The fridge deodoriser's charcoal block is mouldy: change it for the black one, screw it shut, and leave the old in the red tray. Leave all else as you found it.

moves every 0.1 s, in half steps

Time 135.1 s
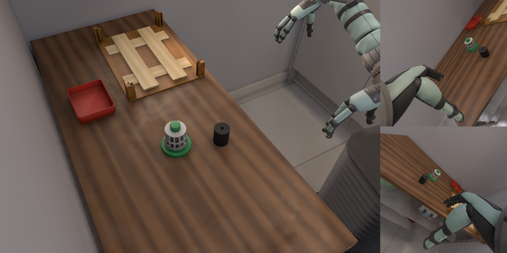C549 R578635453500600500404500472081t513490603i518589604m503590605e625629518 L583624357500600500596500528080t513510603i518411604m503410605e640595297

R504496498 L504498498
B502497502
B507490507
L499498502 B513480515
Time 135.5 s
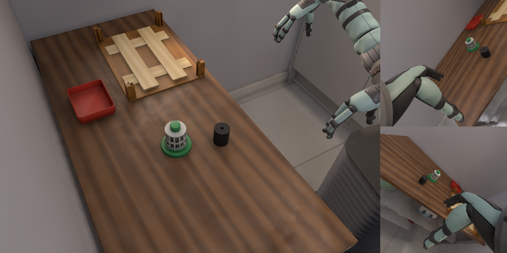C549 R575634452500600500404500470081t513490603i518589604m503590605e622629519 L583624356500600500595500530080t513510603i518411604m503410605e639595298

R494502505 B519470522
B525461528
B530455532
B533451536
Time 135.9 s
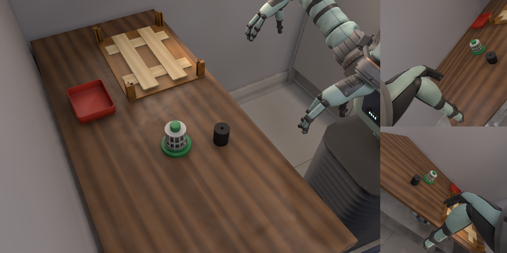C549 R553635456500600500408500462081t513490603i518589604m503590605e598629525 L569624361500600500592500538080t513510603i518411604m503410605e632595307

B535448538
B535448538
B534449537
B532453535
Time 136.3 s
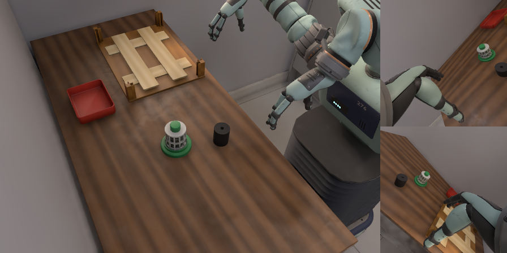C549 R526635457501600500413500451081t513490603i518589604m503590605e562629531 L553624364500600500587500549080t513510603i518411604m503410605e622595318

B529458531
B523465526
B517473520
B511482513
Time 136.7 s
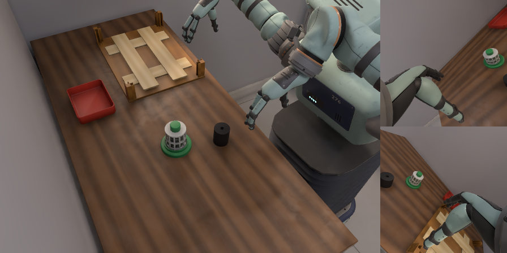C549 R509636455501600500416501445081t513490603i518589604m503590605e537629531 L542624365500600500584500555080t513510603i518411604m503410605e615595324

B505492505
hold
hold
hold
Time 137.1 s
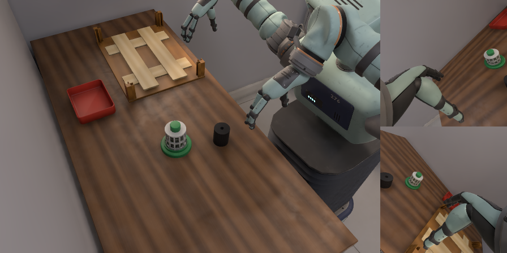C549 R509635455500600500417500445081t513490603i518589604m503590605e534629532 L543624365500600500583500555080t513510603i518411604m503410605e614595325

hold
hold
hold
hold
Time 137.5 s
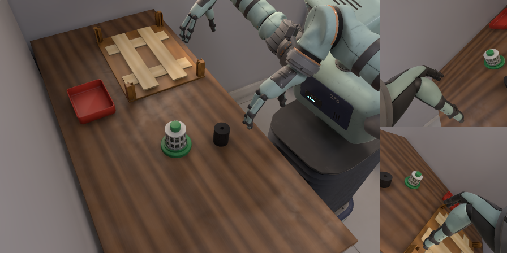C549 R508635455501600500417500445081t513490603i518589604m503590605e534629532 L542624365500600500583500555080t513510603i518411604m503410605e613595325

hold
R504492501 L504492501
R506476502499500502500e500484500 L506476502499500502500e513470513
R508458503e503462502 L508458503e525444519
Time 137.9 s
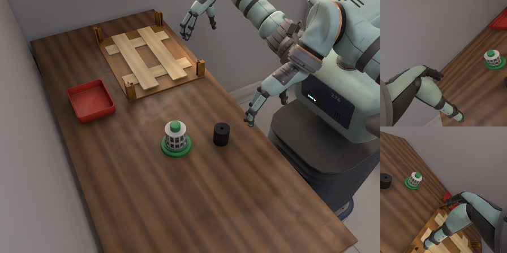C549 R508632455500600500417500445081t513490603i518589604m503590605e534628532 L542621365500600499583501555080t513510603i518411604m503410605e615592327

R510444503e508446503 L511444506e525434519
R509444502e507442500 L509444502e518440519
R501452498e509444502 L502452497e513448515
R496460495e510446503 L496462495e509454512
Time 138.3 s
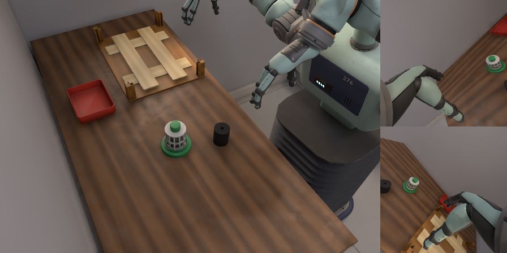C549 R509621456500600500417500445081t513490603i518589604m503590605e536616532 L544609366500600499583501555080t513510603i518411604m503410605e620578331

R496466495e511450506 L495470494e506458509
R498480496500500500500e510458507 L498482496e504466505
R501494498e503480502 L500496497501500498500e499484502
R503498500500500500500
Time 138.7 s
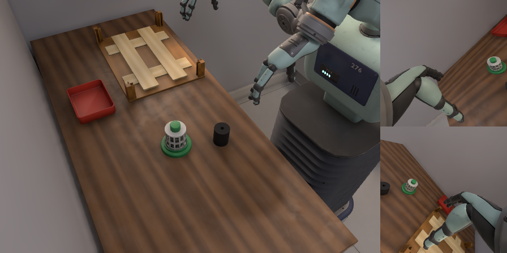C549 R509618455500600500417500445081t513490603i518589604m503590605e538607534 L543607365501600500583499555080t513510603i518411604m503410605e621571333

hold
hold
hold
R502494497493504500500t500504501i500496501m500496500 L504498501502500504500
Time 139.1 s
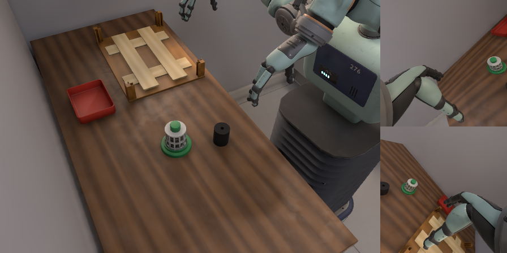C549 R508618455501600499416500445081t513490603i518589604m503590605e538608533 L542607365500600500583499555080t513510603i518411604m503410605e621571333

R497494490482508497500t500510501i500490501m500490500 L499506502506500505500
R487494480469512491500t500511501i500488501m500488500 L492518501511502506500
R480494470456518489500t500506500i500495500m500495500 L484528501515502507500
R472494464442522491500t500504500i500497500m500495500 L478536499520502507500
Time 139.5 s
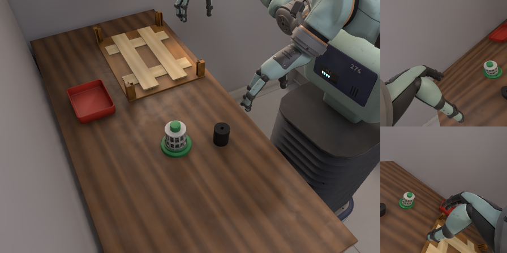C549 R504617449506596472410492456066t513500605i518578606m503579605e538611535 L539612366496599510584498554080t513510603i518411604m503410605e620574329

R467492457435522493500t500512501i500493501m500496500 L476542499523502510500
R466492456434520497500t500502500i500499500m500498500 L476546499523502513500
R466492459436518501500t500513500i500492500m500496500 L477546497523502513500
R469492458441514505500t500496499i500502499m500501500 L477546497523502513500
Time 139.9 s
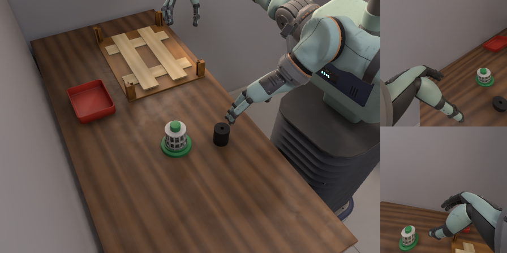C549 R495615438500571430405478477052t513509605i518572606m503575605e538622538 L532623366488596527585496552080t513510603i518411604m503410605e618583323

R470492460447508507500m500501500 L477544497523502513500
R475494463454502510500m500501500 L480540497521502511500
R481498465462500514500t500496500i500502500 L481538498518502509500
R484498465466496514500 L481536498518502509500
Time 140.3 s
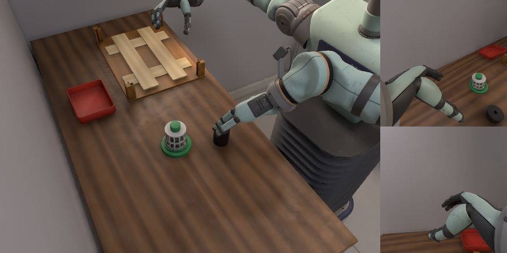C549 R489614429494545411407465488061t513503604i518576605m503576605e536627538 L527632366482589541586494550080t513510603i518411604m503410605e617593317

R488500463469492517500 L481536498519502512500
R490502457471488521500 L480542497520500513500
R493504450475480526500 L475548496521500511500
R499512439481472531500 L471550498523502513500
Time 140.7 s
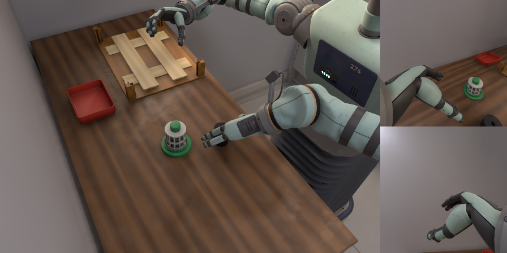C549 R487615418501525403416447485062t513502605i518576605m503576605e529639531 L520643366475580555587494549080t513510603i518411604m503410605e615603313

R506518434487466533500 L472552501523504515500
R513520437496460535500 L474550501523502515500
R519522442503460535500 L477544500522502514500
R521526450512460534500 L480538503520502513500
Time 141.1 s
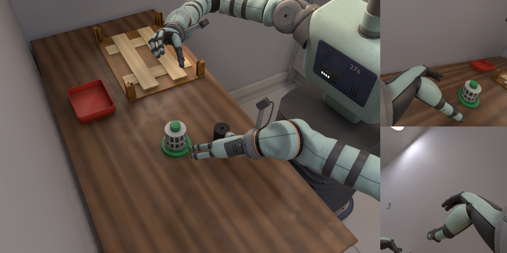C549 R491621404524526407440428464062t513502605i518576605m503576605e521641521 L514653367469566568589495546080t513510603i518411604m503410605e613617310

R518530456519462535500e466430456 L482536504519500512500
R518534463524464534500 L482534504519500512500
R520540465530464533500 L482534504517502511500
R518544466538464536500 L482532507517502511500
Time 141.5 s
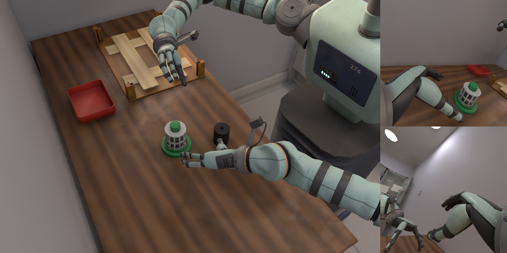C549 R495631396539551423473427437062t513502605i518576605m503576605e514628511 L509661368465553577590496544080t513510603i518411604m503410605e611629310

R516546469544466538500 L482530507517500513500
R512550474550470541500 L482530507517500513500
R509552479554472541500 L483530509517502511500
R503550487557478544500 L483526512516502512500
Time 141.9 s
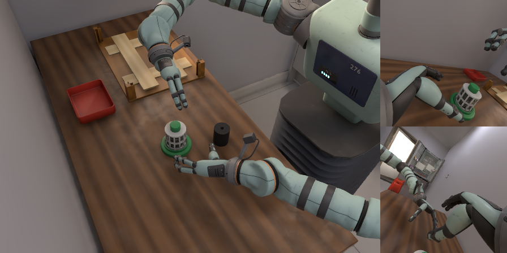C549 R497644391532585459510454412062t513502605i518576605m503576605e509616497 L504668370462539584591498542080t513510603i518411604m503410605e609641312

R496546492557484547500 L486526512516500512500
R491538498550492543500 L489522511513500510500
R489528501541496539500 L490516510511500509500
R490518503531498529500 L494510508508500506500
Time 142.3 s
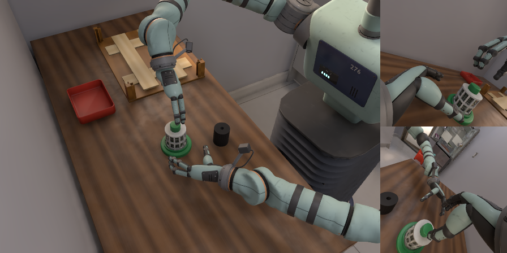C549 R493653392506600493524492403062t513502605i518576605m503576605e509605486 L501673372460528587591500542080t513510603i518411604m503410605e607651316

R494510501521500519500 L498504506505500504500
R500502500510500510500 L499500504
R502498501
hold
hold
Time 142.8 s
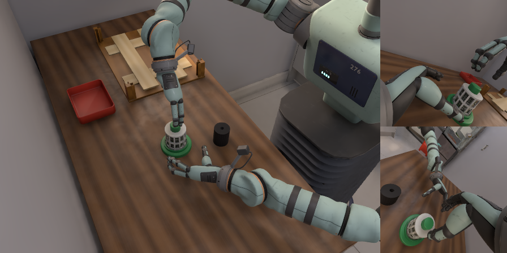C549 R492654393500600500524500403062t513502605i518576605m503576605e510602483 L500674373459527587591501542080t513510603i518411604m503410605e607653316

hold
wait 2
R504494501 L506494502
R506494502
L505494504
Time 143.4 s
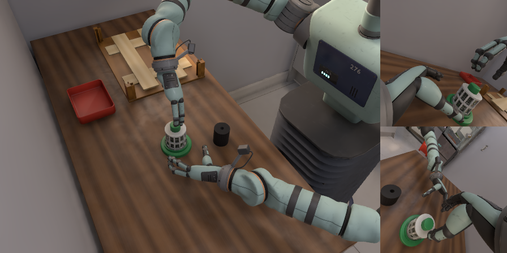C549 R493654393500600500524500403062t513502605i518576605m503576605e510602483 L501673373459527587591501542080t513510603i518411604m503410605e607653316

R503496500
R503496500
Rt500501500i500499500m500499500 Lt500499500i500501500m500501500
R502506501t500506500i500494500m500493500 L497502513t500495501i500505501m500505500
R502518501t500512500i500488500m500488500 L491508528t500496501i500505501
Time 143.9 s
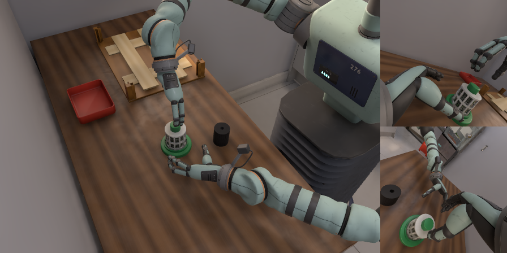C549 R492655392500600500524500403059t513503605i518575605m503575605e510602483 L500673374459527587591501542080t513509604i518413605m503412605e606654317

R502528501t500511500i500488500m500488500 L481514548t500492501i500507501m500505500
R499538502t500501500i500499500m500499500 L473518565500500500500i500506500m500505500
R499538502t500507499i500496499m500498499 L474516566t500495500m500505500
R502532501t500501500i500498500m500498500 L477508560t500496500i500504500m500505500
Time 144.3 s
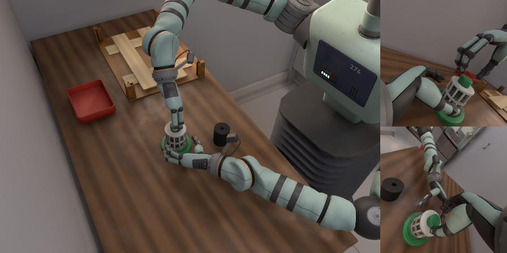C549 R492663393500600500524500403042t513512605i518566605m503567605e509606482 L495678386460527588591500542068t513501605i518421605m504418605e600664327

R503522500t500504500 L484504543t500496500i500505500m500505500
R503516500t500504500i500497500m500498500 L493500522t500495500i500505500m500505500
Rt500501500i500499500 L498498509i500505500m500505500
R503500500 Lt500496500i500505500m500505500
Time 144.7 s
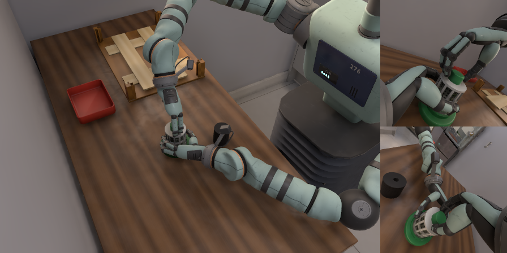C549 R492667393500600500524500403034t513516604i518562605m504563605e508608482 L492679393460527588591501542058t513496605i518426605m504424605e597667332

Rt500499500 L504496501t500496500i500501500m500505500
Lt499500500m500501500
Lt500492500i500506500m500502500
Lt501484499i500511499m500505499
L504498501t501478498i500515499m500507499
L503500500t501480498m500507499
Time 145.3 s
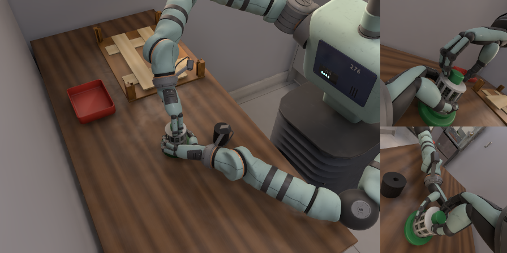C549 R492667393500600500524500403035t513515604i518562605m504563605e508608482 L492679393460527587591501542053t513493605i518428605m504427605e597668333

L503502500t501479497i499515499m500509499
L503504500
L503504500
hold
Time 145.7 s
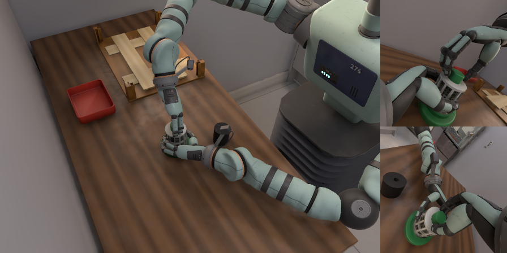C549 R492667393500600500524500403035t513515604i518562605m504563605e508608482 L492679393459526588591501542053t514493604i518428605m504427605e597668333

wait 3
Rt500504500i500496500m500497500
R500498500501498498500t500505500i500495500m500495500
Rt500505500i500495500
Rt500505500i500495500m500495500
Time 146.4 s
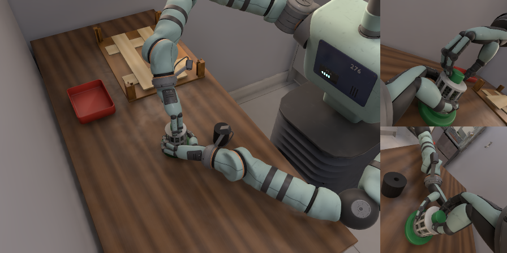C549 R492667393500600500525500403027t513519605i518559605m504559605e508608482 L492679393459526588591501542053t514493604i518428605m504427605e597668333

R503498500500496500500t500499500i500499500m500495500
R503498500500492500500 Lt498479497
R503498500500480500500t500502499i500498499m500501500
R503498500500466500500t501513497i500491498m500498499
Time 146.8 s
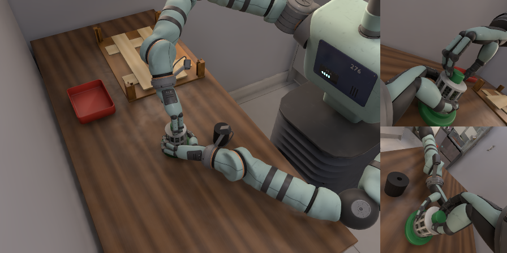C549 R492667393501600500533500406026t513518605i518558605m503556605e507609480 L492679393459526588591501542053t514493604i518428605m504427605e597668333

R503498500500444500500t501521495i499487497m500495498
R503496500500430500500i499487496m500493497
R502496497500452500500t501520494i499486496
R502498497t501522493i500484495m501492497
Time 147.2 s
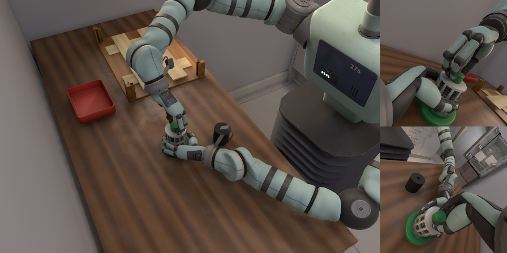C549 R492667393501600500567500426023t514521604i517556605m503555605e507613472 L492679393459526588591501542053t514493604i518428605m504427605e597668333

Rt501525491i500483494
Rt501526490i499483494m501492497
Rt500519494i498487496m500494498
Rt501520494
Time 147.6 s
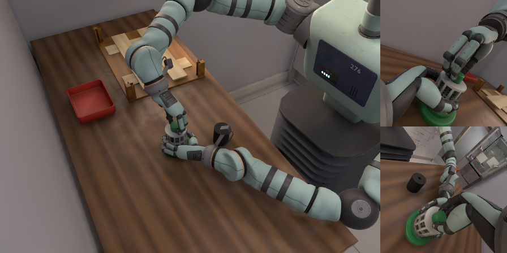C549 R492667393501600501568500427022t513521604i518556605m503555605e507613472 L492679393459526588591501542052t514493604i518428605m504427605e597668333

Rt501522493i499485495m500493498
Rt502525491i499484494m500492497
R503496500499498502500i499483494
R504496501499484502500t502524492i499484495m501493497
R504498501500464500500t501523492i499485495
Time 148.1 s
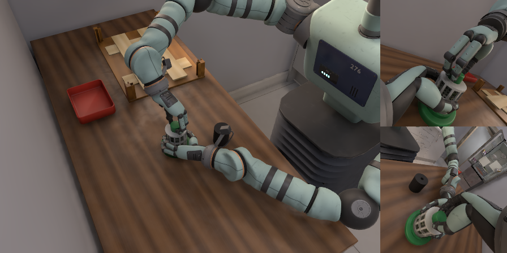C549 R492667393500600500574500433022t513521604i518556605m503555605e507613471 L492679393459526588591501542053t514493604i518428605m504427605e597668333

R502498501500432500500t500516495i500490497m501496498
R503498502502404501500t501517495i499489496m500495498
R502498501502394501500t502519495i499487496m500494498
R502498501501392498500t503520494i499486496m501493498
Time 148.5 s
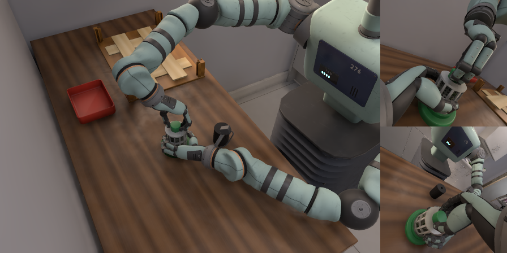C549 R492667393500600500600500498022t512521604i518556605m503556605e510614451 L492679393459526588591501542053t514493604i518428605m504427605e597668333

R502498501500392500500
R503498500502394501500
R504498501500394503500
R503496502500392503500
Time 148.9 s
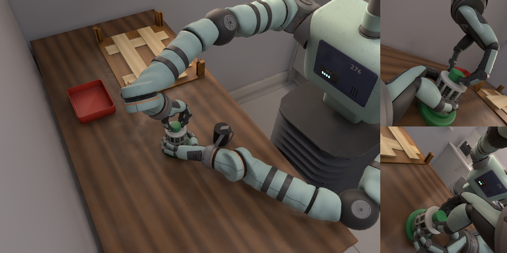C549 R492667393501600499570500571022t513521604i518557606m504556605e521614431 L492679393459526588591501542053t514493604i518428605m504427605e597668333

R502496504502390501500
R500498503502390501500 Lt497479497m500508499
R500498503502392501500
R500496503499394502500
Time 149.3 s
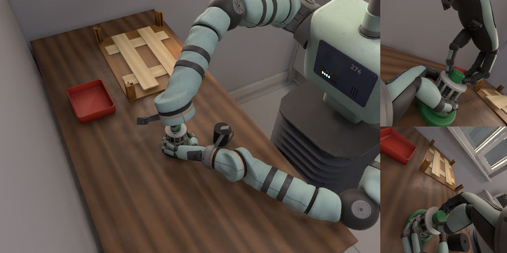C549 R492667393500600501494499600022t513521604i518556606m504556605e524603431 L492679393459526588591501542053t514493604i518428605m504427605e597668333

R500498500499394502500
R500498500500394500500
R500496500500394500500
R500496500498394499500
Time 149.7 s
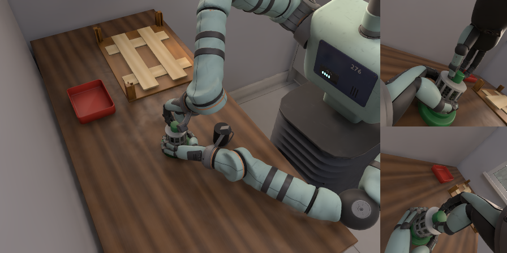C549 R491667393500600501422500563022t512521604i518556605m504556605e522593443 L492679393459526588591501542053t513493604i518428605m504427605e597668333

R502498501498394499500
R502498501500394500500
R503496500500394500500
R503498500498394499500
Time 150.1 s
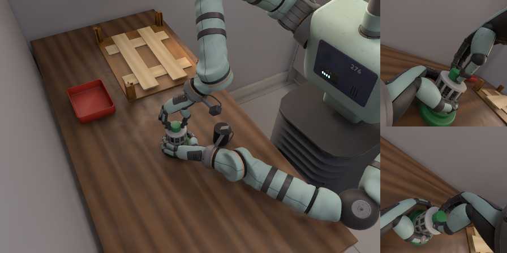C549 R492667392500600501401500485022t512521604i518556606m504556605e517589460 L492679393459526588591501542053t513493604i518428605m504427605e597668333

R502498501500394497500
R502498501500394497500
R503498500500396497500
R504498501498404499500
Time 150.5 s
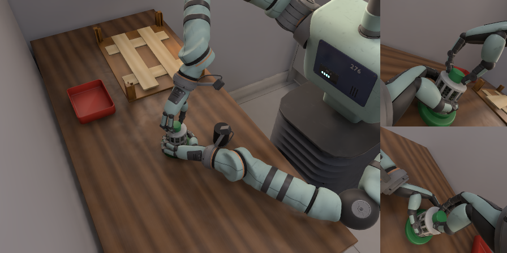C549 R492667393500600501442501419022t512521604i518556606m504556605e513594478 L492679393459526588591501542052t513493604i518429605m504427605e597668333

R502498501497438500500t504519494
hold
hold
R503498500501500498500
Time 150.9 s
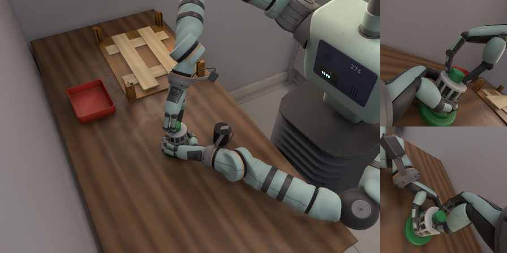C549 R492667393500600500458500409022t513521604i518556606m504556605e512597482 L492679393459526588591501542052t513493604i518429605m504427605e597668333

hold
hold
Rt502516496i499489497m500494498
R504498498500504500500t501506499i499496499m500498499
R504498498500518500500t500499500i500501500m500501500
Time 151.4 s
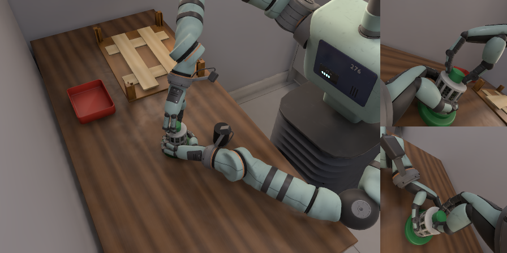C549 R492667392500600500457500410023t513521604i518556606m504556605e512597482 L492679393459526588591501542052t513493604i518429605m504427605e597668333

R503498500500536500500
R503498500501568498500t501499500i500502500m500502500
R501498498500596500500t501498500i500502500m500502500 Lt499478498
R498496499500608503500t501495500i500505500m500505500
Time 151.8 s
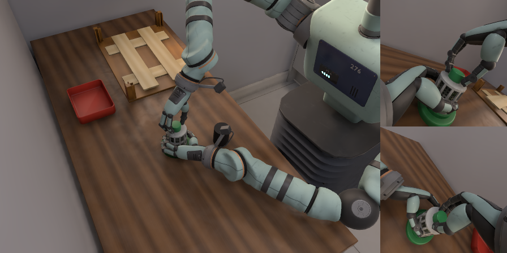C549 R492667392501600500420501440028t513519605i518559606m504559605e514593475 L492679393459526588591501542052t513493604i518429605m504427605e597668333

R498496499502610501500t500496500
R498496499502610501500t500498500m500503500
R500498500500610503500t499500500i499501500
R500498503502610501500
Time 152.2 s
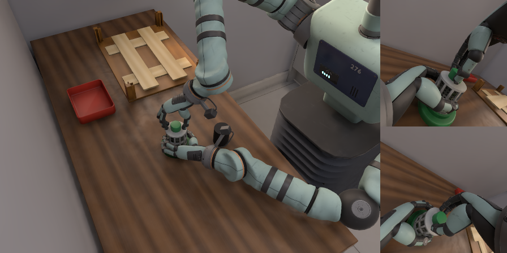C549 R491667392500600500402500519035t513516604i518563606m504563605e518590455 L492679393459526588591501542052t513493605i518429605m504427605e597668333

R500498503502610501500
R502498501502610501500
R503498502500608500500
R502498504500608500500
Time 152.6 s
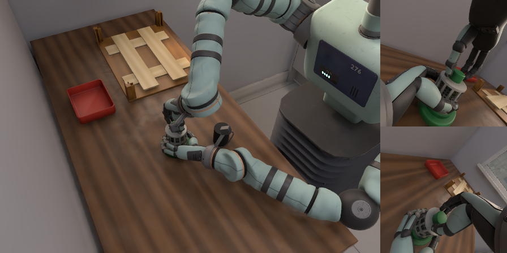C549 R491667393500600500449500586035t513516604i517563606m504563605e522595439 L492679393459526588591501542052t513493605i518429605m504427605e597668333

R502498504502606501500
R503498502500606500500
R502498504500608500500
R502498504500608500500
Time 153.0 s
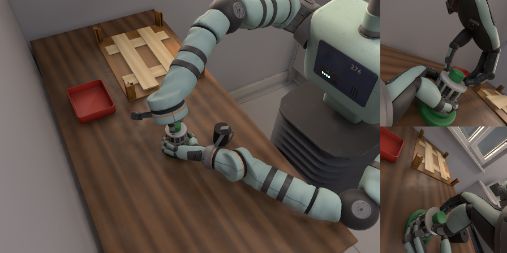C549 R491667393500600500530500595035t513516604i517563606m504563605e524606430 L492679393459526588591501542052t513493605i518429605m504427605e597668333

R503498502500606500500
R504498505500606500500
R504500508500606500500
R504500508500606500500
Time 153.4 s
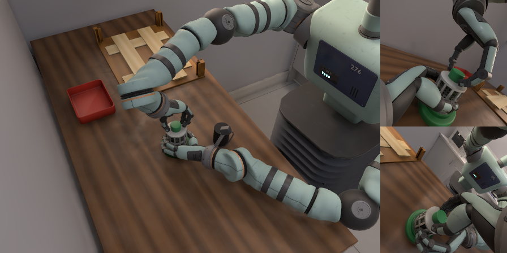C549 R492667393500600501590500543034t513516604i517563606m504563605e518614434 L492679392460526588591501542053t513493605i518429605m504427605e597668333

R505498506499606502500
R505496504499608502500
R506494499497610500500
R504494498497610500500
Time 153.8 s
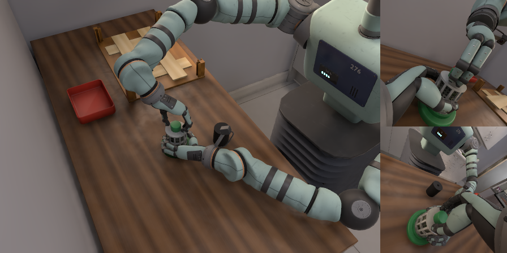C549 R492667393500600502593501462034t513516604i517563606m504563605e508613459 L492679393459526588591501542052t513493605i518429605m504427605e597668333

R504494498496610502500
R504494498496608502500
R505494496496604502500
R504494495496584502500
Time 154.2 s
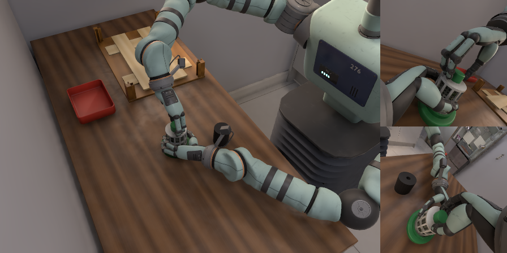C549 R492667393500600502535502406034t513516604i517563606m504563605e508609480 L492679393459526588591501542052t513493605i518429605m504427605e597668333

R504494495497558500500
R504496498497532500500
R503496500
hold
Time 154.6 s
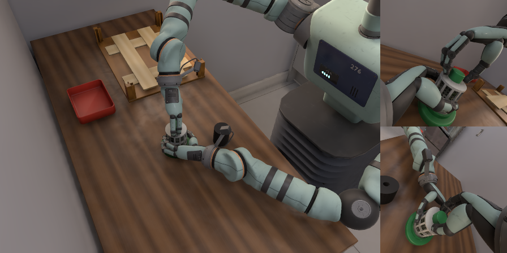C549 R492667393500600500507500400034t513516604i517563606m504563605e509604483 L492679393460526588591501542052t513493605i518429605m504427605e597668333

hold
hold
Rt500505500i500493500m500495500
R504498498
Rt500505500i500493500m500495500
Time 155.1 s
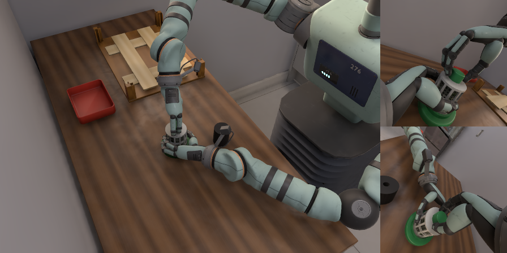C549 R492667392500600500508500400027t512519605i517557606m504559605e509604483 L492679393459526588591501542052t513493605i518429605m504427605e597668333

R503496500500496500500t500499500i500493500m500494500
R502496501500482500500i500498500m500495500
R502498501500464500500t500502500i500496499m500499500
R502500501502436501500t501511498i500492498m500499499
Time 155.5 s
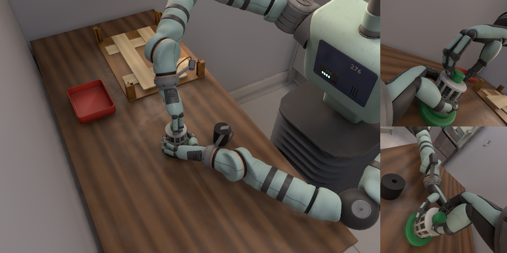C549 R492667393500600500528500404025t513518605i518556606m503556606e508607482 L492679393459526588591501542052t513493605i518429605m504427605e597668333

R500498503503408500500t501519496i500487496m500496498
R500498503501396498500t501522493i499484494m500494497
R502498501498394499500m500493497
R502498501500394500500t501521493i499483494m500492497
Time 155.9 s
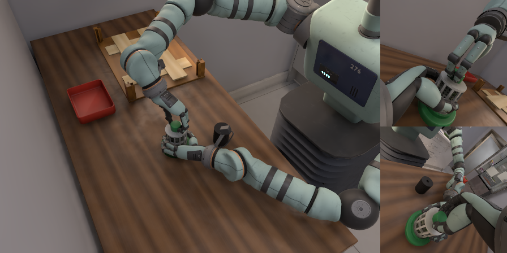C549 R492667393501600500588500452022t513521604i517555606m503556605e507613466 L492679393459526588591501542052t513493605i518429605m504427605e597668333

R500498500500394500500 Lt500478497
R500498500502394501500
R500498500500394503500
R503496500500394503500
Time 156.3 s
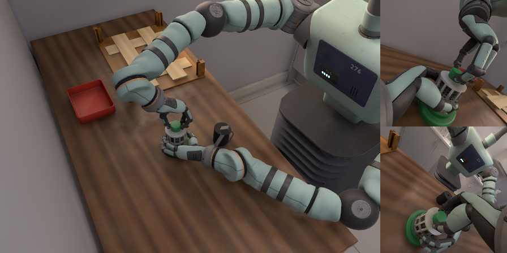C549 R492667393501600500595499530022t513521604i518555606m503556605e514614441 L492679393459526588591501542052t514493604i518429605m504427605e597668333

R503496500500394503500
R501496498500394503500
R502496501500394503500
R503498502503394502500
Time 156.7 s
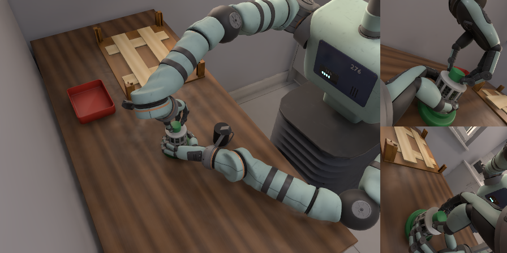C549 R492667393501600499546500589022t514521604i518555606m503556605e523611429 L492679392459526588591501542052t514493604i518429605m504427605e597668333

R500496503502392501500
R502496501500392503500
R502496501500394503500
R500496500499392502500
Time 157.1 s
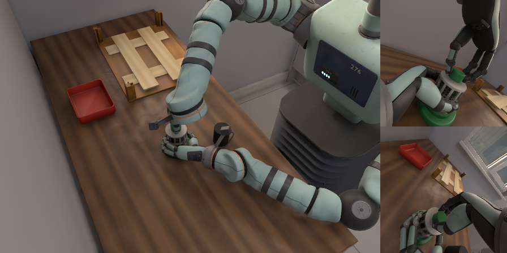C549 R491667392501600501467499594022t514521604i518555606m503556605e524599434 L492679392459526588591501542052t514493604i518429605m504427605e597668333

R500496500499392502500t499521494
R503496500499392502500
R503496500500394500500
R502496501498394499500
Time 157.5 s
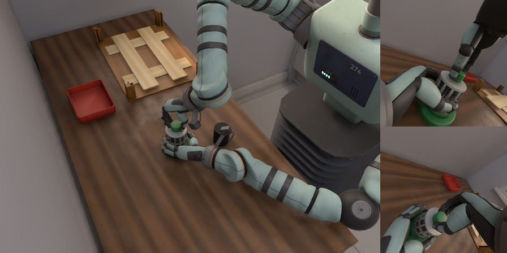C549 R491667392500600501409500541022t512521604i518555606m503556605e521590447 L492679392459526588591501542052t514493604i518429605m504427605e597668333

R502496501498394499500
R504496501498394499500
R504496501498394499500
R503498502497392500500
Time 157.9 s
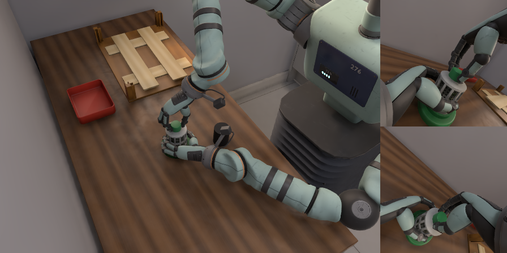C549 R492667392501600501407501463022t512520605i518554606m503556605e516590466 L492679392459526588591501542052t514493604i518429605m504427605e597668333

R505498504497392500500
R505498504498396499500
R502498504498402499500
R500496503497436500500
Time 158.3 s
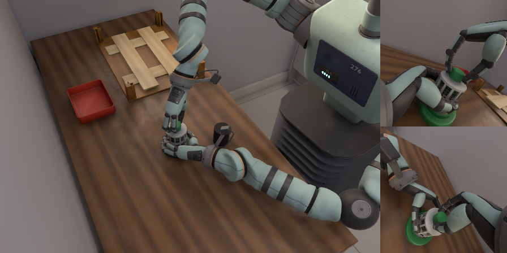C549 R492667392500600501456501410022t511520605i518554606m503556605e513596481 L492679393459526588591501542052t514493604i518429605m504427605e597668333

hold
hold
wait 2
Rt501512497i499491498m501496499
R502498501498502499500t500501500i500499500m500499500
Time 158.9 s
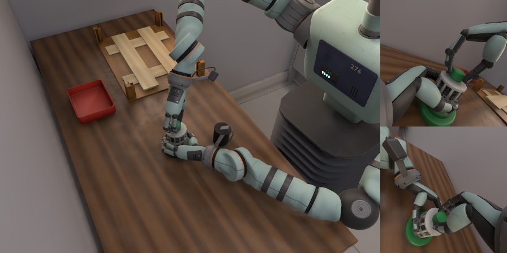C549 R492667392500600500460500408023t512520605i518555606m503556605e512597482 L492679393459526588591501542052t514493604i518429605m504427605e597668333

R500498500500516500500t500499500i500501500m500501500
R500498500500536500500t500499500i500501500m500502500
R503498500500568500500t500499500i500502500m500502500
R501498498500596500500t500498500i500503500m500503500
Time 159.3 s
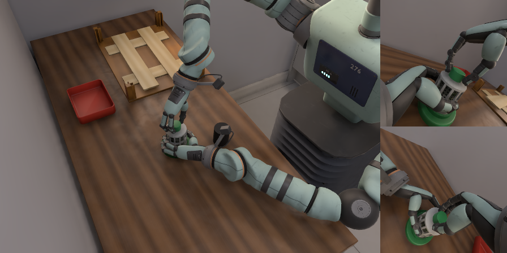C549 R492667392501600501428501430027t511518605i519557606m503558606e513594479 L492679393459526587591501542052t514493604i518429605m504427605e597668333

R500496497500606503500t501495500i500508499m500506500
R500496500500608503500t501497500i499507499m500504500
R500496500500610500500t501499500i499504500
R500496500502610501500i499500500
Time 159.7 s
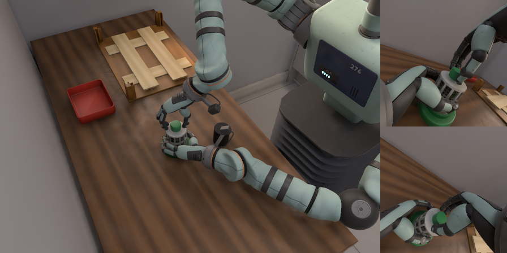C549 R491666392501600499400501506036t512515605i518564606m503563606e517589461 L492679393459526588591501542052t514493604i518429605m504427605e597668333

R502498501502610501500
R502498501502608501500
R503498502503608500500
R503500502501608498500
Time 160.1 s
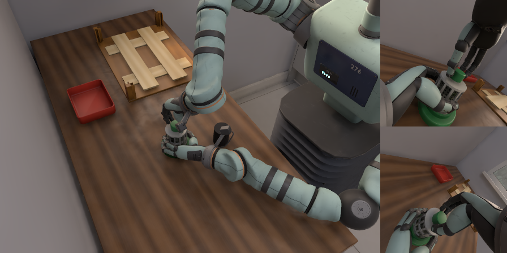C549 R491666392500600500438500579035t512515605i517563606m503563606e522592442 L492679393459526588591501542052t514493604i518429605m504427605e597668333

R503500502500608500500
R502498504502608501500
R502498504500606500500
R503498502500606500500
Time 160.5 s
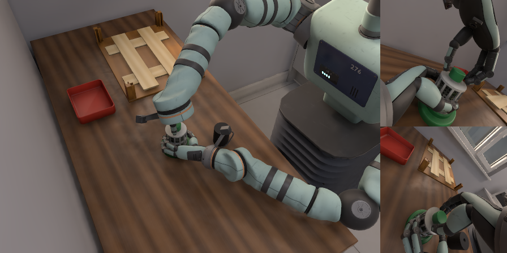C549 R492667393500600500516500599035t512515605i517563606m503563606e524602431 L492679393459526588591501542052t514493604i518429605m504427605e597668333

R503498502500608500500
R503498502500608500500
R504498505500606500500
R505500506500606500500
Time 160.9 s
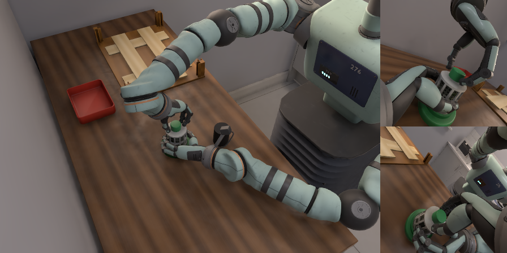C549 R492666392500600500584500555035t512515605i517563606m503563606e522613430 L492679393459526588591501542052t514493604i518429605m504427605e597668333

R504500508500608500500
R504498508499608502500
R505496504499608502500
R506494499499608502500
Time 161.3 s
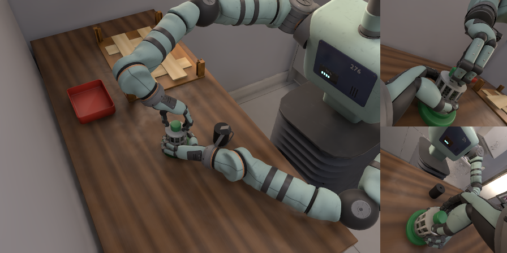C549 R492667393500600502597501475035t512515605i517563606m503563606e510613451 L492679393459526588591501542052t514493604i518429605m504427605e597668333

R504494498497608500500
R504494498496608502500
R504496498496610502500
R505494496496606502500
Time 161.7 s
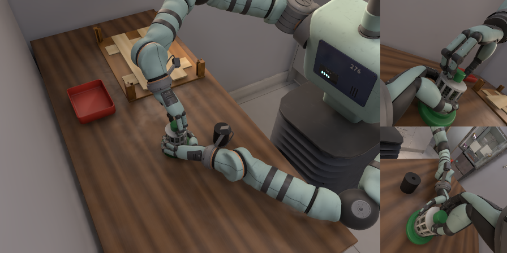C549 R492667393500600502546502411035t512515605i517563606m503563606e507610475 L492679393459526588591501542052t514493604i518429605m504427605e597668333

R505492496496584502500
R504494495496558502500
R502496497497530500500
R503496500498510499500
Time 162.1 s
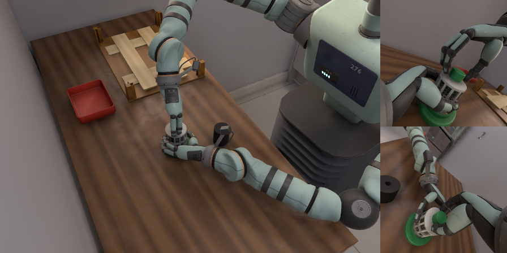C549 R492667392500600500511500401035t512515605i517563606m503563606e509604482 L492679393459526588591501542052t514493604i518429605m504427605e597668333

hold
hold
hold
Rt500506500i500494500m500494500
hold
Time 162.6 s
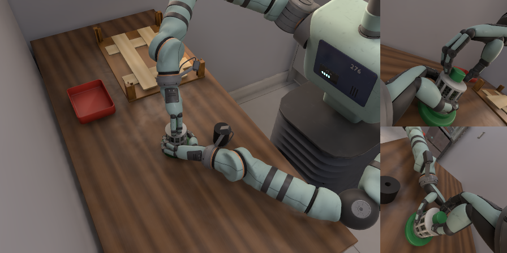C549 R492667392501600500511500401030t512518605i517560606m503560606e509604483 L492679393459526588591501542052t514493604i518429605m504427605e597668333

Rt500506500i500494500m500494500
R503496500500496500500t500500499i500494500m500494500
R503496500500482500500i500494500m500499500
R503498500500464500500t501509498i500495499m501497499
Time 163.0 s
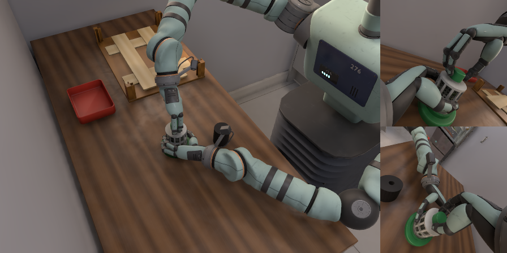C549 R493666392500600500520500402026t513518604i517555606m503556606e509605482 L492679393459526588591501542052t514493604i518429605m504427605e597668333

R502498501502436501500t501518496i500492497m501496498
R502498504502410501500t502524493i500488495m501494497
R502498501500398500500m500493497
R502498501498396499500t501521494i499487496m500492497
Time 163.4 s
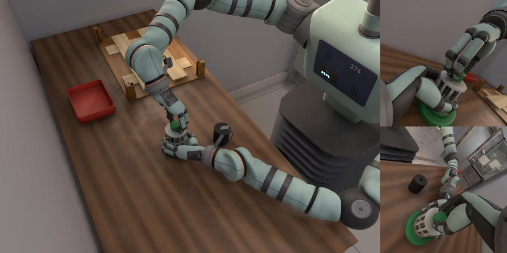C549 R492667393500600500577500437022t513521604i518555605m504556605e507611471 L492679393459526587591501542052t514493604i518429605m504427605e597668333

R502496501500396500500 Lt498479498i500514499m499507500
R502498501502396501500
R503498500502398501500
R503498500502398501500
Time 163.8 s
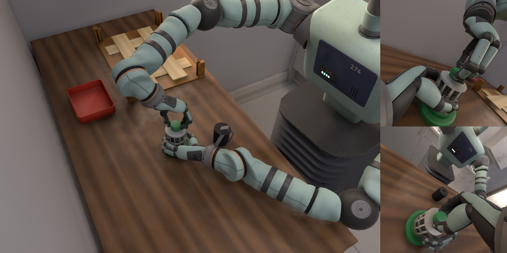C549 R492667393501600500600499510022t513521604i517556605m503556605e511613448 L492679393459526588591501542052t514493605i519429605m504427606e597668333

R503498500502396501500
R503496500502396501500
R504496498500396503500
R503496500500396503500
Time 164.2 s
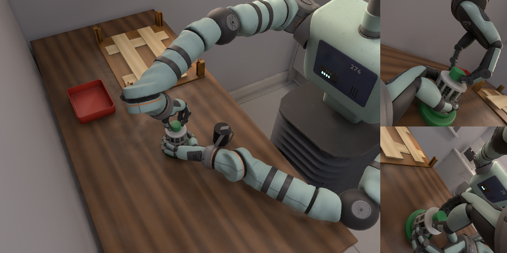C549 R492666393501600499564500577022t515522604i517556606m503556605e522612430 L492679392459526588591501542052t514493605i519429605m504427606e597668333

R503498502502394501500t498520494i500485495
R503496502502394501500
R502496501500396503500
R502496501500396503500
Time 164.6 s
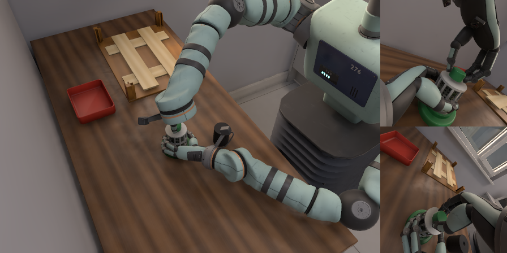C549 R491666393501600500490500599022t514521605i519556605m503556605e524602432 L492679392459526588591501542052t514494605i519429605m504427606e597668333

R502496501499394502500
R503496500499394502500
R503496500499396502500
R503496500500396500500
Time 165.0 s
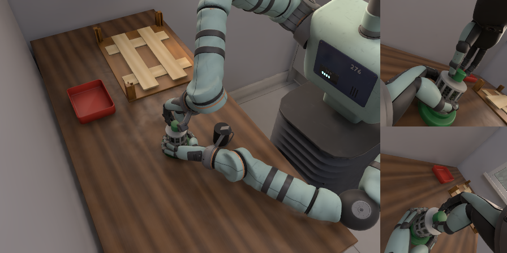C549 R492666392500600501422500562022t513521605i519556605m503556605e522592443 L492679392459526588591501542052t514494605i519429605m504428606e597668333

R503496500500396500500
R502496501497396500500
R502496501497394500500
R503496502498394499500
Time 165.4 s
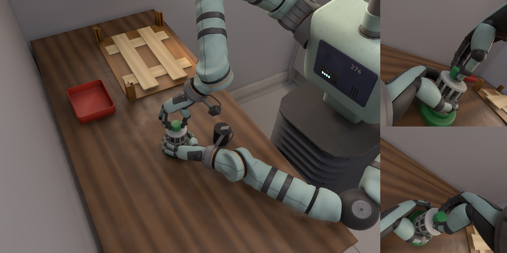C549 R492666392500600501401500488022t512521605i519555605m503556606e518588460 L492679392459526588591501542052t514493605i519429605m504427606e597668333

R504496501498396499500
R503498502498396499500
R503498502498394499500
R503498502497402500500
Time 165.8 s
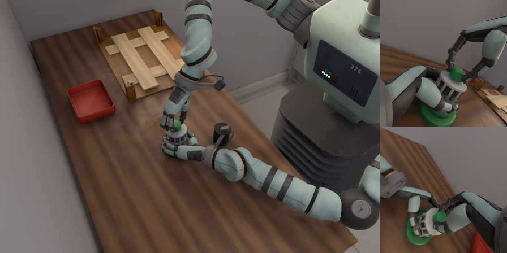C549 R493666392501600502438502421022t512521605i519555605m503556605e513593477 L492679393459526588591501542052t514493605i519429605m504427606e597668333

R502496501497440500500
R500496500497480500500
Rt502521494i498487496
hold
hold
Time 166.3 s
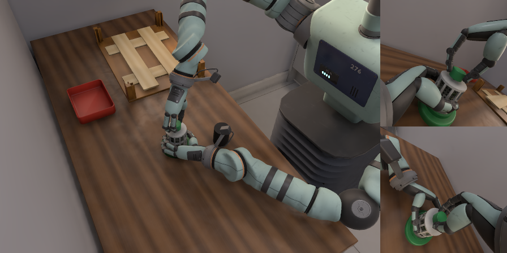C549 R492666392500600501453501412022t512521605i517555605m503556605e513596481 L492679393460526588591501542052t514493605i519429605m504427606e597668333

Rt501511497i500493498m500496498
R502498501498502499500t500501500i501500500m500500501 Lt499478497i498514498m500508499
R502498501498516499500t500499500i501501500m500501500
R502496501500536500500t500499500i500502500m500502500
R501498498502568501500t500498500i500502500m500502500
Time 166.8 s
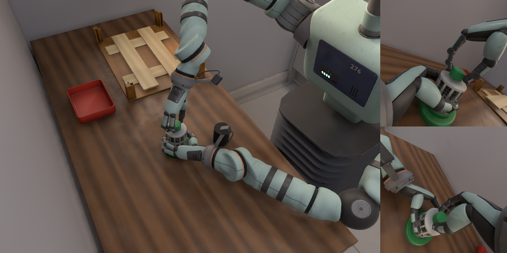C549 R492666392501600500441501419026t512519605i518557606m503558606e513594480 L492679393460526588591501542052t514493605i519429605m504427606e597668333

R501498498500596500500t500497500i500502500m500503500
R501496498499606502500t500496500i500505500m500505500
R500496500500608503500t501498500m500503500
R500496500502608501500
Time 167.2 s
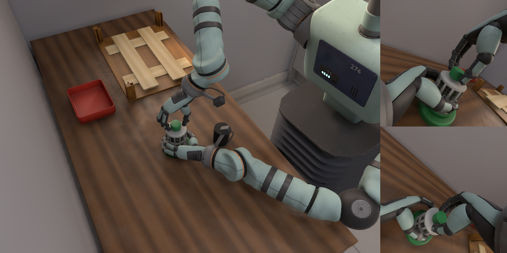C549 R492666392501600500401501483034t512516605i518561606m503562606e516589464 L492679393460526588591501542052t514493605i518429605m504427606e597668333

R500498500502608501500i499501500
R502498501502608501500
R502498501502608501500
R502498501502608501500
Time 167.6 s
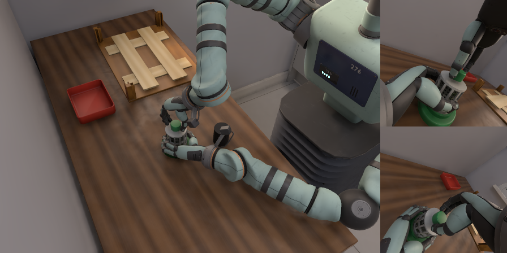C549 R491666392500600500421500561034t513516605i518563606m503562606e521591445 L492679393460526588591501542052t514493605i518429605m504427606e597668333

R503498502502608501500
R503498502500606500500
R502498504500606500500
R502498504500606500500
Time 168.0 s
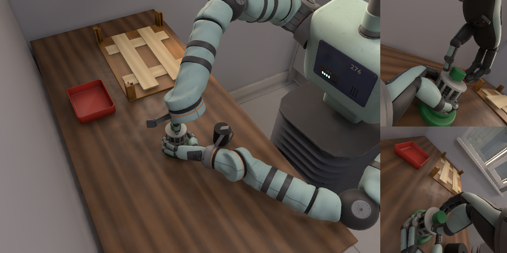C549 R492666393500600500492500600034t513516605i517563606m503562606e524600433 L492679393460526588591501542052t514493605i518429605m504427606e597668333

R503498502500606500500
R503498502500606500500
R505498504500606500500
R504498505500606500500
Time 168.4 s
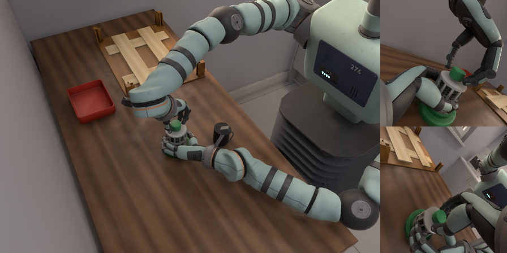C549 R492666392500600500568500573034t513516605i517563606m503562606e523612429 L492679393460526588591501542052t514493605i518429605m504427606e597668333

R504500508500606500500
R504500508500606500500
R505498506499606502500
R506496502499608502500
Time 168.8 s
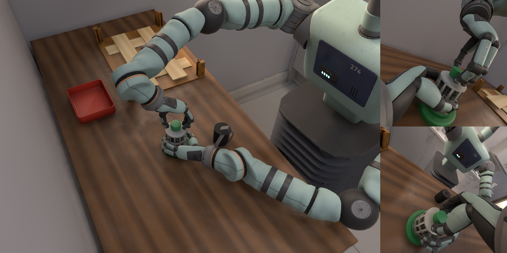C549 R492667393500600501600500501034t513516605i517563606m503562606e512613446 L492679393460526588591501542052t514493605i518429605m504427606e597668333

R506494499497608500500
R504494498497608500500
R504494498497604500500
R504494498496584502500
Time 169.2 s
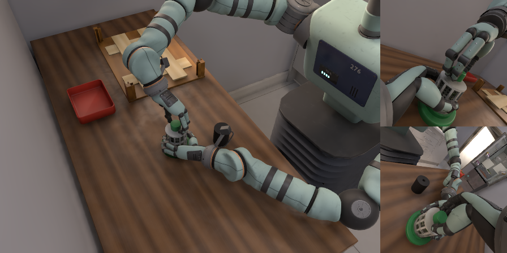C549 R492666393501600502569501427034t513516605i517563606m503562606e507611471 L492679393460526588591501542052t514493605i518429605m504427606e597668333

R504494498496560502500e503482545
R504496498497532500500
hold
hold
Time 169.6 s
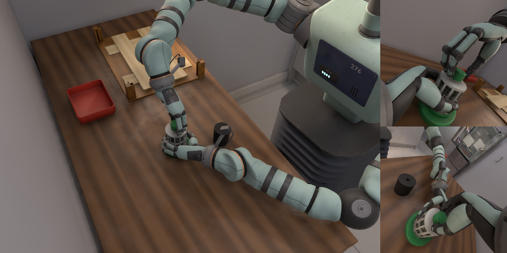C549 R493666393501600500546500411034t513516605i517563606m503562606e508608478 L492679393460526588591501542052t514493605i518429605m504427606e597667333

hold
hold
Rt500506500i500494500m500494500
hold
Rt500506500i500494500m500494500
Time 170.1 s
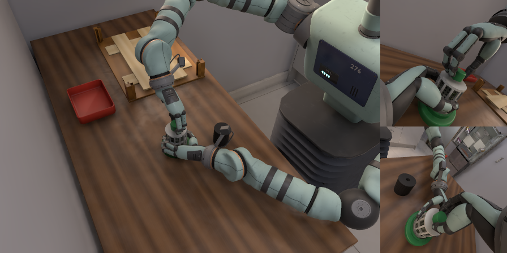C549 R493666393500600500546500411026t513519605i517558606m503558606e508608478 L492679393460526588591501542052t514493605i518429605m504427606e597668333

R503498500500496500500t500501499i500494499m500493499
R503498500500484500500m500498499
R503498500500464500500t500510498i500495499m500496499
R502498501502434501500t501518496i500491498m500495498
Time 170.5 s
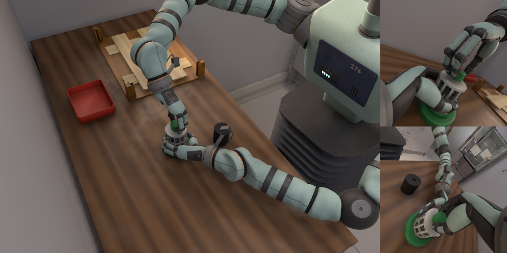C549 R493666393500600500563500423024t513520604i518555605m503556606e507609475 L492679393459526588591501542052t514493605i518429605m504427606e597668333

R500498503502410501500t501524493i500488496m501493497
R500498500500398500500i500487496m501492497
R500498500500396500500i499486495
R502498501500396500500m500491497
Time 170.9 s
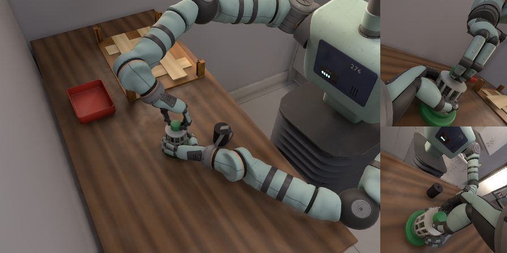C549 R492666393500600500599500488022t514522604i518555605m504556606e509613454 L492679393459526588591501542052t514493605i518429605m504427606e597668333

R503498500502396501500
R503496500502396501500
R504496498502396501500
R504496498500396503500
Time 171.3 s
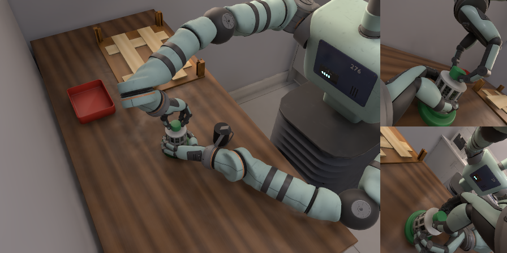C549 R492666393501600500578500562022t515522604i518556605m503556606e520613432 L492679392459526588591501542052t514493605i518429605m504427606e597668333

R503496500500396503500
R503496502502396501500
R503496502502394501500
R503496500502394501500
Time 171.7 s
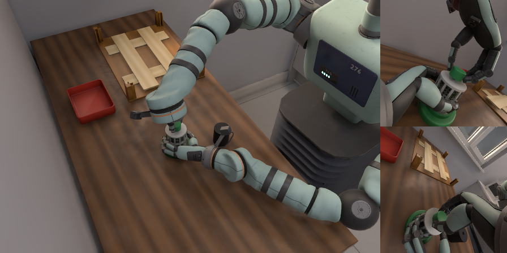C549 R491666393501600500510499599022t515522604i518556605m503556606e524605430 L492679392459526588591501542052t514493605i518429605m504427606e597668333

R503496500499394502500t498521494
R503496500499396502500
R503496500499396502500
R503496500500396500500
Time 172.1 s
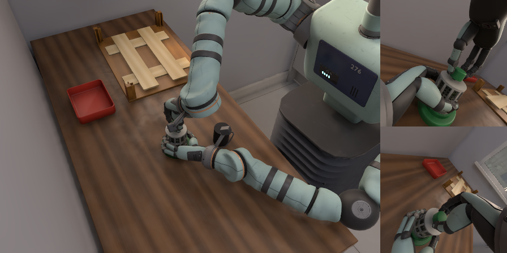C549 R491666392500600501436500577022t514521605i518555605m503556606e523594439 L492679392459526588591501542052t514493605i518429605m504427606e597668333

R503496500500396500500
R504496501498394499500
R504496501498394499500
R503496502498396499500
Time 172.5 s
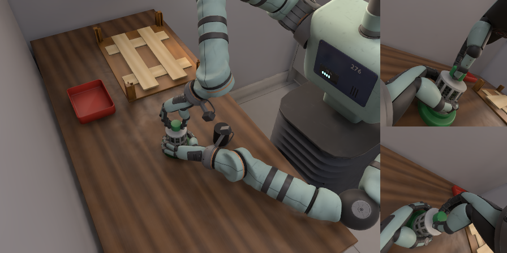C549 R492666392500600501400500508022t513521605i517555605m503556606e519588454 L492679392459526588591501542052t514493605i518429605m504427606e597668333

R503496502498396499500
R503498502498394499500
R503496502498396499500
R505498504498396499500
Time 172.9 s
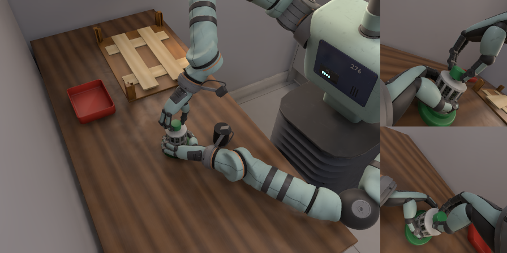C549 R492666392500600502424501435022t513521605i517555605m503556606e515591473 L492679393459526588591501542052t514493605i518429605m504427606e597668333

R503498502497402498500
R502496501496440499500
R502496501497478500500
Lt498479497i498515499m501508498
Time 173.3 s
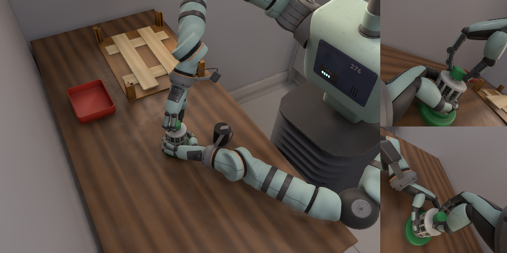C549 R492666392500600501453501412022t513521605i517555605m503556606e513595481 L492679393459526587591501542052t514493605i518429605m504427606e597668333

R503496500498500499500
hold
hold
Rt499511497i500493498m501495498
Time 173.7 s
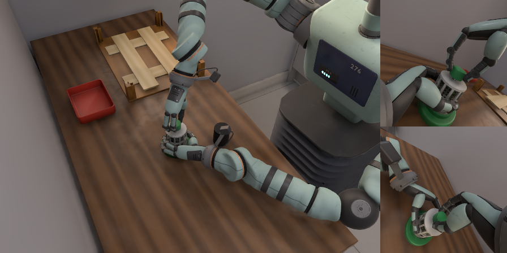C549 R493666392500600500453500412022t513521605i517555605m503556606e513595482 L492679393459526588591501542052t514493605i518429605m505428605e597668333

R502496501500504500500t500499500i500499500m500499500
R500496500500518500500i500501500m500501500
R501498498500536500500t500499500i500502500m500502500
R503498500500564500500t500499500i500502500m500502500
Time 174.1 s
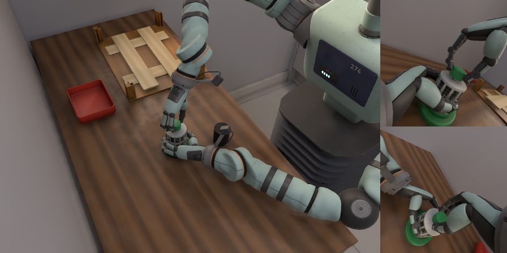C549 R492666392501600500436501423027t512519605i518557605m503558606e513594480 L492679393459526588591501542052t514493605i518429605m505428605e597668333

R503498500500592500500t500498500i500503500m500503500
R501498498502604501500t500495500i500506500m500505500
R500496497502606501500t500497499m500504499
R500496500500604503500i500503500
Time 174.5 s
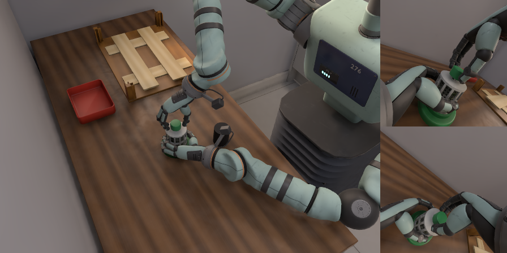C549 R492666392501600500400501491035t512515605i518563605m503563606e516589465 L492679393460526588591501542052t514493605i518429605m505428605e597668333

R502498501502604501500t500501500
R502498501502606501500
R502498501502606501500
R502498501502604501500
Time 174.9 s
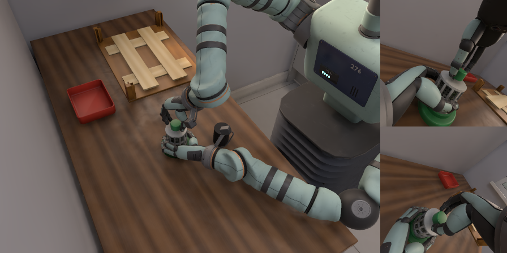C549 R491666392500600500424500565034t512516605i518563605m503563605e521590446 L492679393460526588591501542052t514493605i518429605m505428605e597668333

R503498502501604498500
R503498502500604500500
R502498504502604501500
R502498504500602500500
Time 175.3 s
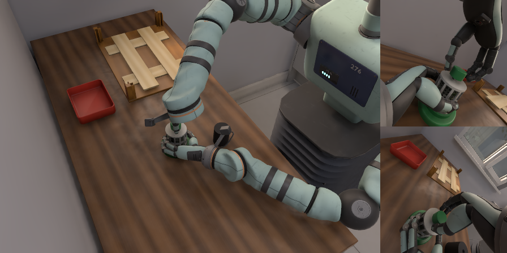C549 R492666393500600500495500600034t512516605i518563605m503563605e524599433 L492679393459526588591501542052t514493605i518429605m505428605e597668333

R503498502500602500500
R503498502500604500500
R503498502500602500500
R504500505500602500500
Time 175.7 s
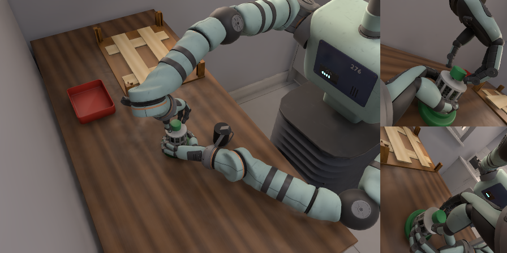C549 R492665392500600500568500573034t512516605i518563605m503563605e524611428 L492679393459526588591501542052t514493605i518429605m505428605e597668333

R505500506500604500500
R506500509500602500500
R507498508500600500500
R505496504499582502500
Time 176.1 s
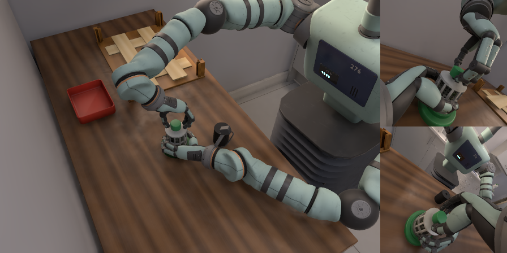C549 R492666393500600501600500505034t512516605i518563605m503563605e514613442 L492679393459526588591501542052t514493604i518429605m505428605e597668333

R504494501497558500500
R506496499497532500500
hold
hold
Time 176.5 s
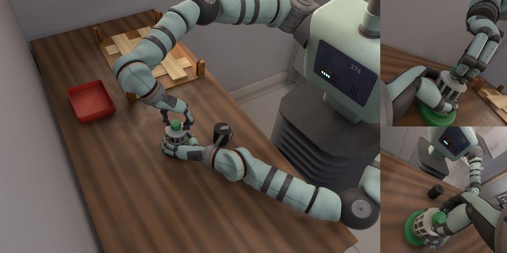C549 R492666393500600500599500485034t513516605i518563605m503563605e511612451 L492679393459526588591501542052t514493604i518429605m505428605e597668333

hold
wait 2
Rt500504500i500497500m500497500
Rt500506500i500495500m500495500
R502498501t500506500i500495500
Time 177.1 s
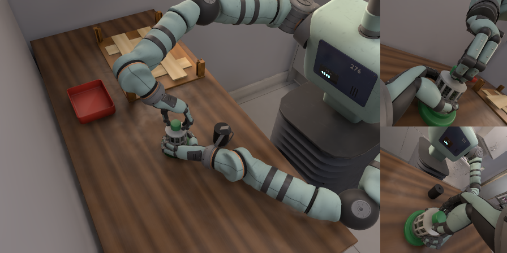C549 R492666393500600500599500485028t513519605i518560605m503560605e510612452 L492679393460526588591501542052t514493604i518429605m505428605e597668333

R502498501500496500500t500501500i500494500m500495500
R503498502500482500500i500494500m500495500
R504498501500464500500i500499500m500495500
R502498501500436500500t500507499i500497499m500499500
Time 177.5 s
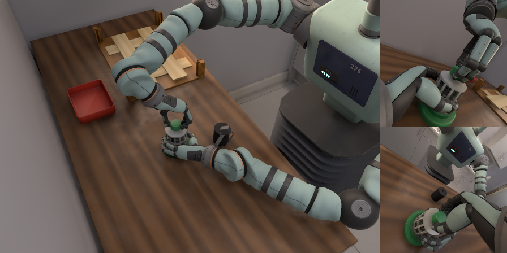C549 R492666393500600500600500506025t513518605i518557606m503556606e512612447 L492679393459526588591501542052t514493604i518429605m505428605e597668333

R502498501500412500500t501515496i499493497m501498498 Li500514498m499507499
R503498500500402500500t501522494i499487496m501495498
R503496500499400502500t501522493i499486496m501493497
R504496501500398503500t501520494
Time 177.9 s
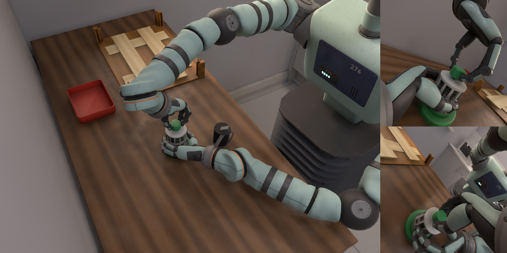C549 R491666393500600500570500572022t513523604i518557606m503557605e521613430 L492679392460526588591501542052t514493604i519429605m504428605e597668333

R505498504502398501500i499484495
R503496502500398500500
R503496502500398500500
R503496502500398500500
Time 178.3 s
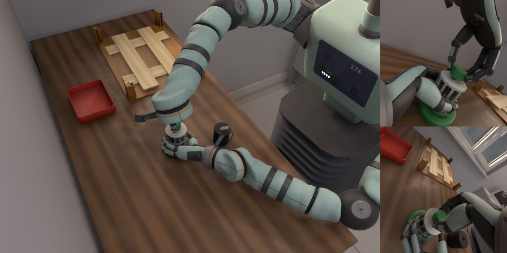C549 R491666393500600501499499600022t513522605i518557605m503557605e525602431 L492679392459526588591501542052t514493604i519429605m504428605e597668333

R502496501500400500500
R502496501500400500500
R502496501498400499500
R503496500498400499500
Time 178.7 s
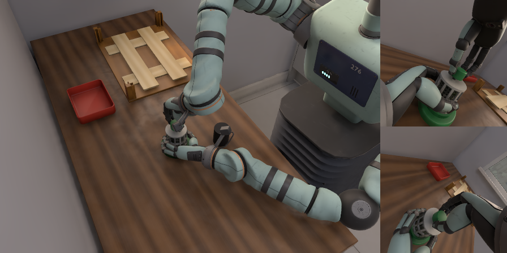C549 R492666392500600501429500570022t513522605i518557605m503557605e523592441 L492679392460526588591501542052t514493604i519429605m504427605e597668333

R501496498498402499500
R503496500498402499500
R503496500500402500500
R503496500500400500500
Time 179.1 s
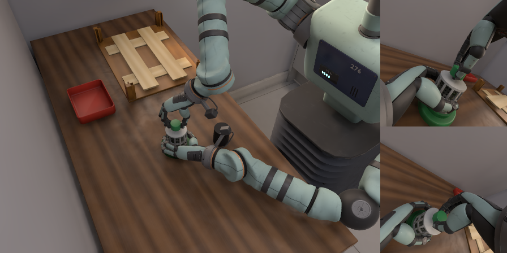C549 R492665392500600501400500501022t513522605i517557605m503557605e519587456 L492679392459526588591501542052t514493604i519429605m504427605e597668333

R503496500498402499500
R502496501498410499500
R502496501498424499500
R503494500498456499500
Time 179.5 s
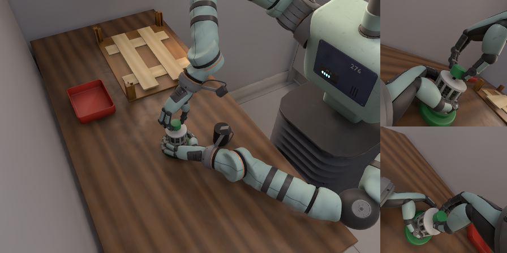C549 R492665392500600501418500443022t512522605i518556605m503557605e515590473 L492679393459526588591501542052t514493604i519429605m504427605e597667333

R503490500
R503484500
R503480500500500500500
R500482500
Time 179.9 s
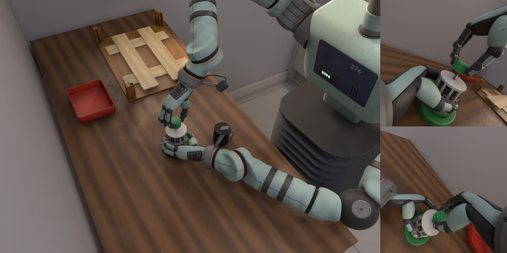C549 R492662392500600500420500440022t512522605i518556605m503557605e515590475 L492679392460526588591501542052t514493604i519429605m504427605e597668333

R500488500
R502492501
hold
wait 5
R500498500
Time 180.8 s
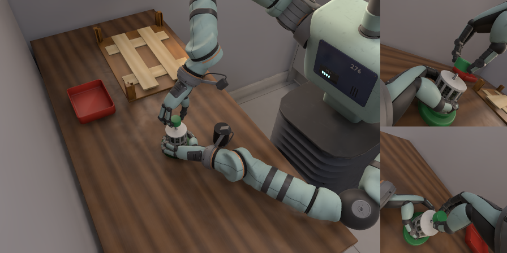C549 R492661392500600500420500440022t512522605i518556605m503557605e516589476 L492679392460526588591501542052t514493604i519429605m504427605e597668333

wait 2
R502498501
hold
R502498501500502500500
R505494506500506500500
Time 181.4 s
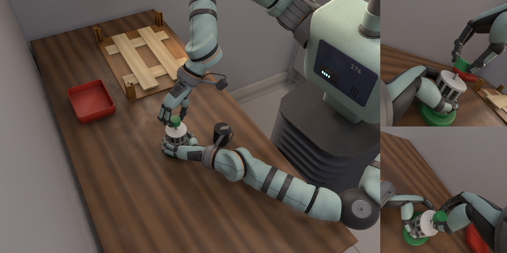C549 R492661392500600500419500441022t512522605i518556605m503557605e515589475 L492679392460526588591501542052t514493604i519429605m504427605e597668333

R510490513500514500500
R518492526500530500500
R525500539500544500500
R532510550500556500500
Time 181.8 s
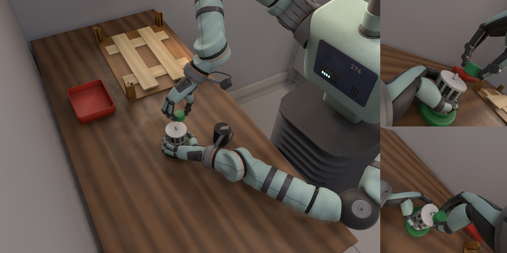C549 R495661397500600500409500459022t512522605i518556605m503557605e517586476 L492679392460526588591501542052t514493604i519429605m504427605e597668333

R537518556500564500500
R538524559502566501500
R539528560503568500500
R539530560501568498500 L503496502
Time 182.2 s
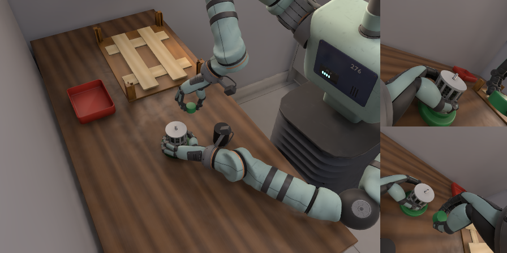C549 R503666410500600499400500508022t512522605i518556605m503557605e519584473 L492679392460526588591501542052t514493604i519429605m504427605e597667333

R537530561501568498500 L503490502
R538532562503568500500 L502476501t500479497i498514499
R539532560503568500500 L503458502e491474488
R537532554503562500500 L504442501e489466484
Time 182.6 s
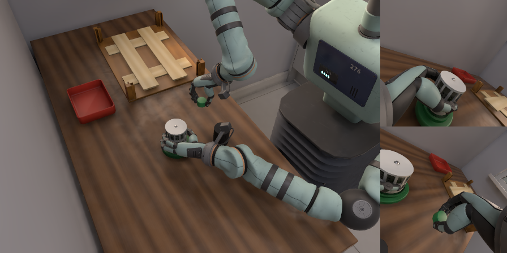C549 R511673423500600499417500556022t512522605i518556605m503557605e517587469 L492675393459527587591500542052t511493604i517429605m504427605e597665331

R533536548501554498500 L504430501
R526540538501542498500 L503424500t503479498
R518540526501530498500 L502424494
R511536516500518500500 L504438475
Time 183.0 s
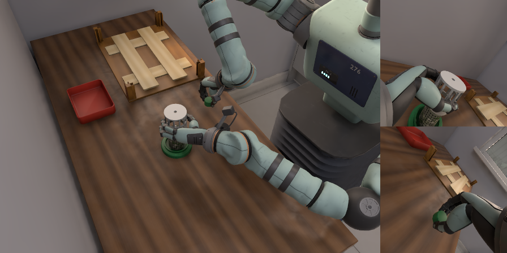C549 R516682432500600500440500580022t512522605i518556605m503557605e513594468 L492659392459527587591501542052t512493604i517429605m503427605e595657328

R507530508500508500500 L506456456
R504520501 L506476434500502500500
R503508500 L506492419
L506496419500498500500e517412468
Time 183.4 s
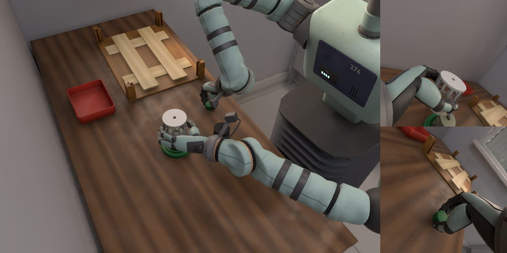C549 R517687432500600500443500582022t512522605i518556605m503557605e512597466 L492654378460527588591500541052t513493604i517429605m503427605e598642319

R502500501500500500500 L504496432e519480482
L504498442e519542492
Rt503520494i500486496 L507500438e521566499
L506500419e519572505
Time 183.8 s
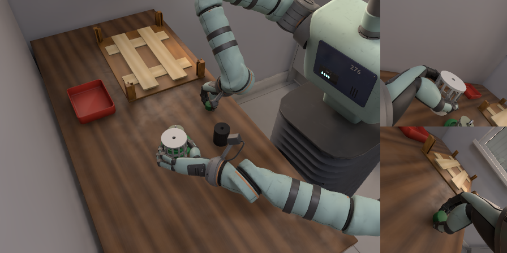C549 R517687432500600500443500582022t512522605i518556605m503557605e512597466 L493654363459527587591500542052t513493604i517429605m503427605e603645316

L507500409e514560508
L507504412e507538508
L505500428e500518507
L502500451e495510506
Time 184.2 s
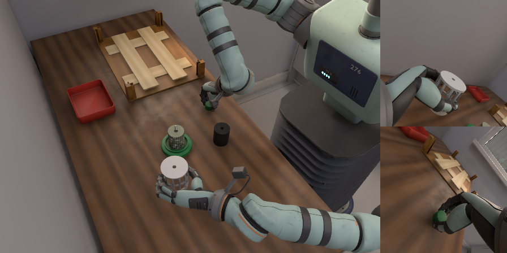C549 R517687432500600500443500582022t513522605i519556605m503557605e512597466 L494655344460527587591500542052t513493604i517429605m503427605e606653317

L501498476e494504505
hold
L502496501
hold
hold
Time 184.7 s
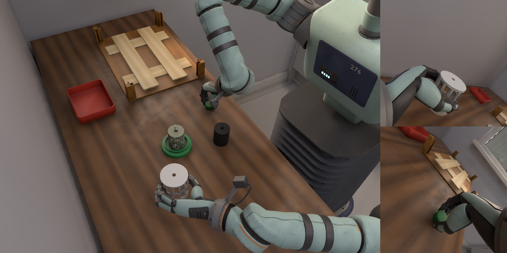C549 R517687432500600500443500582022t513522605i519556605m503557605e512597466 L494655340459527587591500542052t513493604i517429605m503427605e606653317

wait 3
L500498503
hold
hold
Rt503519494i498487496 L502496501
Rt501509498i499494499m500497499
Rt500499500i501500500m500500501
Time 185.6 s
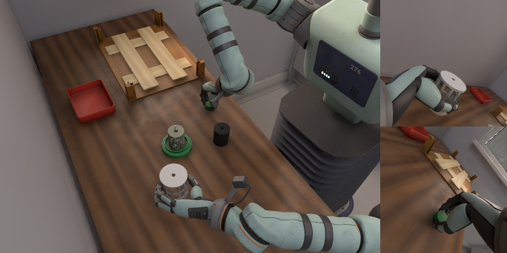C549 R517687432500600500443500582023t513521605i518557606m503557605e512597466 L493655340459527587591500542052t513493604i517429605m503427605e605654317

R502498501i501501500m500501500
R502496501t500499500i500502500m500502500
R501486498t500498500i500502500m500502500
R500474497500498500500t500497500i500503500m500504500
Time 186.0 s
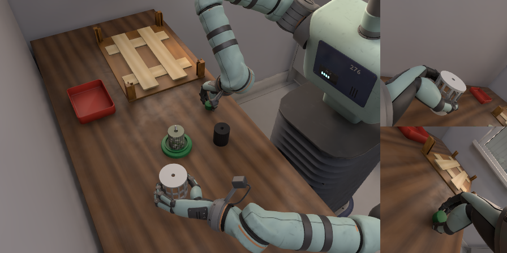C549 R517685432500600500443500582028t512519605i519559606m503559605e512597467 L493655340459527587591500542052t513493604i517429605m503427605e605654317

R494460491500494500500t500491500i499508500m500509500
R489448479500490500500t500487500i499513500m500514500
R476442459500486500500t500484500i499516500m500516500
R462442441500482500500m500510500
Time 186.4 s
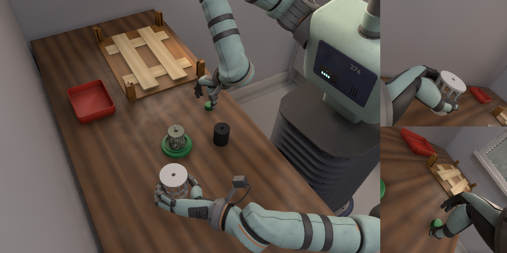C549 R512675425501600500436500577056t512505605i518574606m503574606e516590467 L493655340459527587591500542052t513493604i517429605m503427605e605653317

R456444429500480500500
R453448423499478502500t500498500
R450452421499478502500m500501500
R450458421499478502500
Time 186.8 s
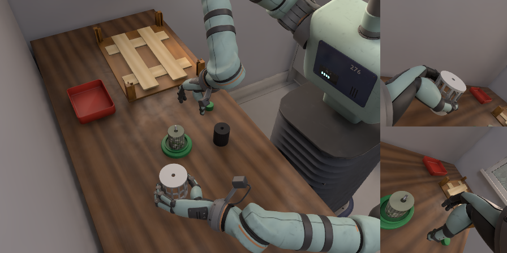C549 R501664408501600501424500565063t512501605i518577606m503577605e520585460 L493655340459527587591500542052t513493604i517429605m503427605e605653317

R451468422499478502500
R455480428499480502500
R466490446499484502500
R478496466499490502500
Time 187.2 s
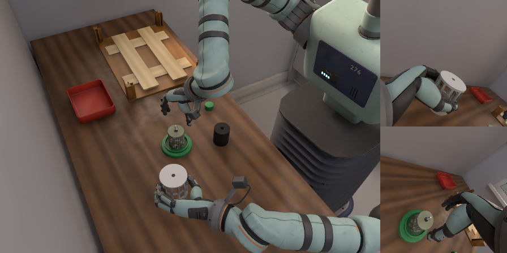C549 R492660394501600501416500555063t512501605i518577606m503577605e522587450 L493655340459527587591500542052t513493604i517429605m503427605e605653317

R489498484499494502500
hold
hold
hold
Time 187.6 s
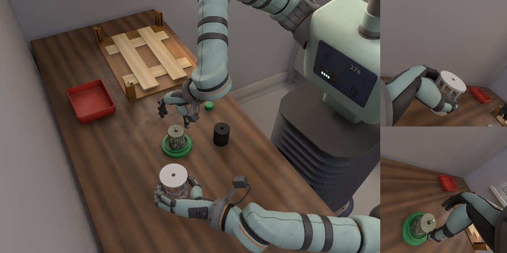C549 R491660392500600501415500553063t512501605i518577606m503577605e522588448 L493655340459527587591500542052t513493604i517429605m503427605e606653317

R502498501 Lt500479498i500515499
hold
hold
hold
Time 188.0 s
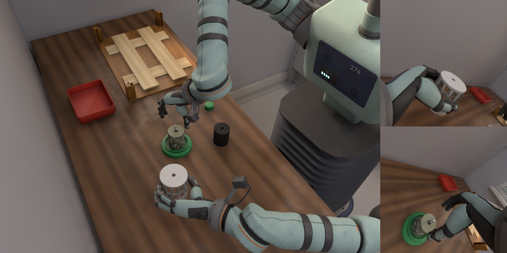C549 R491661392500600501415500553063t512501605i518577606m503577605e522588448 L493655340459527587591500542052t512493605i518429605m503427605e606653317

hold
hold
Lt502478498i500514499
R502496504
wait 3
R502504501t501502500i499497500m500495500 Lt503479497
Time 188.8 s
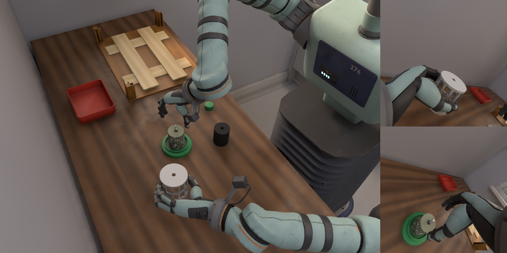C549 R491660393500600501415500553063t512501605i518577606m503577605e522588449 L493655340459527587591500542052t512493605i518429605m504427605e606653317

R500512503
R500522503m500495500
R500532503t500502500i500497500m500495500
R500544503t500502500m500495500
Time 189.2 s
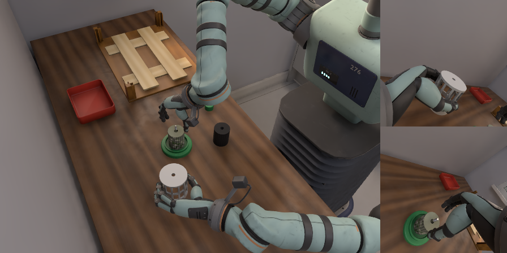C549 R491666393500600501415500553057t513503605i517574606m503572605e521590448 L493655340459527587591500542052t513493604i518429605m504427605e606653317

R502550501t500502500i500497500m500495500
R502542501t500503500i500497500m500495500
R500530503i500497500m500495500
R502514504i500497500m500495500
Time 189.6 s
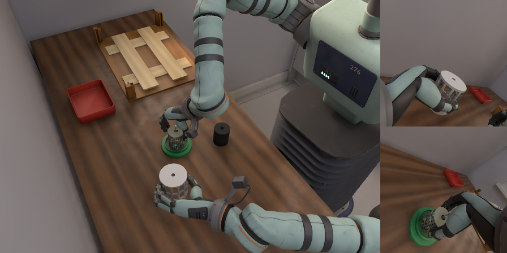C549 R491676393500600501415500553049t513506605i517570606m503565606e518596446 L493655340459527587591500542052t513493604i518429605m504427605e606653317

R503502502t500503500i500497500m500494500
Ri500496500m500494500
Rt500503500i500495500m500494500
R502496501t500498499i500495499m500500499
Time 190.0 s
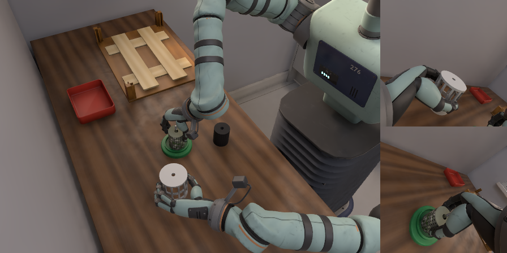C549 R491676393500600501415500553043t513508605i517566606m503561606e518596446 L493655340459527587591500542052t513493604i518429605m504427605e606653317

R502494501i500494499
R502490501t500499500i500494500
R502482501
R503470502t500505500i500499500m500499500
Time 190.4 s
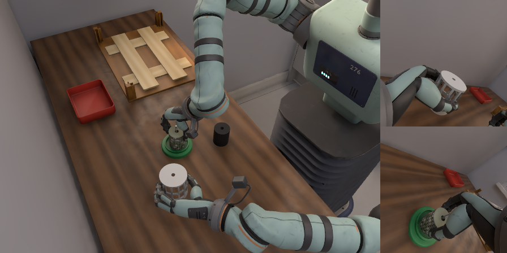C549 R491675392500600501415500553043t513505605i517561606m503562605e519595446 L493655340459527587591500542052t513493604i518429605m504427605e606653317

R502456504t500511500i500497499m500497500
R500440503t501516499i500494498m500496499
R502430501i500492498m500495499
R502430501t501515498i500490498m500493498
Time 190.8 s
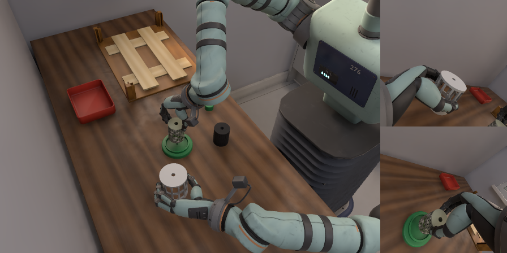C549 R491663393500600500415500553039t513509605i518561605m503561605e521589448 L493655340459527587591500542052t513493604i518429605m504427605e606653317

R503436502
R500450503t500514498
R500468503
R502484501
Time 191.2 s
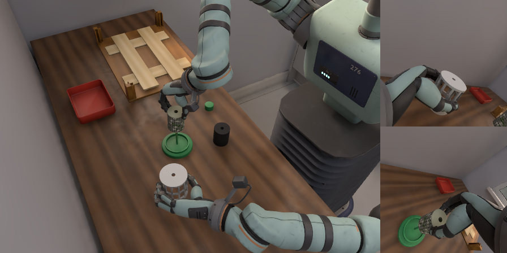C549 R491652393500600500415500553039t513509604i518560605m503561605e524583450 L493655340459527587591500542052t513493604i518429605m504427605e606653317

R502492501
hold
hold
hold
R495492506
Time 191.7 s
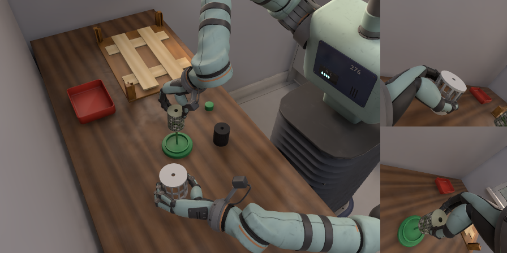C549 R491652393500600501415500553039t513509604i518560605m503561605e524583450 L493655340459527587591500542052t513493604i518429605m504427605e606653317

R486488512499498502500
R466488524497494500500
R445492536498490499500
R428502545500488500500
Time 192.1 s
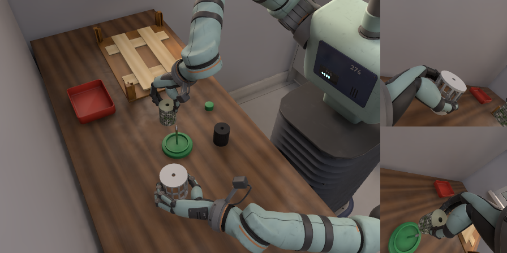C549 R484650397500600500413501550039t513509604i518560605m503560605e522583456 L493655340459527587591500542052t513493604i518429605m504427605e606653317

R417510552500486503500
R413514554499486502500
R414514553500486500500
R413516554500484500500
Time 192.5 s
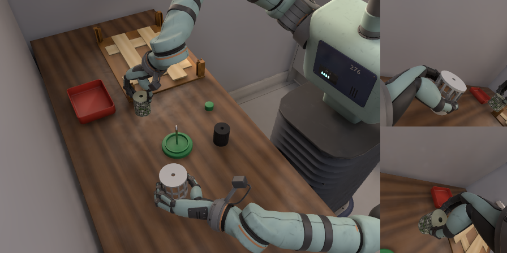C549 R464654408501600500408501540039t513509604i518560605m503560605e517588465 L493655340459527587591500542052t513493604i518429605m504427605e606653317

R413516554499486502500
R413516554500486503500
R413516554500486503500
R414514553499486502500
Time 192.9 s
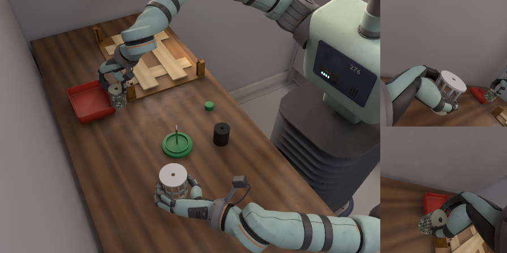C549 R444658420500600500404500530039t513509604i518560605m503560605e512596472 L493655340459527587591500542052t513493604i518429605m504427605e606653317

R415514551499486502500
R418514551499486502500
R426512544499486502500
R447510533500490503500
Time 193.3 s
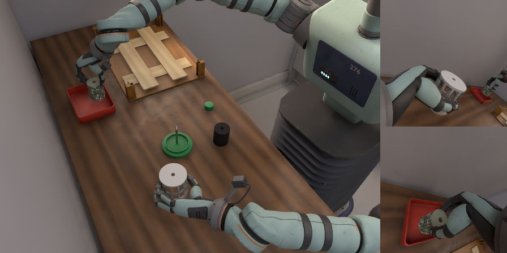C549 R426662431501600500402501519039t513509604i518560605m503560605e508606472 L493655340459527587591500542052t513493604i518429605m504427605e606653317

R467504520500494503500
R487498507
hold
R504496501
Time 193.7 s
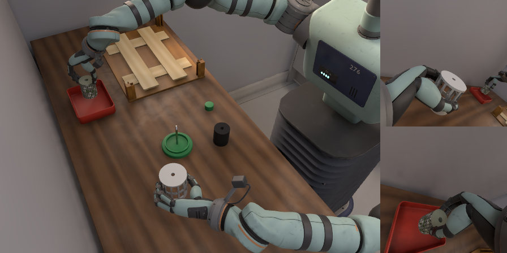C549 R421663434500600500401500516039t513509604i518560605m503560605e507610471 L493655340459527587591500542052t513493604i518429605m504427605e606653317

hold
hold
hold
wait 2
R508494499
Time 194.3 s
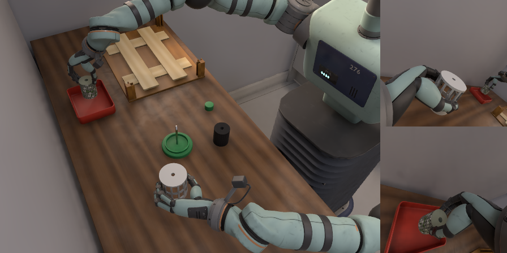C549 R421663434500600500401500517039t513509604i518560605m503560605e507610471 L493655340460527587591500542052t513493604i518429605m504427605e606653317

hold
Lt502479498i498515499m500508500
hold
hold
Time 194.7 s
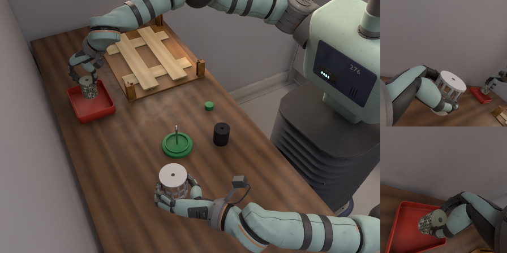C549 R421663434500600500401500517039t513509604i518560605m503560605e507610471 L493655340459527587591500542052t514493605i517429606m503428606e606653317

R504506501
R503516500501500498500
R501528498502500497500
R501536498504500498500
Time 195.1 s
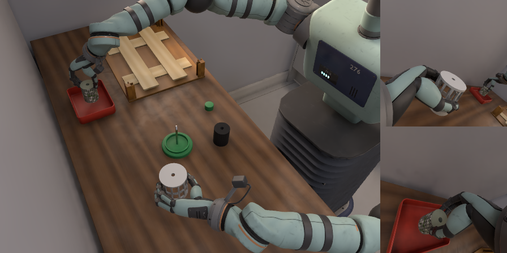C549 R420668433502600501401501517039t513509604i518560605m503560605e507613469 L493655340459527587591500542052t514494605i517429606m503428606e606653317

R501534498504500498500
R503528500
R504518501
R504506501502500501500 Lt500478497i500514498m501507499
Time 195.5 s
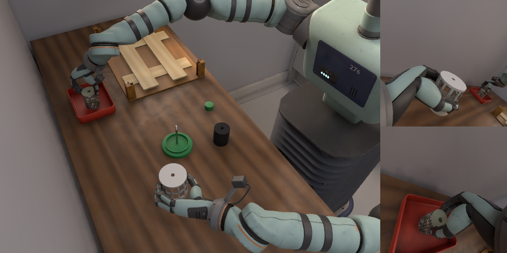C549 R420674433502600503401502516039t513509604i518560605m503560605e506617467 L493655340460527587591500542052t514494605i517429606m503428606e606653317

Rt501515498i499492498m501493498
R506496502
hold
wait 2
Rt501508499i500496499m500497499
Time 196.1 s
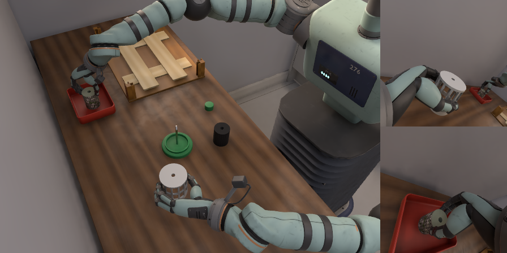C549 R420675433502600503401502517039t513509604i517560605m503560605e506617467 L493655340459527587591500542052t513493605i517429605m504428606e606653317

Rt499500500i500500501m500499500
Rt500499500i500501500m500501500
R506492502t500499500i500502500m500502500
R507484500497500500500t500498500i500502500m500503500
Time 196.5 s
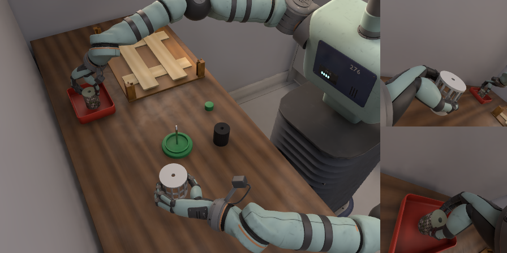C549 R420674433502600503401502517042t513507604i518561605m503562605e506617467 L493655340460527587591500542052t513493605i517429605m504428606e606653317

R513476500496500502500t500498500i500503500m500503500
R528470493496500502500t500493500i500511500m500511500
R547466488496500502500t500492500i500514500m500514500
R567468481t500495500
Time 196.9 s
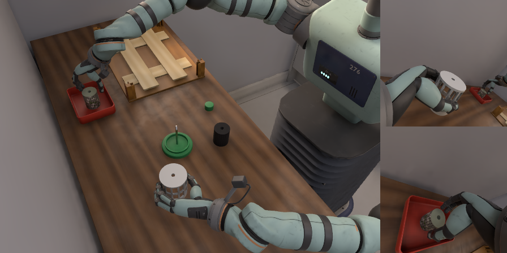C549 R425669432501600500401501517057t513501604i518571606m503571605e507609473 L493655340460527587591500542052t513493605i517429605m504428606e606653317

R586474473499500502500t500499500
R594482469t500502500
R598488467i500501500
R601492467
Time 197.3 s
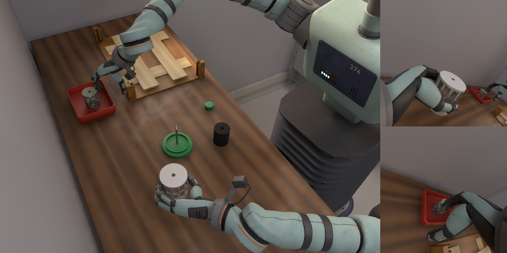C549 R444665425499600500401499516064t513501604i518577606m503577605e511599480 L493655340460527587591500542052t513493605i517429605m504428606e606654317

R601496467 Lt499479497i500514499
R601498467
R601498467
R601500467
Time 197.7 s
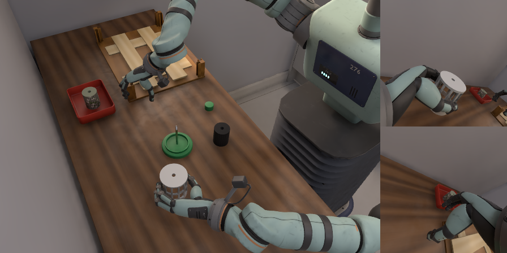C549 R466665418499600499401499516063t513501604i518577606m503577605e514593480 L493655340460527587591500542052t511493604i518429605m504427606e605654317

R602500465
R602500465 Lt502479498
R600500465
R600500465
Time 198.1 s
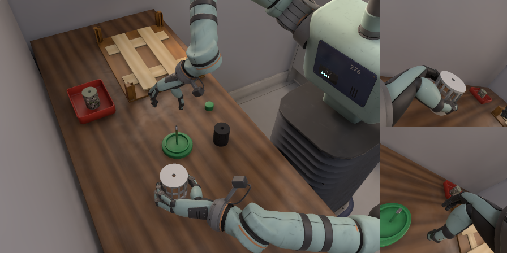C549 R488666410499600500401499516063t513501604i518577606m503577605e516588474 L493655340460527587591500542052t511493604i518429605m504427606e605654317

R601500467
R601500467 Lt503478498
R598500467
R594500469
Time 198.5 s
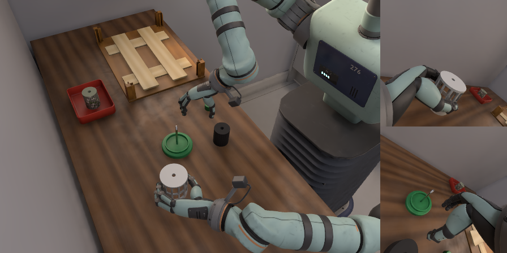C549 R510666403499600500401499517063t513501604i518577606m503577605e519585462 L493655340460527587591500542052t512493605i518429605m504427606e605653317

R585500472
R566500480
R543498487
R521498496
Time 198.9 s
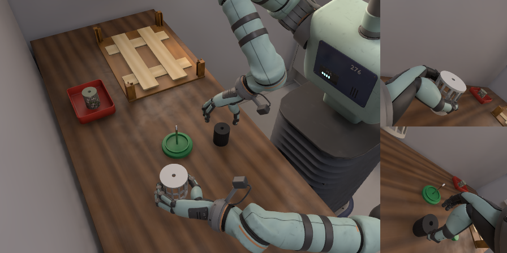C549 R524667397499600500401499517063t513501604i518577606m503577605e523584452 L493655340459527587591500542052t513493605i518429605m504427606e605653317

hold
hold
hold
hold
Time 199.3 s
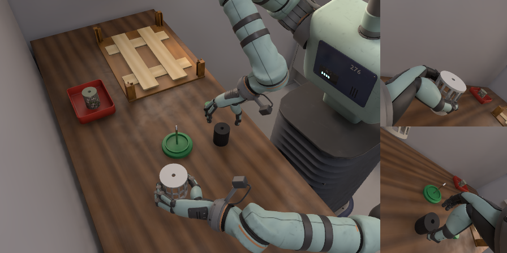C549 R525667397500600500401500517063t513501604i518577606m503577605e523584452 L493655340459527587591500542052t513493605i518429605m504427606e605653317

hold
hold
R498498503
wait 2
R500498503
hold
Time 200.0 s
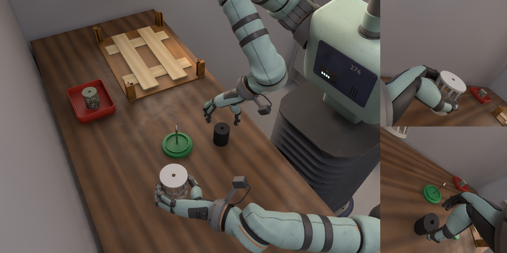C549 R524667398500600500401500517063t513501604i518577606m503577605e523584452 L493655340459527587591500542052t513493605i518429605m504427606e605653317

hold
R502508501t500506500i500496500m500495500
R502522501
R500538503i500496500m500495500
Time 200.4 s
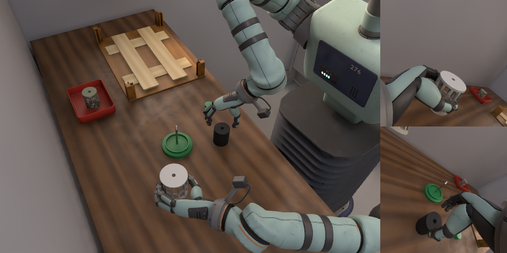C549 R524671397500600500401500517055t513506604i518574606m503573605e522585451 L493655340459527587591500542052t513493605i518429605m504427606e605653317

R500546503t500505500i500496500m500495500
R503540502t500505500i500496500m500495500
R503526502t500505500i500496500m500495500
R503512502t500505500i500496500m500495500
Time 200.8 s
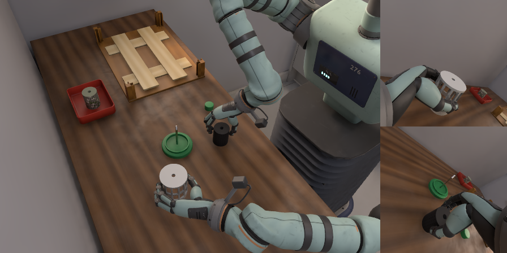C549 R524679398500600500401500517045t513511604i518569606m503568605e521591447 L493655340459527587591500542052t513493605i518429605m504427606e605653317

R500502503i500495500m500495500 Lt503478498m500508499
Rt500504500i500495500m500495500
Rt500499500i500495500m500501500
R502496501i500498500m500501500
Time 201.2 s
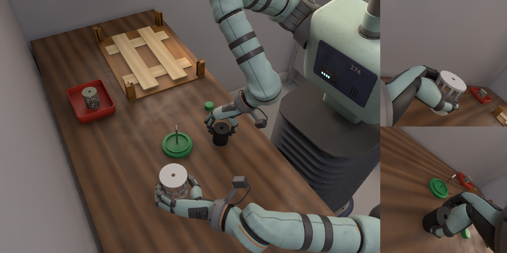C549 R524679398500600500401500517042t513511605i518565606m503566606e520591447 L493655340459527587591500542052t514493605i518429605m504428606e605653317

R502492501t500507499i500496499m500497499
R497484500t500515498i500493499m500494499
R490474500t501520497i500489498m500493499 Lt500479497
R476456499t501515498i500492499
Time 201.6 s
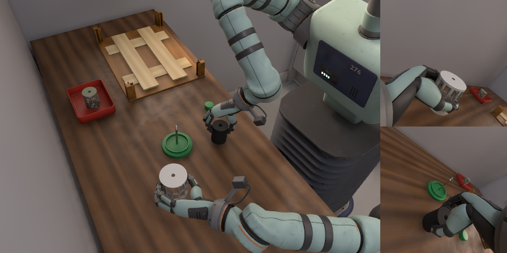C549 R522675397500600500401500517038t513514604i518564605m503565605e521590448 L493655340459527587591500542052t514493605i518429605m504428606e605653317

R461440495t501513499
R448430493t501514497i499491498m501493498
R439424491t501516497i499490498
R436426491t501519496i499489498m501492498
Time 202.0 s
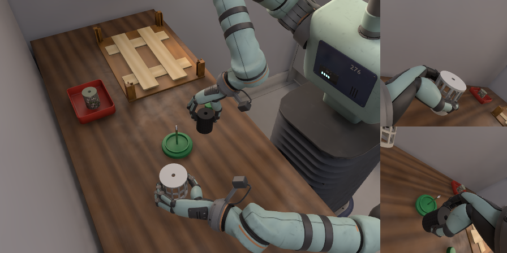C549 R510660395500600500401500517038t513513604i518563605m504564605e522583457 L493655340459527587591500542052t514493605i518429605m504428606e605653317

R433432489
R431446488
R435462490
R449478494
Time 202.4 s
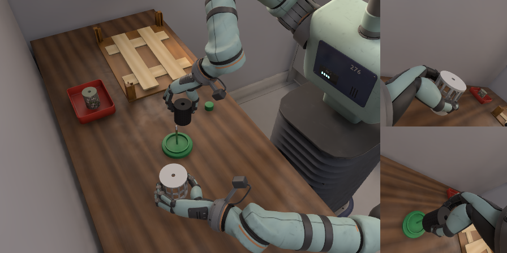C549 R495650392501600500401501517038t513513604i517563605m504565605e522581460 L493655340459527587591500542052t514493605i518429605m504428606e605653317

R465490496
R484496498
hold
hold
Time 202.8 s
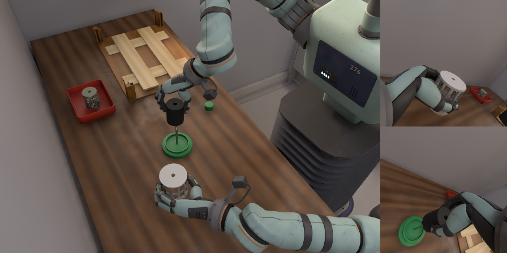C549 R492650392500600500401500517038t513513604i517563605m504565605e522582460 L493655340459527587591500542052t514493605i518429605m504428606e606653317

R502496501
hold
hold
Lt499479498
hold
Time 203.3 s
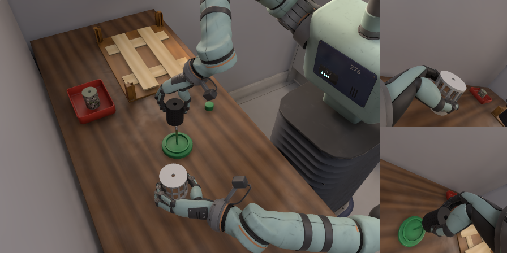C549 R491650392500600500401500517038t513513604i517563605m504565605e522582460 L493655340459527587591500542052t513493605i518429605m504428606e606653317

hold
R504500501503500500500
R503502500507500498500
R502506497508500496500 Lt502478497
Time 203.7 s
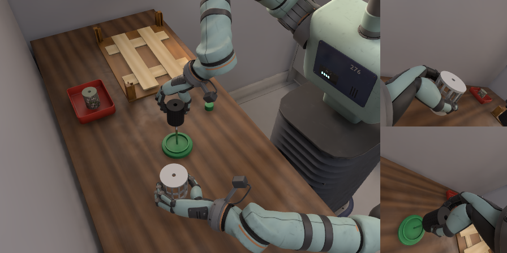C549 R492651391501600503401501516038t513513604i517563605m504565605e522582458 L493655340459527587591500542052t512493605i518429605m504428606e606653317

R504510498507500498500
R503514500506500499500
R502516501
R503518502
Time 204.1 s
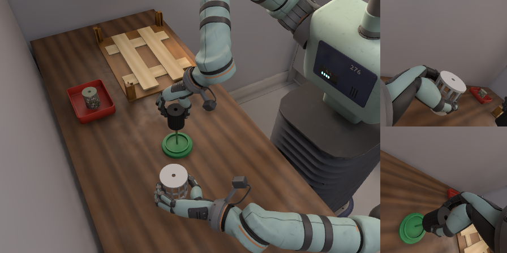C549 R492654391502600507401501517038t513513604i517563605m504565605e522584455 L493655340459527587591500542052t512493604i518429605m504428606e606653317

R503522502
R502532501
R502542501
R502550501
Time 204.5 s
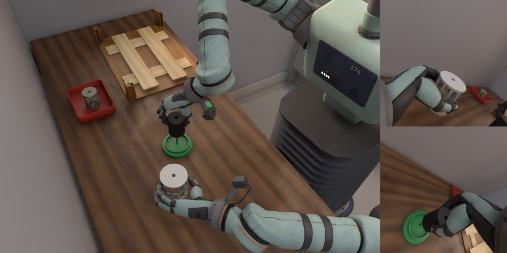C549 R492663391502600507401501517038t513513604i517563605m504565605e520588454 L493655340459527587591500542052t512493604i518429605m504428606e606653317

R502554501
R500552503
R502546504
R503532502
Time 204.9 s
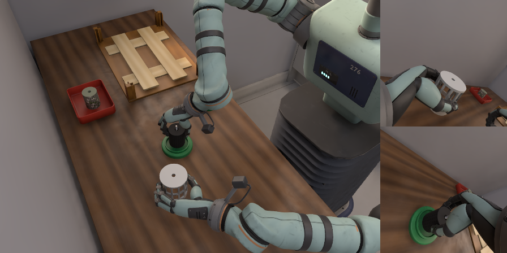C549 R492675391502600507401501517038t513513604i517563605m504565605e517594451 L493655340459527587591500542052t512493604i518429605m504428606e606653317

R502516501
Rt502519496m500492498 Lt503478498
hold
hold
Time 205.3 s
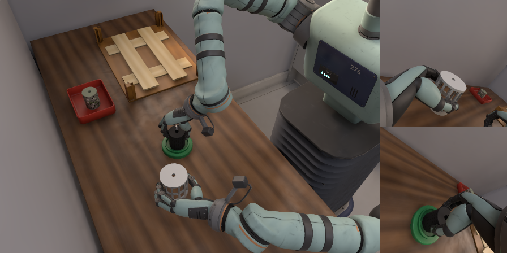C549 R492676391502600506401501517038t514513604i517563605m503565605e517595450 L493655340459527587591500542052t513493605i518429605m504428606e606653317

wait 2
Rt501509499i500494499m500496499
Rt499500500i500499500m500499500
Rt500499500i500501500m500501500
R503494502t500499500i500502500m500502500 L502496504
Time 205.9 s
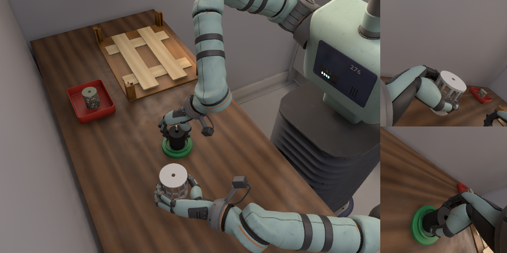C549 R492676391502600506401501517041t513511605i518564605m503565605e517595450 L493655340459527587591500542052t514493605i518429605m504428606e606653317

R503484502t500499500i500503500m500503500 L502496514
R500472503497502500500t500498500i500503500m500503500 L502496527
R502458504494506501500t500497500i500503500m500503500 L500496546t500478497
R504446508493508502500 L501496564
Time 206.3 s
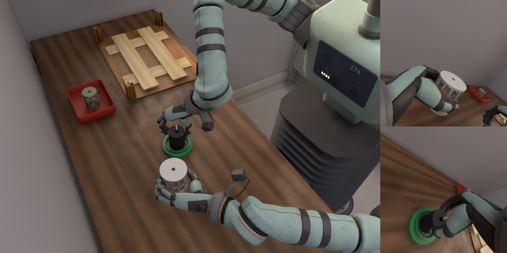C549 R492671391502600504402501519046t514510605i518568605m503569605e518592452 L493655346459527587591500542052t514493605i518429605m504428606e606653317

R511446519495514504500t500499500i500502500 L501494581
R518452532495520504500 L501496591
R531472552496528502500t499500500 L500496596e475454503
R542494570498534499500 L497496596e468442508
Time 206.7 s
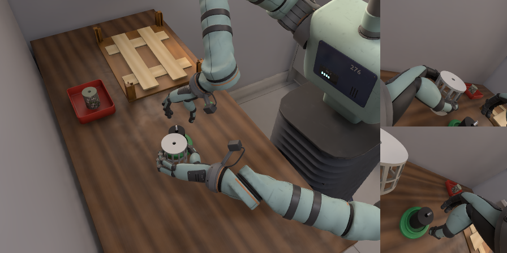C549 R496662398500600500406500533048t513509605i518569605m503570605e520586458 L492655364459527587591500542052t513493605i518429605m504428606e603646317

R546514578500538500500t499501500 L500498596e467484520
R548526582500542500500 L501498597500502500500
R550536583501542498500 L501496584
R550542583501542498500 L500494568
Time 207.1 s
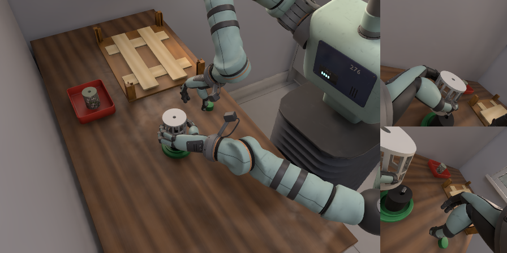C549 R506667415500600499420500560048t513509605i518569605m503570605e519585465 L492655384460527588591500541052t513493605i518429605m504428606e597651323

R548542579503542500500 L501496551
R545538572503540500500 L503496535
R536528555501530498500 L504498518
R525520537501520498500
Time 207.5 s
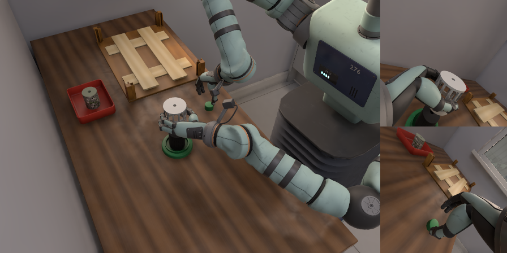C549 R515675431499600499439500579048t513509605i518569605m503570605e515590470 L492655393460527588591500541052t513493605i518429605m504428606e594656328

R513510520
hold
hold
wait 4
R503496500 L504496501
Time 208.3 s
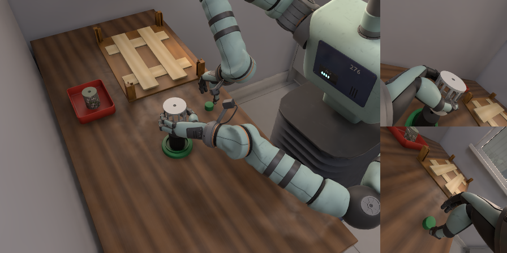C549 R516677433500600500443500582048t513509605i518569605m503570605e515591471 L492655392460527588591500541052t513493605i518429605m504428606e594656328

R504496498
hold
hold
hold
R503508500t500505500i500495500m500495500 L503502500
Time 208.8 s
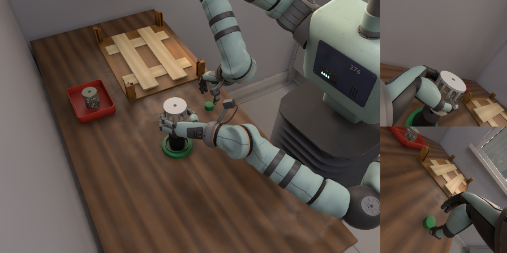C549 R517677433500600500443500582048t513509605i518569605m503570605e515591471 L492655392460527588591500541052t513493605i518429605m504428606e594656328

R501518498 L504508498
R500530497t500505500i500495500m500495500 L506522499
R502538497t500504500i500495500m500495500 L504536501
R503532500t500504500i500495500m500495500 L502546501
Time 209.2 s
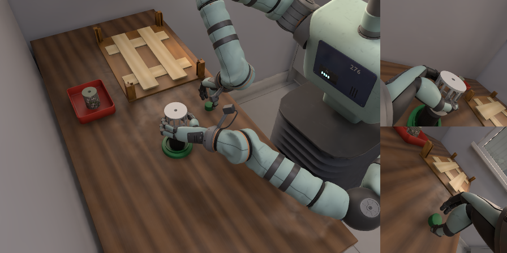C549 R517684432500600500443500582037t513514605i518564605m503564605e513595467 L492661392460527588591500541052t513493605i518429605m504428606e595659329

R503520500t500504500i500495500m500495500 L503550500
R503508500t500504500i500495500m500494500 L504546501
Rt500504500i500495500m500495500 L503542502
R502498501t500505500i500495500m500494500 L503534502
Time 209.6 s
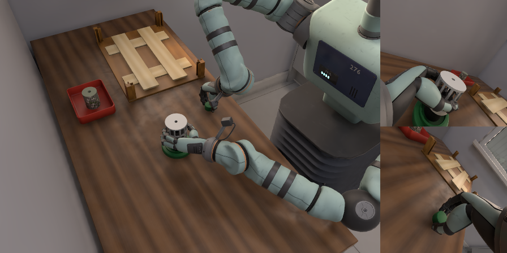C549 R517687432500600500443500582026t513518605i518558605m503557606e512597466 L492672392460527588591500541052t513493605i518429605m504428606e597665331

Rt500500499i500495500m500494500 L504524501
R502496501t500505499i500497499m501498499 L503514500
R501494498t501514497i500493498m501497498 L503506500
R499488494t502522494i500490496m501496497 L503500502
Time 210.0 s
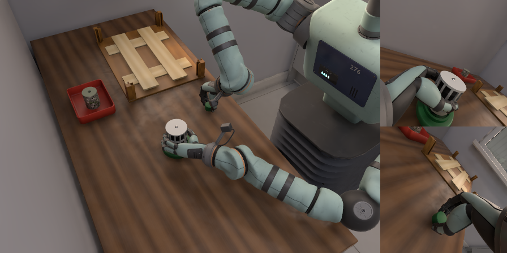C549 R516687432500600500443500582024t513519604i518555605m504555605e512597466 L492676392460527588591500541052t513493605i518429605m504428606e597667331

R496478489500496500500t502522493i499489496m500494497 L503498502
R487466475500492500500t502521494i499487496m500492497
R478456460500488500500
R470450447500484500500 L503496500
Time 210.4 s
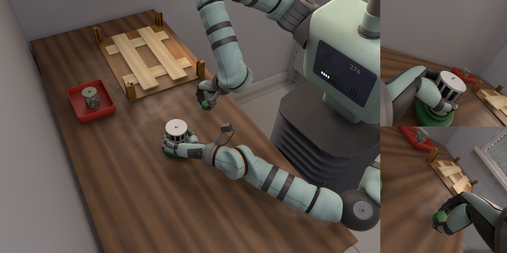C549 R513680426500600500438500579022t513521604i518555605m503556605e514593465 L492676392460527588591500541052t513493605i518429605m504428606e597667332

R463446436500480500500
R460444434500480500500
R458446433499480502500
R460448431499478502500
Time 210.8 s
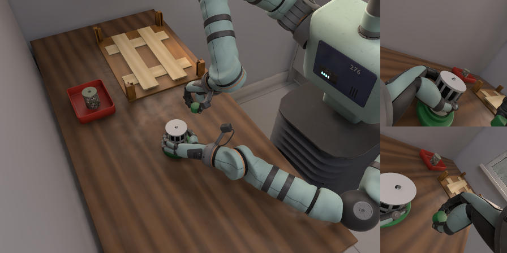C549 R504669412501600500427500569022t513521604i518555605m503556605e518587459 L492676392460527588591500541052t513493605i518429605m504428606e597667332

R460452431499480502500 Lt502478497m500508498
R460462431499480502500
R463474436499482502500
R472488451499486502500
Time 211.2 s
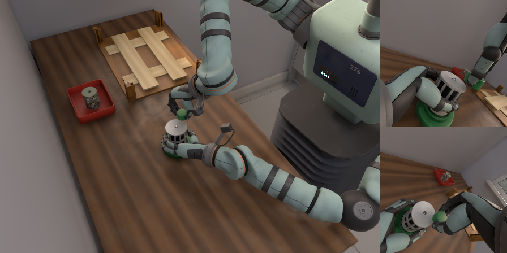C549 R495661397501600500418500557022t513521604i518555605m503556605e522587451 L492676392460527588591500541052t513493605i517429605m503428605e597667332

R482500468499492502500
R491504486499496502500
R498504496
hold
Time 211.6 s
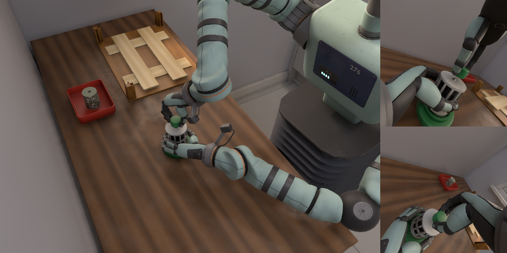C549 R492662392500600500416500554022t513521604i518555605m503556605e522589448 L492676392460527588591500541052t513493605i517429605m503428605e597667332

hold
hold
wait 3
L503498502502500501500
L502500504
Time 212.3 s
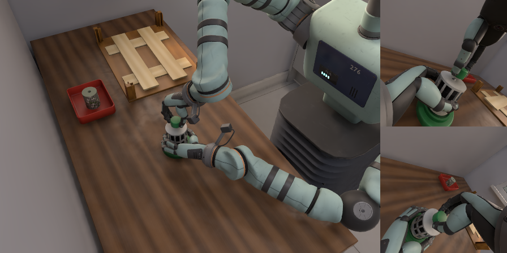C549 R492662392500600500416500554022t513521604i518555605m503556605e522589448 L492676392460526588591501541052t513493605i517429605m503428605e597667332

L502502504502500501500
L503506502
L504510501502498501500
L503508500
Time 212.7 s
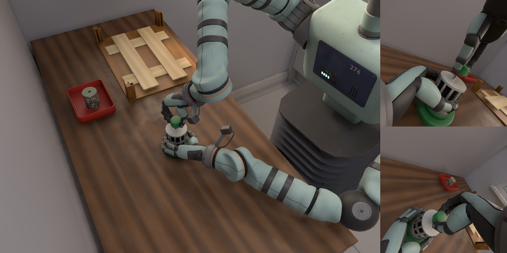C549 R492662392500600500416500554022t513521604i518555605m503556605e522589448 L492678392459525588591501542052t513493605i517429605m503428605e598669333

L502504501
Lt500478497
hold
hold
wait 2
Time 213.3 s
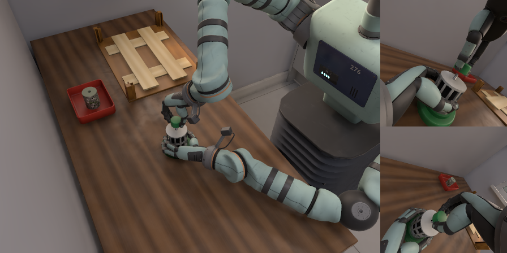C549 R492662392500600500416500554022t513521604i518555605m503556605e521589448 L492679392459525588591501542052t513493605i518429605m504428605e598670333

R502500501 L503500502
R503502502 L503502502
R504506501 L502504501
R503508500497500500500 L502504501
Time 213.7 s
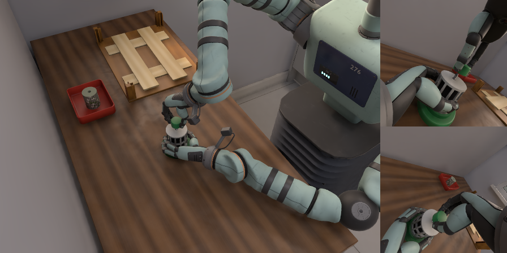C549 R492663392500600500416500554022t513521604i518555605m503556605e521589448 L492679392459524588591501542052t514493605i518429605m504428605e598670333

R502510501 L502504501
R500508503
R499508502
R499510502 L502504501
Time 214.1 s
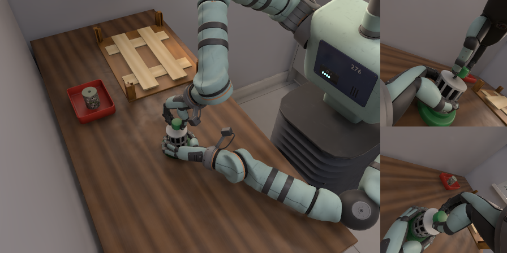C549 R492665392500600499416500554022t513521604i518555605m503555605e521590448 L492679392459524588591501542052t514493605i518429605m504427605e598670333

hold
Lt498479497
hold
hold
hold
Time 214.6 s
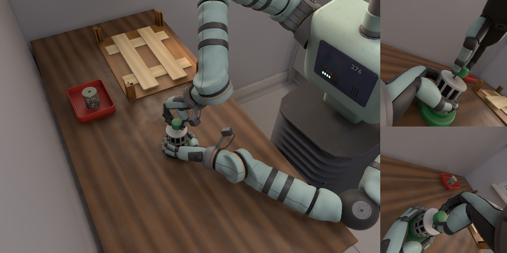C549 R492665392499600499416500554022t513521604i518555605m503555605e521590448 L492679392459524588591501542052t514493605i518428605m504427605e598670333

R500506500
R502502501
R502496501
R502492501
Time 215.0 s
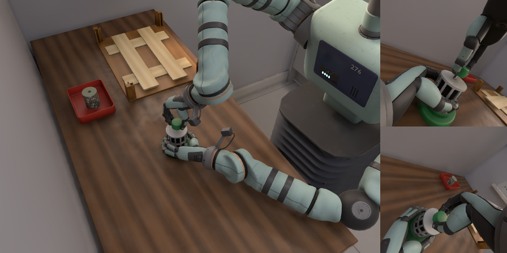C549 R492664392500600499416500554022t513521604i518555605m503555605e521590448 L492679392459524588591501542052t514493605i518428605m504427605e598670333

R502490501
R502488501
hold
hold
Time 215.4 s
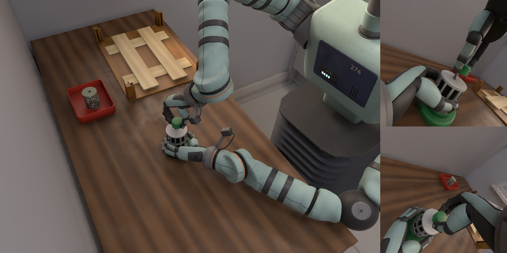C549 R492663392500600499416500554022t513521604i518555605m503555605e521589448 L492679392459524588591501542052t514493605i518429605m504427605e598670333

hold
Lt497479497
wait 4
R500498503
hold
hold
hold
R499502502500500503500
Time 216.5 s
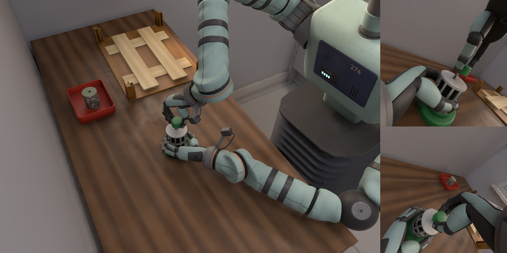C549 R492663392500600499416500554022t513521604i518555605m503555605e521589448 L492679392459524588591501542052t514493605i518429605m504427605e598670333

R497504500t501520494i499486495m501493498
R497508500499500502500
R499510502
R502510501 Lt496479497
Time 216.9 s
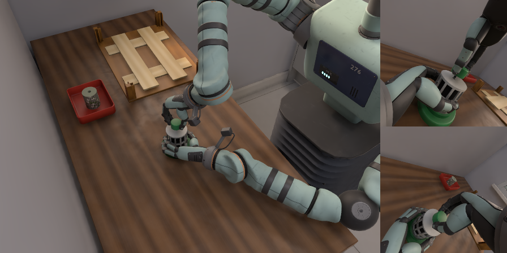C549 R492665392498600498416499554022t513521604i518555605m504556605e521590448 L492679392459524588591501542052t514493605i518429605m504427605e598670333

R502506501
R499502502
hold
hold
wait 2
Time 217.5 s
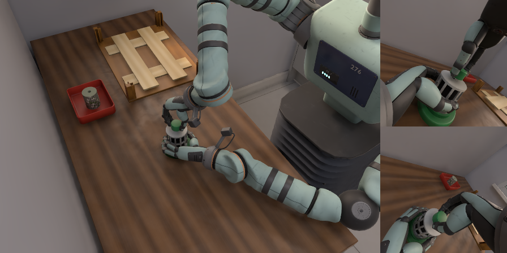C549 R492666392498600498416499554022t513520604i518554605m504555605e520591448 L492679392459524588591501542052t514493605i518428605m504427605e598670333

R500500503501516498500
R500498503502538497500
R499498502502568497500
R500498503501592498500
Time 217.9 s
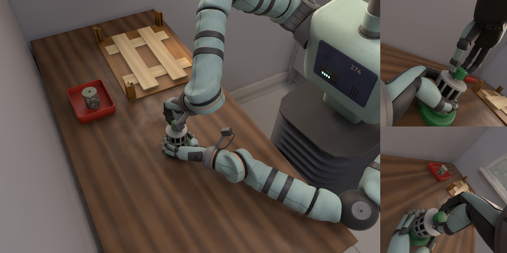C549 R492666392500600500443500582022t512520604i518554605m504555605e522593442 L492679392459524588591501542052t514493605i518429605m504427605e598670333

R500498503500602500500
R500500503500604500500
R503498502500604500500
R503498502500604500500
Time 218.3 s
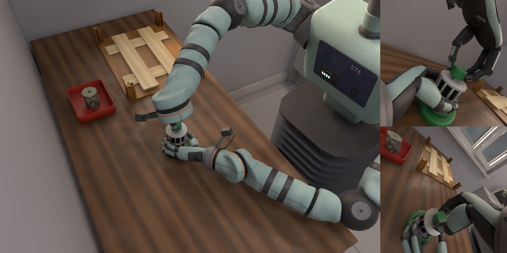C549 R492666393500600500519500598022t512520604i518554605m504556605e524603431 L492679392459524588591501542052t514493604i518429605m504427605e598670333

R503500502500604500500t504521494i499487496
R503500502500604500500
R503500502500604500500
R503500502500604500500
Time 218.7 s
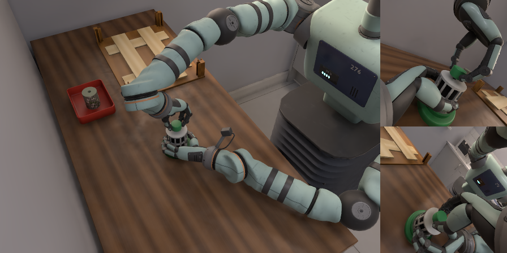C549 R492666392500600500584500554022t514521604i518556605m504556606e521613430 L492679392459524588591501542052t514493604i518428605m504427605e598670333

R502502504500604500500e449516577
R502502504499604502500
R500500503499606502500
R502500501499606502500
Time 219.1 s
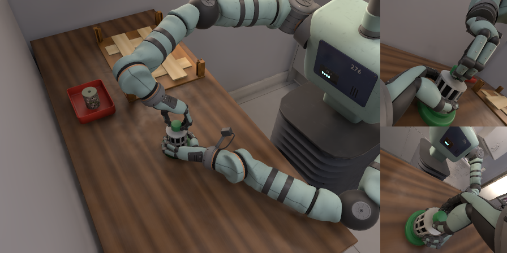C549 R492666393500600501597500477022t513521604i518556605m504556606e510614451 L492679392459524588591501542052t514493604i518428605m504427605e598670333

R500500500499606502500
R500498500497608500500
R500498500496606502500
R498498499498606503500
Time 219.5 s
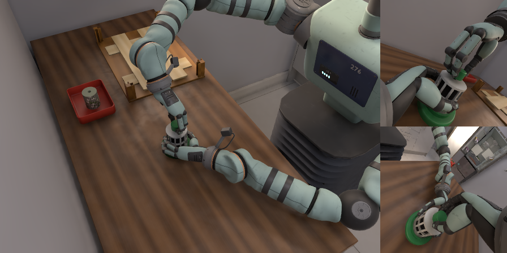C549 R492666392500600502550502414022t514521604i518556605m504556606e506614475 L492679392459524588591501542052t514493604i518428605m504427605e598669333

R498500499498604503500
R498498499496598502500
R500498500496562502500
R500498500496522502500
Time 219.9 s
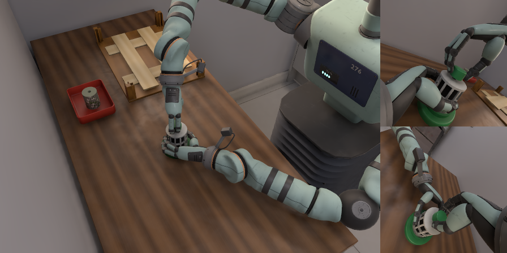C549 R492666392501600501495501400022t515521604i518556605m504556605e509607484 L492679392459524588591501542052t514493604i518428605m504427605e598669333

hold
Rt500520494i499485495
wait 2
R502498501t499511497i499492498m500496499
R503496502500494503500t500501500i500499500m500499500
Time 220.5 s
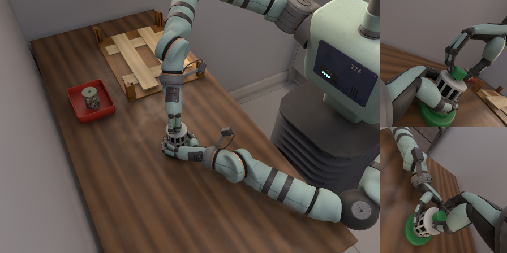C549 R492666392501600500494500400023t515521604i518556606m504556606e509606485 L492679392459524588591501542052t514493604i518428605m504427605e598669333

R502496501500480503500t500499500i500501500m500501500
R502498501499462502500t500498500i500501500m500501500
R503498502499434502500t500498500i500501500m500502500
R503498502500408500500t500497500i500502500m500502500
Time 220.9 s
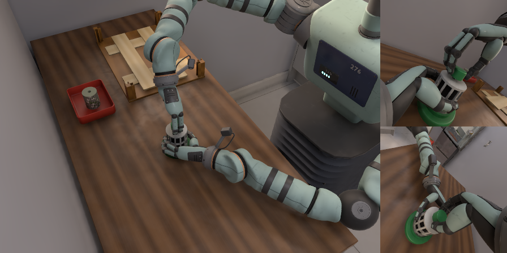C549 R492666393500600501532501405028t515519605i518560606m503559606e507611483 L492679392459524588591501542052t514493604i518428605m504427605e598670333

R502498501500396500500t499496500i500504499m500505499
R502496501500394500500t498497500i500504499m500505499
R503498502500396500500i500503499
R502498501499396502500t498500500i500501500m500501500
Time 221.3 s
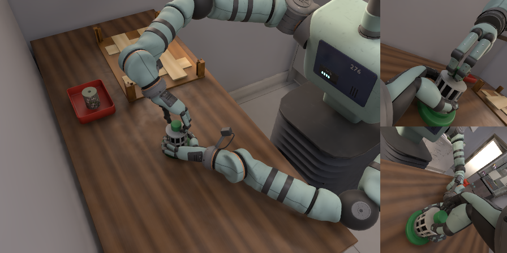C549 R492666393501600500590499456035t514516605i518563605m503564605e507615465 L492679392459524588591501542052t514493604i518429605m504427605e598670333

R500498500500396503500
R502498501502396501500
R502496501502396501500
R502494501502396504500i500499500
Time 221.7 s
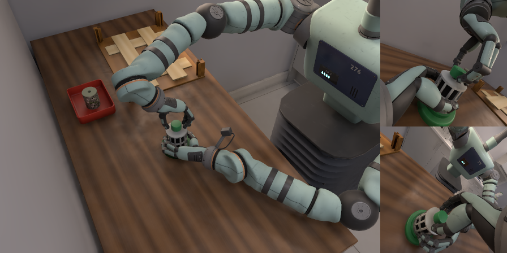C549 R492666393501600499594499533035t513516605i518563605m503563605e515615440 L492679392459524588591501542052t514493604i518429605m504427605e598670333

R502494501502396504500
R502496501500394503500
R500498503502394504500
R500498507502396504500
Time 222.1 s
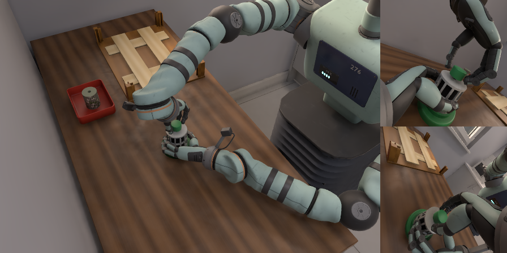C549 R492666392500600500542500591034t513516605i518562605m503563605e523610429 L492679392459524588591501542052t514493604i518428605m504427605e598670333

R501496506502398501500
R500496503502396501500 Lt495479497m500508499
R500496500499396502500
R500496500500398500500
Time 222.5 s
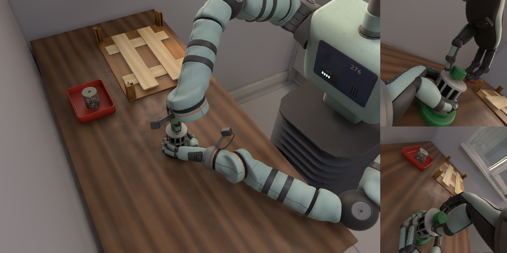C549 R491666392500600500464500593034t513516605i518562605m503563605e523599435 L492679392459524588591501542052t513493604i518428605m504427605e598670333

R500498500500398500500
R501498498500398500500
R503498500500398500500
R503498500498398499500
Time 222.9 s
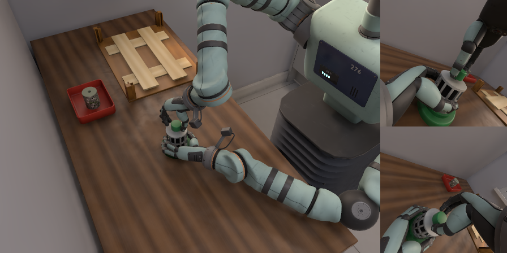C549 R492666392500600501408500540034t513516605i518562605m503563605e520591448 L492679392459524588591501542052t513493604i518428605m504427605e598670333

R503498500498400499500
R502498501500400500500
R502498501500398500500
R502498501498398499500
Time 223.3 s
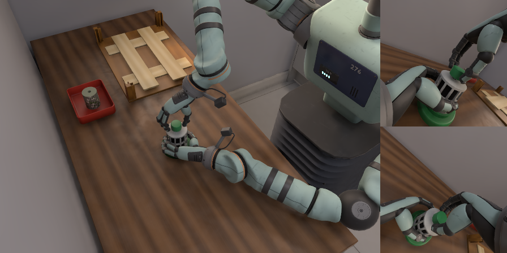C549 R492666392500600501407500463034t513516605i518562605m503563605e516590466 L492679392459524588591501542052t513493604i518428605m504427605e598670333

R500498503500398497500
R500500503500402497500
R499498502498420499500
R499498502498442499500
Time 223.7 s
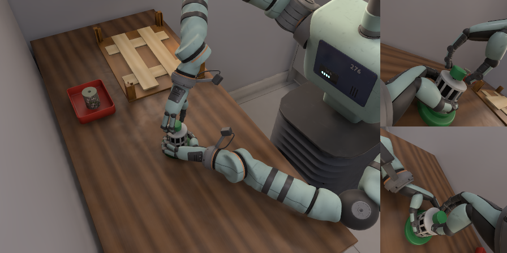C549 R493666392500600501451500413034t513516605i518562605m503563605e512596481 L492679392459524588591501542052t513493604i518428605m504427605e598670333

R500498500498470499500
hold
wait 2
Lt497479497m500508500
hold
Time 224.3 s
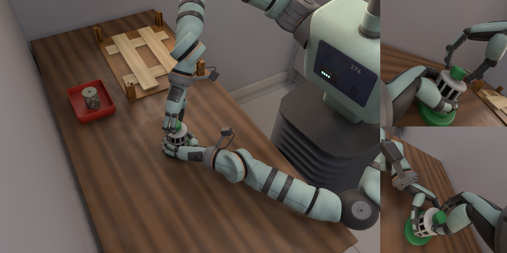C549 R492666392500600500458500409034t513516605i518562605m503563605e512597483 L492679392459524588591501542052t513493604i518428605m505427605e598670333

hold
R500500500t500505500i500495500m500495500
hold
Rt500505500m500495500
R503498500500502500500t500500499i500495500m500495500
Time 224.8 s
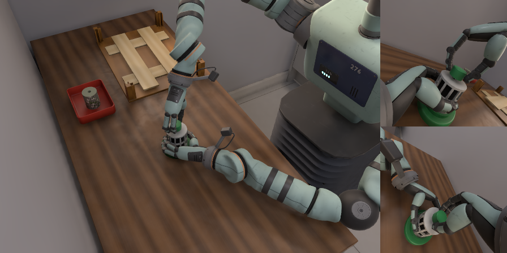C549 R492666392500600500457500410026t513519605i518558605m503558605e512598482 L492679392459524588591501542052t513493604i518428605m505427605e598670333

R501498498500516500500m500495500
R501498498500536500500t500501500i499500500m500499500
R503498500502568501500t501510499i499497499m500499499
R500498500502594501500t501518496i499493497m500497498
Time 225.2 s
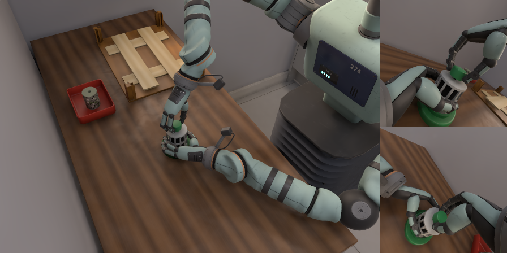C549 R492666392500600501426501432024t513520604i518557605m503557605e513595479 L492679392459524588591501542052t513493604i518428605m505427605e598670333

R498498499500606500500t502521494i499488496m500494497
R498498499500608500500i500487496
R498496499500608503500
R497496500500608503500t502520494
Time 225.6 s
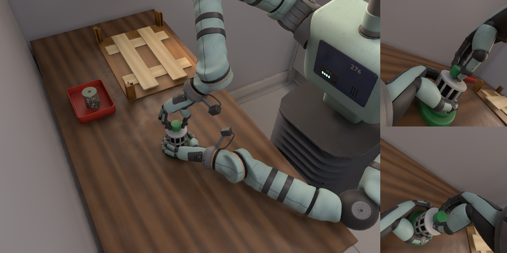C549 R492666392500600500400500507022t512521604i519555605m503556604e516590461 L492679392459524588591501542052t513493604i518428605m505427605e598670333

R499496502502608501500i499489497
R499498502502608501500
R500498503500608500500
R500498503500608500500
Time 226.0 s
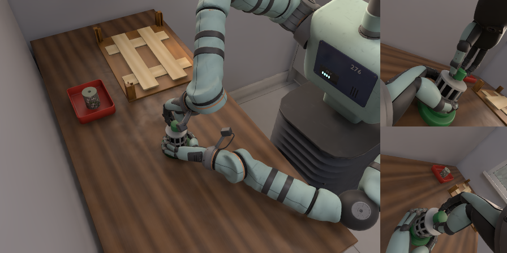C549 R491666392500600500438500578022t511521604i518555605m503556604e521593443 L492679392459524588591501542052t513493604i518428605m505427606e598670333

R500498503501608498500
R502498504501606498500
R502498504500606500500t505520494
R502498504500606500500
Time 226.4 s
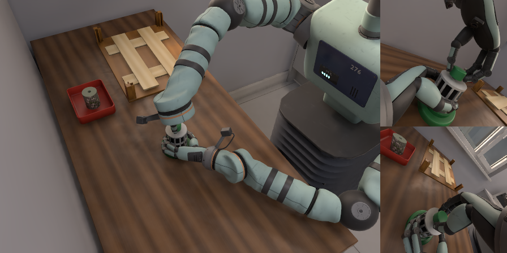C549 R491666392500600500515500599022t512521604i518556605m503556605e524603431 L492679392459524588591501542052t513493604i518428605m505427606e598670333

R502498504500606500500
R503498502499606502500
R505498504497606500500
R505498506498606499500
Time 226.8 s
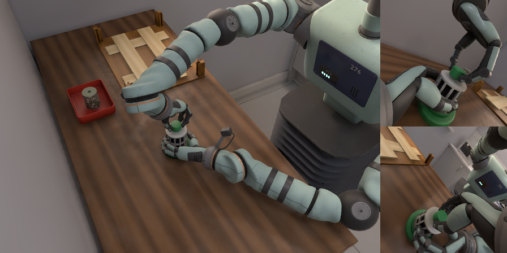C549 R492666392499600500582500557022t513522604i519557605m503557605e521613430 L492679392459524588591501542052t513493604i518428605m505427606e598670333

R504500508500606500500t503518494i498486495m501493498
R504500505500606500500
R505498504497608500500
R503498502497608500500 Lt498479498m499508499
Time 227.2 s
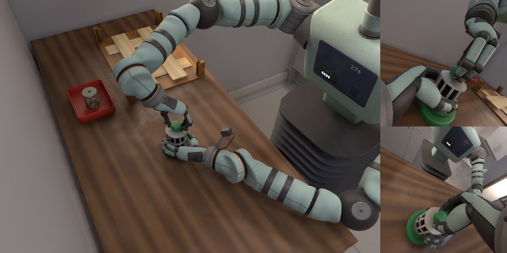C549 R492667393499600502598501479022t513522604i517556605m503556605e511614450 L492679392459524588591501542052t513493604i518428605m505427606e598670333

R502498501496608499500e469512620
R503498500496608499500
R503496500497608500500
R503496500497608500500
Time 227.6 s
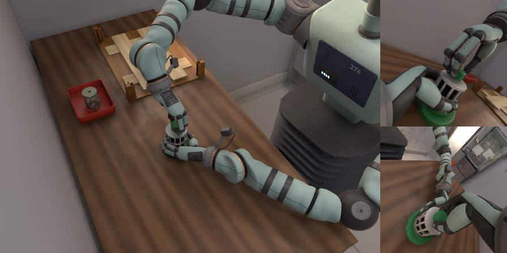C549 R492667392500600502551502414022t514522604i517557605m503556605e506614474 L492679392459524588591501542052t513493605i518428605m504427606e598670333

R501498498496606502500
R501498498496598502500t501519494i500487496
R503496500497562500500
R503496500497522500500
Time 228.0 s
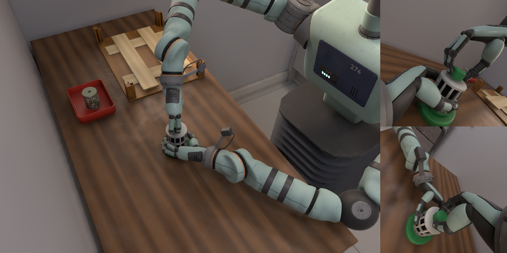C549 R492667392500600501495501400022t513522604i518557605m503556605e509606484 L492679392459524588591501542052t513493605i518428605m504427606e598670333

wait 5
R502496497
hold
hold
R504494498t500515496i499490498m500495499
R504494498500498500500t500506499i500496499m500498500
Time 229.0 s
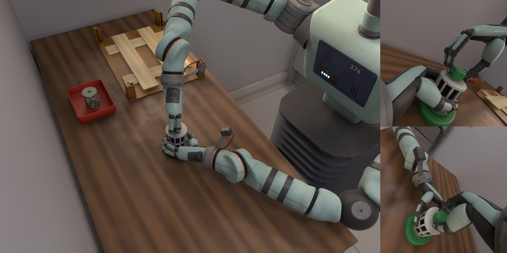C549 R492667392500600500495500400022t513521604i518556605m503556605e509606484 L492679392459524588591501542052t513493605i518428605m504427605e598670333

R503494500500484500500t500499500i500501500m500501500
R503496500500464500500
R503496500500434500500t500499500i500502500m500502500
R502496501500408500500t500498500i500503500m500502500
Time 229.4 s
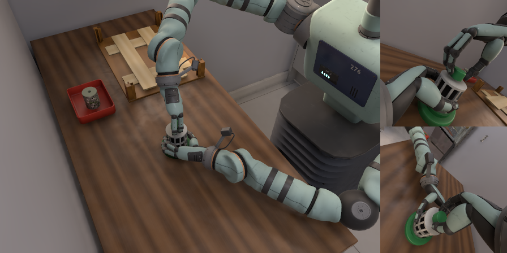C549 R493666392500600501524501403026t514519605i518558605m503558605e508610482 L492679392459525588591501542052t513493605i518428605m504427605e598670333

R500498500500398500500t500496500i500504500m500504500
R500500500500396500500
R502498501500396500500
R502498501502396501500t499499500
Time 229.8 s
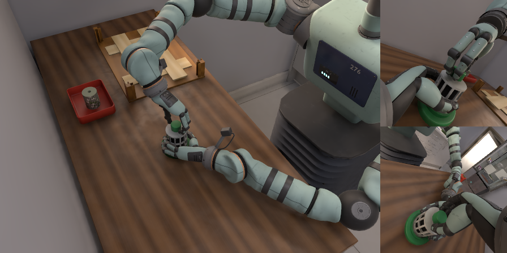C549 R492666392500600499585500448033t513516605i518562605m503561605e507615465 L492679392459524588591501542052t514493605i518428605m504427605e598670333

R502498501502396501500t499500500m500501500
R502498501502396501500i499501500
R502498501503396502500
R502496501503398502500
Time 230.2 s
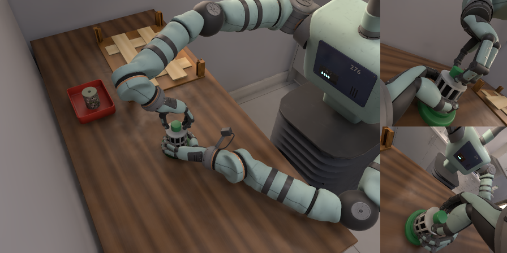C549 R492667393501600499597499524034t513515605i518562605m503562605e515615440 L492679392459524588591501542052t514493605i518428605m504427605e598670333

R503494500500396503500
R502494501500396503500
R502496504502396504500
R501498506502396504500
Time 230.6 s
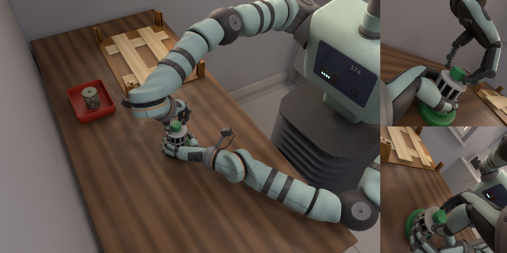C549 R492666392501600499551500586034t513515605i517562605m503562605e523610429 L492679392459524588591501542052t514493605i518428605m504427605e598670333

R499498504502396501500
R499496502502396501500
R500496500499398502500
R503496500499398502500
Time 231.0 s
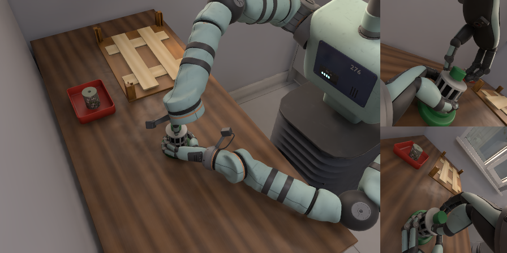C549 R491666392500600500473500596034t513515605i517562605m503562605e523599435 L492679392459524588591501542052t514493605i518428605m504427605e598670333

R503496500500398500500
R501498498500398500500
R502498501500398500500
R503498500500398500500
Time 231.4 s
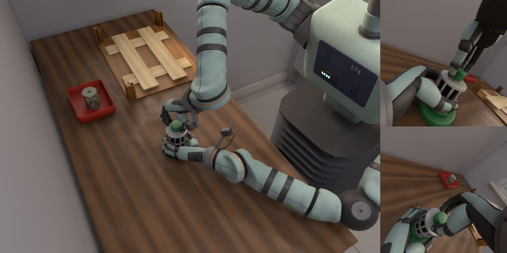C549 R492666392500600500413500549034t513515605i517562605m503562605e520591448 L492679392459524588591501542052t514493605i518428605m504427605e598670333

R503498500500398500500
R502498501498400499500
R502498501500398497500
R502498501501398498500
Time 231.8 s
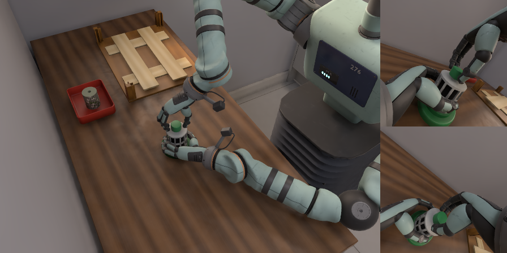C549 R492666391500600501404500472034t513515605i517562605m503562605e516590466 L492679392459524588591501542052t514493605i518428605m504427605e598670333

R503498502498400499500
R500500503498402499500
R499498502498420499500
R499498502498444499500
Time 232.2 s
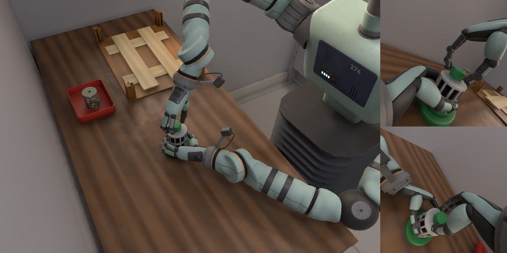C549 R493666392499600501446500416034t513515605i517562605m503562605e512596480 L492679392459525588591501542052t514493605i518428605m504427605e598670333

R500498500498470499500
hold
hold
hold
hold
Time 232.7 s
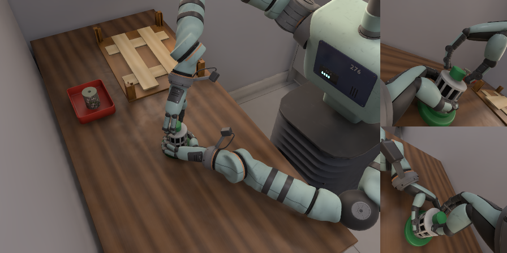C549 R493666392500600500458500409034t513515605i517562605m503562605e512597482 L492679392459524588591501542052t514493605i518428605m504427605e598670333

Rt500506500i500496500m500495500
R500500500
Ri500496500m500495500
R503498500500502500500t500499500i500496500m500495500
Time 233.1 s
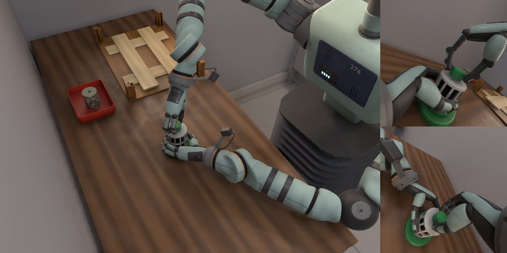C549 R492666392500600500457500410027t513519605i517558605m503557605e512597482 L492679392459524588591501542052t514493605i518428605m504427605e598670333

R501498498500516500500t500499500i500496500m500495500
R501498498500536500500i500496500m500499500
R503500500503568500500i500495500
R500498500501594498500t500506499i500498500m501497499
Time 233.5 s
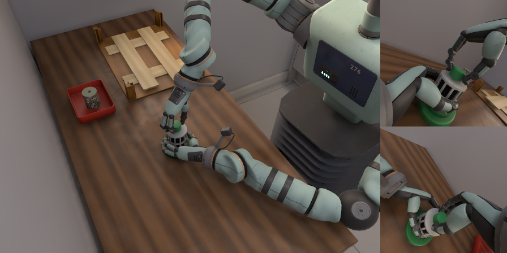C549 R493667391501600501427501432026t513517605i518555606m503557606e513595478 L492679392459524588591501542052t514493605i518428605m504427605e598670333

R500498500499604502500t501513497i500494498m501494498
R499498502500608503500t502520495i500489496m501491497
R499498502502608501500t502520494i499488496m500491497
R499498502502608501500t502520494i499488496m500490497
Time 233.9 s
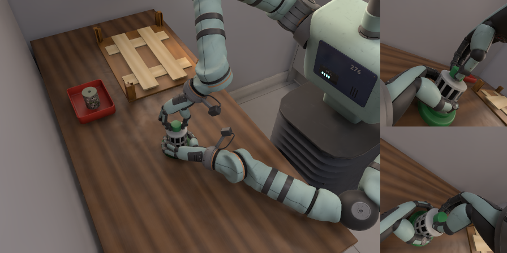C549 R492667391500600500400500507022t513521604i518554605m503556606e516590461 L492679392459524588591501542052t514493605i518428605m504427605e598670333

R500498503502608501500t501520494
R502498504500608500500
R502498504500606500500
R503498502501606498500
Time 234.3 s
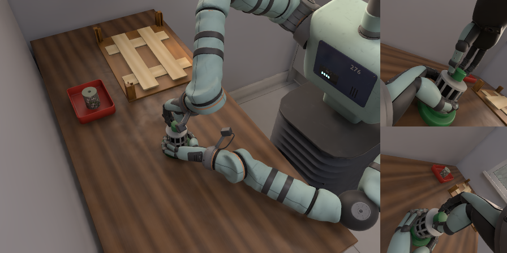C549 R491667392500600500438500578021t513521604i518554605m503556606e521593443 L492679392459524588591501542052t514493605i518429605m504427605e598670333

R503498502501606498500
R503498502500606500500
R503498502500606500500
R504498501500604500500
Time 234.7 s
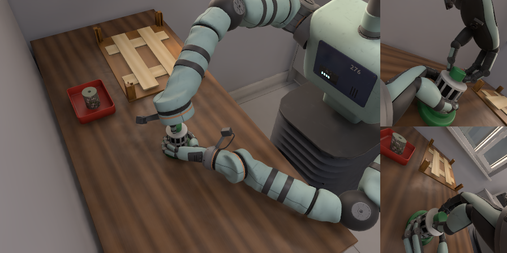C549 R491667392500600500515500599021t513521604i518554605m503556606e524603431 L492679392459524588591501542052t514493605i518429605m504428605e598670333

R504498501500604500500
R506498502498606499500m501489496
R506500502497606500500
R505500504500606500500
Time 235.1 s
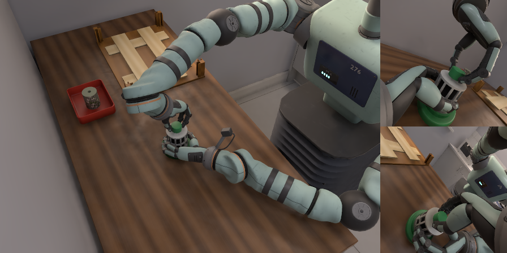C549 R492667392499600501582500557021t514521604i518555605m504556606e521613430 L492679392459524588591501542052t514493605i518429605m504428605e598670333

R504502505500606500500
R502502504497606500500
R502500501497608500500
R500498500497608500500
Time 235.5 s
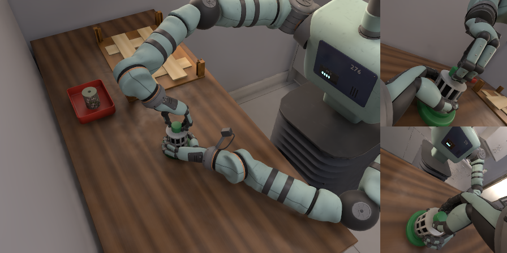C549 R493667393500600502598501479021t514521604i518554605m504556606e511614450 L492679392459524588591501542052t513493605i518429605m504427605e598670333

R500498500496608502500t499518494m500489495
R500498500496608502500
R498498499497610500500
R497498498496610502500
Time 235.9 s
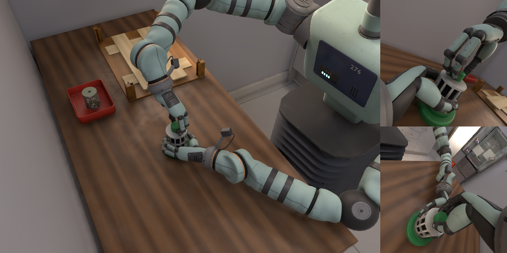C549 R493667392500600502551502414021t514521604i518554605m503556605e507613474 L492679392459524588591501542052t513493605i518429605m504427605e598670333

R496498499498608503500e510470566
R497498500496600502500
R497496500494562501500e515458517
R499496502497520500500
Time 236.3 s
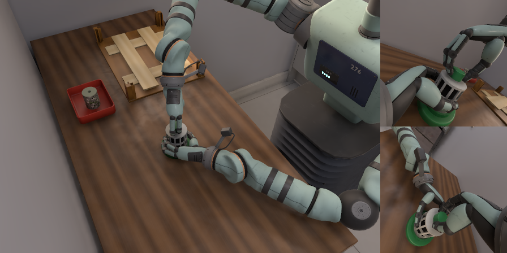C549 R493667392501600501495501400021t513521604i518554605m503556605e509604483 L492680392459524588591501542052t513492605i518428605m504427605e598670333

R499496502499504502500
hold
hold
Rt499515496i499492497m500492497
R499496502499496502500t500505499i500497499m500497499
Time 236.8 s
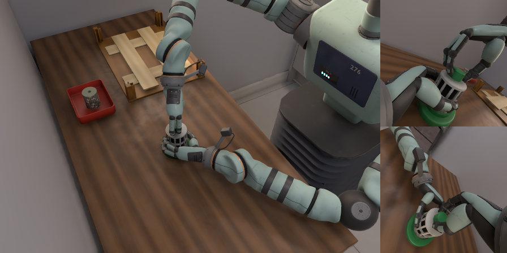C549 R493667392501600501495501400021t513521604i518554605m503556605e510603483 L492680392459524588591501542052t513493605i518428605m504427605e598670333

R499494502499482502500t500499500i500501500m500501500
R498496503500462503500t500499500i500501500
R498498503500430503500t499498500i500502500m500502500
R500496503499404502500t499498500i500501500m500502500
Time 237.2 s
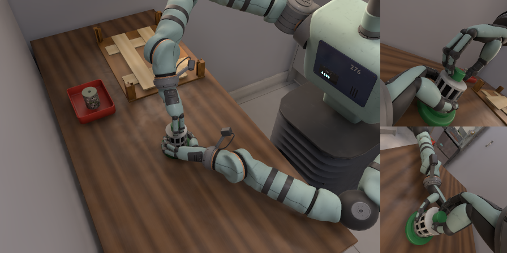C549 R492667392500600501534501406027t513518604i519557605m503558606e508608481 L492680392459525588591501542052t513493605i518428605m504427605e598670333

R500498503498392499500t499495500i500505500m500506500
R502498501498390499500t500497500i499505500
R502498501500390500500t500499500i499505500m500503500
R502498504502390501500i499502500
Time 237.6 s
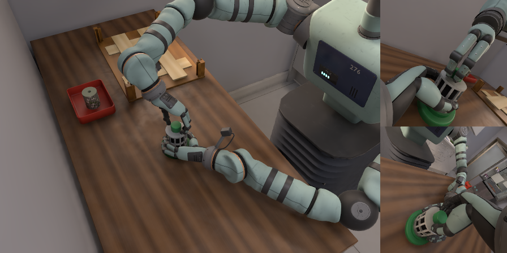C549 R492667393500600500592500462035t513516604i518563605m503563606e507614463 L492680392459524588591501542052t513493605i518428605m504427605e598670333

R502498504502390501500
R502498501502390501500
R503496500502390501500
R503494500500392503500
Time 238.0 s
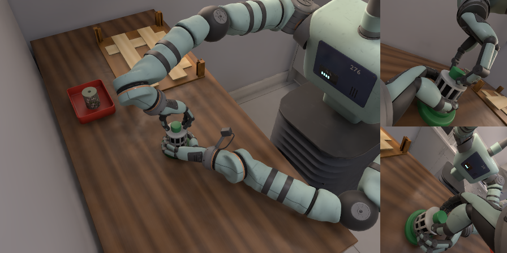C549 R492667392501600499591499542034t513516604i517563605m503563606e516615437 L492680392459524588591501542052t513493605i518428605m504427605e598670333

R502494501500392503500
R501496506502390504500
R500498507502388504500
R501498506502390501500
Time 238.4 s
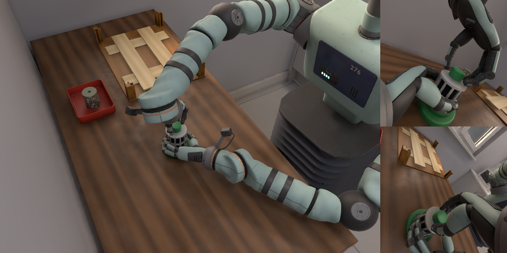C549 R492667392501600500529500596034t513516604i517563605m503563606e524609429 L492680392459524588591501542052t513493605i518428605m504427605e598670333

R500496503502392501500
R499496502500392503500
R500496500499392502500
R503498500500392500500
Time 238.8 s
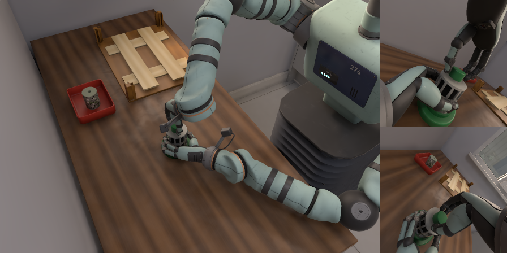C549 R491667392500600500448500585034t513516604i517563605m503563606e523597437 L492679392459524588591501542052t513493605i518428605m504427605e598670333

R503498500500394500500
R503498500500394500500
R502496501500392500500
R503498500498392499500
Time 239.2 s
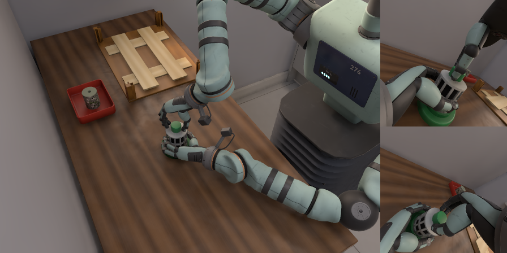C549 R492667391500600501402499519034t513516604i517563605m503563606e520589452 L492679392459524588591501542052t513493605i518428605m504427605e598670333

R503498500498394499500
R502498501500394500500
R503498502501392498500
R503498502500396497500
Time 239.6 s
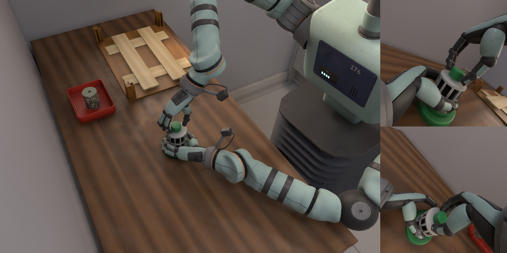C549 R493667391500600501420501441034t513516604i517563605m503563606e514591471 L492680392459524588591501542052t513493605i518428605m504427605e598670333

R499498502498418499500
R496498502498442499500
R500498500498470499500
hold
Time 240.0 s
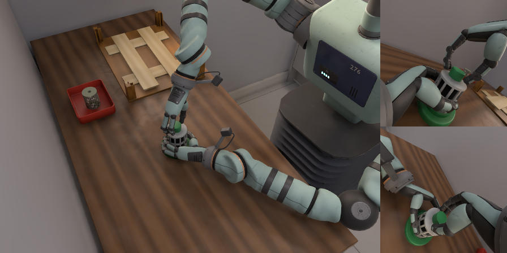C549 R493667392500600500447500415034t513516604i517563605m503563606e513595480 L492680392459524588591501542052t513493605i518428605m504427605e598670333

hold
hold
R500498500500500500500
hold
R502498501
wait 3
Rt500505500i500495500m501494499
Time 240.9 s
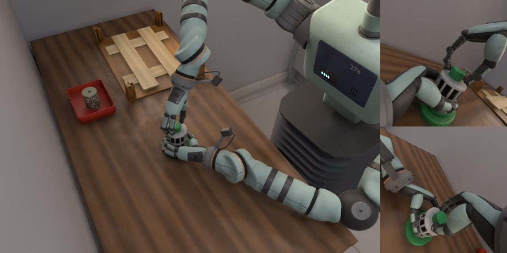C549 R492667392500600500447500415034t513516604i517563605m503563606e512596480 L492680392459524588591501542052t513493605i518428605m504427605e598670333

R503498500
Ri500495500m500494499
R501498498500504500500t499499500i500495500m500495500
R500498500500518500500i500495500m500501500
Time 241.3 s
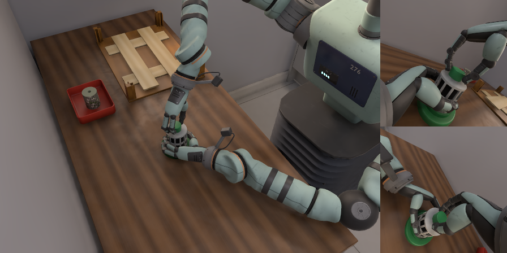C549 R492667392500600500444500417026t513518605i517557605m503557605e512596480 L492680392459524588591501542052t513493605i518428605m504427605e598670333

R502498501500536500500i500495500m500501500
R503500500501566498500t501506499i500498499m500498499
R500500500500592500500t501512498i500494498m500495499
R500498500502602501500t501517496i499490496m500493498
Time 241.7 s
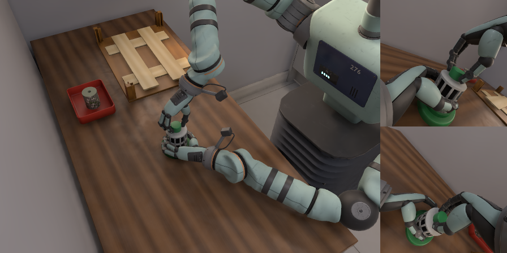C549 R492667391501600500409501459023t513520604i518555605m503557605e514592472 L492680392459524588591501542052t513493605i518428605m504427605e598670333

R500498500502606501500t501517495i499489496m500493497
R499498502502606501500t501519494i499488496m500492497
R500496503502606501500
R500498503502606501500
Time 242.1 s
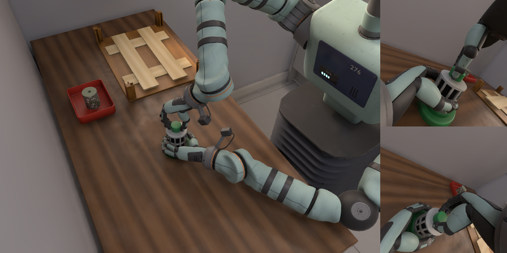C549 R492667391500600500408500538022t513521604i518555605m503557605e519591453 L492680392459524588591501542052t513493605i518428605m504427605e598670333

R500498503502604501500t501518495m501493498
R502496504500604500500
R502498504499604502500
R502498504502604501500
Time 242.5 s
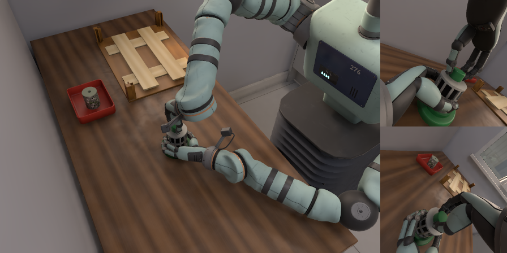C549 R491667392500600500464500593022t513521604i518555605m503557605e523597437 L492680392459524588591501542052t513493605i518428605m504427605e598670333

R505498504500604500500
R503498502500602500500
R503498502500602500500
R506498502500604500500
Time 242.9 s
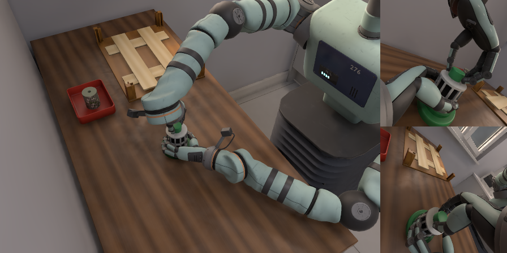C549 R492667392500600500542500591022t513521604i518555605m503557605e524607429 L492679392459524588591501542052t513493605i518429605m504427605e598670333

R505498504500604500500
R505498504500604500500
R505500504500604500500
R505500506500604500500
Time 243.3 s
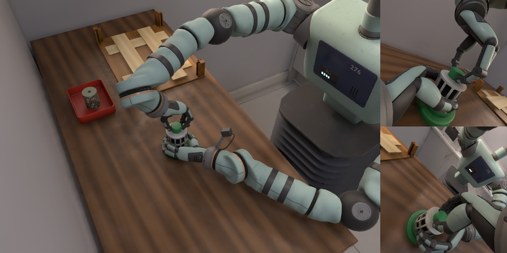C549 R492667392500600501594500533022t513522604i518556605m503557605e519615434 L492679392459524588591501542052t513493605i518429605m504427605e598670333

R504500505499604502500
R503500502499604502500
R502498501497606500500
R503498500496608502500
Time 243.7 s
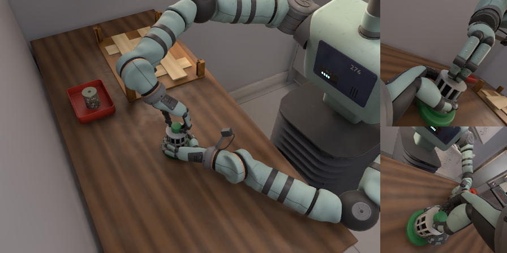C549 R493667392500600502589501455022t513521604i518555605m503557605e508614458 L492680392459524588591501542052t513493605i518428605m504427605e598670333

R503498500496606502500
R500498500497606500500
R498498499497606500500
R498498499498604503500
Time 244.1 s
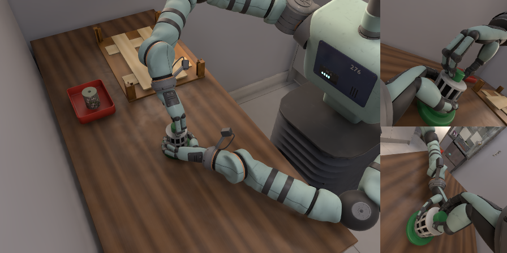C549 R493667392500600502529501404022t513521604i518555605m503557605e507610479 L492680392459524588591501542052t513493605i518428605m504427605e598670333

R500498500498596503500
R500496500497560500500e515456507
R500496500497522500500
hold
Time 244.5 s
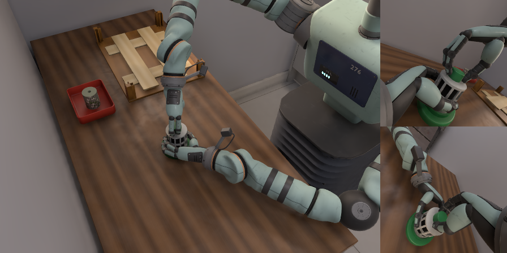C549 R493667392501600500491500400022t513521604i518555605m503557605e510602483 L492680392459524588591501542052t513493605i518428605m504427605e598670333

hold
hold
Rt500510497i500493498m500495498
R502496501500494503500t500501500i500499500m500499500
R503496502500482503500t500499500i500501500m500501500
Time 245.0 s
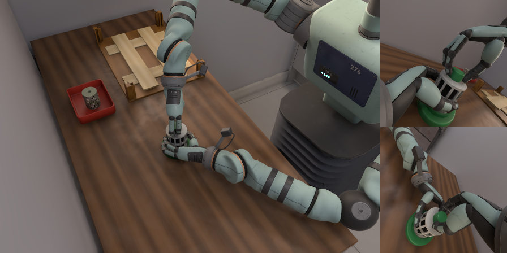C549 R493667392500600500495500400024t513520604i518556605m503557605e510602483 L492680392459524588591501542052t513493605i518429605m504427605e598670333

R502496504500464500500t500499500i500502500m500502500
R500498503500432500500t500498500i500502500m500502500
R500498503500406500500t500497500i500502500m500503500
R500498503500396500500t500496500i500503500m500504500
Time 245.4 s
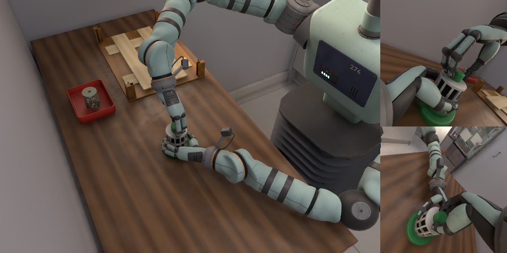C549 R493667392500600501548501412029t513518604i518559605m503561606e507610479 L492680392459525588591501542052t513493605i518429605m504427605e598670333

R500498503500392500500m500503500
R502498501500392500500
R502498501499394502500i500501500
R500498503500394503500t499500500i500501500 Lt499479497m500508499
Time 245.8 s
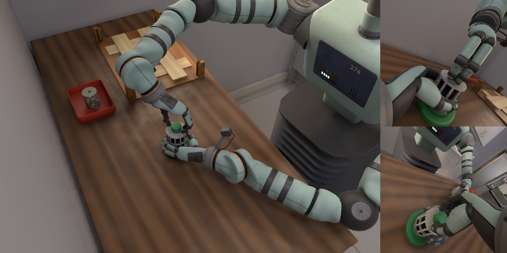C549 R492667393500600499597499475034t513515604i518561605m503563606e508614459 L492680392459524588591501542052t513493605i518429605m504427605e598670333

R499498504503394502500
R499496502503392502500
R500496500500394503500
R503494500500394503500
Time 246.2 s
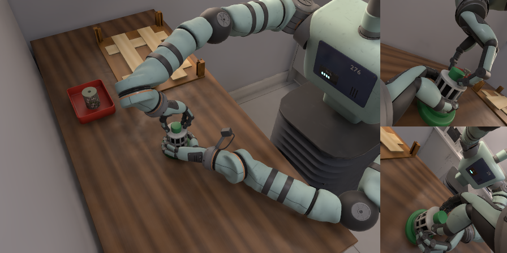C549 R492667392501600499585500553034t512515604i518562605m503563606e518615435 L492680392459524588591501542052t514493605i518429605m504427605e598670333

R500494503502392504500
R499496504502392504500
R499498504502394504500
R499496504502394504500
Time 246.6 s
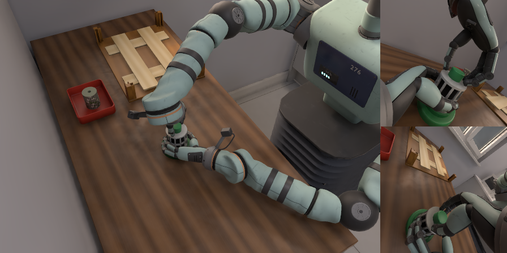C549 R491667392500600500520500598034t512515604i518562605m503563606e524607429 L492680392459524588591501542052t514493605i518428605m504427605e598670333

R500496503500394503500
R500496500500394500500
R501496498500396500500
R501496498499396502500
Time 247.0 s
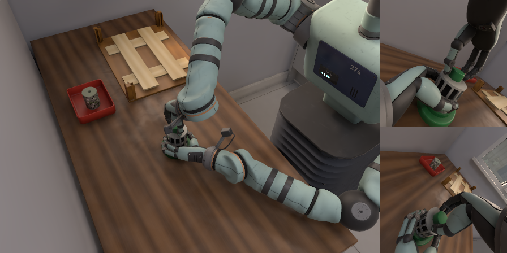C549 R491667391500600500442500581034t512515604i518562605m503563606e523596437 L492680392459524588591501542052t514493605i518428605m504427605e598670333

R503498500500396500500
R503498500500396500500
R503498500500396500500
R504498501498396499500
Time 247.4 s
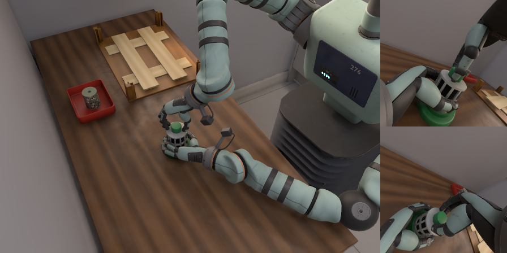C549 R492667391500600501401500513034t512515604i518562605m503563606e519589452 L492680392459524588591501542052t514493605i518428605m504427605e598670333

R503498502498396499500
R503498502500396500500
R502498501500400500500
R500498503498418499500
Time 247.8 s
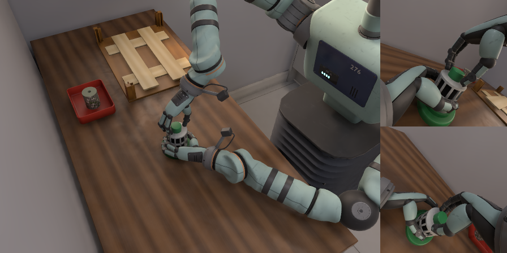C549 R493667391499600501420500441034t512515604i518562605m503563606e514591471 L492680392459525588591501542052t514493605i518428605m504427605e598670333

R500498503498442499500
R499498502498470499500
R499498502500492497500
R500498500
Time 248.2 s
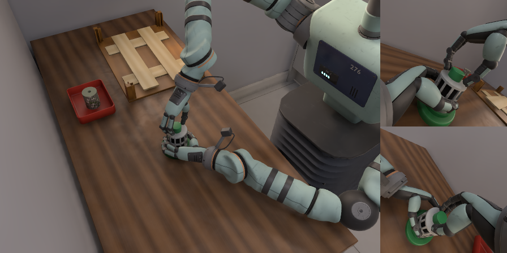C549 R493667391500600500433500425034t512515604i518562605m503563606e513594478 L492680392459524588591501542052t514493605i518428605m504427605e598670333

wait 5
R502498501
hold
hold
R500500500t500505500i500495500m500494500
hold
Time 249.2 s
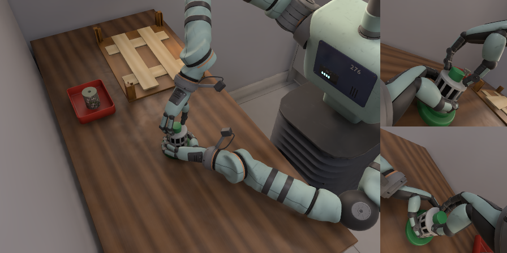C549 R493667391500600500433500426033t512516604i518561605m503562606e513594478 L492680392459524588591501542052t514493605i518428605m504427605e598670333

Rt500505500i500495500m500494500
R503498500500504500500t500499500i500495500m500494500
R501498498500518500500i500499500m500494500
R501498498500536500500t501507499i499496499m500497499
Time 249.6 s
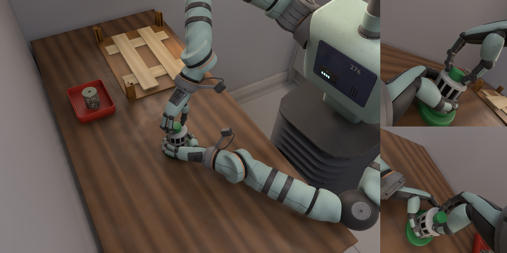C549 R492667391500600500429500430026t512517605i518556606m503556606e513594476 L492680392459525588591501542052t514493605i518429605m504427605e598670333

R502498501502566501500t502517496i499492497m500496497
R502498501502592501500t503523493i499488496m501494496
R498498499500604500500t502520494
R497498500500608500500t502520494i499488496m501492497
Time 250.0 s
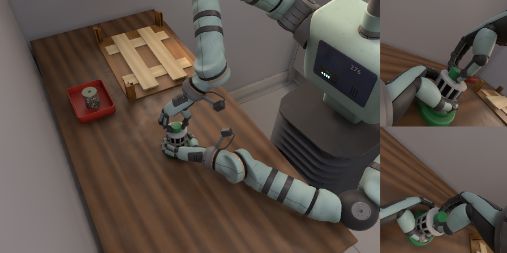C549 R492668391501600500401501486022t513521604i518555605m504556605e516591462 L492680392459524588591501542052t514493605i518428605m504427605e598670333

R498496503502608501500
R499496502502606501500t501520494
R500498503502606501500
R502498504502604501500
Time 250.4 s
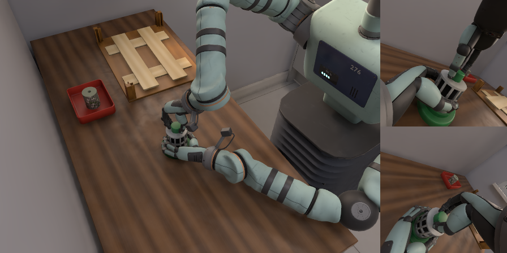C549 R491668391500600500422500563022t512521604i518555605m504556605e521593444 L492680392459524588591501542052t514493605i518429605m504427605e598670333

R502498504502604501500
R502498504500606500500
R502498504500606500500
R502498504500604500500
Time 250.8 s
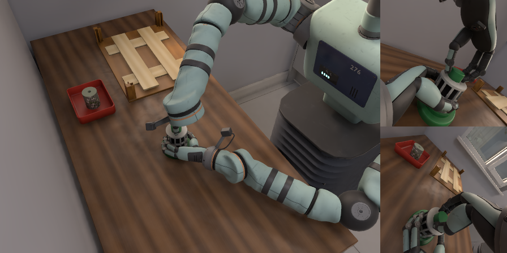C549 R491668392500600500492500600022t512521604i518555605m504557605e524602432 L492680392459524588591501542052t514493605i518429605m504427605e598670333

R504498505500604500500
R505498504500604500500
R505498504500606500500
R505498504500604500500
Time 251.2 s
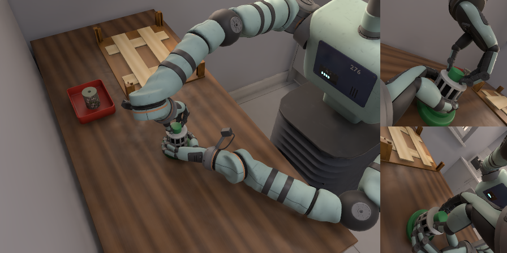C549 R491668392500600500567500574022t512522604i518556605m504557605e523613428 L492680392459524588591501542052t514493605i518428605m504427605e598670333

R505500506500604500500
R504500508500606500500
R505500506499606502500
R505498504499604502500
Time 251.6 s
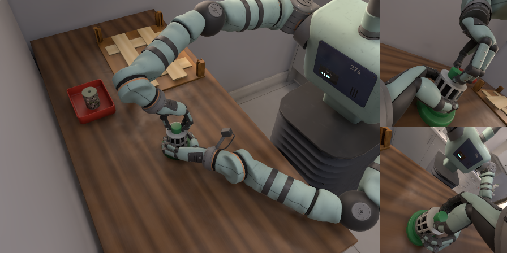C549 R492668393500600501600500503022t512522604i518555605m504557605e512614446 L492680392459524588591501542052t514493605i518428605m504427605e598670333

R504496501497588500500
R503496500497572500500
R503496500497550500500
R503496500497532500500t503516496i500490498
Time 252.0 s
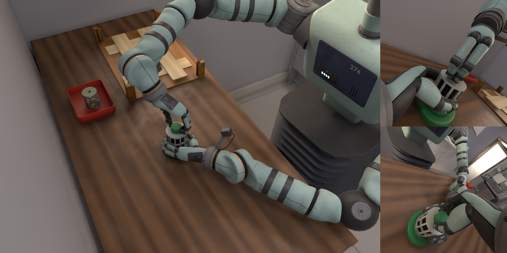C549 R493668392500600501587500450022t511522604i518555605m504557605e507613463 L492680392459525588591501542052t514493605i518428605m504427605e598670333

R500496500497516500500t503514497i500491498m500492498
Rt504516495i500490497
R502498501500500500500t504518495i499489497m499491497
Rt504519494i499488496m500490496
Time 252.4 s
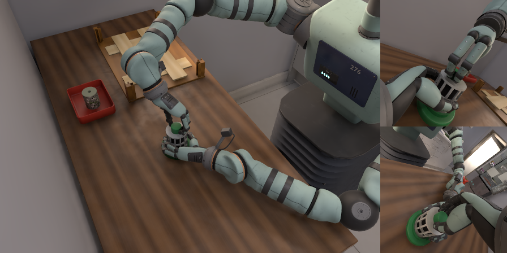C549 R493668392500600500583500444022t511521604i519555605m504557606e507613466 L492680392459525588591501542052t514493605i518428605m504427605e598670333

hold
hold
R500496500500518500500
R500496500500532500500
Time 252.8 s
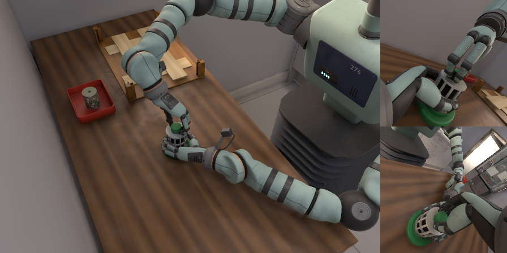C549 R493668392500600500580500440022t512521604i519554605m504557605e507613467 L492680392459524588591501542052t514492605i518428605m504427605e598670333

R502496501499528502500
R502496501499520502500
R500496500500514500500t506519494i498490497
R500496500500512500500
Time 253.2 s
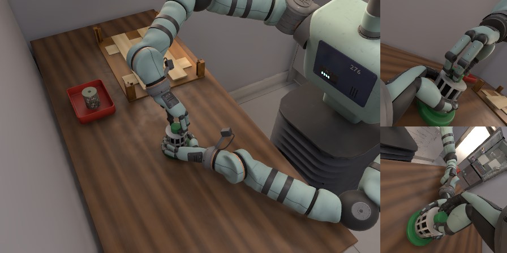C549 R493668392500600500569500428022t510521604i519554605m504557606e507613471 L492680392459525588591501542052t514492605i518428605m504427605e598670333

R502496501500508500500
R502498501500504500500
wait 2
Rt507519494i499489496
hold
R500496500
hold
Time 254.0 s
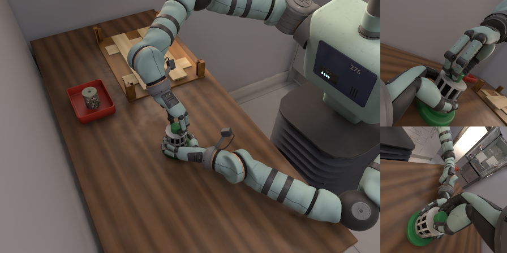C549 R493668392500600500567500426022t512521604i519555605m504557606e507612472 L492680392459525588591501542052t514492605i518428605m504427605e598670333

R500496500500504500500
R500496500500518500500
R502496501499530502500
R502496501499524502500t507519494
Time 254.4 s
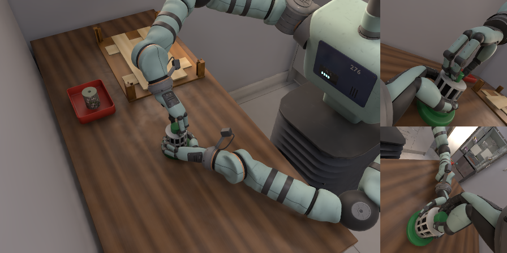C549 R493668392500600500556500417022t512521604i519554605m504557606e507612475 L492680392459525588591501542052t513492605i518428605m504427605e598669333

R500496500500512500500
R500496500500510500500
R500496500500512500500
hold
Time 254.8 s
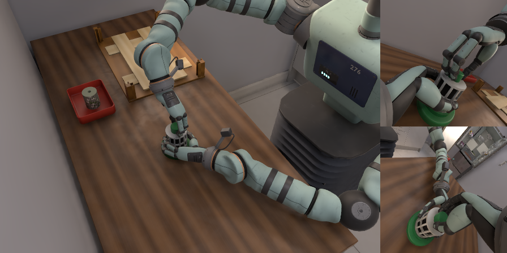C549 R493668392500600500551500414022t512521604i519554605m504558606e507611477 L492680392459524588591501542052t513492605i518428605m504427606e598669333

hold
hold
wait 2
R500496500499520502500t508520494i499490497m499489496
R500496500499534502500
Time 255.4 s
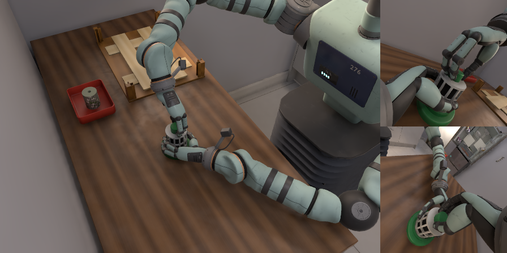C549 R493668392500600500543500410019t515523604i519553604m504557606e507611478 L492680392459524588591501542052t513492605i518428605m504426606e598669333

R500496500500526500500
R498498499500512500500t502516495 Lt500481497i499517498m500510498
R496498499500510500500t496512496i499492498m501487496
R496498499500512500500
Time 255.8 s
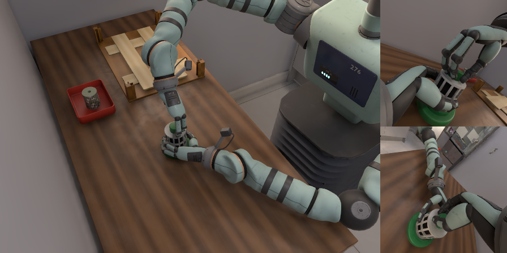C549 R494668392501600500533500406011t521529603i518549604m503556605e508609480 L492680392459524588591501542051t515491604i518427605m505426605e598669333

Lt497482498
R496498502t495513495i499492497m500491497
Rt494512495i499492497m500491497
hold
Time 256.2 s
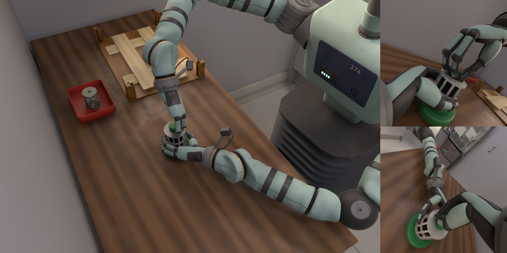C549 R494667392501600500531500405003t521534601i517546603m503553605e508609480 L492680393459524588591501542052t516491605i518426605m505426605e597669333

hold
Rt494504499i500498499m500496499
Rt492484505i501516504m500512502
Rt492465505i501536503m500530502
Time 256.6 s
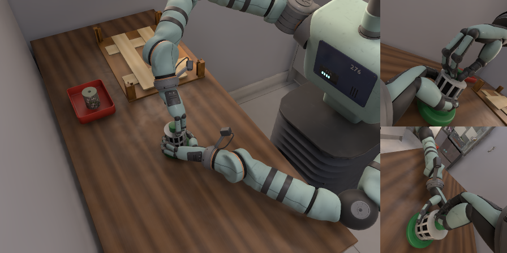C549 R494667392501600500531500405008t521534602i518552605m503557606e508609480 L492680393459525588591501542052t516491605i518427605m505426605e597669333

Rt492457503i500541500m500535500 Lt495482497
R495500504t490454498i500536495m500531497
R500488500500500500500t494471494i500515496m500514497
R503464500t498489497i500503499m500504499
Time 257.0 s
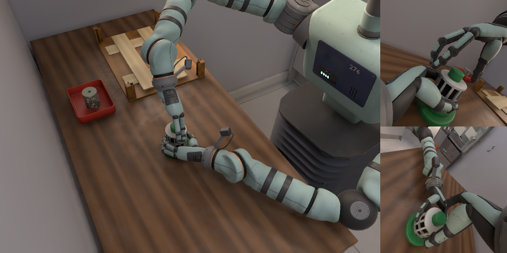C549 R493666392500600500530500405081t512488602i518589604m503591605e508608481 L492680393459525588591501542052t514493605i518429605m505428605e598670333

R506444499t500499500 Lt497479497i499514499m499507499
R506432499m500499501
R503428500
R503428500m500499500
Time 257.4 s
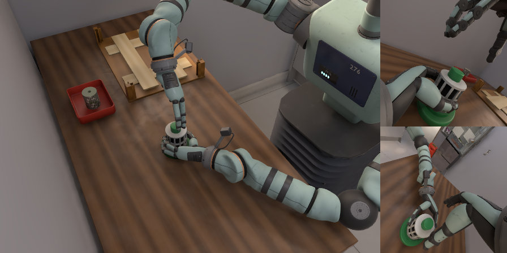C549 R493651392500600500530500405081t513489603i518589604m503590605e510603481 L492680393459525588591501542052t513492605i518428605m504427605e598670333

R503430500
R504442498
R502458497
R501476498
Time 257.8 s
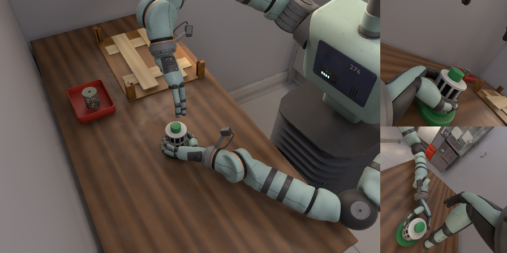C549 R493641392500600500530500405081t513489603i518589604m503589605e511598481 L492680393459525588591501542052t513492605i518428605m504427605e598670333

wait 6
R504498498
hold
R504496498
hold
hold
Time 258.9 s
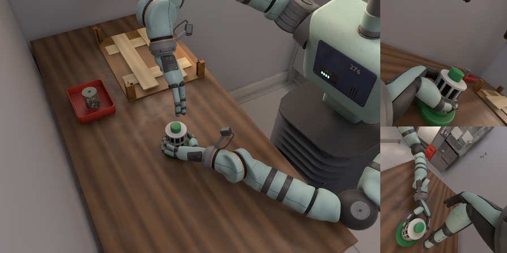C549 R493640392500600500530500405081t513489603i518589604m503589605e511598480 L492680393459525588591501542052t514493605i518428605m504427605e598670333

Lt499485499i499511500m500506500
Lt499495500i500504500m500502500
L506500499t500501500i500499500m500499500
Lt500501500i500499500m500499500
Lt499502500i500498500m500498500
Lt499502500i500498500m500498500
Lt499506500i500495500m500495500
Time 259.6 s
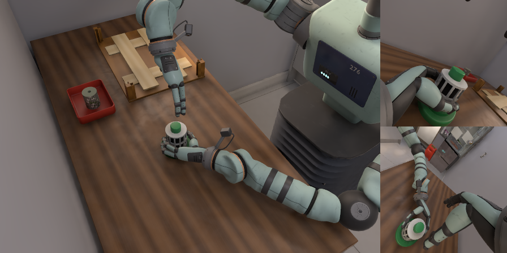C549 R493640392500600500530500405081t513489603i518589604m503589605e511598480 L492680392459525588591501542058t514495605i519425605m505424605e598670333

R504498501 Lt499511500i499490500m499490500
Lt500514498i499489499m499487500
L502496501i499490498
Li500495499
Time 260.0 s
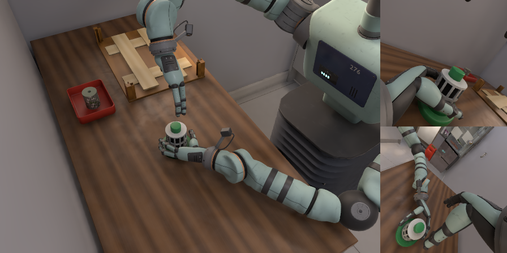C549 R493640392500600500530500405081t513489603i518589604m503589605e512598481 L492680392459525588591501542080t513508604i518414605m504412605e598670333

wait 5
Lt499500500
hold
hold
hold
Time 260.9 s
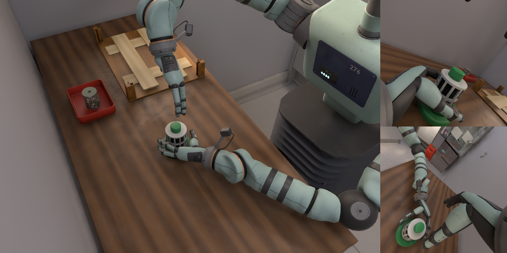C549 R493640392500600500530500405081t513489603i518589604m503589605e511598481 L492680392459525588591501542080t512510603i518411604m504410605e598670333

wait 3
L504494501
hold
L503494500
L505492496
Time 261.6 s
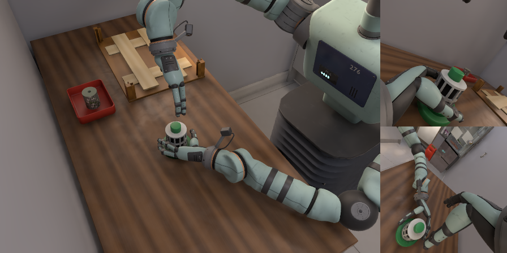C549 R493640392500600500530500405081t513489603i518589604m503589605e511598481 L492680392459525588591501542080t512510603i518411604m504410605e598670333

L510492487
L515492474
L522490461e512464461
L527488452e517456455
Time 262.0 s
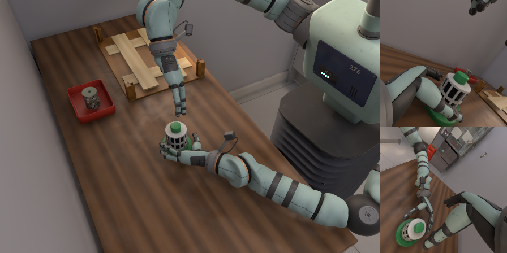C549 R493640392500600500530500405081t513489603i518589604m503589605e511598481 L495678387459525588591501542080t512510603i518411604m504410605e601667328

L527484448e521454456
L529478446e521448456
L530468445e521436453
L529462446e521428456
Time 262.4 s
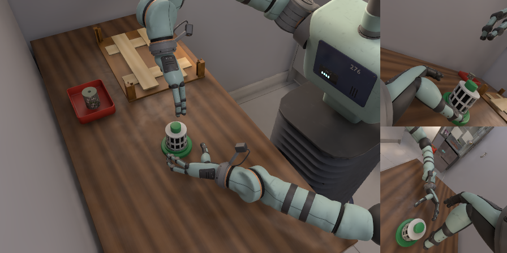C549 R493640392500600500530500405081t513489603i518589604m503589605e511598481 L500674375459525588591501542080t512510603i518411604m504410605e607656318

L523466457e514434468
L518474471
L511486486
hold
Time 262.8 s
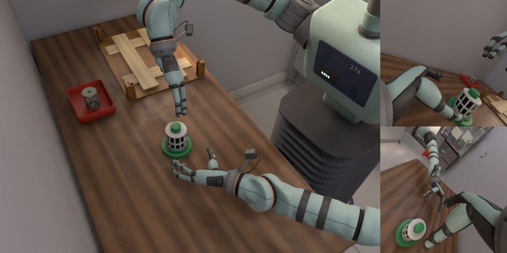C549 R493640392500600500530500405081t513489603i518589604m503589605e512598481 L504669367459525588591501542080t512510603i518411604m504410605e610647312

hold
hold
hold
L503496502
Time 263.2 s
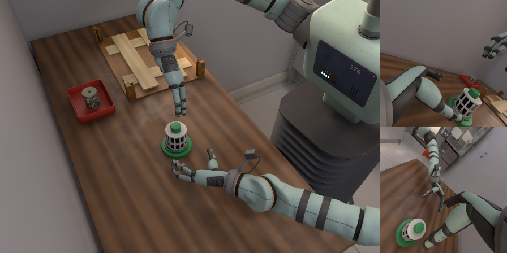C549 R493640392500600500530500405081t513489603i518589604m503589605e511598481 L503669367459525588591501542080t512510603i518411604m504410605e610647312

hold
hold
hold
hold
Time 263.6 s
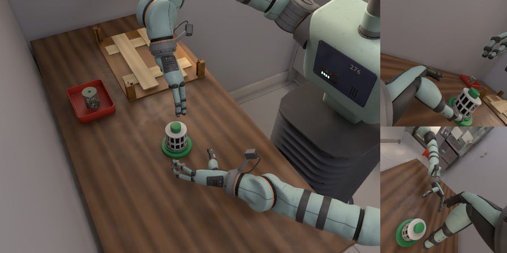C549 R493640392500600500530500405081t513489603i518589604m503589605e512598481 L503669367459525588591501542080t512510603i518411604m504410605e610646312

done
